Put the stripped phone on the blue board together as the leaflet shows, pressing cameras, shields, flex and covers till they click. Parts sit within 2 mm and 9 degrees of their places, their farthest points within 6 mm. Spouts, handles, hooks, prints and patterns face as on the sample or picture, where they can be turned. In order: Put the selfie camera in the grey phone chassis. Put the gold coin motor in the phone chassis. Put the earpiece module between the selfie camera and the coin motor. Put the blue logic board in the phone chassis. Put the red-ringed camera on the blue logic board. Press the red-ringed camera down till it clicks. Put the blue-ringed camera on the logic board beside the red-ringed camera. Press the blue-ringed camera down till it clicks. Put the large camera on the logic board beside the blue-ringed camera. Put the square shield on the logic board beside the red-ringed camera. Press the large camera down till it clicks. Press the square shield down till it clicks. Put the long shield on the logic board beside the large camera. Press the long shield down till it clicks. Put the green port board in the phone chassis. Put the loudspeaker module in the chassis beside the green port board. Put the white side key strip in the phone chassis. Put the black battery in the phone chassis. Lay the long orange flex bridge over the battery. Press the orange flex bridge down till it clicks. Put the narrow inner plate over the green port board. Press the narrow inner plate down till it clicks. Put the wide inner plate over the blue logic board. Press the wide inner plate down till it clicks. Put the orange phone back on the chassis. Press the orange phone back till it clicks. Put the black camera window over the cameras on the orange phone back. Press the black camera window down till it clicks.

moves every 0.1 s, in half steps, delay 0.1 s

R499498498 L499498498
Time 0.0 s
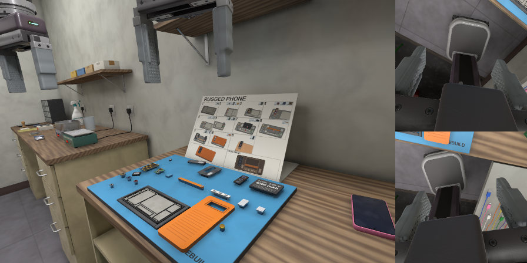C512 R497496320500600501593500463094e476385281 L415493355500600501593500463094e390386315

B503502497
B511508488
B521516477
B531523466
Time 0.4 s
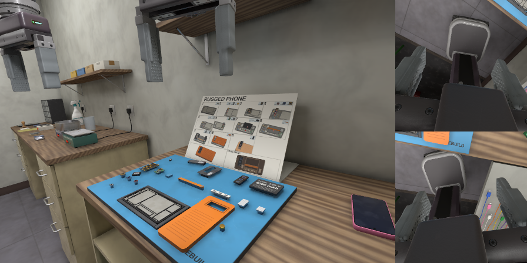C512 R498496320500600501592500461094e476385283 L417493357500600501592500461094e391386318

B540528457
B547533450
B550535447
B552535445
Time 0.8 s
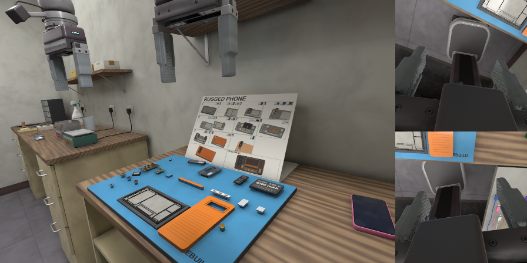C512 R501496331501600501586500449094e474385294 L426493378500600500586500449094e395386339

B551535445
B547533449
B541529455
B533522465
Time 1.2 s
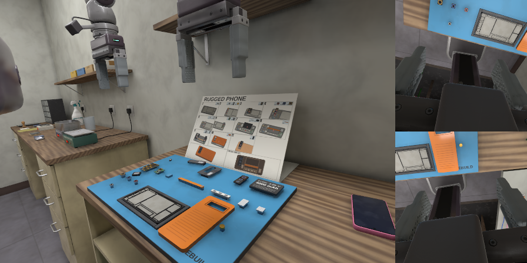C512 R508496341501600500577500436094e475385309 L441493400500600500577500436094e404386366

B523516475
R499498489 B512509486
hold
hold
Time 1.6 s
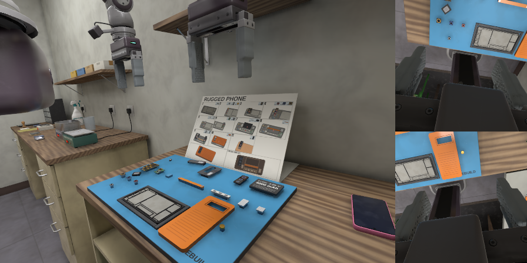C512 R511496345501600500573500431094e476384315 L448493408500600500572500431094e409386379

hold
hold
hold
hold
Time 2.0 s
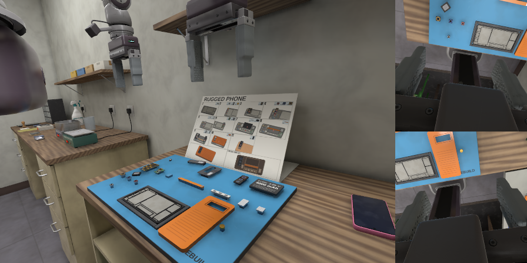C512 R511496344501600501573500431094e476385316 L448493406500600500572500431094e410386379

hold
hold
hold
hold
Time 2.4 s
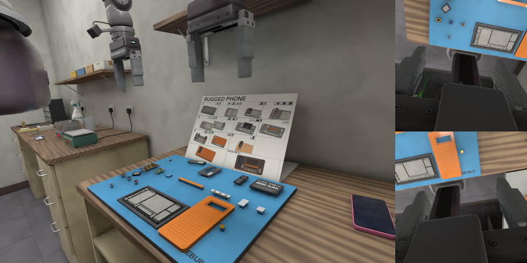C512 R511496344501600501573500431094e476385316 L448493407500600500572500431094e410386379

R500502500 L500502500
R499514502e502514501 L499514502e502514501
R497528500e498530499 L497528500e498530499
R497538497e498542499 L497540497e498542499
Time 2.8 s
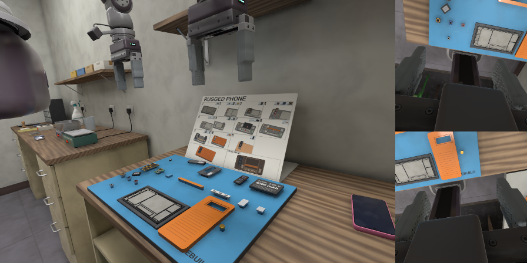C512 R511499344501600501573500431094e477386316 L448496407500600500572500431094e410387379

R497548497e503546503 L497548497e503546503
R498552499e508548506 L498550499e506548505
R498544499e503544503 L498544499e503544503
R498540499e500542500 L498540499e500542500
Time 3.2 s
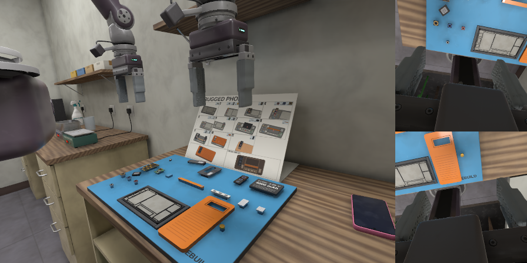C512 R511509344500600500573500431094e477396316 L448506407500600500572500431094e411397380

R498538499e500542500 L498540499e500542500
R498540499e502542501 L498540499e502542501
R498536499e500540500 L498536499e500538500
R498538499e500540500 L498538499e500540500
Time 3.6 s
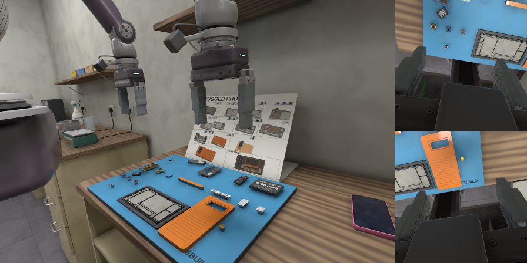C512 R511518344501600501573500431094e477405316 L448515407500600500572500431094e411406380

R498536499e498540499 L498536499e498540499
R498530499e494538495 L498528499e494538495
R497514500e494524495 L497514500e494524495
hold
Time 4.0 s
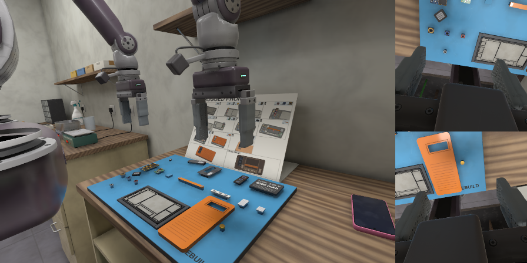C512 R511526344501600501573500431094e476414316 L448523407500600500572500431094e410416379

hold
hold
hold
R498502499500496500460 L497502497500504500460
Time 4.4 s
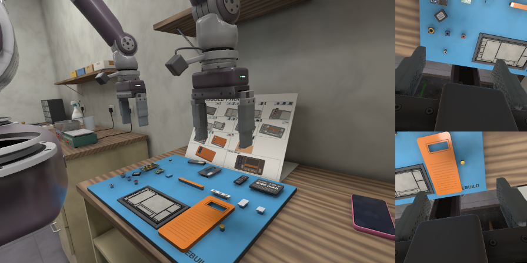C512 R511526344501600501573500431094e476414316 L448523407500600500572500431094e410416379

R498516496500482500460 L488518492500518500460
R498534493500462500460 L479536488500538500460
R496552492500440500470 L473554482500558500468
R496566492500426500500 L466568479500574500500
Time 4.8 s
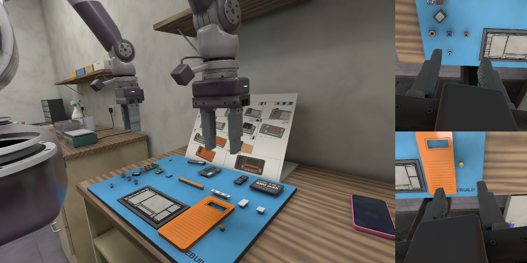C512 R511531343500600500585500448029e479416317 L445528405500600500557500418036e411417380

R498570490500420500500 L461574478500580500500
R498570490500418500500 L460574476500582500500
R498570490501418498500 L460574476500582500500
R496572489501416498500 L460574476500584500500
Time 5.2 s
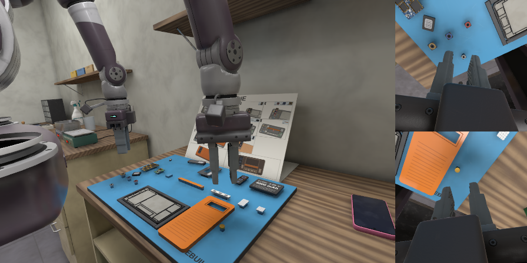C512 R511549341500600500599500513024e489427325 L437547400500600500492500400023e418425386

R495572490501416498500 L463574476500582500500
R496568492501420498500 L463572476498580499500
R498554493500436500500 L469558481500564497500e528550529
R498540493500452500500 L478540486501546498500e520538520
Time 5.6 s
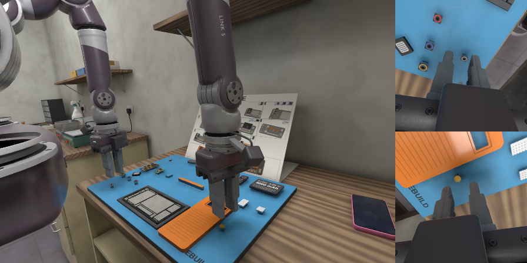C512 R510562340500600500579500561024e496435329 L430561396500600500443499418023e424434391

R498520496501476498500 L487520494503524500500e512520510
R498504499501494498500 L493504496500508500500
R498498499 L497498497
hold
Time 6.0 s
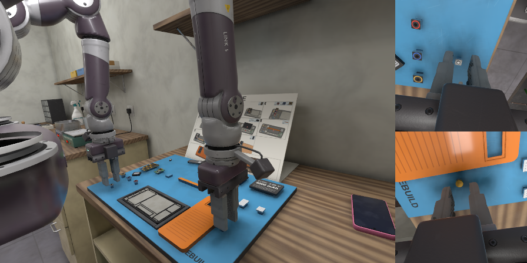C512 R510566339501600500568499573024e499440331 L428565395500600500431500428023e427439394

R498498499500500500500
hold
R497502500 L500504500
R496510499 L502512501
R496514499 L502514501
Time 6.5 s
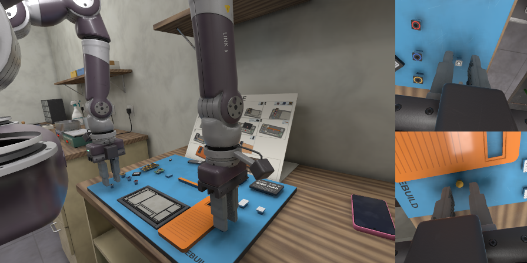C512 R510567339501600500568499573024e499440331 L428566395500600500431500427023e427439394

R498512499 L500512500
R498508499 L498506499
L498502499
hold
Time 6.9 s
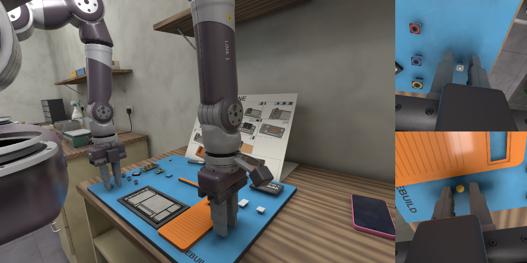C512 R510570339500600500568500573024e500443332 L429568395500600500431500427023e428442395

hold
hold
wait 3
R498496499 L496496499
hold
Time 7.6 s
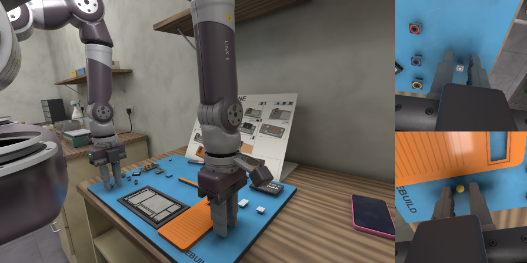C512 R510570339500600500568499573024e500443332 L428568395500600500431500427023e428442395

L498498499
hold
L498500499500500500485
hold
hold
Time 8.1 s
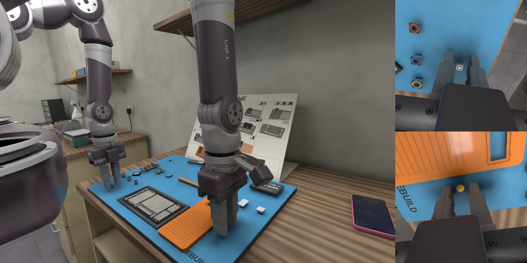C512 R510569339501600500568499573024e500443332 L428568395500600500431500427009e428442395

L498498499500500500497
L498496499
R497500500 L498486499
L503474497
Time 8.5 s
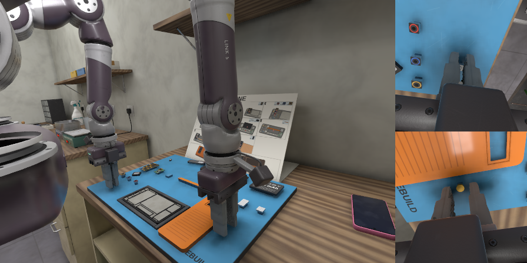C512 R510569339500600500568499573024e500443332 L428568395500600500431500427009e428442395

L521472481
L542480462
R500498497502500501500 L566490441
Re500500497 L582498428e558502426
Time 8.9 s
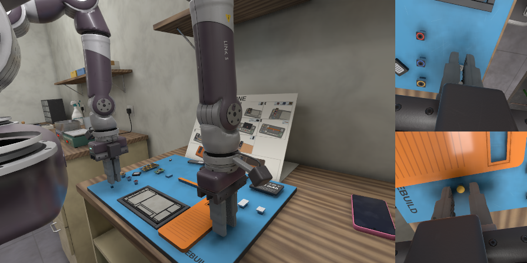C512 R510569339501600500568499573024e500443332 L435563389500600500431500427009e431437384

R500500500 L573512436
L553524453
L529516478501500498500
hold
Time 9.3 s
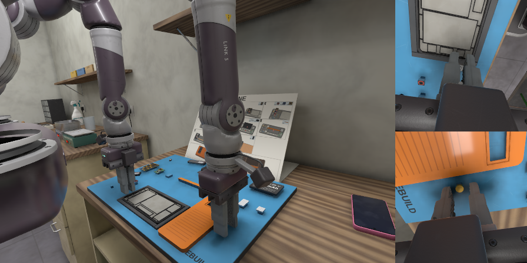C512 R510570339500600501568500573024e500443332 L448566377500600500431500427009e440440376

L500498500
hold
hold
R498498499
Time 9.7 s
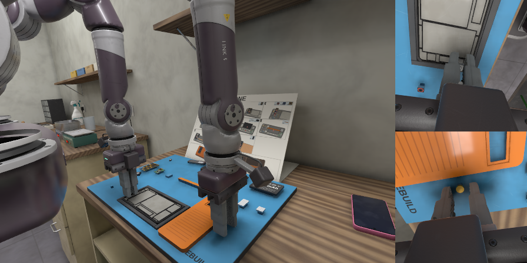C512 R510570339500600501568500573024e500443332 L449566377500600500431500427009e441441375

hold
L497502500
L497508500
L498510499
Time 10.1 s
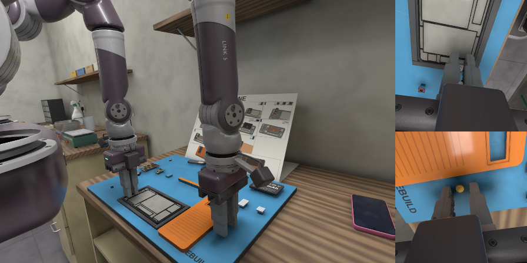C512 R510570339500600501568500573024e500443332 L449567377500600500431501427009e442442375

L500508500
L498504499
L497502500
hold
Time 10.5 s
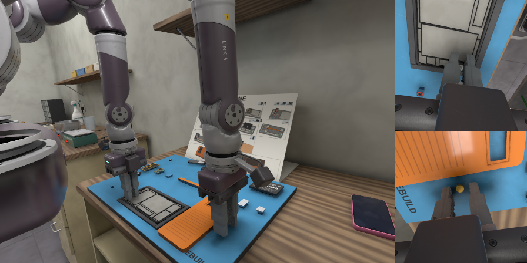C512 R510570339500600501568500573024e500443332 L449569377500600501431501427009e443443375

hold
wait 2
R497498500501500498484 L498500499500500500505
hold
R498498499500500500500 L497500500
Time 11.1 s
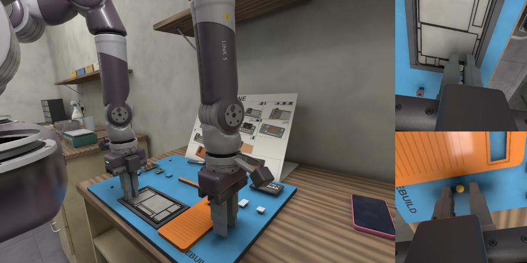C512 R510570339500600501568499573019e500443332 L449569377500600500431500427011e443443375

hold
R497492500 L497492500
R497478500 L497476500
R488472505 L502470510500498500500
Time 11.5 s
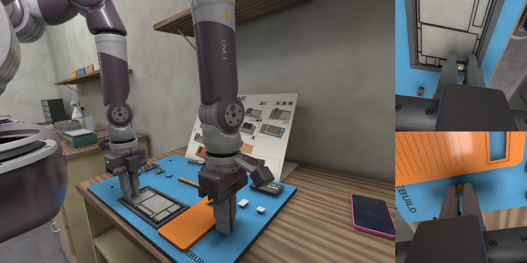C512 R510569339500600501568499573010e499443332 L449568377500600500431500427014e442442375

R472478518 L506478526500492500500
R460484532 L508486541500488500516
R440484552 L513488568500482500500
R418484569498500499500 L521488596502474501500
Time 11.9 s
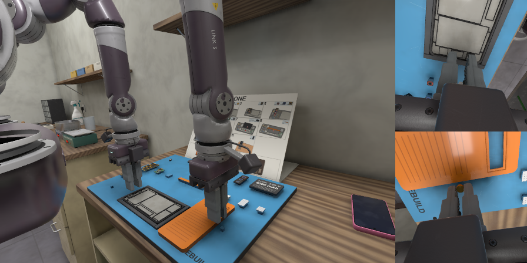C512 R505564343500600501568499573010e494438334 L451563382500600500435500424026e440438379

R404488579 L525490610502470501500
R400492581 L526492611501468498500
R397496581 L526494611501468498500
R399502579 L527498610503470500500
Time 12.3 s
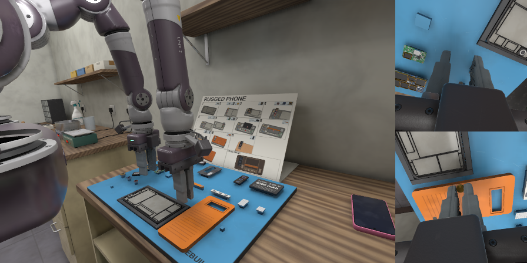C512 R486562360501600500568499573010e477436346 L456561405500600500453500412030e435440392

R400506581 L529502608503470500500
R403510580 L529504608503468500500
R416520568 L529508611503468500500
R437526549502500501500 L527512607501470498500
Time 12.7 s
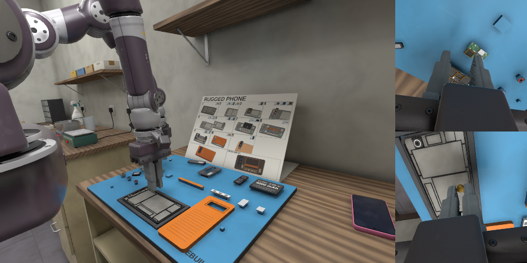C512 R465563377501600500568499573010e459440355 L463561429500600500475500403030e433447403

R465520526 L523516588501474498500
R486508507 L518518565503480500500
L513512534503488500500
L505504510
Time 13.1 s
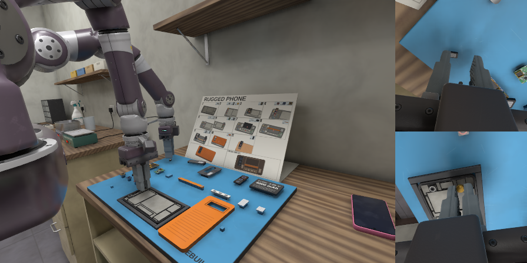C512 R456568385501600500569499573010e453445359 L467565449500600500493500400030e432460412

hold
hold
hold
hold
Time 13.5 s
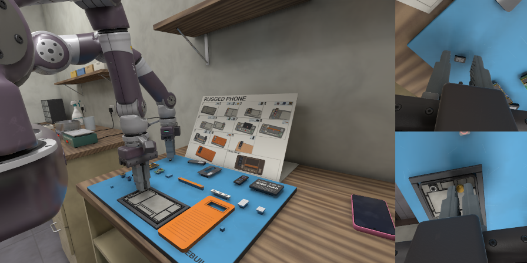C512 R456568384501600501568499573010e453445359 L468565450500600500496500400030e432462413

R501498498
R503498497 L503498497
hold
hold
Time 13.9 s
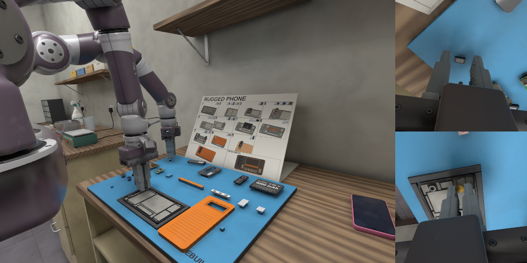C512 R457568384501600501568499573010e453445359 L468565450500600500496500400030e433462413

hold
R499506502 L501508498500502500500
R497512503502500501500 L503516500500504500500
R499512502 L501518498
R501508498 L501512498
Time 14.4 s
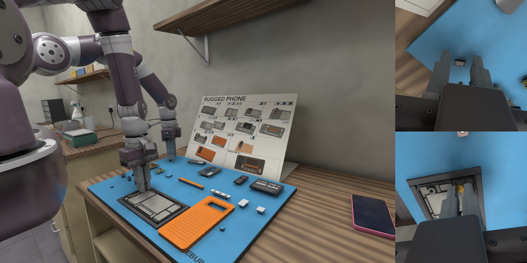C512 R456569385500600501568499573010e454447360 L469568450500600500494500400030e433465413

L500504497
hold
hold
hold
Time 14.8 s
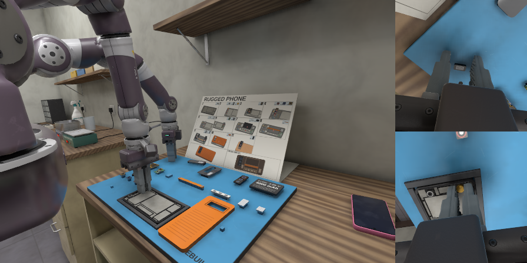C512 R457570385500600501568499573010e454447360 L469569450500600500494500400030e433466413

R500498497
R500496497
R500498497
R500502497
R500504497 L500498497
hold
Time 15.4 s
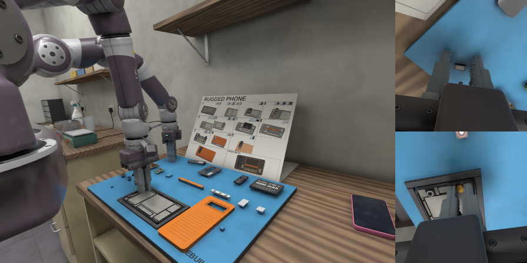C512 R457570385500600501568499573010e454447360 L469569450500600500494500400030e433466413

R500502497
hold
hold
R500502497499500502505 L500498497500500500483
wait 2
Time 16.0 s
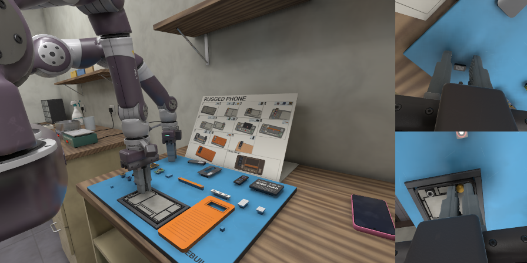C512 R457570385500600501569500573015e454447360 L469569450500600500494500400016e433466413

hold
R501494498 L501488498500500500496
R501478498 L501472498
R515470492 L497464485502504501500
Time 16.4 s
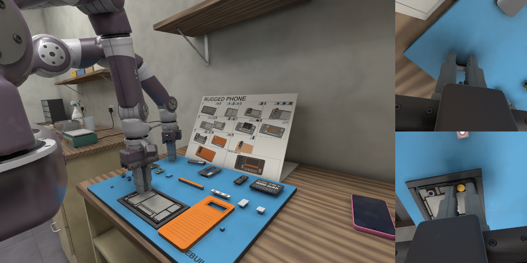C512 R457569385500600501568500573015e454445360 L469568450500600500494500400016e433464413

R538472480 L490468460502510501500
R568480466500500500515 L484478432500518500500
R597484457 L481482408500526500500
R612486451 L477486394499530502500
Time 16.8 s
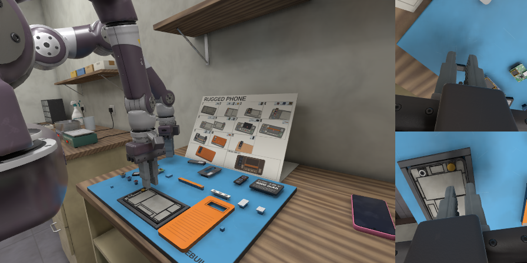C512 R465564382499600501568500573026e460442356 L467563443500600501486501401016e433456409

R616490449 L477488391499532502500
R616494449 L475492390497532500500
R614496450 L474496391497530500500
R616500449 L474500391499530502500
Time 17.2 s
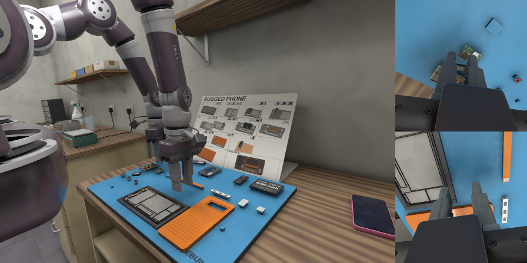C512 R493562370499600501568500573030e482440346 L462561417501600501462501408016e435442396

R616504449 L474504391499530502500
R615506451 L474506394497530500500
R615508451 L474508394497532500500
R601512455 L477516404499528502500
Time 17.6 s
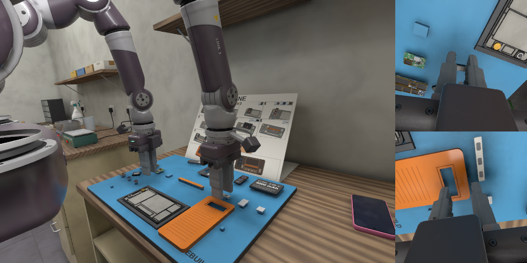C512 R515563360499600501569500573030e494442339 L457561397500600501444501417016e437439387

R577516465 L481524426499520502500
R549514479 L486522454498514499500
R522506493 L491512479
hold
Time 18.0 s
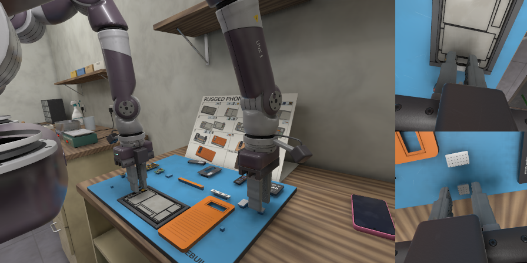C512 R532567352499600501569500573030e504448333 L453566381500600501431500427016e441441377

hold
hold
hold
R497498500
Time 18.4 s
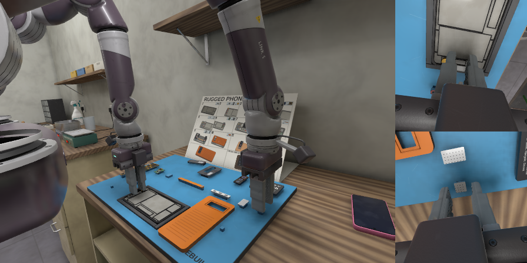C512 R533567352500600500568500573030e505448333 L453566380501600500431500428016e442441377

R496498502 L497498503
hold
hold
hold
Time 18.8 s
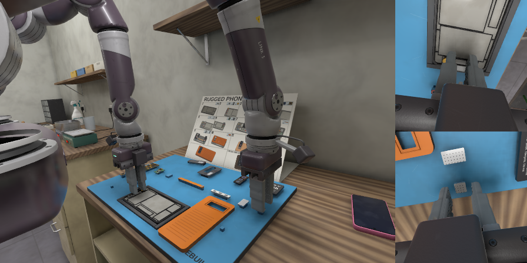C512 R533567352500600500568500573030e504448333 L453566381500600500431500428016e442441377

R496504499 L497504497500498500500
R497512497 L497510497
R498512499 L497508500
R500508500500500497500 L497506500
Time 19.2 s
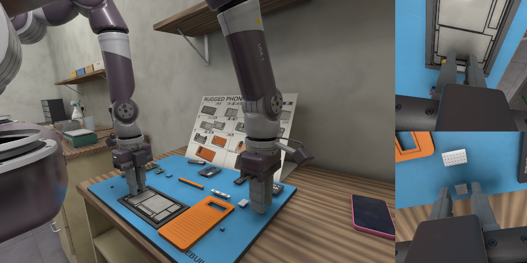C512 R532568352500600500569500573030e505449333 L453567380500600500431500427016e442442377

hold
R496500499500500500500
R497498500
hold
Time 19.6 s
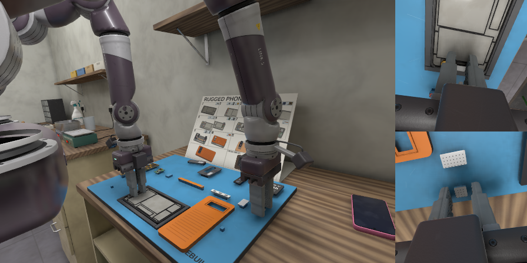C512 R533570352501600500569499573030e505450334 L453568381500600500431500427016e443443377

hold
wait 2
R497498500500500500483 L497500500500500500510
L497500500500500500504
hold
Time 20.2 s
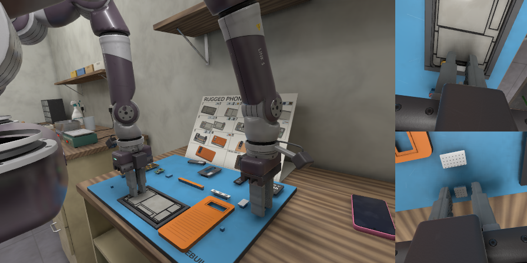C512 R533570352501600500569499573030e505450334 L453568381500600500431500427021e443443377

hold
hold
hold
hold
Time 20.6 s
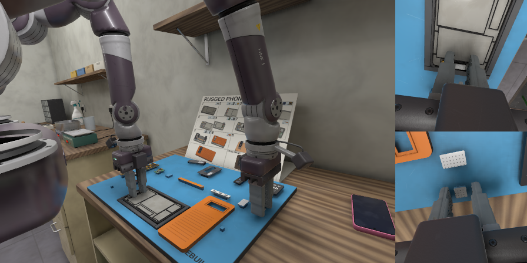C512 R533570352501600500569499573024e505450334 L453568381500600500431500427020e443443377

hold
R498496499 L498496499
R498484499500500500496 L498484499
R496472499 L499470504
R496474499 L496470526
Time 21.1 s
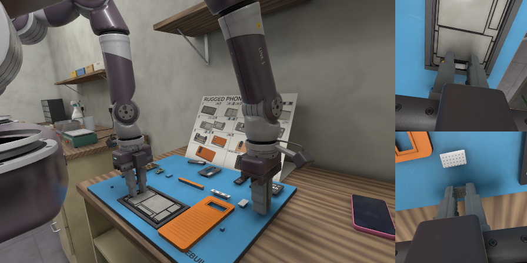C512 R533569352500600500569500573015e505449333 L453567380500600500431500427020e442442377

R497484500 L493476554500500500540
L491482584500500500540
L490488604500500500539
L488494613
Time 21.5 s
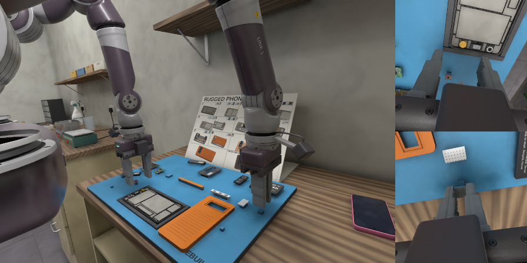C512 R533565352500600500569499573015e504447332 L452562391500600500431500427060e436438384

L488498613
L487504615
L488508610
L490514592
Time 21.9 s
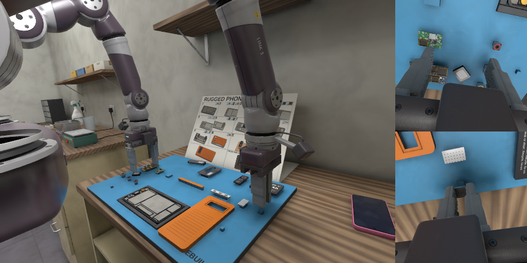C512 R533565352500600500569499573015e504447332 L450561416500600499431500427074e430440399

R498498499 L493518564
L496512533
L497502510
hold
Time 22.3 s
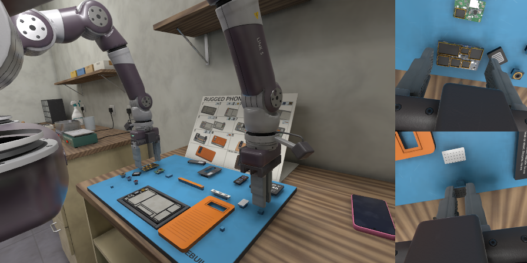C512 R533565352500600500569500573015e504446332 L449564431500600500431500427074e427446408

hold
L500510500
L500518500
L498518499
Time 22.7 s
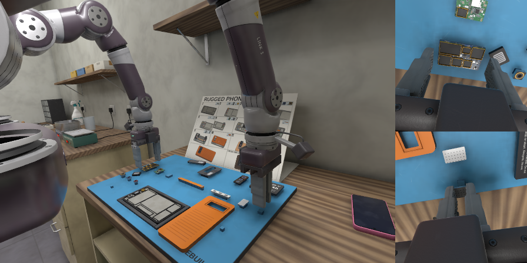C512 R533565352500600500569500573015e504446332 L449566431500600500431500427074e427448408

L498512499
L498506499
hold
hold
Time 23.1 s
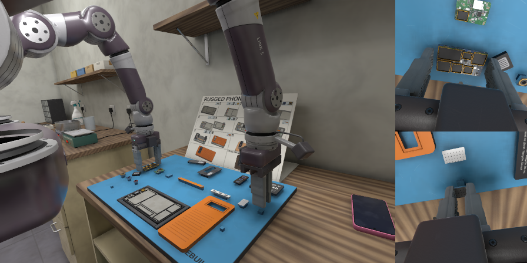C512 R533565352500600500569500573015e504446332 L449568431500600500431500427074e428449409

hold
L498498499500500500488
hold
hold
hold
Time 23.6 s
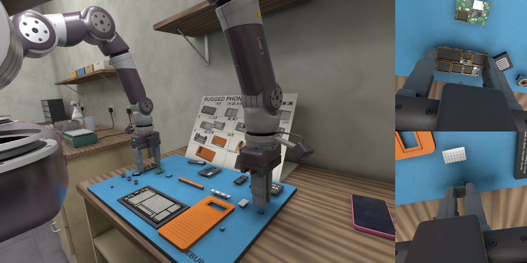C512 R533565352500600500569500573015e504446332 L449568431500600500431500427065e428449409

L498490499
L500478500501500498496
L502472486
L505474457
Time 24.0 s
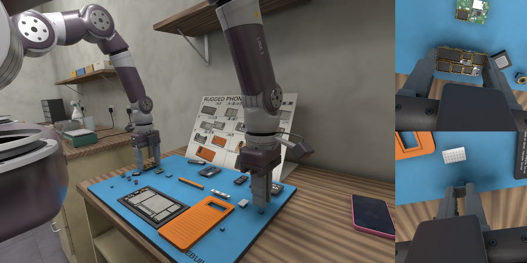C512 R533565352500600500569500573015e504446332 L449566431500600501431501427065e427447408

L508478426
L513482398499502502500
L516488380
L517494375
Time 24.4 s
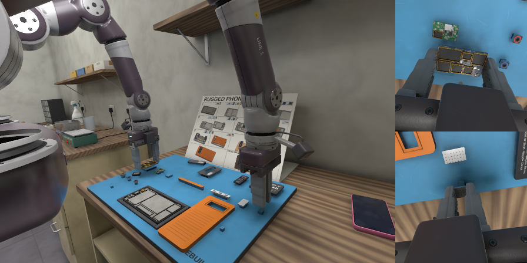C512 R533565352500600500569500573015e504446332 L451562416500600501431501428065e430441399

L515502377
L514508378
Re500502500 L512518393e544510433
L510530414
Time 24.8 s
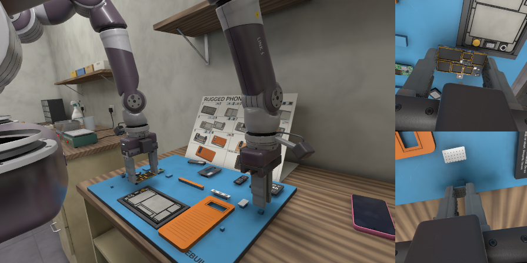C512 R533565352500600500569500573015e504447332 L455562390500600501431501428065e438438382

L505528444
L501514477
hold
hold
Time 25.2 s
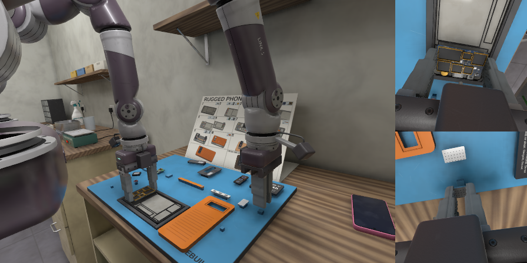C512 R533565352500600500569500573015e504447332 L457567377500600500431500428065e444442374

hold
hold
L497502500
L497506500
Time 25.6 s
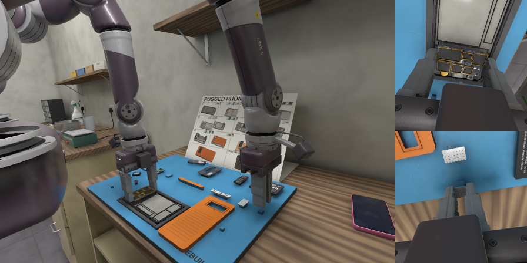C512 R533565352500600500569500573015e504447332 L457567377500600500431500428065e444442374

L497506500
L497504500
hold
hold
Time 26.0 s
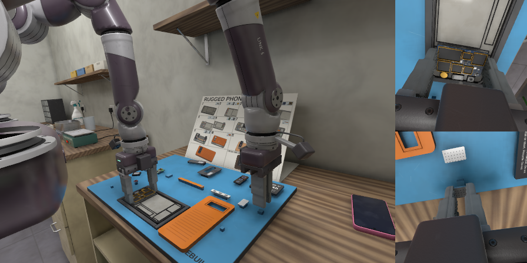C512 R533565352500600500569500573015e504447332 L456568377500600500431500428065e445443374

L498500499500500500510
L498500499500500500504
hold
hold
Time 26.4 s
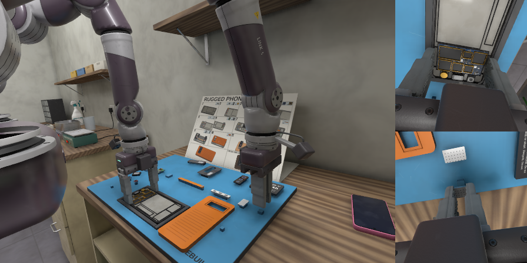C512 R533565352500600500569500573015e504447332 L457568377500600500431501428069e445443374

L496492499
L496478499
L497476500
L498486499
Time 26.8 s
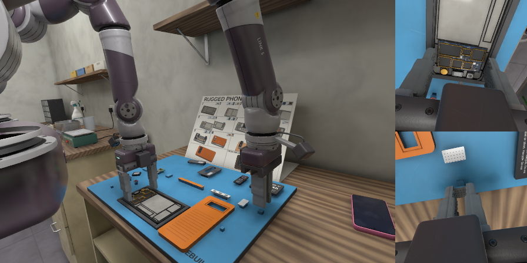C512 R533565352500600500569500573015e504447332 L456566377501600500431501428069e444441374

hold
hold
L494494510500480500460
L489488522500458500460
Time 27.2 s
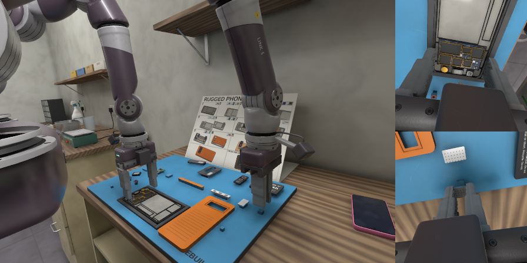C512 R533565352500600500569500573015e504447332 L456565377500600500432500427069e443440374

L483488533500440500463
L479492537502426501500
L479496540502420501500
L479496540501418498500
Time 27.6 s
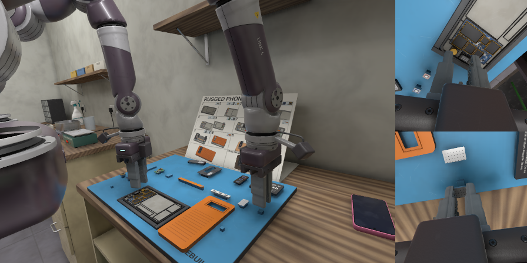C512 R533565352500600500569500573015e504447332 L453563386500600500482500402024e439438380

L478498542501416498500
L478500542500418500500
L479502543500418500500
L480504538502422501500
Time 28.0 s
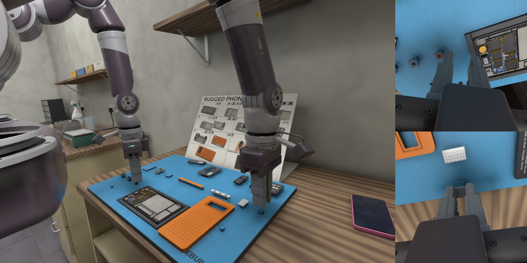C512 R533565352500600500569500573015e504447332 L449563394500600500536500407024e436438386

L483506533502436501500
L486508522501454498500
L491504511501474498500
L497500503
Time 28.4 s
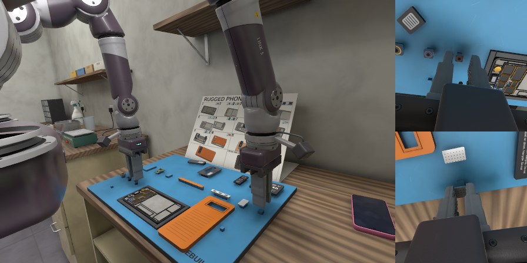C512 R533565352500600500569500573015e504447332 L446565400500600501573500431024e433440392

hold
hold
L498506499
L497514500500502500500
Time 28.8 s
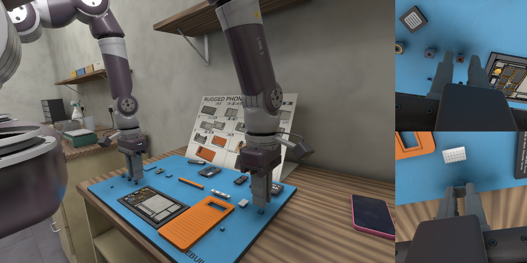C512 R533565352500600500569500573015e504447332 L446565400500600501573500431024e434441392

L497514500
L497510500
L497506497
hold
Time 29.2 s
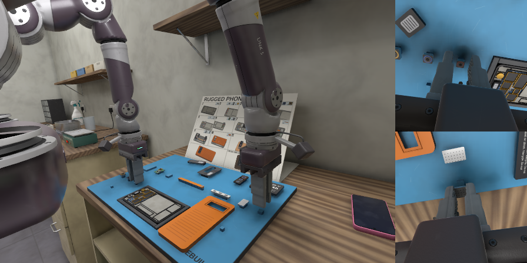C512 R533565352500600500569500573015e504447332 L446568400500600501572500431024e435443393

hold
hold
L497498500500500500485
hold
hold
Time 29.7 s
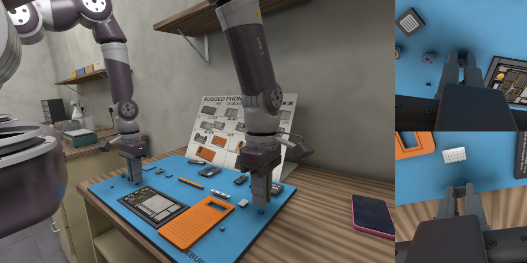C512 R533565352500600500569500573015e504447332 L446568400500600501572500431010e435443393

hold
L498492499
L498478499500500500497
L502472486500500500506
L510478464
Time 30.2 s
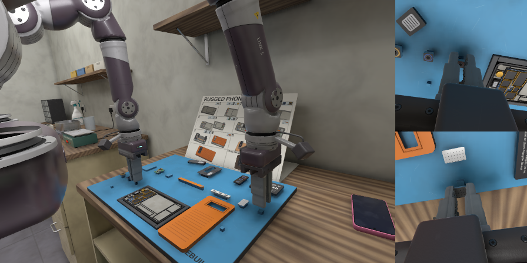C512 R533565352500600500569500573015e504447332 L446565400500600501572500431010e434440391

L519486437
L524494413
L523504412
L520514427
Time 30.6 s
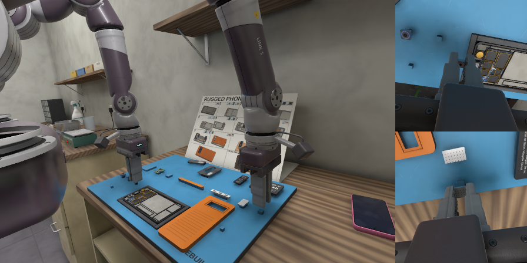C512 R533565352500600500569500573015e504447332 L450563388500600501572501431010e437438382

L510518454
L501510480
hold
L497500500
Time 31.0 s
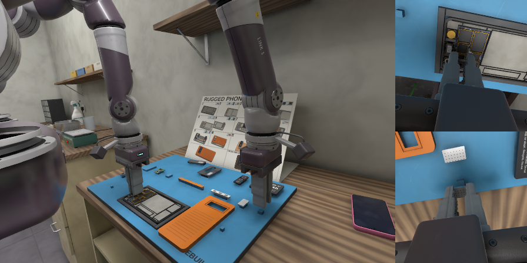C512 R533565352500600500569500573015e504447332 L453565377500600500572500431010e441440374

hold
hold
L497504500
L497510500
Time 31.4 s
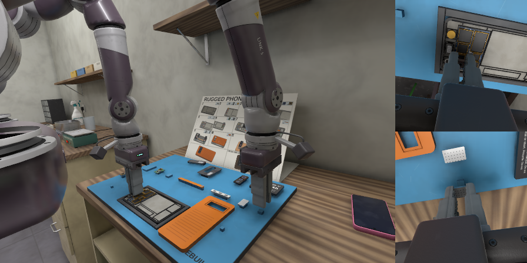C512 R533565352500600500569500573015e504447332 L453566377500600500572500431010e441441374

L497512500
L498508499
hold
L496500499
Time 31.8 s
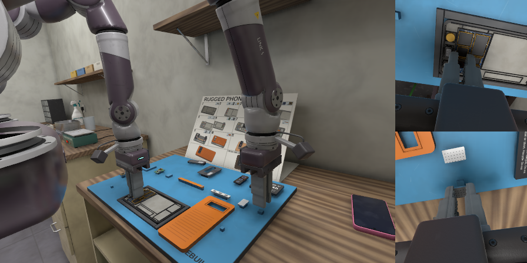C512 R533565352500600500569500573015e504447332 L453568377500600500572500431010e442443374

hold
L497500500
hold
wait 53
L497500500500502500510
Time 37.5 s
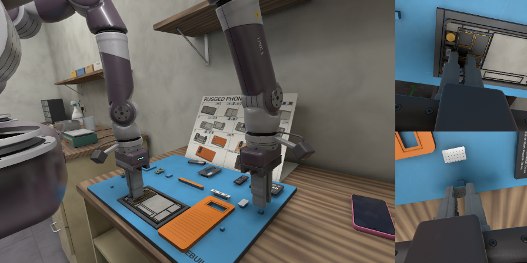C512 R533565352500600500569500573015e504447332 L453568377500600500572500431010e442443374

L497500500500502500504
hold
hold
L498494499
L498486499
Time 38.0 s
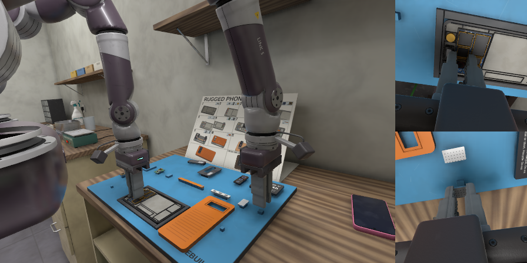C512 R533565352500600500569500573015e504447332 L453568377500600500572500430014e442443374

L497484500500498500492
L497490500
hold
hold
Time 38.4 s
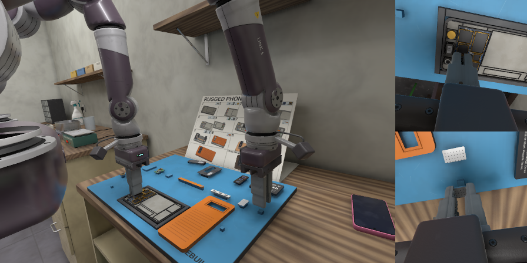C512 R533565352500600500569500573015e504447332 L453566377500600500572500431002e441441374

L498504499
L497512500
L497518500
L497520500
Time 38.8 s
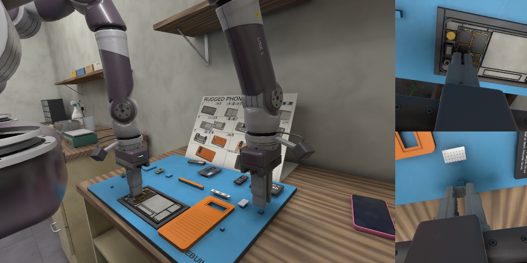C512 R533565352500600500569500573015e504447332 L453567377500600500572500431002e442442374

L496524499
L496530499
L496534499500500500500
L500500503
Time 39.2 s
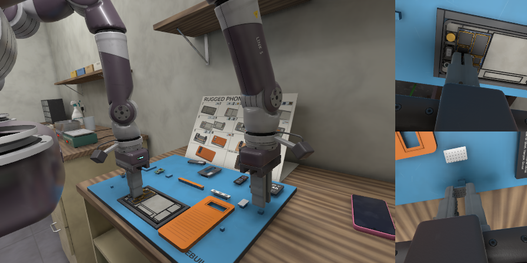C512 R532565352501600500569499573015e504447333 L453568377500600501572500431003e442443375

hold
hold
hold
hold
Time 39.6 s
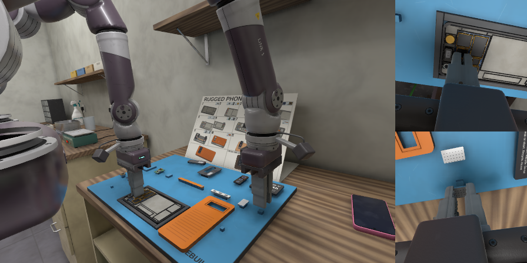C512 R533565352500600500569500573015e504447332 L453567378500600500572500431002e441442374

L497490497
L494478500
L488476521
L475480545500500500524
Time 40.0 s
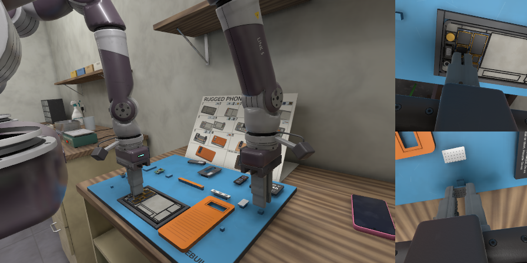C512 R533565352500600500569500573015e504447332 L453565378500600500572500431002e440440374

L463486568
L456490583
L452498590
L453504589
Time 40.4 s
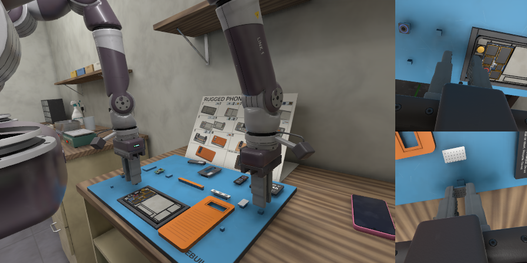C512 R533565352500600500569500573015e504447332 L445562394500600500572500431026e432438389

L462508573
L470510554500498500500
L484506528
L495502509
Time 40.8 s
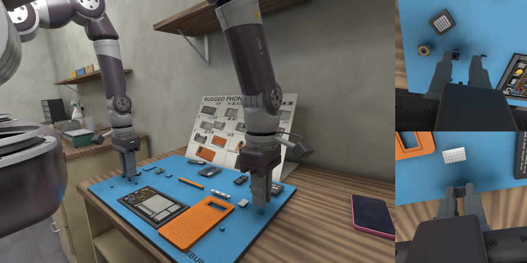C512 R533565352500600500569500573015e504447332 L438564407500600500573500431026e428440398

hold
hold
L500506500501502498500
L500514500
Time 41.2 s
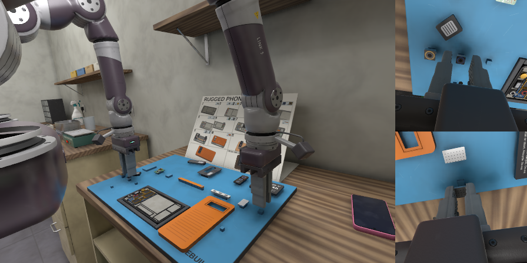C512 R533565352500600500569500573015e504447332 L438565408500600500573500431026e427440399

L500514500
L498510499
hold
L498500499
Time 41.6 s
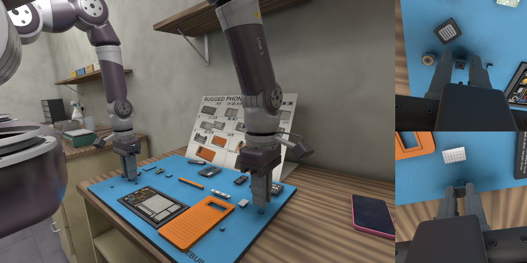C512 R533565352500600500569500573015e504447332 L438568408501600500572500431026e428443400

hold
hold
L498498499500500500483
hold
hold
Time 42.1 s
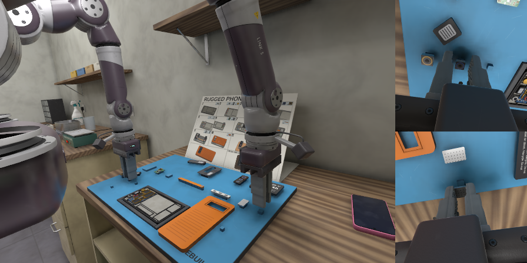C512 R533565352500600500569500573015e504447332 L438568408501600501572500431012e428443400

hold
L497492500
L499480502500500500497
L506474490
L516476469
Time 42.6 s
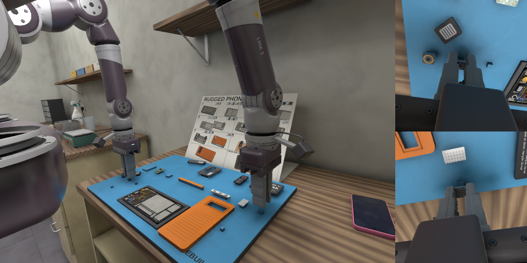C512 R533565352500600500569500573015e504447332 L438566409501600501572500431012e428441400

L531484448
L544490430
L550494419
L551500415
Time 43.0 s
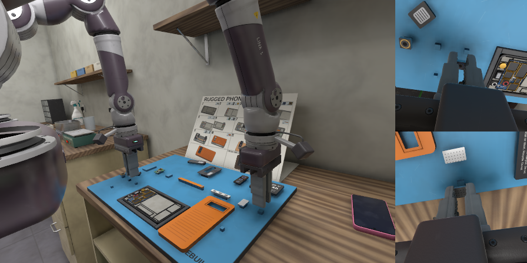C512 R533565352500600500569500573015e504447332 L445562398501600501572500431012e432438390

L546510421
L535518440
L521516463
L506508484
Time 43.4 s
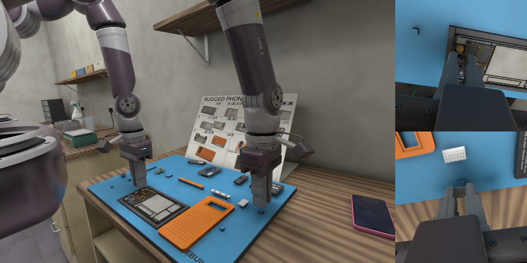C512 R533565352500600500569500573015e504447332 L455565382500600501572500431012e441441376

L500502497
hold
hold
hold
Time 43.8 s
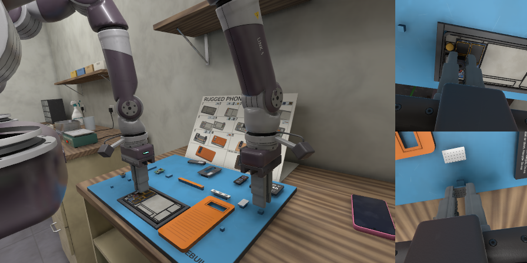C512 R533565352500600500569500573015e504447332 L456565381501600500572500431012e441441376

L498504499
L498510499
L497510500
L497508500
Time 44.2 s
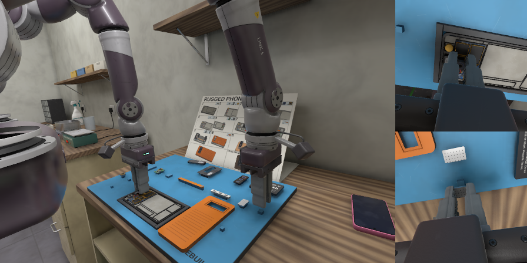C512 R533565352500600500569500573015e504447332 L456567380501600500572500431012e442442376

hold
hold
hold
hold
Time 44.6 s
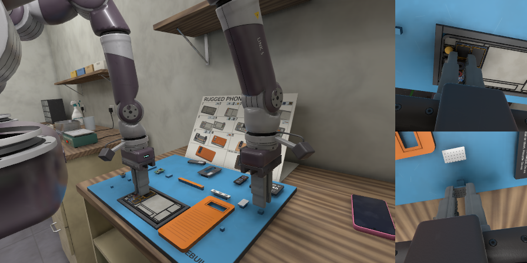C512 R533565352500600500569500573015e504447332 L456568380501600500572500431012e442443376

hold
L497498500
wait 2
L497500500500502500504
hold
L497498500500500500500
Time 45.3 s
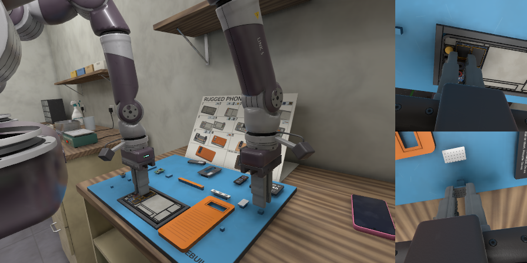C512 R533565352500600500569500573015e504447332 L456568381501600500572500430016e442443377

hold
hold
L498490499
L498482499500498500490
L497486500
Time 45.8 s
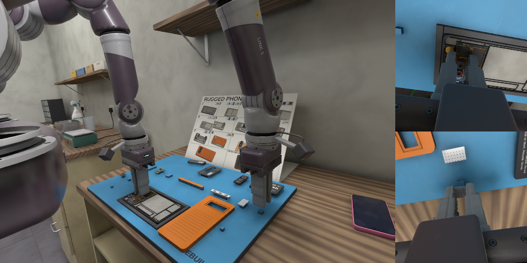C512 R533565352500600500569500573015e504447332 L456567381500600500572500430016e442442376

hold
hold
hold
L498508499
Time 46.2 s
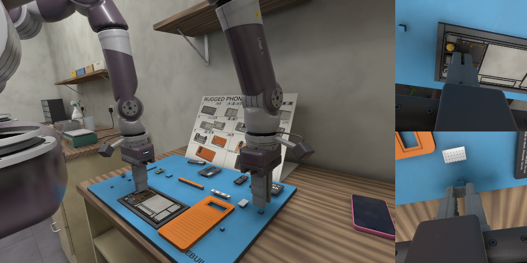C512 R533565352500600500569500573015e504447332 L456565381500600500572500431002e441441376

L498518499
L497522500
L497522500
L497528500
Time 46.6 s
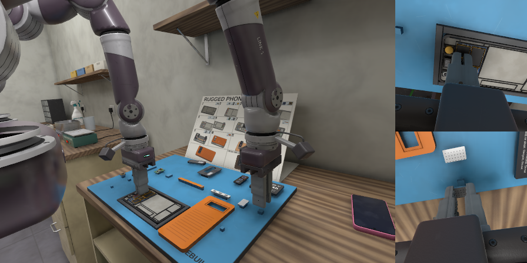C512 R532565352500600500569499573015e504447332 L456568381501600500572500431002e442443377

L497532500
L500500503
hold
L502502501
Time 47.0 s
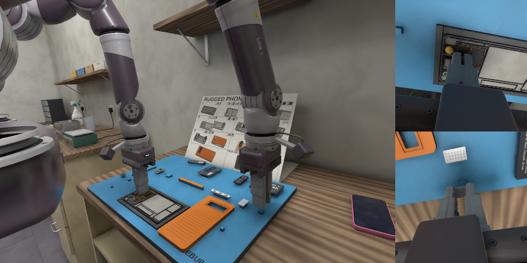C512 R533565352500600500569500573015e504447333 L456567381500600500572500431002e442443377

hold
hold
L498490499
L496478502
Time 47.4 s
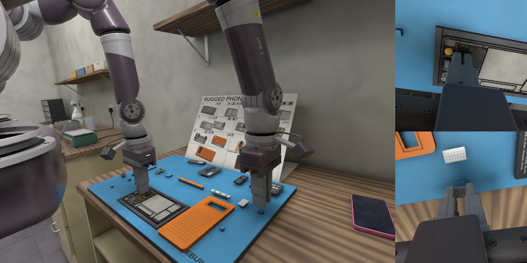C512 R533565352500600500569499573015e504447332 L456567381500600500572500431002e442443377

L484474518
L466480537500500500527
L452486556
L444488573
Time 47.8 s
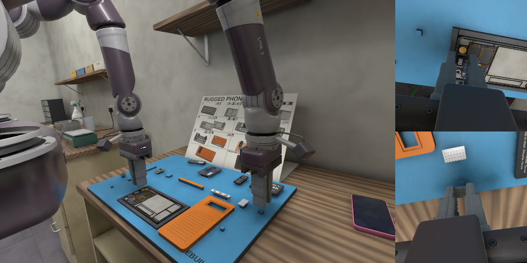C512 R533565352500600500569500573015e504447332 L452563386500600500572500431029e438439380

L437492580
L436498579
L438504579
L441508576
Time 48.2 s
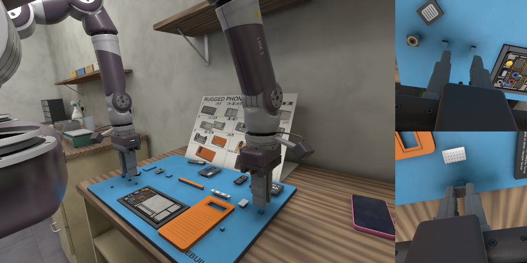C512 R533565352500600500569500573015e504447332 L439562403500600500572500431029e429437393

L450510562501500498500
L461512546
L479508524
hold
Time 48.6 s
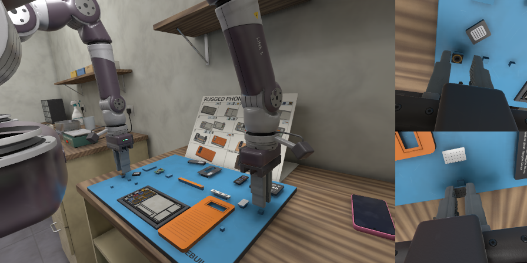C512 R532565352500600500569500573015e504447332 L430565416501600500572499431029e420439405

hold
hold
hold
L498506499
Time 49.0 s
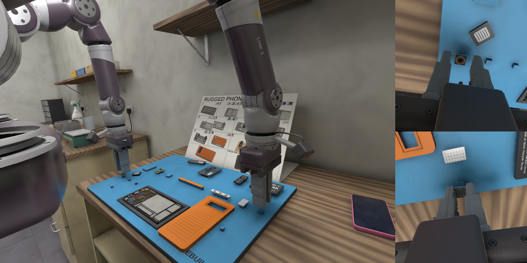C512 R533565352500600500569500573015e504447332 L429565416501600500572500431029e420440406

L498514499
L498514499
L500510500
L500506500
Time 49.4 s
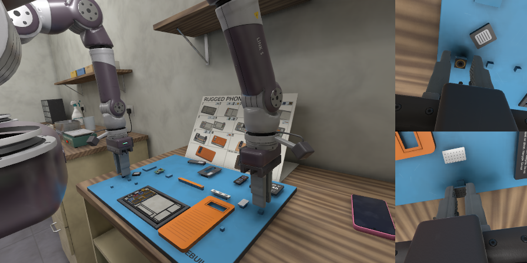C512 R533565352500600500569500573015e504447332 L429567416501600500572500431029e421442406

hold
hold
hold
L498498499500500500483
hold
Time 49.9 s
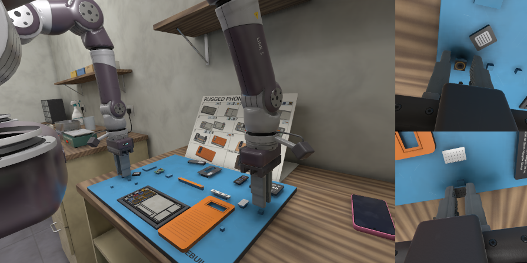C512 R533565352500600500569500573015e504447332 L430568416501600500572500431029e421443407

hold
hold
L498492499501500498496
L498480499
L506474490
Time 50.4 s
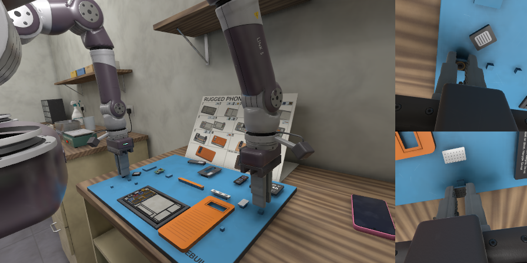C512 R533565352500600500569500573015e504447332 L430567416501600501572500431015e421442406

L522476474
L540482456
L555486439
L562490430
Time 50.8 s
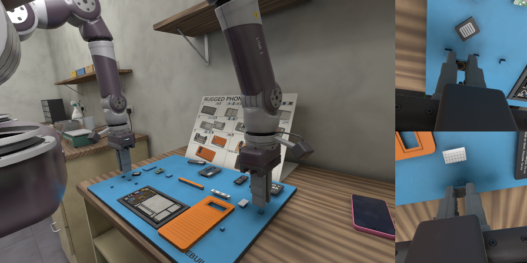C512 R532565352500600500569500573015e504447332 L436563409501600501572500431015e426438398

L568494426
L568498426
L566504425
L557512433
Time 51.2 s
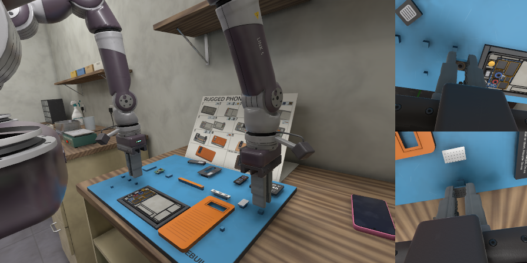C512 R533565352500600500569500573015e504447332 L449562395501600501572500431015e434437387

L546518449
L528518466
hold
L500502497498500499500
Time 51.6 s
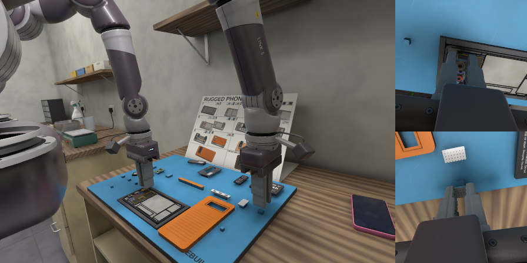C512 R533565352500600500569500573015e504447332 L459565384501600501572500431015e441442378

hold
hold
hold
L497504500
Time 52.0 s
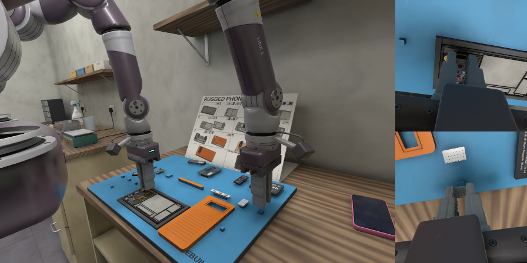C512 R533565352500600500569500573015e504447332 L459565384502600500572499431015e441442378

L497510500
L497510500
L499508502500500500500
hold
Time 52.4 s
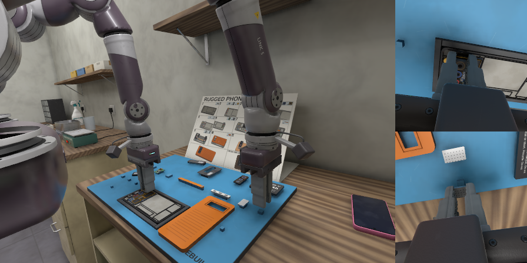C512 R533565352500600500569500573015e504447332 L459567384501600500572499431015e442443378

L498500499
hold
hold
hold
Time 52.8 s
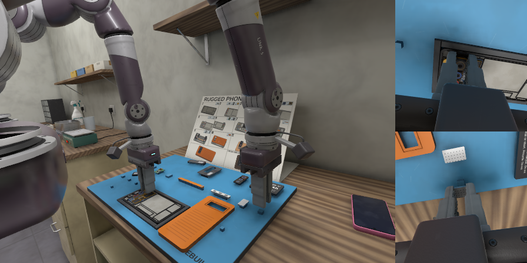C512 R533565352500600500569500573015e504447332 L459568384501600500572499431015e442444379

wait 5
L497498500500500500510
L497498500500500500504
hold
hold
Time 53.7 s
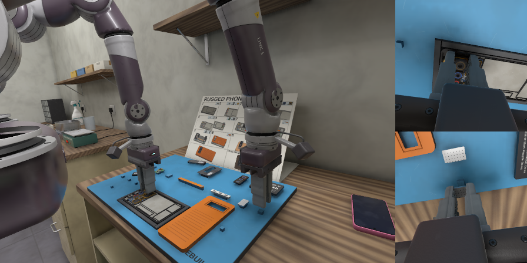C512 R533565352500600500569500573015e504447332 L459568384501600500572499431019e442444379

L498494499
L498484499
L497482500500500500487
hold
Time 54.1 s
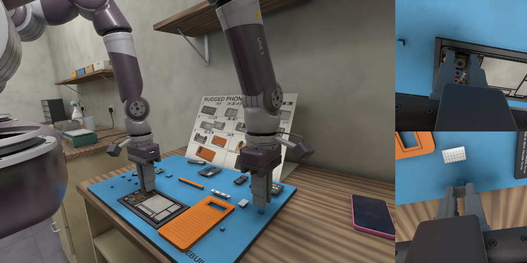C512 R533565352500600500569500573015e504447332 L459566384501600500572499431005e442443378

hold
hold
L498504499
L498512499
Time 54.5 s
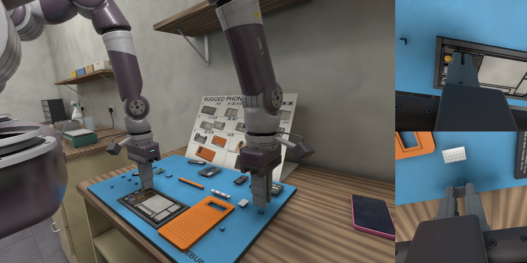C512 R533565352500600500569500573015e504447332 L459566384501600500572499431002e441442378

L497518500
L497522500
L497524500
L497530500
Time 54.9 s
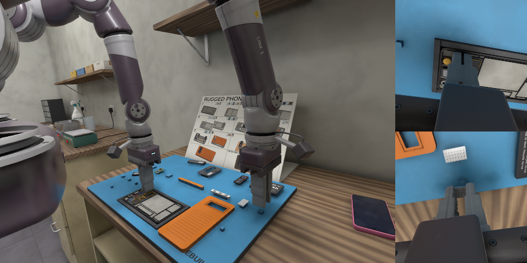C512 R532565352501600500569499573015e504447332 L459568384501600500572499431002e442444379

L497532500
L502500501
L502500501500500500500
hold
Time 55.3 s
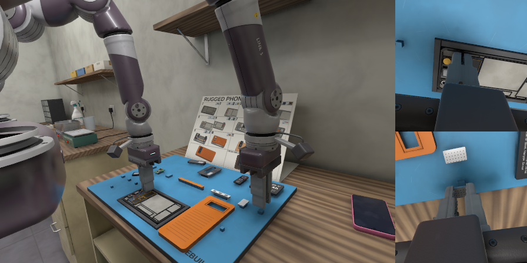C512 R533565352500600500569500573015e504447333 L460567384501600500572499431002e442444379

hold
hold
R469494505 L496490499
R440492515 L493478502
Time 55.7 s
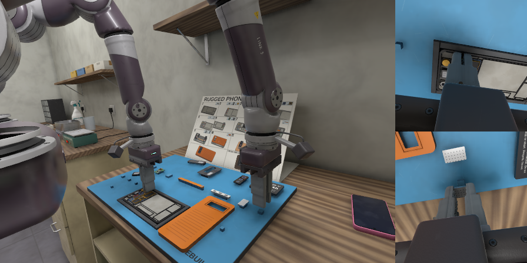C512 R532565352500600500569499573015e504447332 L460567384501600500572499431002e442444379

R411488521 L480476517500496500500
R390486525 L465480536500490500534
R382488528 L446484554500486500500
R379492528 L436484569500482500500
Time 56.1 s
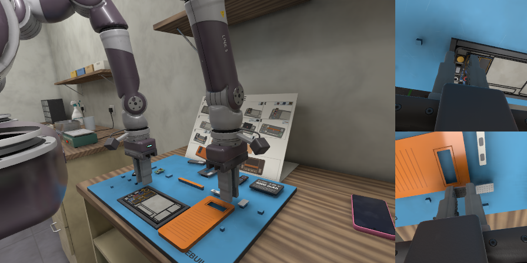C512 R512563357501600500569499573015e494441338 L455563389501600500576499435034e438440381

R379496528 L429484574500480500500
R380498527 L428482575502480501500
R380502527 L427480574502480501500
R380504527 L427480574502480501500
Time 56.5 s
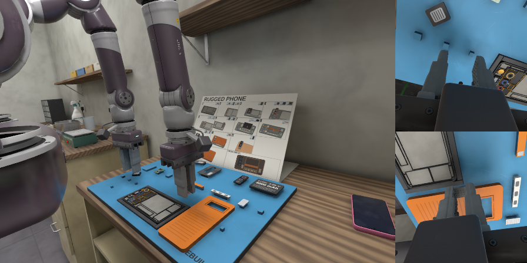C512 R486562364501600500569499573015e478438345 L440559406501600500584499446036e428436394

R380508527 L428480575502480501500
R383512527 L431480572502482501500
R405516522 L444484557502486501500
R432518516 L459488542502488501500
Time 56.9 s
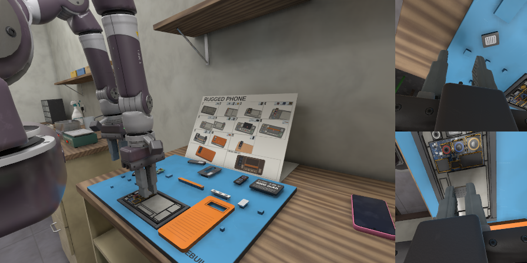C512 R459565371501600500569499573015e456440353 L424555423501600500591499459036e411432405

R464514506 L479492522
hold
hold
hold
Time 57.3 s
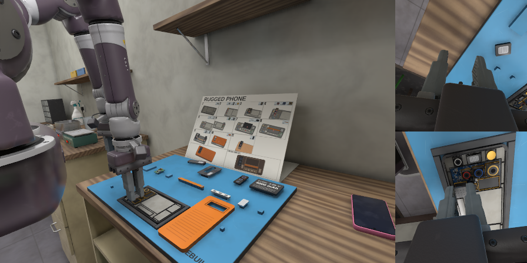C512 R455567372500600501569500573015e453441355 L421554426501600500592499462036e409432406

hold
hold
hold
L503498497
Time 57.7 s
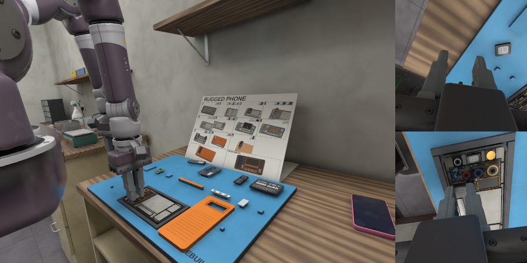C512 R455567372500600501569500573015e453441355 L421554426501600501593499462036e409432406

hold
hold
hold
R500506497 Le495504493
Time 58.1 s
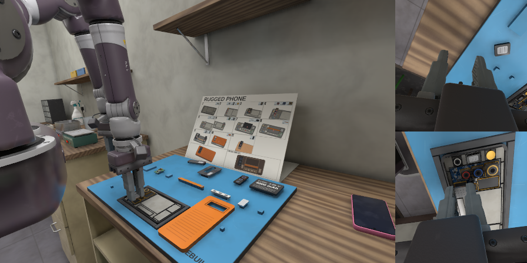C512 R455567372500600501569500573015e453441355 L421554426501600501592499462036e409432406

R501512496501498498500
R501510496
R501506498
hold
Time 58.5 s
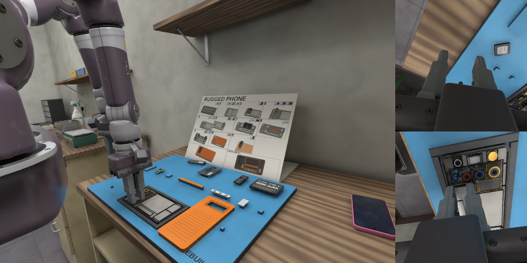C512 R455569371500600501568499573015e453443355 L421554426501600501592499462036e409432405

hold
hold
hold
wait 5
R501500496500500500510
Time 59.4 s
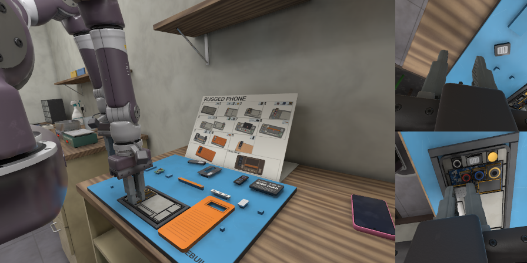C512 R455569372500600501568499573015e453444355 L421554426501600501592499462036e409432405

R501500496500500500504
R500498497
hold
R500494497
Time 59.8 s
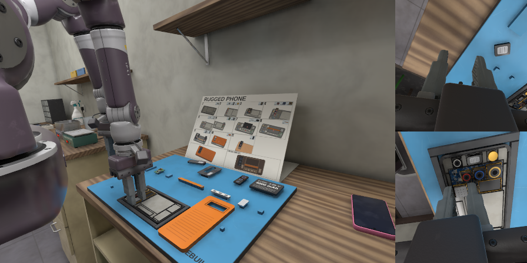C512 R455569371500600501568499573019e453444355 L421554426501600501592499462036e409432405

R500486497
R500486497502502501487
R500492497
R501496498500500500500
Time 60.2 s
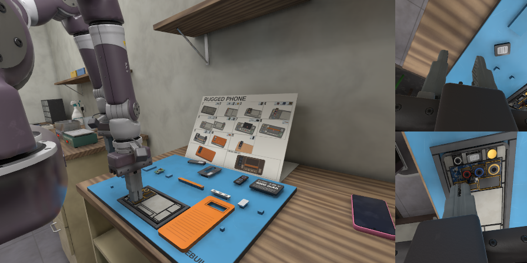C512 R455567371500600501569499573003e453442354 L421554426501600501592499462036e409432405

hold
R500504497
R500514497
R498520499
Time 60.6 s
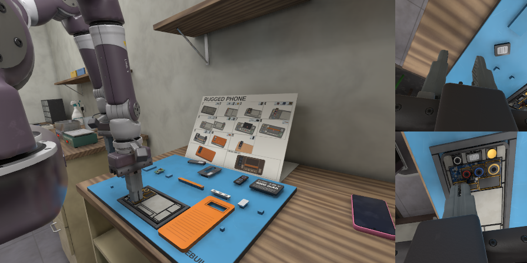C512 R455568371500600501568499573003e453442354 L421554426501600501592499462036e409432405

R498520499
R500524497
R500530497
R500532497
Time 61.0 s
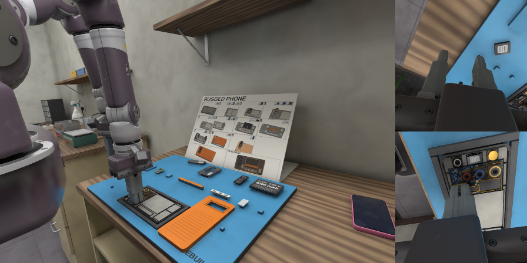C512 R455569371500600502568499573003e453444355 L421554425501600501592499462036e409432406

hold
R502500501500500500500
hold
R502502501
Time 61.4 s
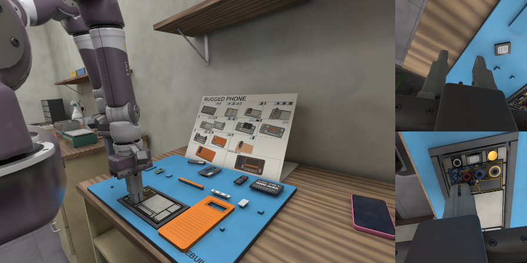C512 R455569372500600502568498573003e453444355 L421555425501600501592499462036e409433405

hold
hold
R500500497
R500490497
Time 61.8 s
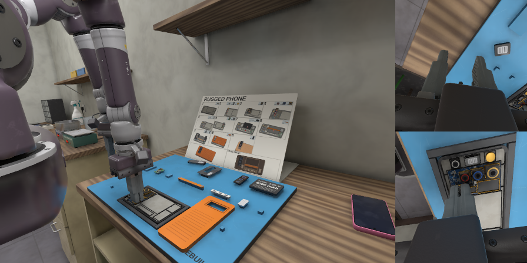C512 R455569372500600502568498573003e453444355 L421554426501600501592499462036e409432405

R504478495 L500500497
R523474491
R550478487500500500534
R580484484
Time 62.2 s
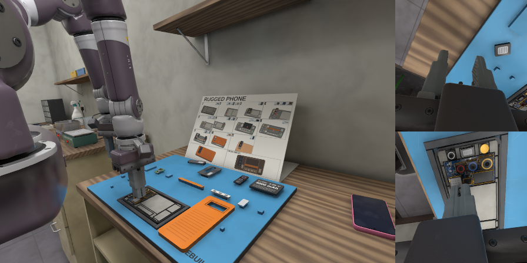C512 R459565371500600502568498573003e455441353 L421555426501600500592499462036e409432405

R598486481 L501498498
R607490478
R607492478
R606496477498500499500
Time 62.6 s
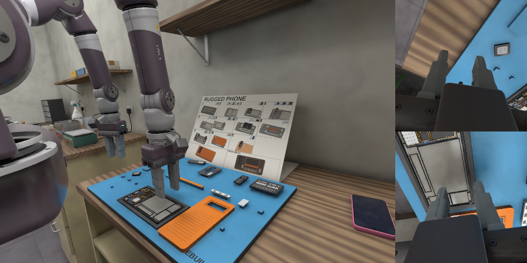C512 R480563367500600502568499573037e469438348 L422555426501600501592499462036e409432405

R607498478
R606502480
R605506479
R607508478
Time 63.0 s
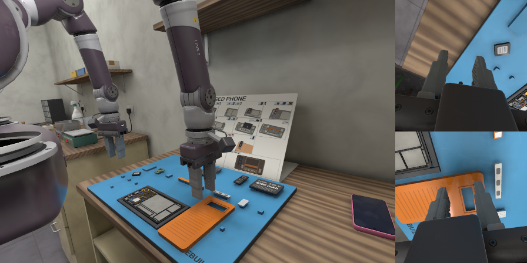C512 R503563363500600501568500573037e485440342 L421554426501600501592499462036e409432405

R605510479
R586514482
R560516488
R532510493
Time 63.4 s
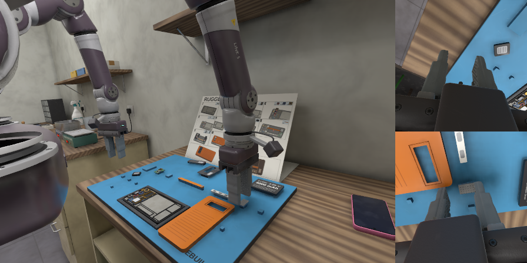C512 R525566359500600501568499573037e499447337 L422554425501600501592500462036e409432405

hold
hold
hold
hold
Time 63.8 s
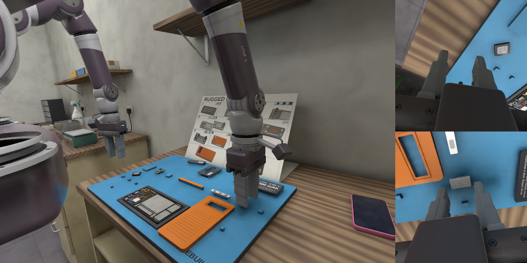C512 R526567358500600501568499573037e500448336 L421554425501600501592500462036e409432405

hold
hold
R497498500
hold
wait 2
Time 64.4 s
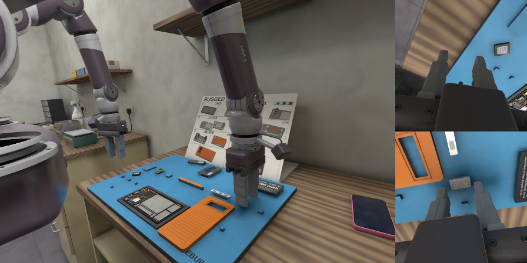C512 R526567358501600501568499573037e499448337 L421555425501600501592500462036e409432405

R500506500
R500514500
R498514499500502500500
R498508499
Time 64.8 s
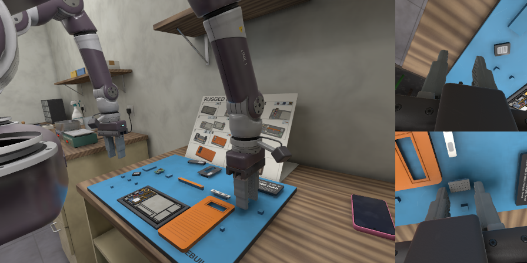C512 R526569359501600501569499573037e500450337 L422555426501600501592500462036e409432405

R498502499500500500500
R498500499
hold
hold
R498498499500500500488
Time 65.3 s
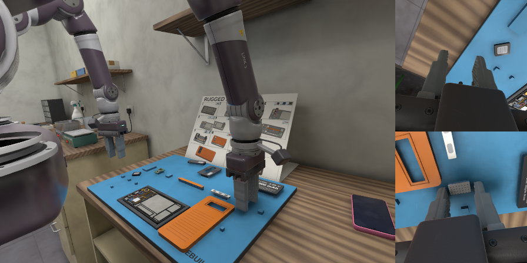C512 R526570359500600501569499573037e500450337 L421555425501600501592500462036e409432405

hold
hold
hold
R500496497
R500486497500500500496
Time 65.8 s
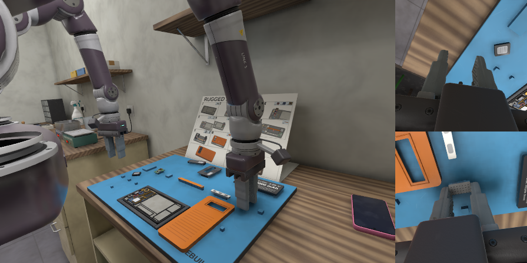C512 R526570359500600501569499573027e500450337 L422555425501600501592500462036e409432405

R494474500
R471472507
R446476514
R415482523
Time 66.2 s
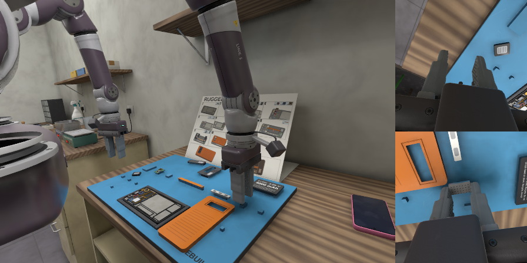C512 R520565360501600501569499573027e495445338 L422554425501600501592500462036e409432405

R394484529
R386488532
R385494531
R386498532
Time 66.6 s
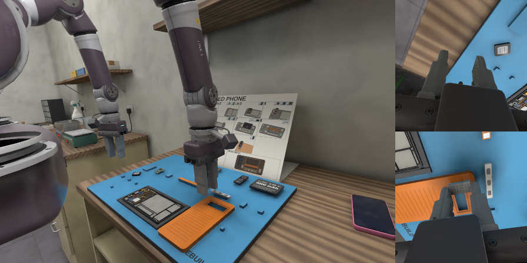C512 R500562367501600500569499573027e485441343 L421555426501600501592500462036e409432405

R383502532
R385508531
R389512532
R408520525
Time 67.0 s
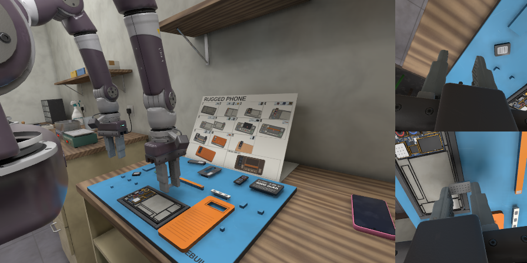C512 R475563374501600500569499573027e468440350 L421555426501600501592500462036e409432405

R433524517
R464516509
hold
hold
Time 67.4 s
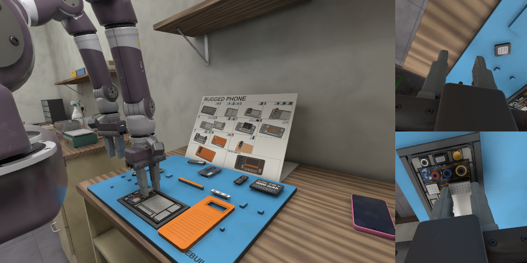C512 R463567378500600501569500573027e459444355 L421555426501600501592499462036e409432405

hold
hold
hold
R501504498
R503510497
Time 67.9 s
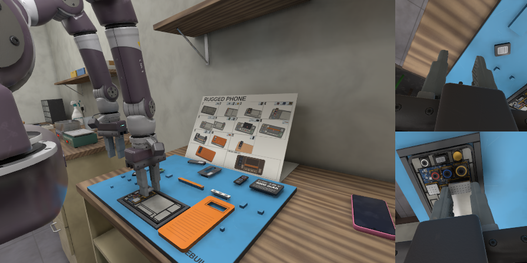C512 R463567378500600501569500573027e459444355 L421555426501600501592499462036e409432405

R500510497
R500508497
hold
hold
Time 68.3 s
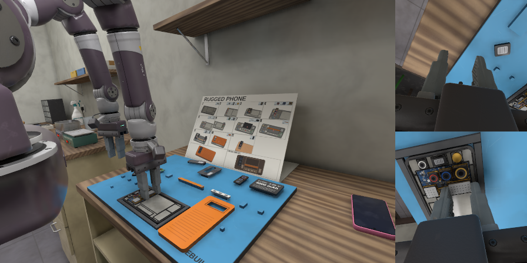C512 R463570378500600501569500573027e459446356 L421555426501600501592499462036e409432405

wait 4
R501498496
hold
hold
hold
R500498497500500500510
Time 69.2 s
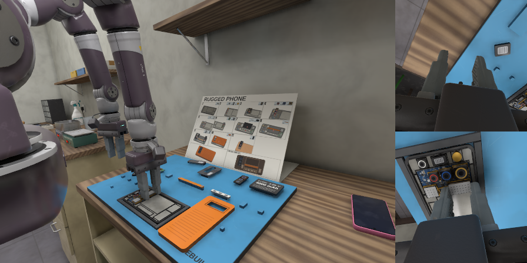C512 R463570377500600501569500573027e459446356 L421555426501600501592499462036e409432405

R500498497500500500504
hold
hold
R498494499
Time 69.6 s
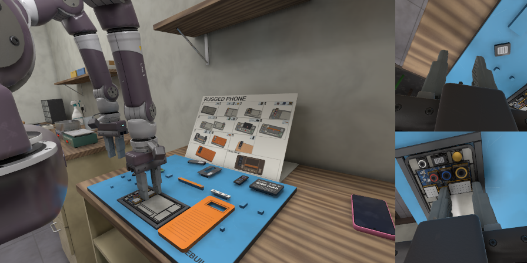C512 R463570377500600501569500573031e459446356 L421555426501600501592499462036e409432405

R498486499
R500484497500500500478
hold
hold
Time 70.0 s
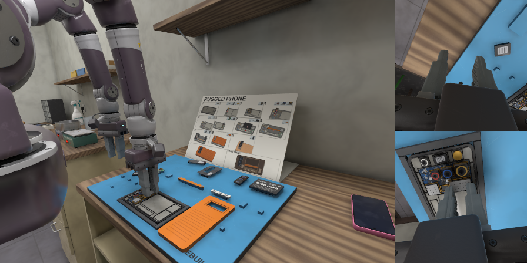C512 R463567377500600501569500573009e459444355 L421555426501600501592499462036e409432405

hold
R501504498
R501512498
R498518499
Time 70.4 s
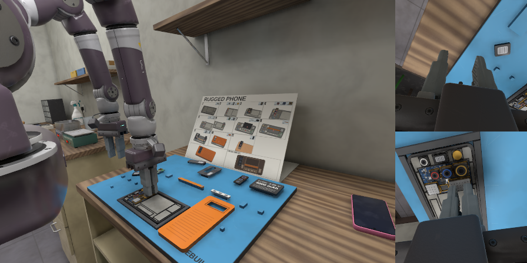C512 R463569377500600500569500573009e459445355 L421555426501600501592499462036e409432405

R498520499
R500526497
R500530497
R500532497
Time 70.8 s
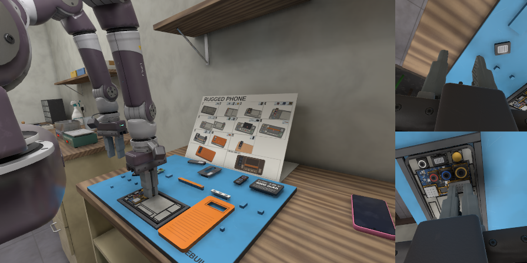C512 R463569378500600501569499573009e459446356 L421554425501600501592499462036e409433406

R500532497498500499500
R502500504500500500500
hold
R502502501
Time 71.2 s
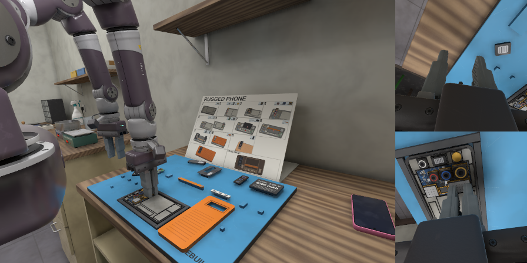C512 R464569379499600502569499573009e459445356 L421555425501600501592499462036e409433406

R500502494
hold
hold
hold
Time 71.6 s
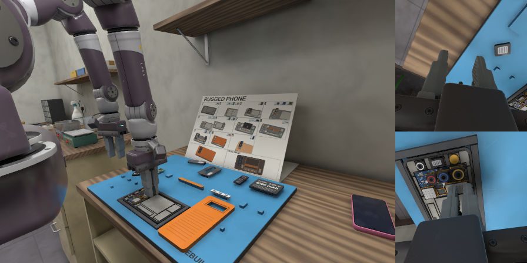C512 R464569379500600502569499573009e459446356 L421554426501600501592499462036e409432405

R500490494
R500478500
R498474527
R495476559500500500535
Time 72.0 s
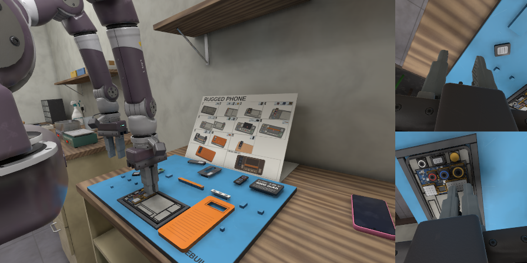C512 R464567379500600502569499573009e459444355 L421555426501600501592499462036e409432405

R492484590
R490490614
R489498624498500499500
R488504619
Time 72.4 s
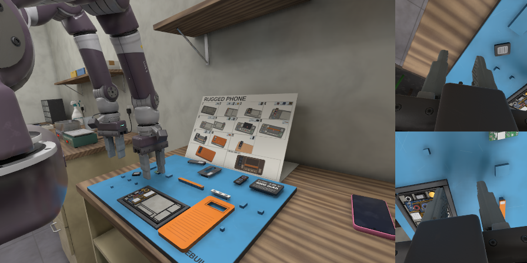C512 R462564404500600500569500573044e456451362 L421555426501600501592500462036e409432405

R491512597
R493516567
R497510534
hold
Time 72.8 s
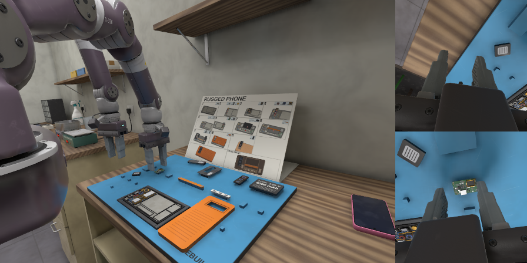C512 R460567420500600500569500573044e455463368 L421555426501600501592499462036e409432405

hold
R500500497
hold
R501508498
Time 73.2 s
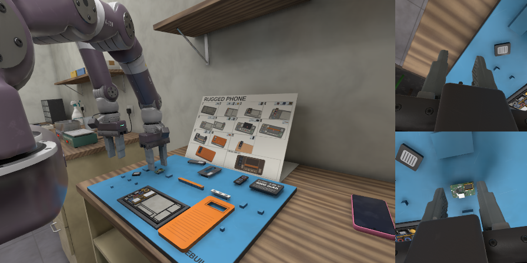C512 R460567420500600500569500573044e455464368 L421555426501600501592499462036e409432405

R504516498
R504516498
R501510498
hold
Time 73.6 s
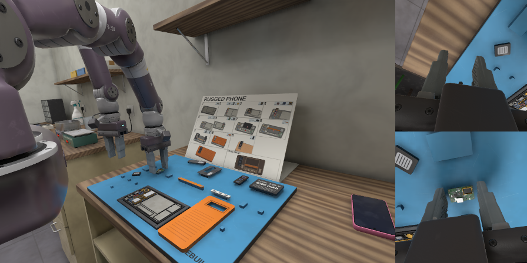C512 R461570421500600500569500573044e455466368 L421555426501600501592499462036e409432405

hold
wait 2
R500498497502500501500
hold
hold
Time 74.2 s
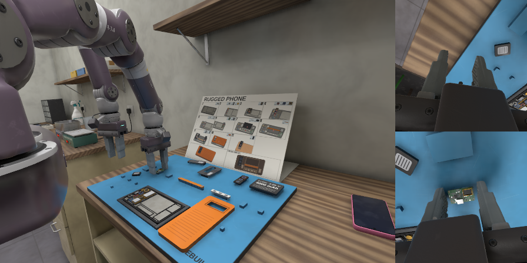C512 R461570421500600501569500573044e455466368 L421555426501600501592499462036e409432405

hold
R500498497501500498488
hold
R500498497500500500500
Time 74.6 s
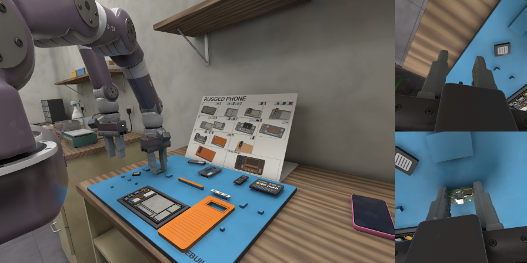C512 R461570421500600501569499573034e455466368 L421555426501600501592499462036e409432405

hold
R500490497500500500496
R500478497
R503470481
R509472455
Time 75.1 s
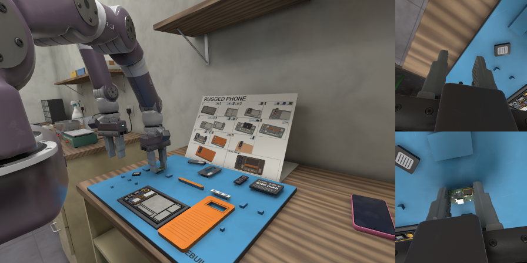C512 R461567420500600501569499573034e455462367 L421555426501600500592499462036e409432405

R515476426 L511504493500494500500
R523482399 L529516488500484500500
R526486383 L548528480500472500500
R527492379 L569540474502460501500
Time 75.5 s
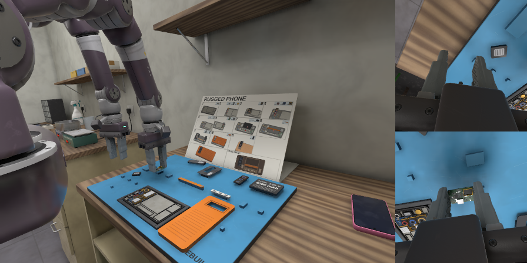C512 R464563406500600502569498573034e457451362 L424556425501600500594499467036e411434405

R525496377 L572540474502458501500
R526502380 L555532478501466498500
R526506380 L533518486500478497500
R524510379 L514508493
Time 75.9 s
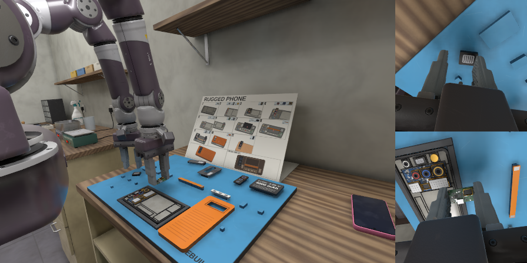C512 R470563377500600502569499573034e464440350 L439565420500600501600500497036e424443404

R520518393 L501500496
R515530418499500502500e530518481 Le502500501
R511528447
R505514475
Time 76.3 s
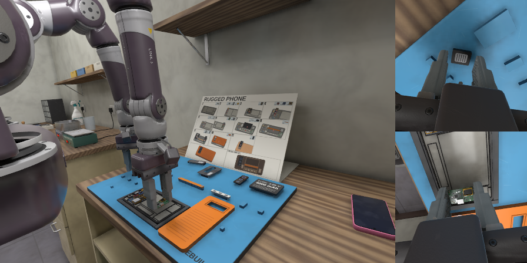C512 R474567359500600501569499573034e469441346 L440566419501600500600499499036e424443404

hold
hold
hold
hold
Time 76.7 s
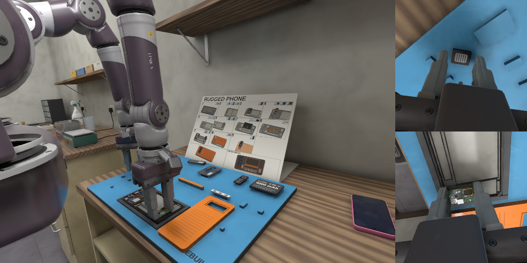C512 R474569356500600501569499573034e469443344 L440566419501600500600499499036e424443404

R500502500 L501508498
R500504500 L500516497
R500504497500500497500 L500516497
L500512500
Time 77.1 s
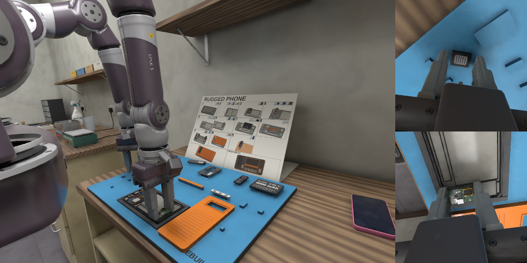C512 R475569356500600501569499573034e470443345 L440568419500600500600500499036e425445405

R498500499
hold
hold
hold
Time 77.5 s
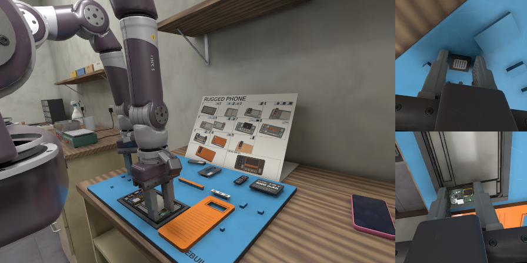C512 R475570356501600501568499573034e470443347 L440569420501600500600499499036e426446405

hold
R498500499500500500510 L498500499500500500488
R498500499500500500504
hold
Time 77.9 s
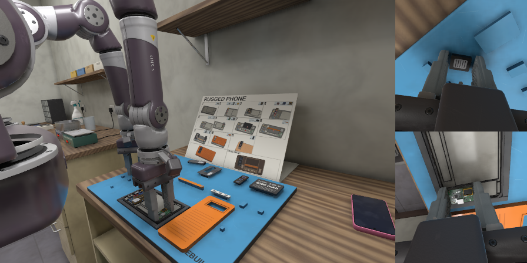C512 R475570356501600501568499573044e470443347 L440569419501600500600499499027e426446405

hold
R500492500 L500488497502500501496
R500478500 L500472497
R500474497 L498470499500500500500
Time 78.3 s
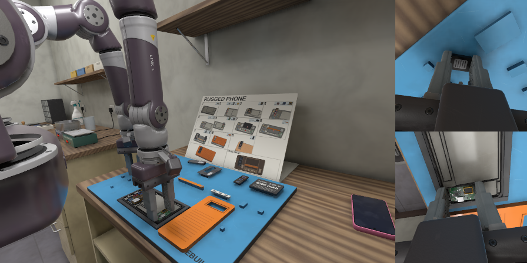C512 R475569356501600501568499573038e470442347 L440569419500600501600500499027e426446405

L498482499
hold
hold
hold
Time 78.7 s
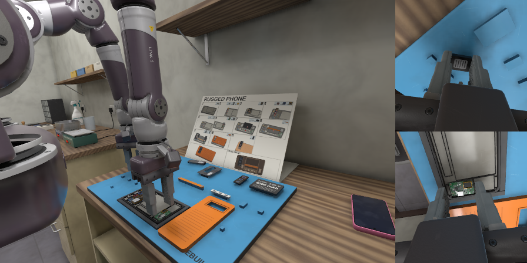C512 R475566356501600501569499573038e470439347 L440565419500600501600500499027e424442403

hold
hold
R498502493500500500468
R496506489
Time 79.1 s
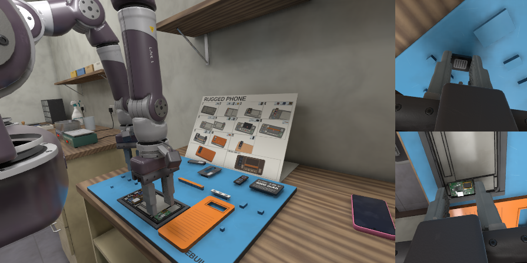C512 R475566356501600501568499573038e470439347 L440565419500600501600500499027e424442403

hold
hold
hold
R500500497
R500508497
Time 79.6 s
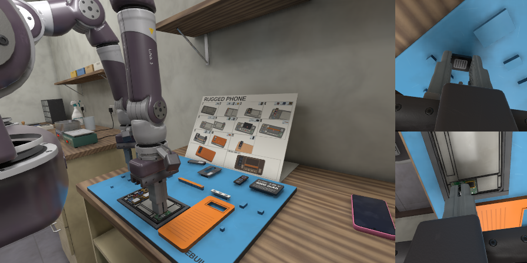C512 R474567355501600501568499573002e470440346 L440565419500600501600500499027e424442403

R498514499
R498512499
R498508499
R498504499
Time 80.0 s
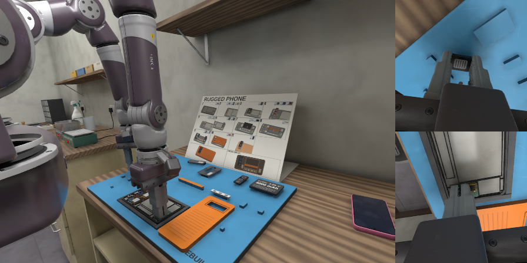C512 R474569354501600501569499573002e470443346 L440565419500600501600500499027e424442403

R498504496
R497504495
R495504493
R495502493
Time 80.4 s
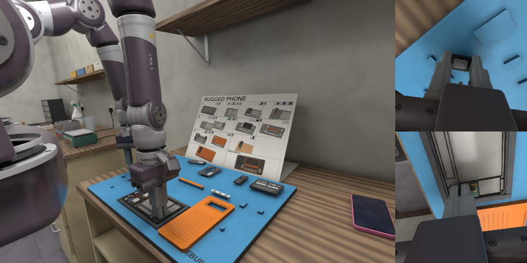C512 R474569354501600501569498573003e470443346 L440565419500600500600500499027e424442403

R497498495499500502509
R498486499
R500478500500500500530e499480492
R505482504e505484504 Le503498503
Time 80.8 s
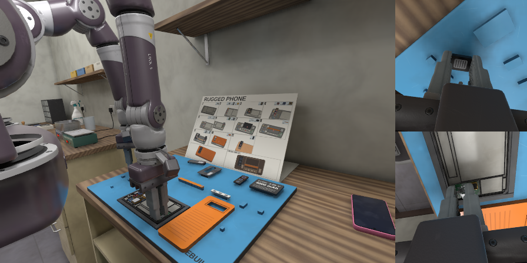C512 R474569354500600501568499573012e469442344 L440565419500600500600500499027e424442403

R509490511e509492511 Le500500500
Re506498505
hold
hold
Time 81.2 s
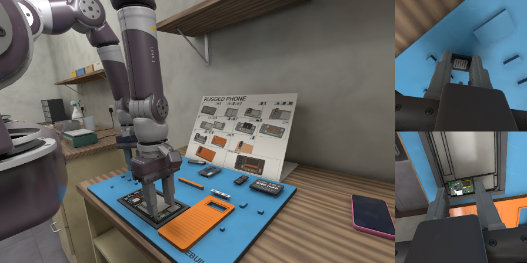C512 R475566355500600501568499573038e470440345 L440565420500600501600500499027e424442404

hold
R525492495500500500525 L514490478500492500500
R555486491 L530482455500482500500
R583484486 L547480432500474500500
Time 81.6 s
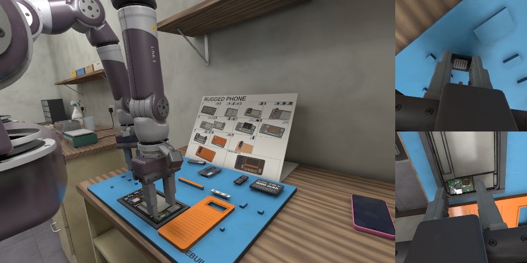C512 R479565355500600501568499573063e474439343 L442564417500600501600500503027e427441400

R602486485 L557484417500468500500
R612488482 L561488410500464500500
R614486484 L562492408498464499500
R611484484 L561496410498464499500
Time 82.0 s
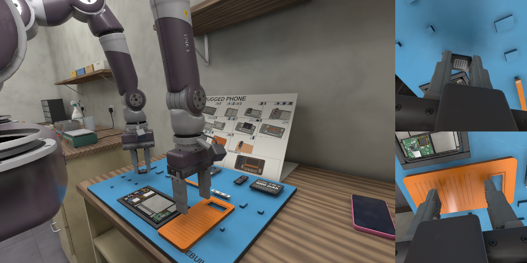C512 R501562351500600501568500573063e488438335 L454561399500600501596500527027e435439385

R611484484 L559500411498464499500
R611484484 L561502410498464499500
R611482484 L561504410498464499500
R614482484 L561508410500464497500
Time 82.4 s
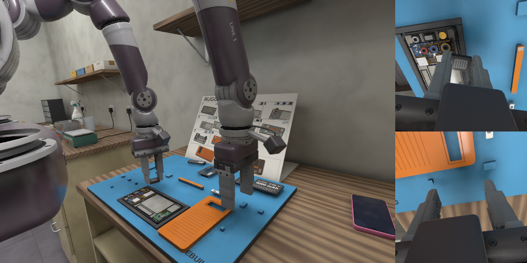C512 R521560348500600501568500573063e496440329 L466561382499600501587500549027e441440375

R607484486 L558512416500466497500
R588486488 L547520429498472499500
R562488492 L533524449497480497500
R532492496 L516514475497488497500
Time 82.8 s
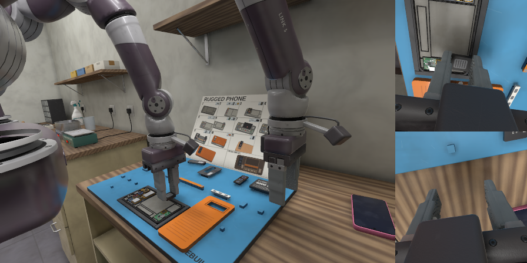C512 R544557345500600501568500573063e506444324 L478564365499600501573500569027e447445362

L504504493
hold
hold
hold
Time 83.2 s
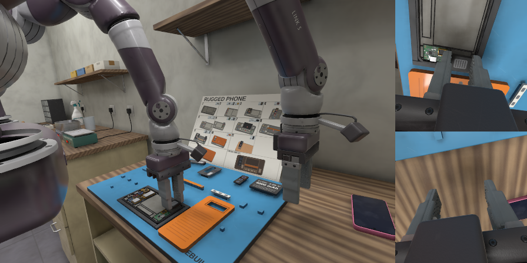C512 R548556344501600500568499573063e507445324 L480566361500600500569500572027e448448360

hold
hold
R496496502
hold
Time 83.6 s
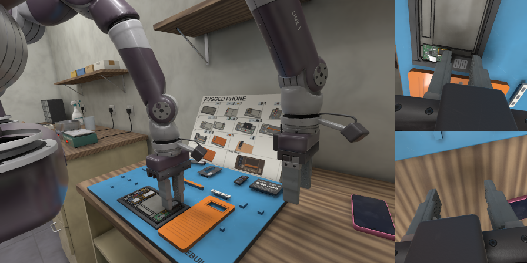C512 R548556344501600501568499573063e507445324 L480566361500600500569500572027e448448360

R496498502
hold
hold
L496502499
L496508499
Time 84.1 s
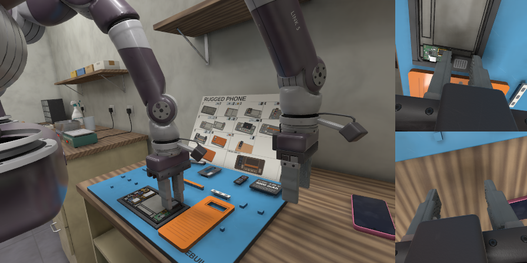C512 R548556345501600501568499573063e507445324 L480566361500600500569500572027e448448360

L496508499
L497506500
hold
hold
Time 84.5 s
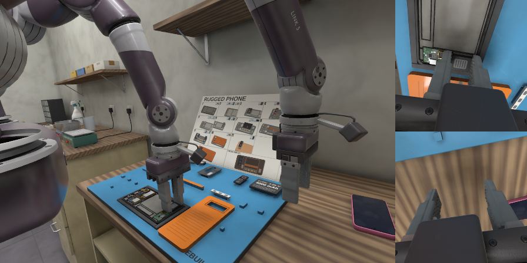C512 R548556345501600501568499573063e507445324 L480568361500600500569500572027e449449360

hold
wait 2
L498500499501500498510
L498500499501500498504
hold
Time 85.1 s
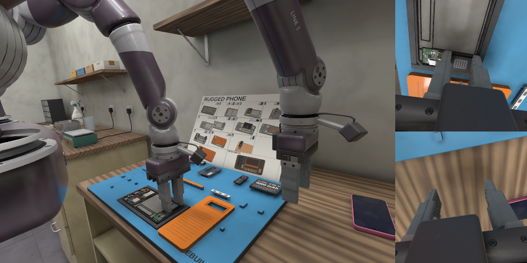C512 R548556345501600501568499573063e507445324 L480568361501600500569499572037e449449360

hold
L497490500
L497476500
L509470505
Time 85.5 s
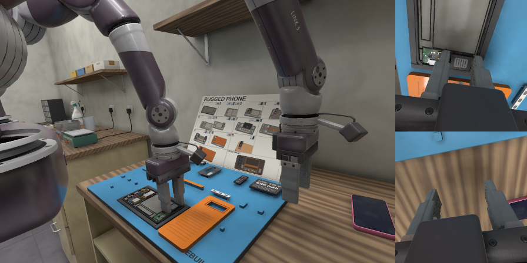C512 R548556345501600501568499573063e507445324 L480567361501600500569499572031e449449360

L529474512
L554484520500500500486
L576490528
L585496533
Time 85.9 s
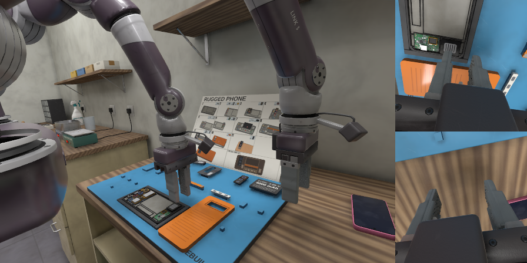C512 R548556345501600501568499573063e507445324 L487562363501600500569499572017e449448361

L587502534
L578508529
L558512521
L535510514
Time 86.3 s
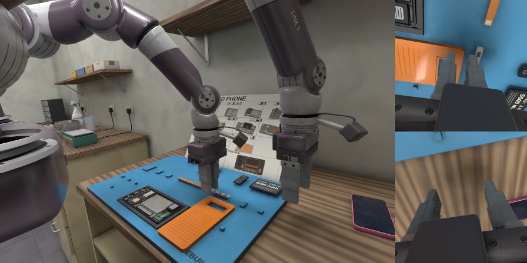C512 R548556345501600501568499573063e507445324 L507563371500600500569500572017e456462365

hold
L502500501
hold
hold
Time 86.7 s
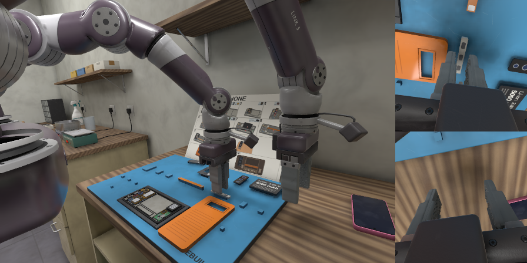C512 R548556345501600501568499573063e507445324 L511564372501600500569499572017e456465366

L497506500500498500500
L497514500
L496514499
L497508500
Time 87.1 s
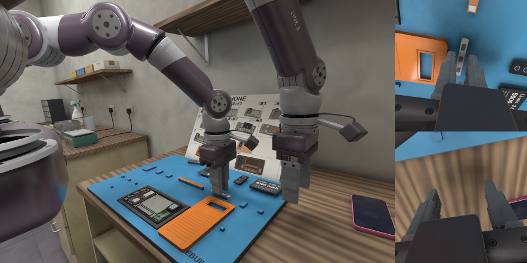C512 R548556345501600501568499573063e507445324 L511566372500600501569499573017e457466366

hold
hold
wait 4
L494498500
hold
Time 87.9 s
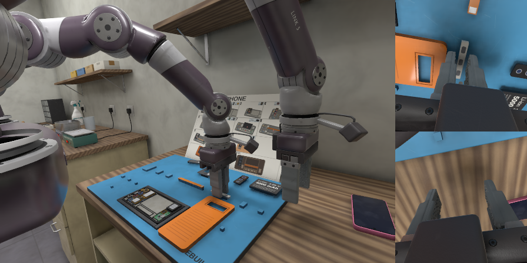C512 R548556345501600501568499573063e507445324 L511567372501600501568499573017e457467366

L497498500
hold
L497498500500500500490
hold
hold
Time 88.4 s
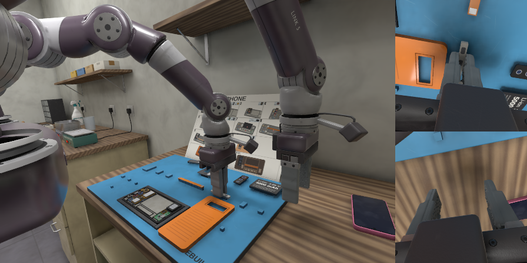C512 R548556345501600501568499573063e507445324 L510567372500600501568499573008e457467366

hold
L497496500
L498484499
R497498503 L494472498
R493504523 L471472494
R490512546 L445480487
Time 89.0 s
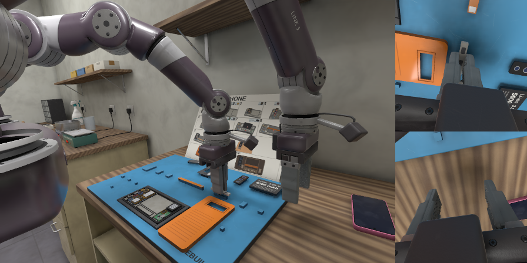C512 R548556345501600501568499573063e507445324 L510564372501600501568499573008e456464366

R486520572 L418484483
R486524591 L398486479
R484526599 L387490475499500502500
R484526596 L386496474
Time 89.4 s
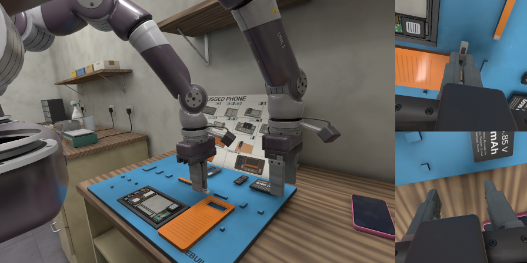C512 R546560359500600500568500573063e506452333 L494561369501600501568499573008e450451364

R485522579 L387502472
R489514556 L391508473
R493506530 L409518478
L432524484
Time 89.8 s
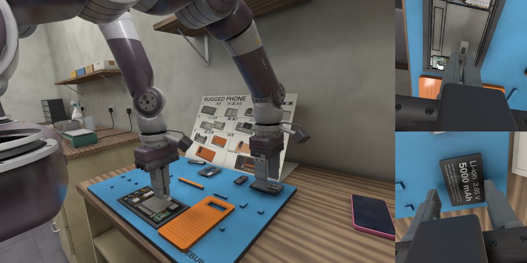C512 R544566377500600500568500573063e504462343 L468562363501600500568499573008e443441361

L462518492
hold
hold
hold
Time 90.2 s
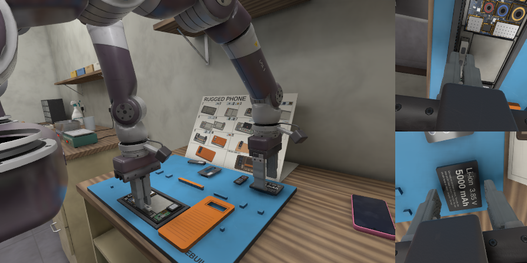C512 R544566378500600501568499573063e504462343 L462566361501600500569500573008e443442360

R498506499 L498504499
R498512499 L498510499
R498512499 L498512499
R500510500 L497508500
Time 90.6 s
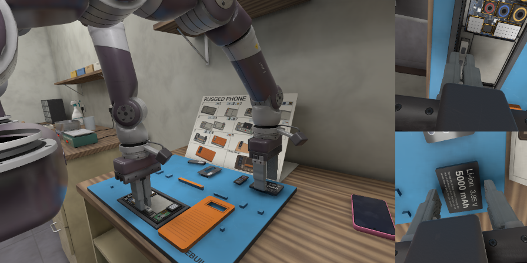C512 R544567378500600501568499573063e504464343 L462567361500600500568500573008e444443360

L497502500
hold
hold
hold
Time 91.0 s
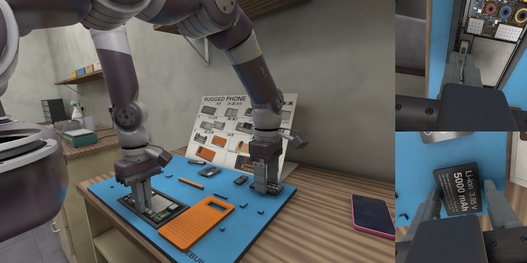C512 R544569378500600501568499573063e504465343 L462568361500600500568500573008e444444360

hold
R497498500500500500489 L497500500500500500504
hold
L497498500
L498498499
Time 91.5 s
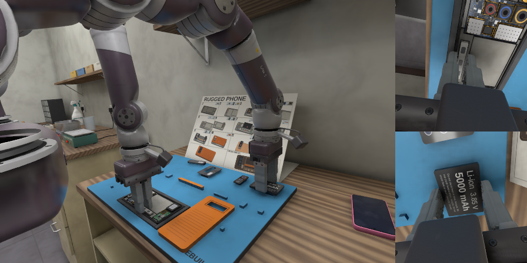C512 R544569378500600501568499573055e504465343 L462568361500600500568500573012e444444360

R497498497500500500496 L498496499
L498484499
R497498500 L497470500500502500500
L495474506500520500500
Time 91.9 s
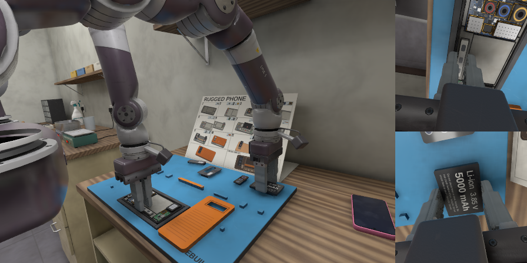C512 R544569378500600501568499573055e504465343 L462566361500600500569500573012e444443360

L488486511500544500494
L484492515500566500500
R497496500 L480492520500584500500
R497484500 L479494522500590500500
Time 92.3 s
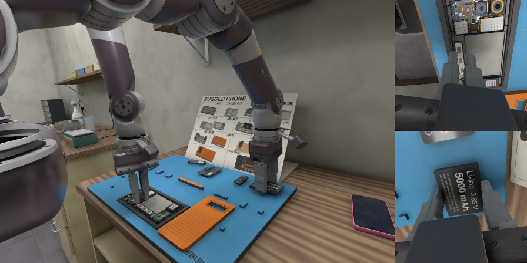C512 R544569378500600501568499573055e504465343 L460563364500600500591500542012e441440362

R493472499 L481494523500592500500
R471472494 L479496522499592502500
R444480492 L478496520499594502500
R415484488 L479496522500592500500
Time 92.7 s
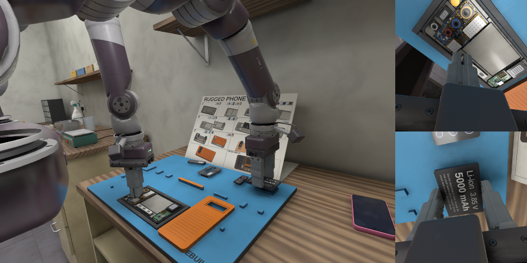C512 R538564377501600501568499573055e501458343 L455562369500600500594500466002e439438367

R394486486 L479498522500592500500
R385488484 L478500523500592500500
R385490484 L479500522500592500500
R385494484 L480500520500592500500
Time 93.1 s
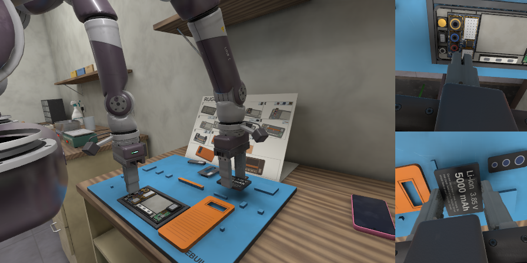C512 R518562375501600501568498573055e492449344 L452562374500600500558500418002e438438370

R384498483 L480500520500592500500
R384502483 L481498523500592500500
R385504484 L481496523500594500500
R384508485 L482496521498594499500
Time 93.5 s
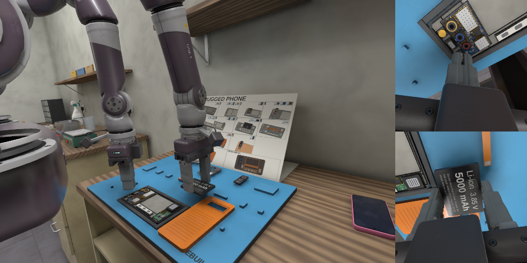C512 R490562371501600501569499573055e476441346 L447562379500600500482500402002e437437376

R390512485 L483496520498588499500
R409518486 L486496517500572500500
R435520490 L491496511500550500500
R464514493 L496496505500526500500
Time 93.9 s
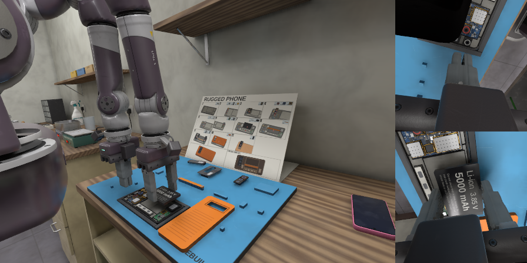C512 R470566369500600501568499573055e464442350 L444562383500600500434500425002e436436380

hold
hold
hold
hold
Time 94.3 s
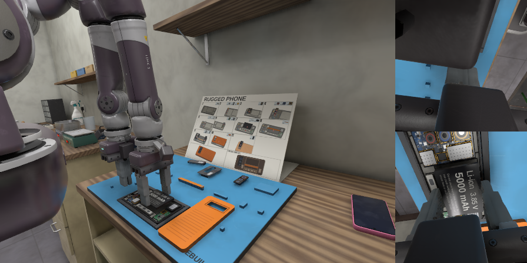C512 R469567369500600501568500573055e464442350 L444562383500600500431500428002e436436380

hold
hold
L498500496
hold
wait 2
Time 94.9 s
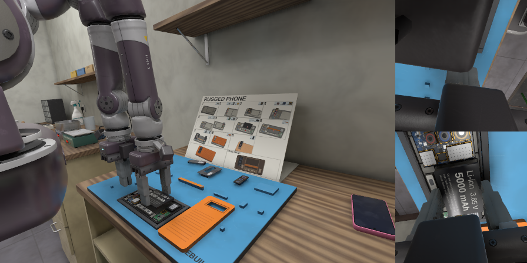C512 R469567369500600501568499573055e464442350 L444562383500600500431500427002e436436380

R497504497
R497510497
R498510499
R500506497
R500502497
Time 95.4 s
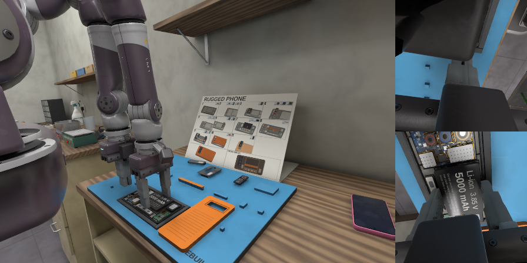C512 R469569369500600501568500573055e464444351 L444562383500600500431500427002e436436380

R498500499
hold
hold
R498498499501500498510
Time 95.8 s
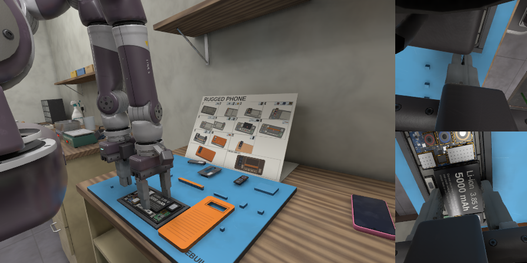C512 R469569368500600501568499573055e464444351 L444562383500600500431500427002e436436380

R498498499501500498504
hold
hold
R500496497
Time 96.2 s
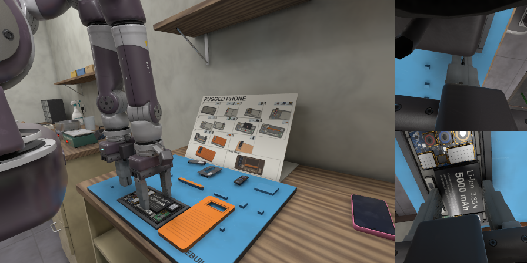C512 R469569369500600501568499573059e463444351 L444562383500600500431500427002e436436380

R500484497
R502472501
R514474514
R531480532500500500465
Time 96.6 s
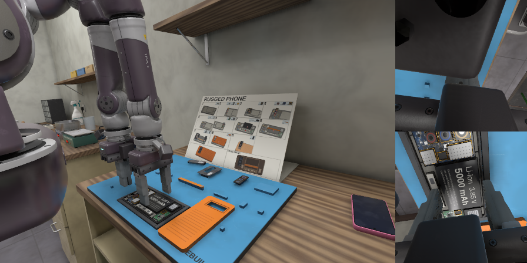C512 R470565370500600502568499573059e464441349 L444562383500600500431500427002e436436380

R549488550
R562492563
R565498566
R563504564
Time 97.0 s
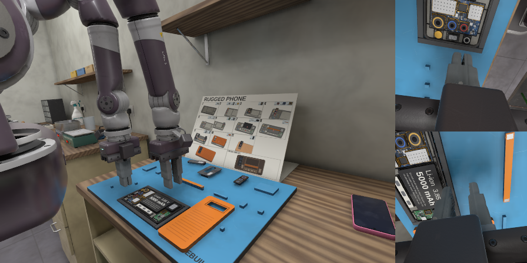C512 R483564382500600501568499573024e471444352 L444562383500600500431500427002e436436380

R553510552
R537512537
R519508518
hold
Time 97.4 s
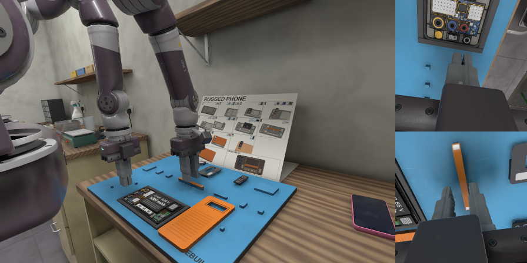C512 R492566391500600501568499573024e475450355 L444562383500600500431500427002e436436380

hold
R498498499
hold
R500506500
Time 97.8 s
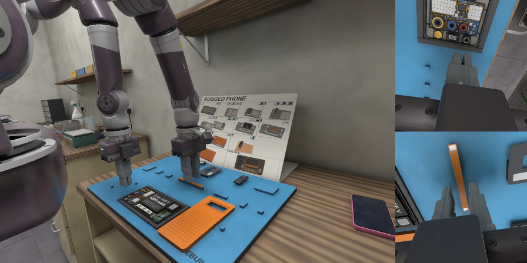C512 R492566391500600501568499573024e475450355 L444562383500600500431500427002e436436380

R501514498
R500514497
R498510499
R498504499500500500500
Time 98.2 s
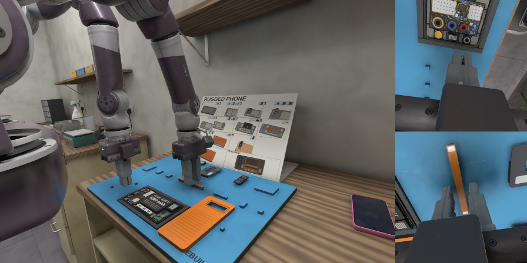C512 R492569391500600501568499573024e476452356 L444562383500600500431500427002e436436380

R498500499
hold
hold
R498498499500500500485
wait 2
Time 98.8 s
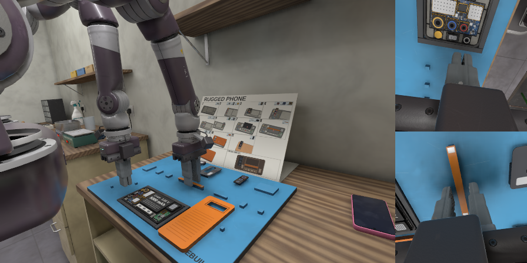C512 R492569391500600501568499573009e476453356 L444562383500600500431500427002e436436380

R498498499500500500497
R498492499
R500478497
R490472487
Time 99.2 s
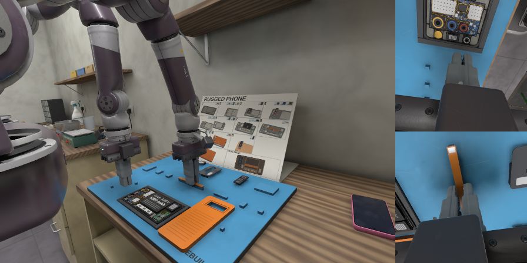C512 R492569391500600501568499573009e476453356 L444562383500600500431500427002e436436380

R475476471
R455484451
R439488433
R430494422
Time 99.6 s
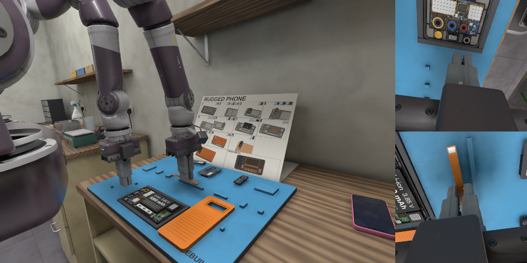C512 R487564385500600501568499573009e473446352 L444562383500600500431500427002e436436380

R428500418
R437510426
R451518443
R469516463
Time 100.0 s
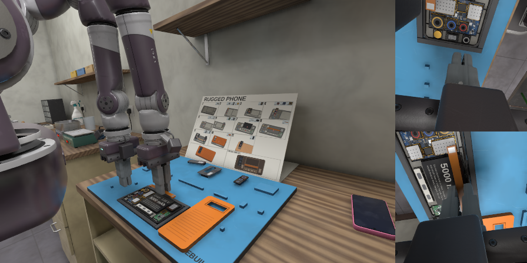C512 R472564369501600501568499573009e465440348 L444562383500600500431500427002e436436380

hold
R495500496
L498498499
hold
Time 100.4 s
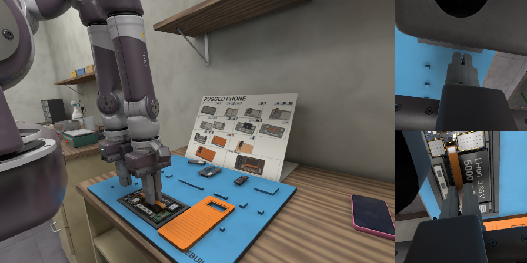C512 R468566365500600501568499573009e463441349 L444562383500600500431500427002e436436380

R498502499 L508502499
R498508499 L527506502
R498512499 L540510505501500498500
R498510499 L541516504
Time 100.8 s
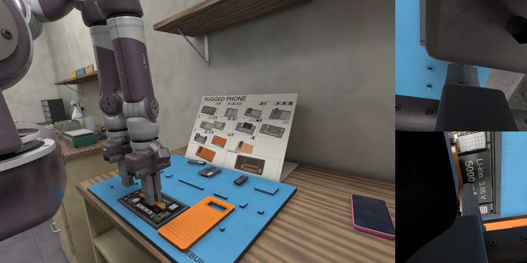C512 R468567364500600501568499573009e463442349 L447562383500600500431500427002e439437380

R498506499 L530514502500500500500
L514506499
hold
hold
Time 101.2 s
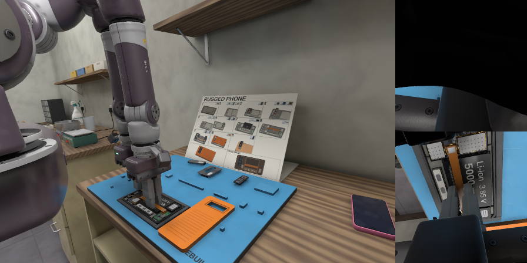C512 R468569365500600501568499573009e463443350 L453565384500600501431501427002e443440380

hold
R498498499 L500498500
R498498499500500500505
hold
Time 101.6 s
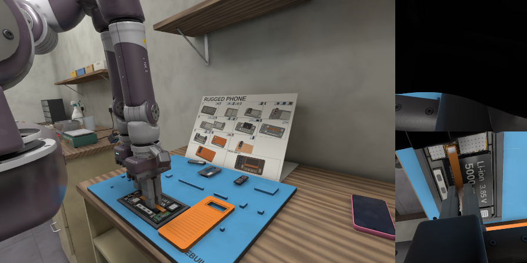C512 R468569365500600501568499573009e463443350 L453565384501600501431501427002e443440380

hold
R500492497
R503486497500500500493 L498500499
R503488497
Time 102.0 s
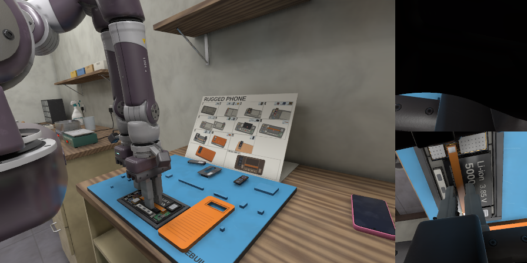C512 R468568364500600501568499573014e463443350 L454565384501600501431501427002e443440380

hold
R498498499
R498500499 L498502499
R498508499 L498512499
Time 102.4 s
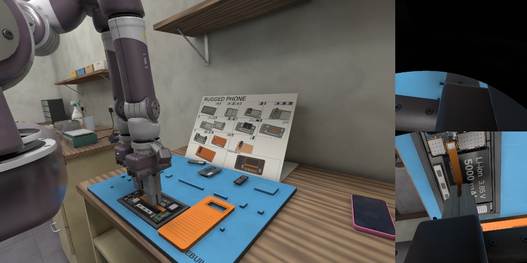C512 R469567364500600501568500573004e464442349 L454565384501600501431501427002e443440380

R498518499 L498522499
R498522499 L497524500
R498524499 L497526500
R498530499 L498532499
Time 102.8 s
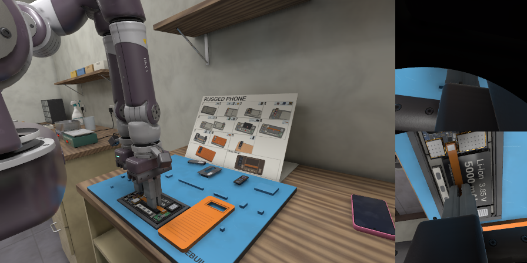C512 R469569364500600501568499573004e464444350 L454567384502600501431502427002e444442381

R498534499 L498534499
R502502504499500502500 L502502504500500500500
hold
R502502504500500500500
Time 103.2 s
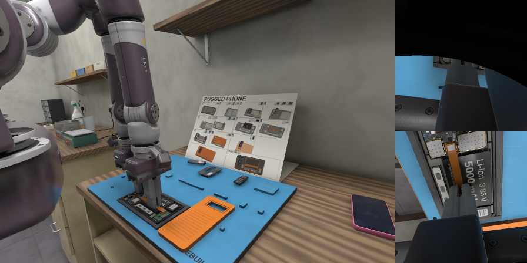C512 R469569364500600501568499573004e464444350 L454567384504600501431503427002e444442381

R500502500
hold
R500498500 L503500503
R500488500 L503490503
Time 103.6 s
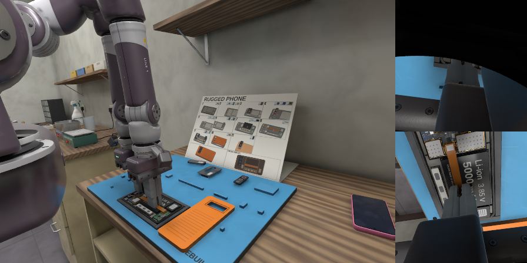C512 R469569365500600501568499573004e464443350 L454567384503600501431503427003e444442381

R500482500 L502484504
L500486500
R497494497
L498498499
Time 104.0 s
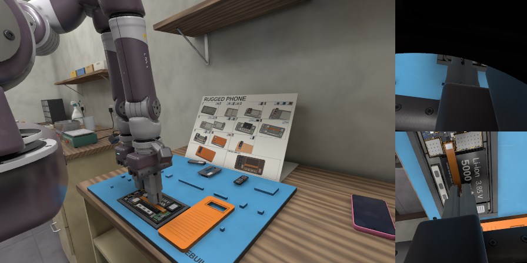C512 R469567365500600501568499573004e464441349 L454565385503600501431503427002e443440380

hold
hold
R513492488500520500540 L514490517500482500540
R530484473500540500540 L529480537499462502540
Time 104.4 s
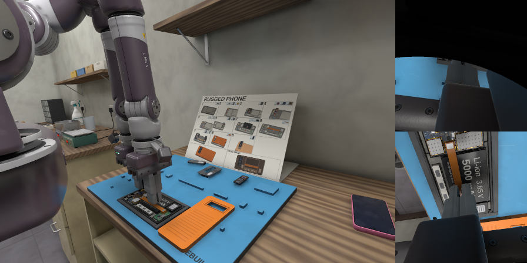C512 R469566365500600501570499572004e465440348 L454565385502600501432502426008e442440381

R546484461500560500540 L546480557499442502540
R556488453500574500540 L555486571500428500540
R560492448500582500539 L560490577502422501500
R561496447500584500500 L559494579502420501500
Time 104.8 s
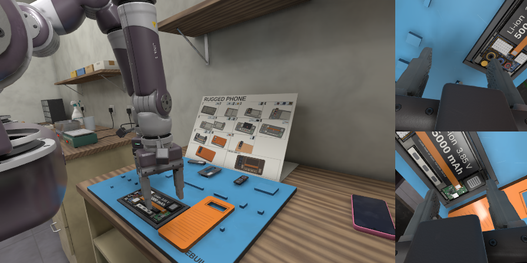C512 R478564357500600501592499539081e471438343 L463562396502600501465501406082e440440386

R562500445498582499500 L561496580502422501500
R561502447498582499500 L560500577500422500500
R561504447500582500500 L560504577501422498500
R558504450500578500500 L557508578501422498500
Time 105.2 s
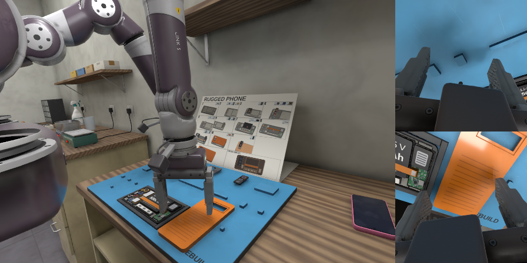C512 R492563346500600501597500477091e483437335 L477561414500600500525501403082e442448393

R548500456500566500500 L559510579501422498500
R533498468498546499500 L554512575501426498500
R516500482498526499500 L545518562501438498500
L532520543501456498500
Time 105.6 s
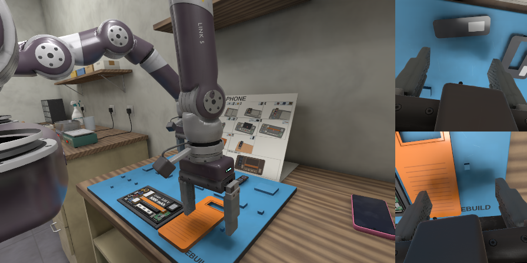C512 R503563337500600501575501434091e492437328 L490563431499600500574501433082e444465400

R497500497 L516514521501478498500
L503504505501494498500
hold
hold
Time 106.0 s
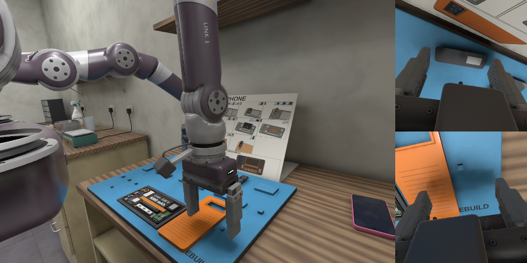C512 R503564336501600501573500432091e493437328 L494565437499600500587500450082e445475403

L498508499501502498500
L498516499
L497516497501502498500
L497510497
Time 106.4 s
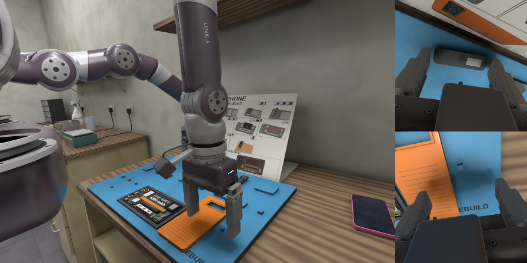C512 R503564336501600501573500432091e493437328 L495567437500600500586500449082e445476402

L498504499
hold
hold
L497498497500500500489
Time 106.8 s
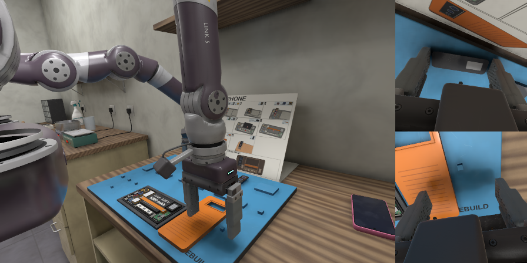C512 R503564336501600501573500432091e493437328 L495569437500600501586500449082e445477402

hold
hold
L497498500
L497496500500500500496
L497480500
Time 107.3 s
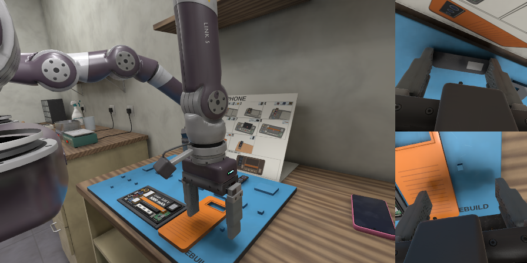C512 R503564336501600501573500432091e493437328 L495569437500600501586500449074e445477402

L497466495500502500500
L493468471500518500500
L487478441500538500500
L479482411500556500500
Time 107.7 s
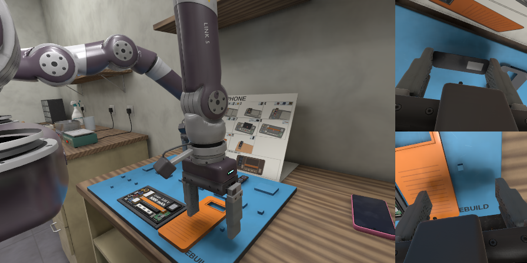C512 R503564336501600501573500432091e493437328 L494564432501600501581500441074e445471401

L474484389499570502500
L472488379499578502500
L472490379499580502500
L472494379499580502500
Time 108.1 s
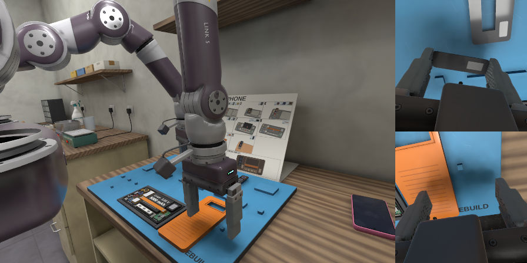C512 R503564336501600501573500432091e493437328 L488561409501600501540501408074e446454390

L472498379497578500500
L473502380497578500500
L472504379499578502500
L470508378499580502500
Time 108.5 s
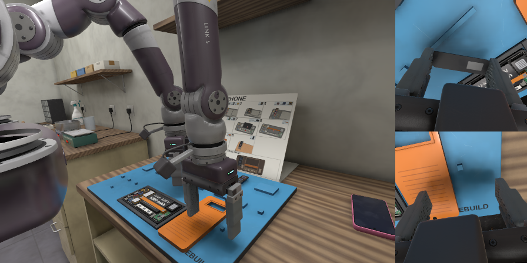C512 R503564336501600501573500432091e493437329 L482562379501600501475501403074e448445372

L472512382499576502500
L479518404497562500500
L483522430497546500500
L491514464498524499500
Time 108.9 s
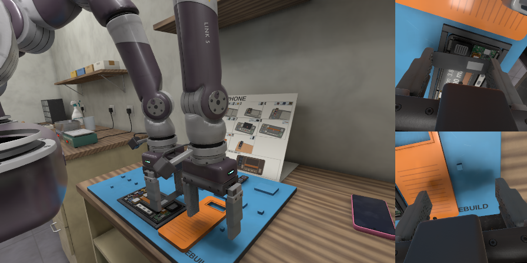C512 R503564336501600501573500432091e493437329 L478565360500600501436501423074e449444360

L495506488
hold
hold
hold
hold
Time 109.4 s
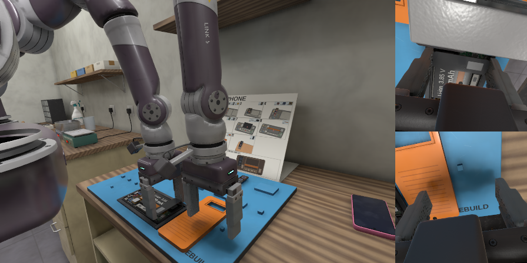C512 R503564336501600501573500432091e493437329 L477566357501600500431501427074e450446357

L499498502
hold
L499498502
hold
hold
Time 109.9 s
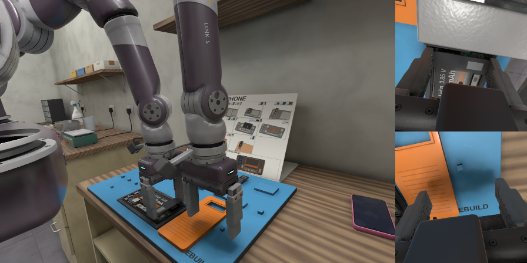C512 R503564336501600501573500432091e493437329 L477566357501600500431501427074e450446357

L497504500
L494510500
L496508502
L497506500
hold
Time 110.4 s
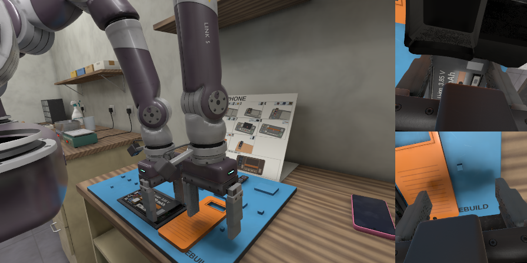C512 R503564336501600501573500432091e493437329 L477568358501600500431501427074e451447357

hold
L497500500500500500510
L497500500500500500504
hold
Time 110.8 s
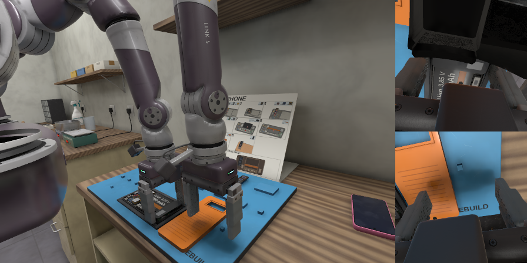C512 R503564336501600501573500432091e493437329 L477568357501600500431500427083e451447357

hold
L497496500
L498488499
L500480497
L500484500500502500500
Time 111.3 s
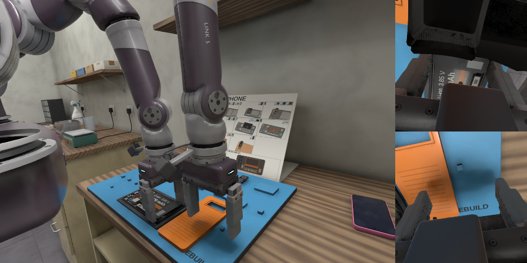C512 R503564336501600501573500432091e493437329 L477567357501600500431500427078e450447357

hold
L497498500
R497498500 L497498500500500500476
hold
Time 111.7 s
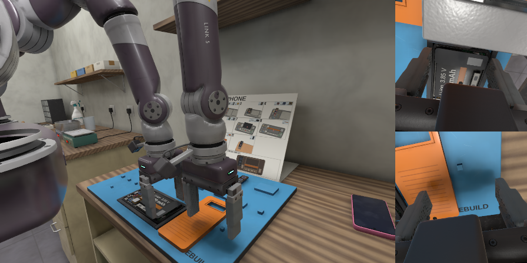C512 R503564336501600501573500432091e493437329 L477565357501600500431500428078e450445357

hold
hold
L498500499
L498508499
L497518500
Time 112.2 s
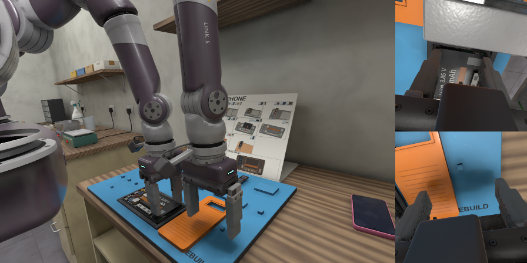C512 R503564336501600501573500432091e493437329 L477566357500600500431500428054e450445357

L497520500
L497524500
L497532500
L497534500
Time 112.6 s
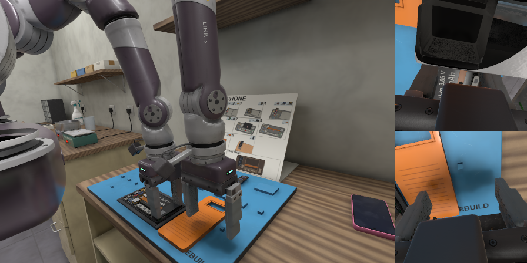C512 R503564336501600501573500432091e493437329 L477567357501600500431501428054e451447357

L502500501
hold
hold
L497502500
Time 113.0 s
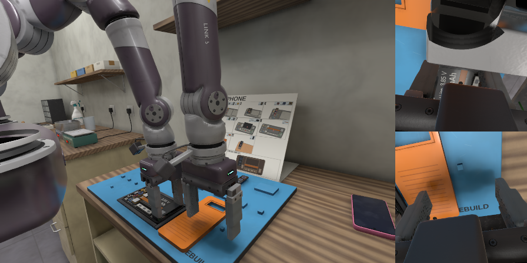C512 R504564336501600501573500432091e493437329 L478567357500600500431500428054e450447357

hold
L497500500
L498498499
L498496499
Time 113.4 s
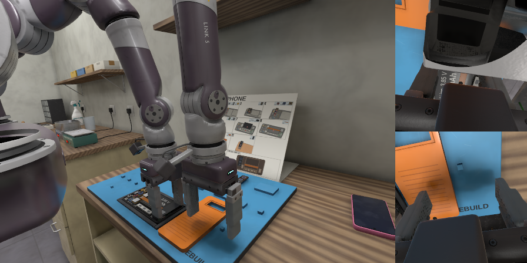C512 R503564336501600501573500432091e493437329 L478567357500600500431500428054e451447357

L497486500
L500476506
L511474525
L523478551500500500529
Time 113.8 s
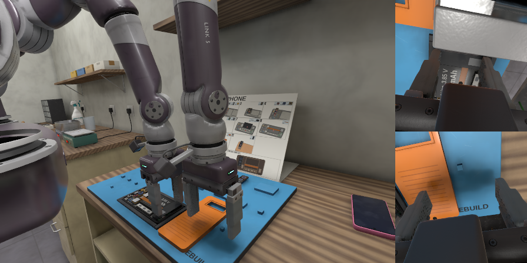C512 R503564336501600501573500432091e493437329 L478565358501600500431500428054e449445358

L536482578
R493500505 L546486594
R478502523 L546490600
R461506540e481506544 L548494601e501516533
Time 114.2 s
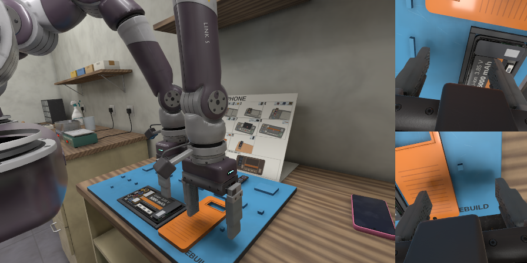C512 R502564337501600501573500432091e491438331 L488560376500600500431500428083e449447371

R454512545e479512550 L546500600
R459516542e477516543 L548504604
R475508526 L550510602501498498500
L546514594
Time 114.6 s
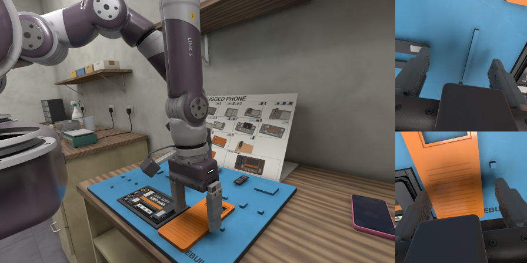C512 R494567346501600500573500432091e487440340 L498561398500600499431500428083e451458383

L537518576
L524520552
L512512529
hold
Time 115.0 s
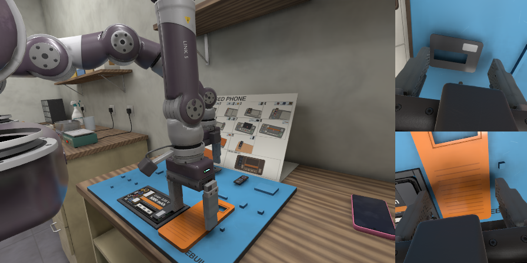C512 R494567346501600501573500432091e486440339 L505564412500600500431500427083e452470389

R498500499
hold
R498502499 L498502499
R497508500 L500510497
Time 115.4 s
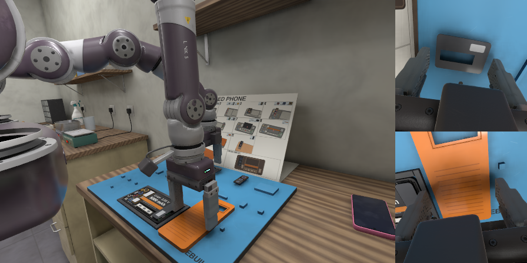C512 R494567346501600501573500432091e486440339 L506565413501600500431501427083e452471389

R497516500 L498518496
R498516499499500502500 L498516496
R498512499 L498510499
hold
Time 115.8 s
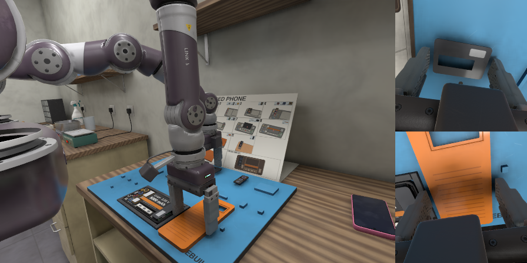C512 R494570347500600500573500432091e487444339 L506568413501600500431501427083e452474389

hold
hold
R498500499501500498488 L498500499500500500488
hold
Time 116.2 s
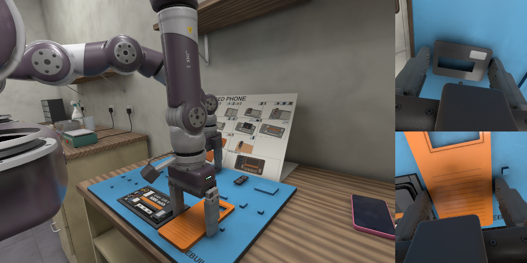C512 R494571347500600501573500432082e487444339 L506569413501600500431501427083e453475389

hold
hold
hold
R496488499 L497486500500500500496
R496472499 L497470500
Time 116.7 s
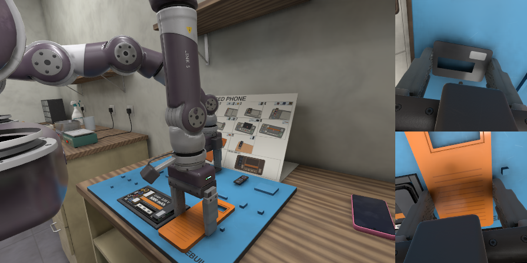C512 R494570347500600501573500432082e487444339 L506569413500600500431501427074e453475389

R498470499 L485466490
L464474475
L440480460
L418484446
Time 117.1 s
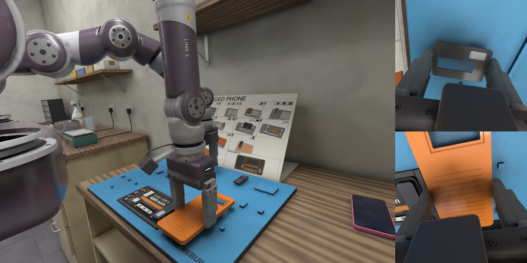C512 R494566347500600501573500432082e486440338 L499563408501600501431501427074e450461387

R496498499 L408486438
L405488435
L402494436
L402500436
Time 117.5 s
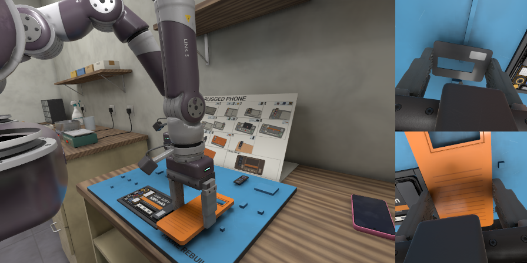C512 R494566347501600501573500432082e486439339 L482561396501600501431502427074e446448383

L404506437
L404510434
L417514443
L438518458
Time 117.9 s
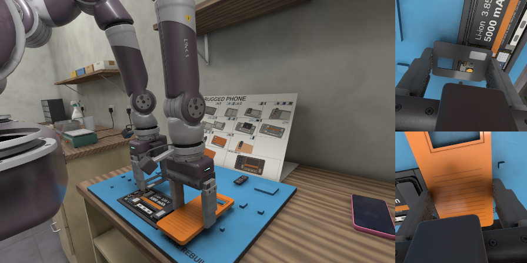C512 R494566347500600501573500432082e486440339 L462563383501600501431501427074e443440377

L461516475
hold
L494500498
hold
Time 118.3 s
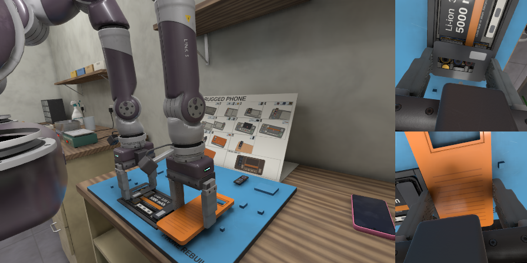C512 R494566347500600501573500432082e486440339 L455565378500600500431500428074e443440375

hold
hold
L497506500
L497512500
L497510500
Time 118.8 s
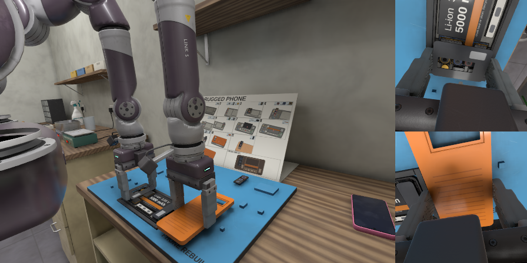C512 R494566347501600501573500432082e486440339 L455567378500600500431500427074e444442375

L498506499
hold
L498500499
hold
hold
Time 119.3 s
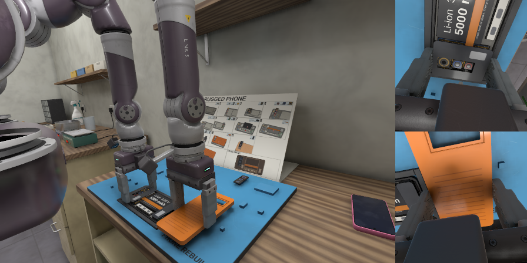C512 R494566347501600501573500432082e486440339 L455568378500600500431500427074e444443375

L497498500500500500510
L497498500500500500504
hold
hold
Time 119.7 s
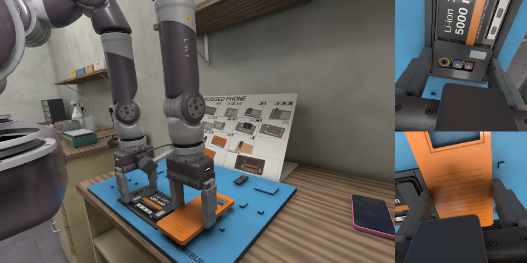C512 R494566347501600501573500432082e486440339 L455568378500600500431500427078e444443375

L498494499
L500486500
L500484500500500500476
hold
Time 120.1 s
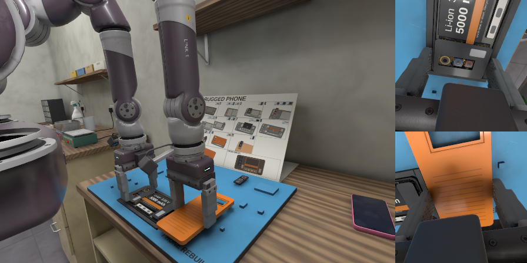C512 R494566347501600501573500432082e486440339 L455566378500600500431500428064e444441375

hold
hold
L498504499
L498512499
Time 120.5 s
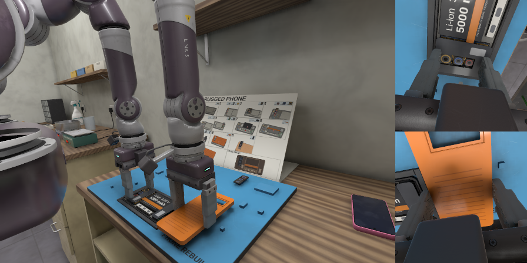C512 R494566347501600501573500432082e486440339 L455566378500600500431500427054e444441375

L497518500
L497520500
L497526500
L497532500500500500500
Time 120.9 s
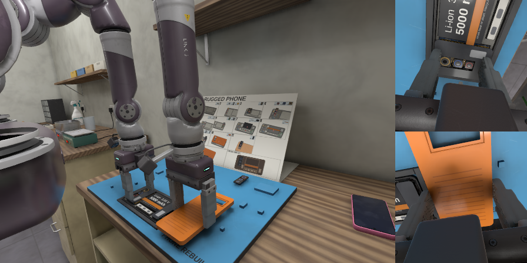C512 R494566346501600501573500432082e486440339 L455567378501600500431501427054e444442376

L497534500
L502500501
hold
hold
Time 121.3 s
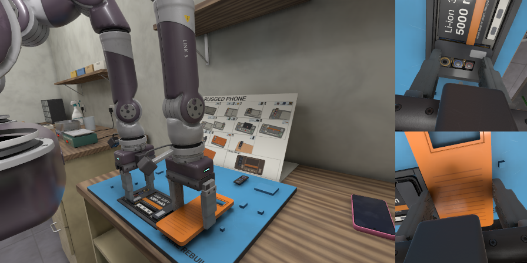C512 R494566347500600501573500432082e486440339 L456567379500600500431500427054e444442375

hold
hold
R488492508500482500500 L497490500
R474486518500460500500 L493478502
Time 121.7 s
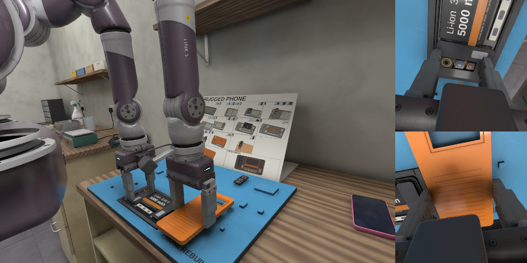C512 R494566347500600501574500433082e486440339 L456567379501600500431501427054e444442375

R462486526500440500500 L479470516
R454488532500426500500 L457468532500500500540
R451492537500418500500 L435460549
R451494537500418500500 L421454562
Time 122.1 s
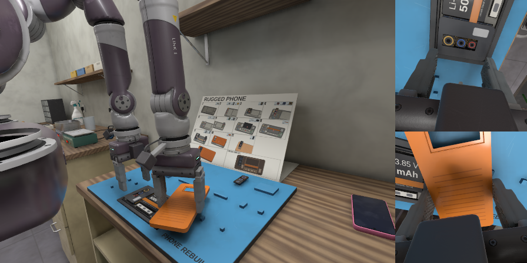C512 R486564353500600501597500476082e479437342 L449561383501600500431501427078e439437378

R451498537500418500500 L415450567
R451500537500420500500e479502516 L416450565e413454544
R451504537502418501500 L431456554
R452506532500422500500 L451468537
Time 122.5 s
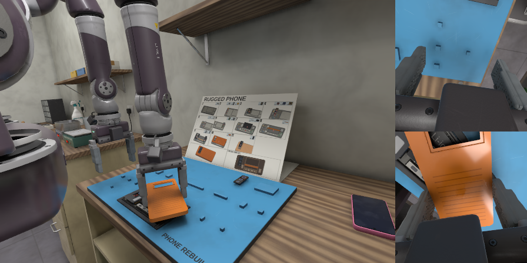C512 R474564363500600501590500544082e468438348 L430550399501600500431501427094e420425390

R462510526500438500500 L473482519
R473512519502456501500
R487508510502476501500
hold
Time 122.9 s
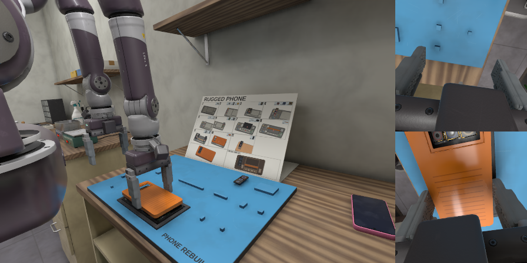C512 R467566367500600501568500573082e463441352 L427548401500600500431501427094e416423391

hold
hold
hold
R500506497
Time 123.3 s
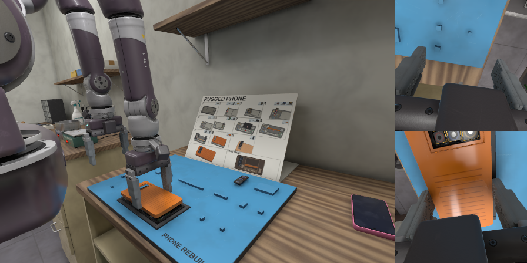C512 R467566367500600501568499573082e463441352 L427548401500600500431501427094e416423391

R501512498
R501512498
R500508497
hold
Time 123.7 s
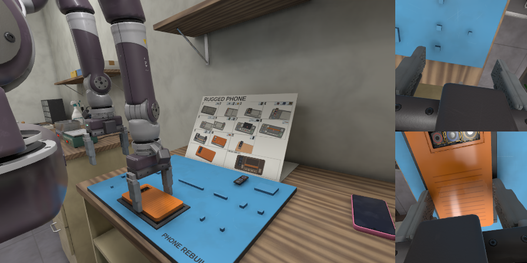C512 R468569367500600501568500573082e463443353 L427548401500600500431501427094e416423391

hold
hold
R501500498500500500510
R501500498500500500504
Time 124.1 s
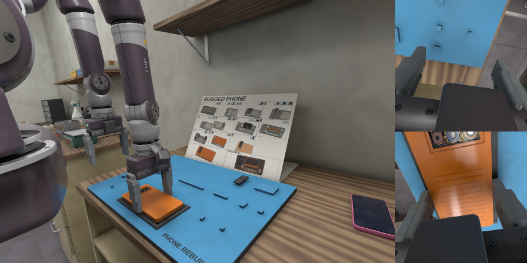C512 R468569367500600501568499573082e463443353 L427548401500600500431501427094e416423391

hold
R498498499
R496496499
R488488508
R481482516
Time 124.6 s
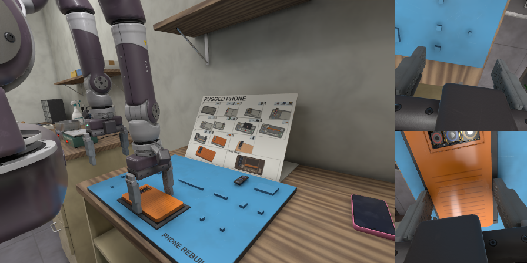C512 R467569367500600500569500573086e462442353 L427548401500600500431501427094e416423391

R485486511
R495494503
hold
R500498497500500500474
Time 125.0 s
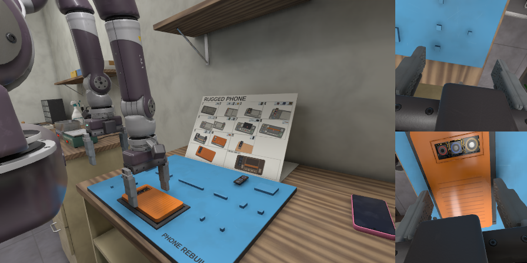C512 R465566370500600501568500573086e461441353 L427548401500600500431501427094e416423391

hold
hold
R498500499
hold
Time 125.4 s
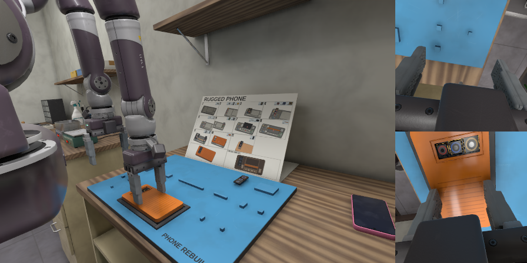C512 R465566370500600500568500573060e461441353 L427548401500600500431501427094e416423391

R498508499
R500516497
R500520497
R500524497
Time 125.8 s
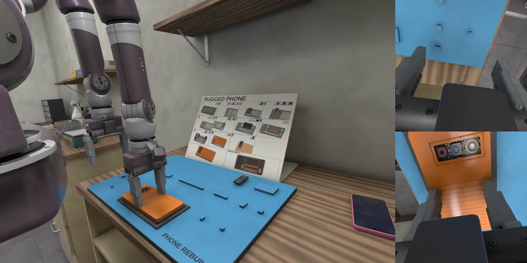C512 R465568370500600501568499573060e461443354 L427548401500600501431501427094e416423391

R500530497500500500500
R500532497 L502500501
R500534497
R502500501
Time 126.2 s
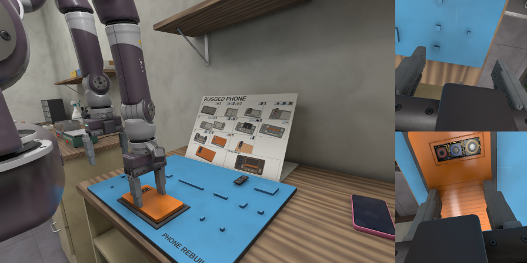C512 R465568370500600501568499573060e461443354 L427548401500600501431501427094e417424392

hold
hold
hold
R500502497
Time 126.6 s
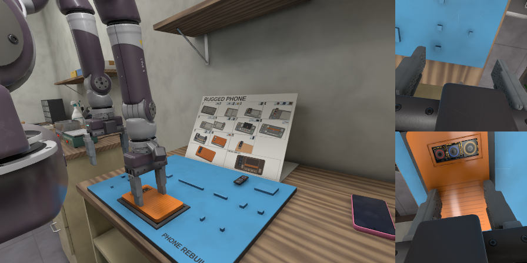C512 R465568371500600501568499573060e461443354 L427548401500600500431501427094e416424391

R500500497
R500490497
R504480498500504500500
R526478506500518500500
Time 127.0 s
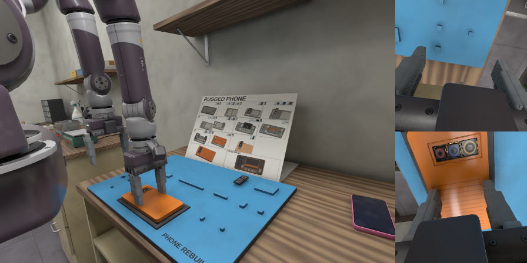C512 R465567371500600501569499573060e461442353 L427548401500600500431500427094e416424391

R554484517500538500471
R585488527500560500500
R605488534500574500500
R615490537500580500500
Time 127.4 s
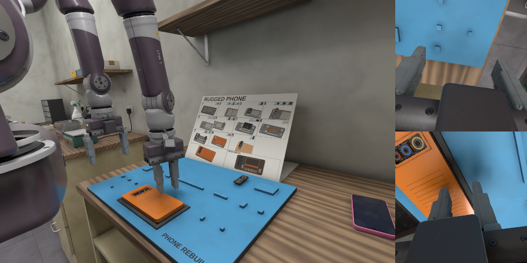C512 R479564375500600501589500546031e468441351 L427548401500600500431501427094e416424391

R618492537501584498500
R616498536500584497500
R615502537500582497500
R615508537500580497500
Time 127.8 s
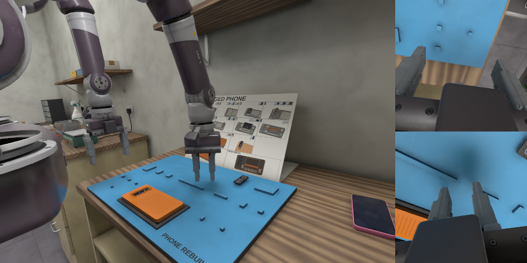C512 R508563384500600501597501477031e485449350 L427548401500600501431501427094e416423391

R612512538500580497500
R592516531501566498500
R566516522501548498500
R533510510501524498500
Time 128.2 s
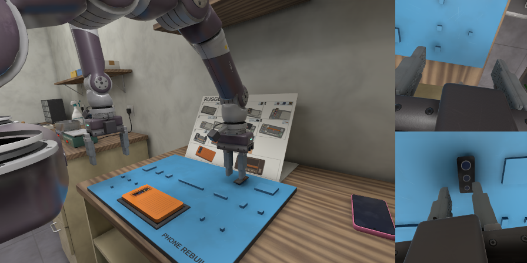C512 R527566390499600500578501437031e494459351 L427548401500600501431501427094e416423391

hold
R500498500
R498498499500500497500
hold
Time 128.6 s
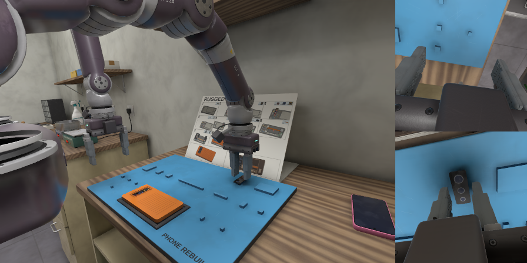C512 R529567391500600500573500432031e496463351 L427548401500600501431501427094e416423391

hold
R500506500
R499512502
R499512502502500501500
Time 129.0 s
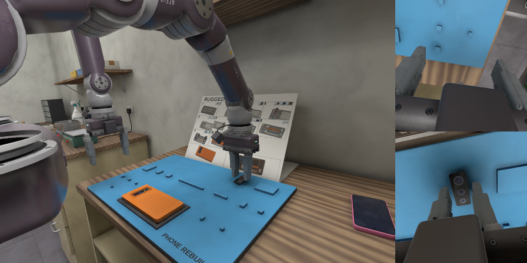C512 R530568391501600500573500432031e496463351 L427548401500600501431501427094e416423391

R500510500
hold
hold
hold
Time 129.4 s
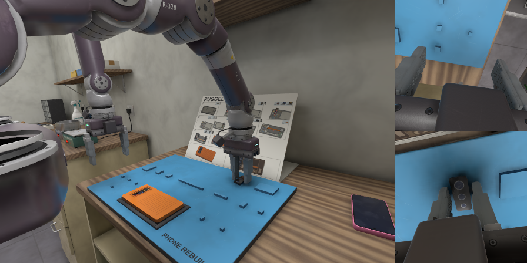C512 R530570392500600501573501432031e496465352 L427548401500600501431501427094e416423391

hold
R498498499500500500488
hold
hold
hold
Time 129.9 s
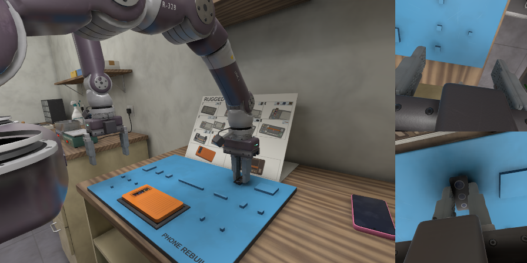C512 R530570392500600501573501432022e496465352 L427548401500600501431501427094e416423391

R497496497
R497484497500500500496
R494474498
R474472494
R447476489
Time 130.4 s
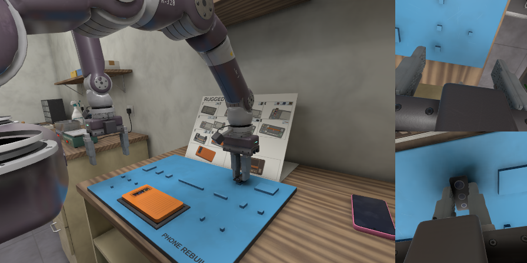C512 R529567391500600501573501432022e495461351 L427548401500600500431500427094e416423391

R417480487
R398484484
R388488481
R388490481
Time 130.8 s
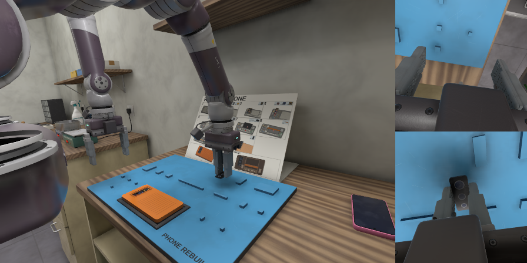C512 R513563389501600501573500432022e487452352 L427548401500600500431500427094e416423391

R386494482
R385498481
R388502481
R385506481
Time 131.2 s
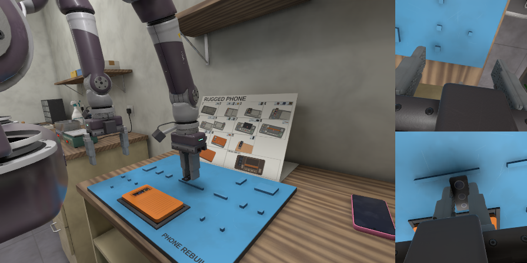C512 R489562386500600501573500432022e474444353 L427548401500600500431500427094e416423391

R388508481
R392510482
R409510483
R437508488
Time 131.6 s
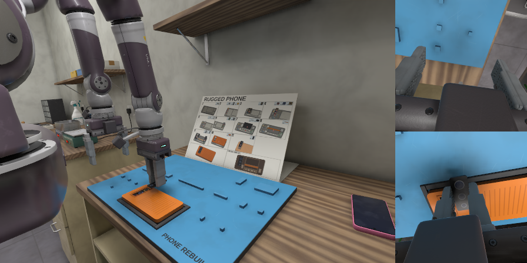C512 R465564382500600501573500432022e459442354 L427548401500600500431500427094e416424391

R465506494
R488502495500502500500
hold
hold
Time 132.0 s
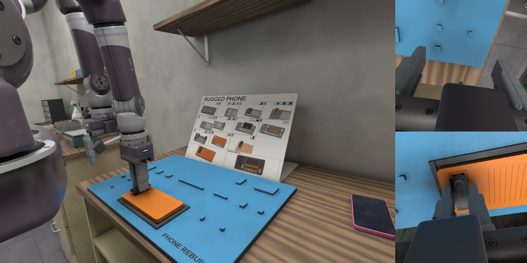C512 R456565381500600501573501431022e453443355 L427548401500600500431500427094e416424391

R498506499
R498512499
R500510500
R500506500
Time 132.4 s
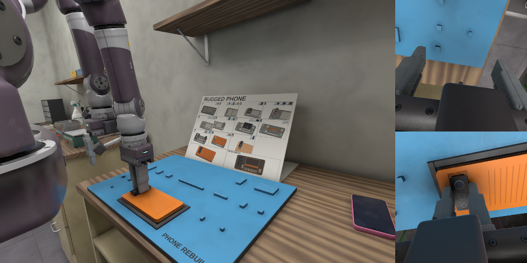C512 R456567381500600501573501431022e453444356 L427548401500600500431501427094e416424391

hold
hold
hold
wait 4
R503500497500498500510
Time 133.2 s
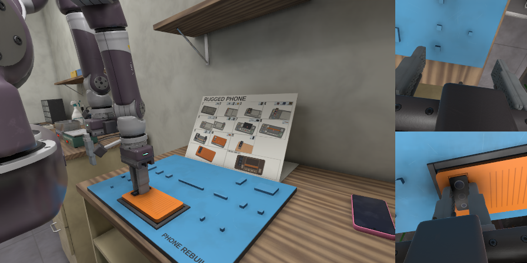C512 R456568381500600501573501431022e453445356 L427548401500600500431501427094e416424391

R503500497500498500504
R500498497
hold
R500494497
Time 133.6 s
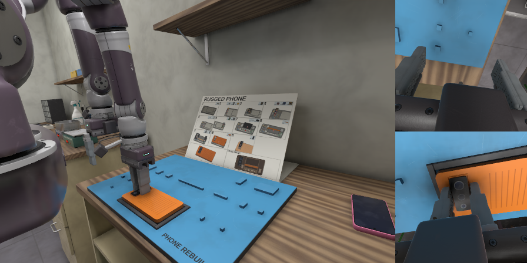C512 R456568381500600501573501432026e453445356 L427548401500600500431501427094e416424391

R500486497
R498484496500500500483
hold
hold
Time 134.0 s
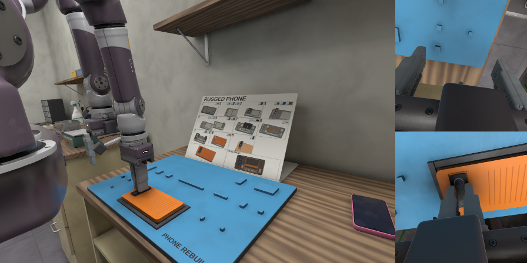C512 R456566381500600501573501432008e453443355 L427548401500600500431501427094e416424391

hold
R501504498
R500512497
R498518499
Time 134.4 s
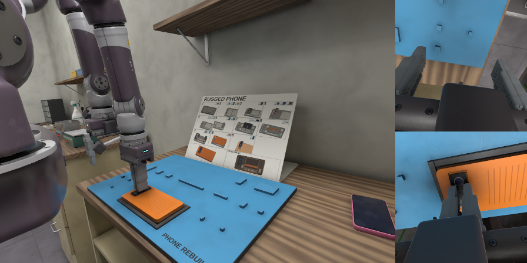C512 R456566381500600501573501432009e453443355 L427548401500600500431501427094e416424391

R498520499
R498528499
R498532499
R498534499
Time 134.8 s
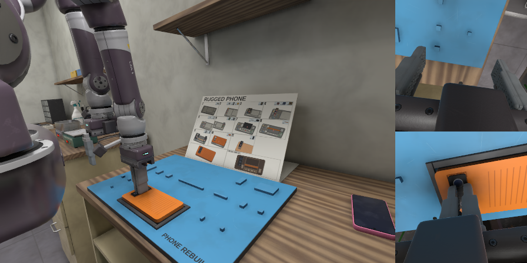C512 R456567381500600501573501432009e453445356 L427548401500600501431501427094e416424391

hold
R500500503
hold
R500502503
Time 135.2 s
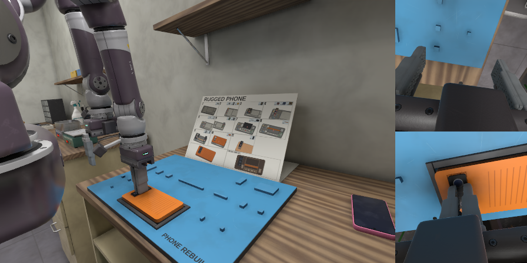C512 R456567381500600500573500432008e453445356 L427548401500600501431501427094e416424391

R500502497
hold
L500500497
R500498497
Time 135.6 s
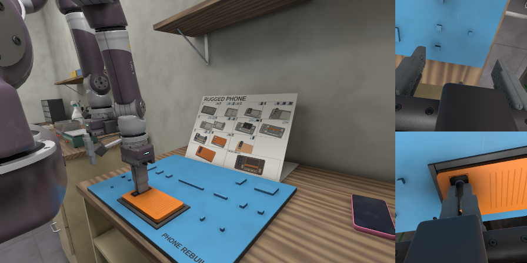C512 R456567381500600501573501432009e453445356 L427548401500600501431501427094e416424391

R500486497
R505474491
R518468473
R534466453500500500540
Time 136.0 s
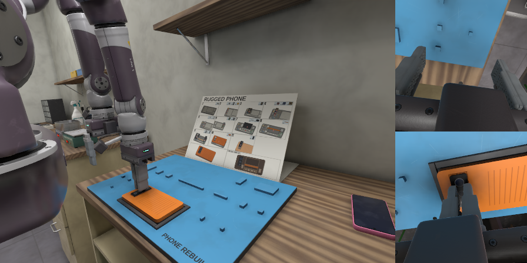C512 R457565381500600501573501432009e453442355 L427548401500600500431500427094e416424391

R549458436500500500540
R558450426500500500540
R562446421500500500540
R558450426498500499528
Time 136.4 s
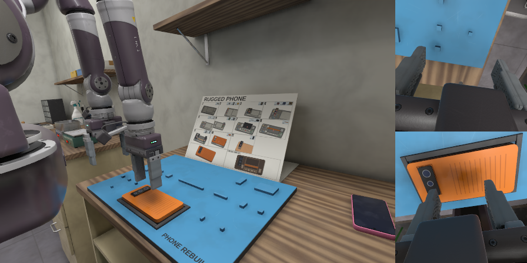C512 R468554366500600501573501432081e463429341 L427548401500600500431500427094e416424391

R545462441
R529474459
R514486480
hold
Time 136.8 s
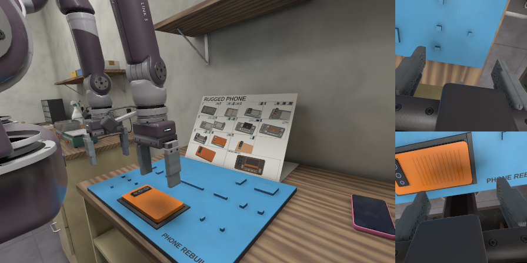C512 R476547355500600501573501432094e466424333 L427548401500600500431501427094e416424391

hold
hold
hold
hold
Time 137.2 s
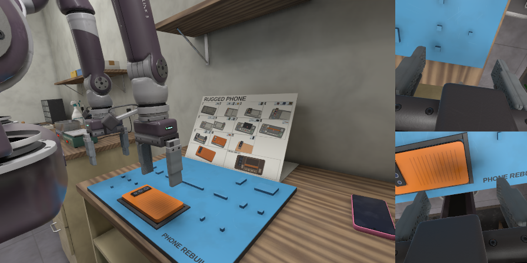C512 R477547355500600501573500432094e466424333 L427548401500600500431500427094e416424391

hold
hold
hold
hold
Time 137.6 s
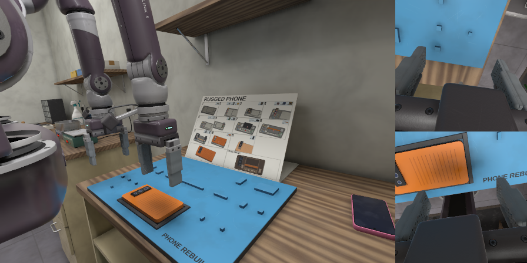C512 R477547355500600501573500432094e466424333 L427548401500600500431501427094e416424391

hold
hold
hold
hold
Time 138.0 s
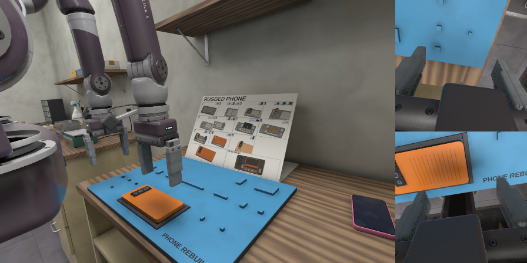C512 R477547355500600501573500432094e466424333 L427548401500600500431501427094e416424391

done
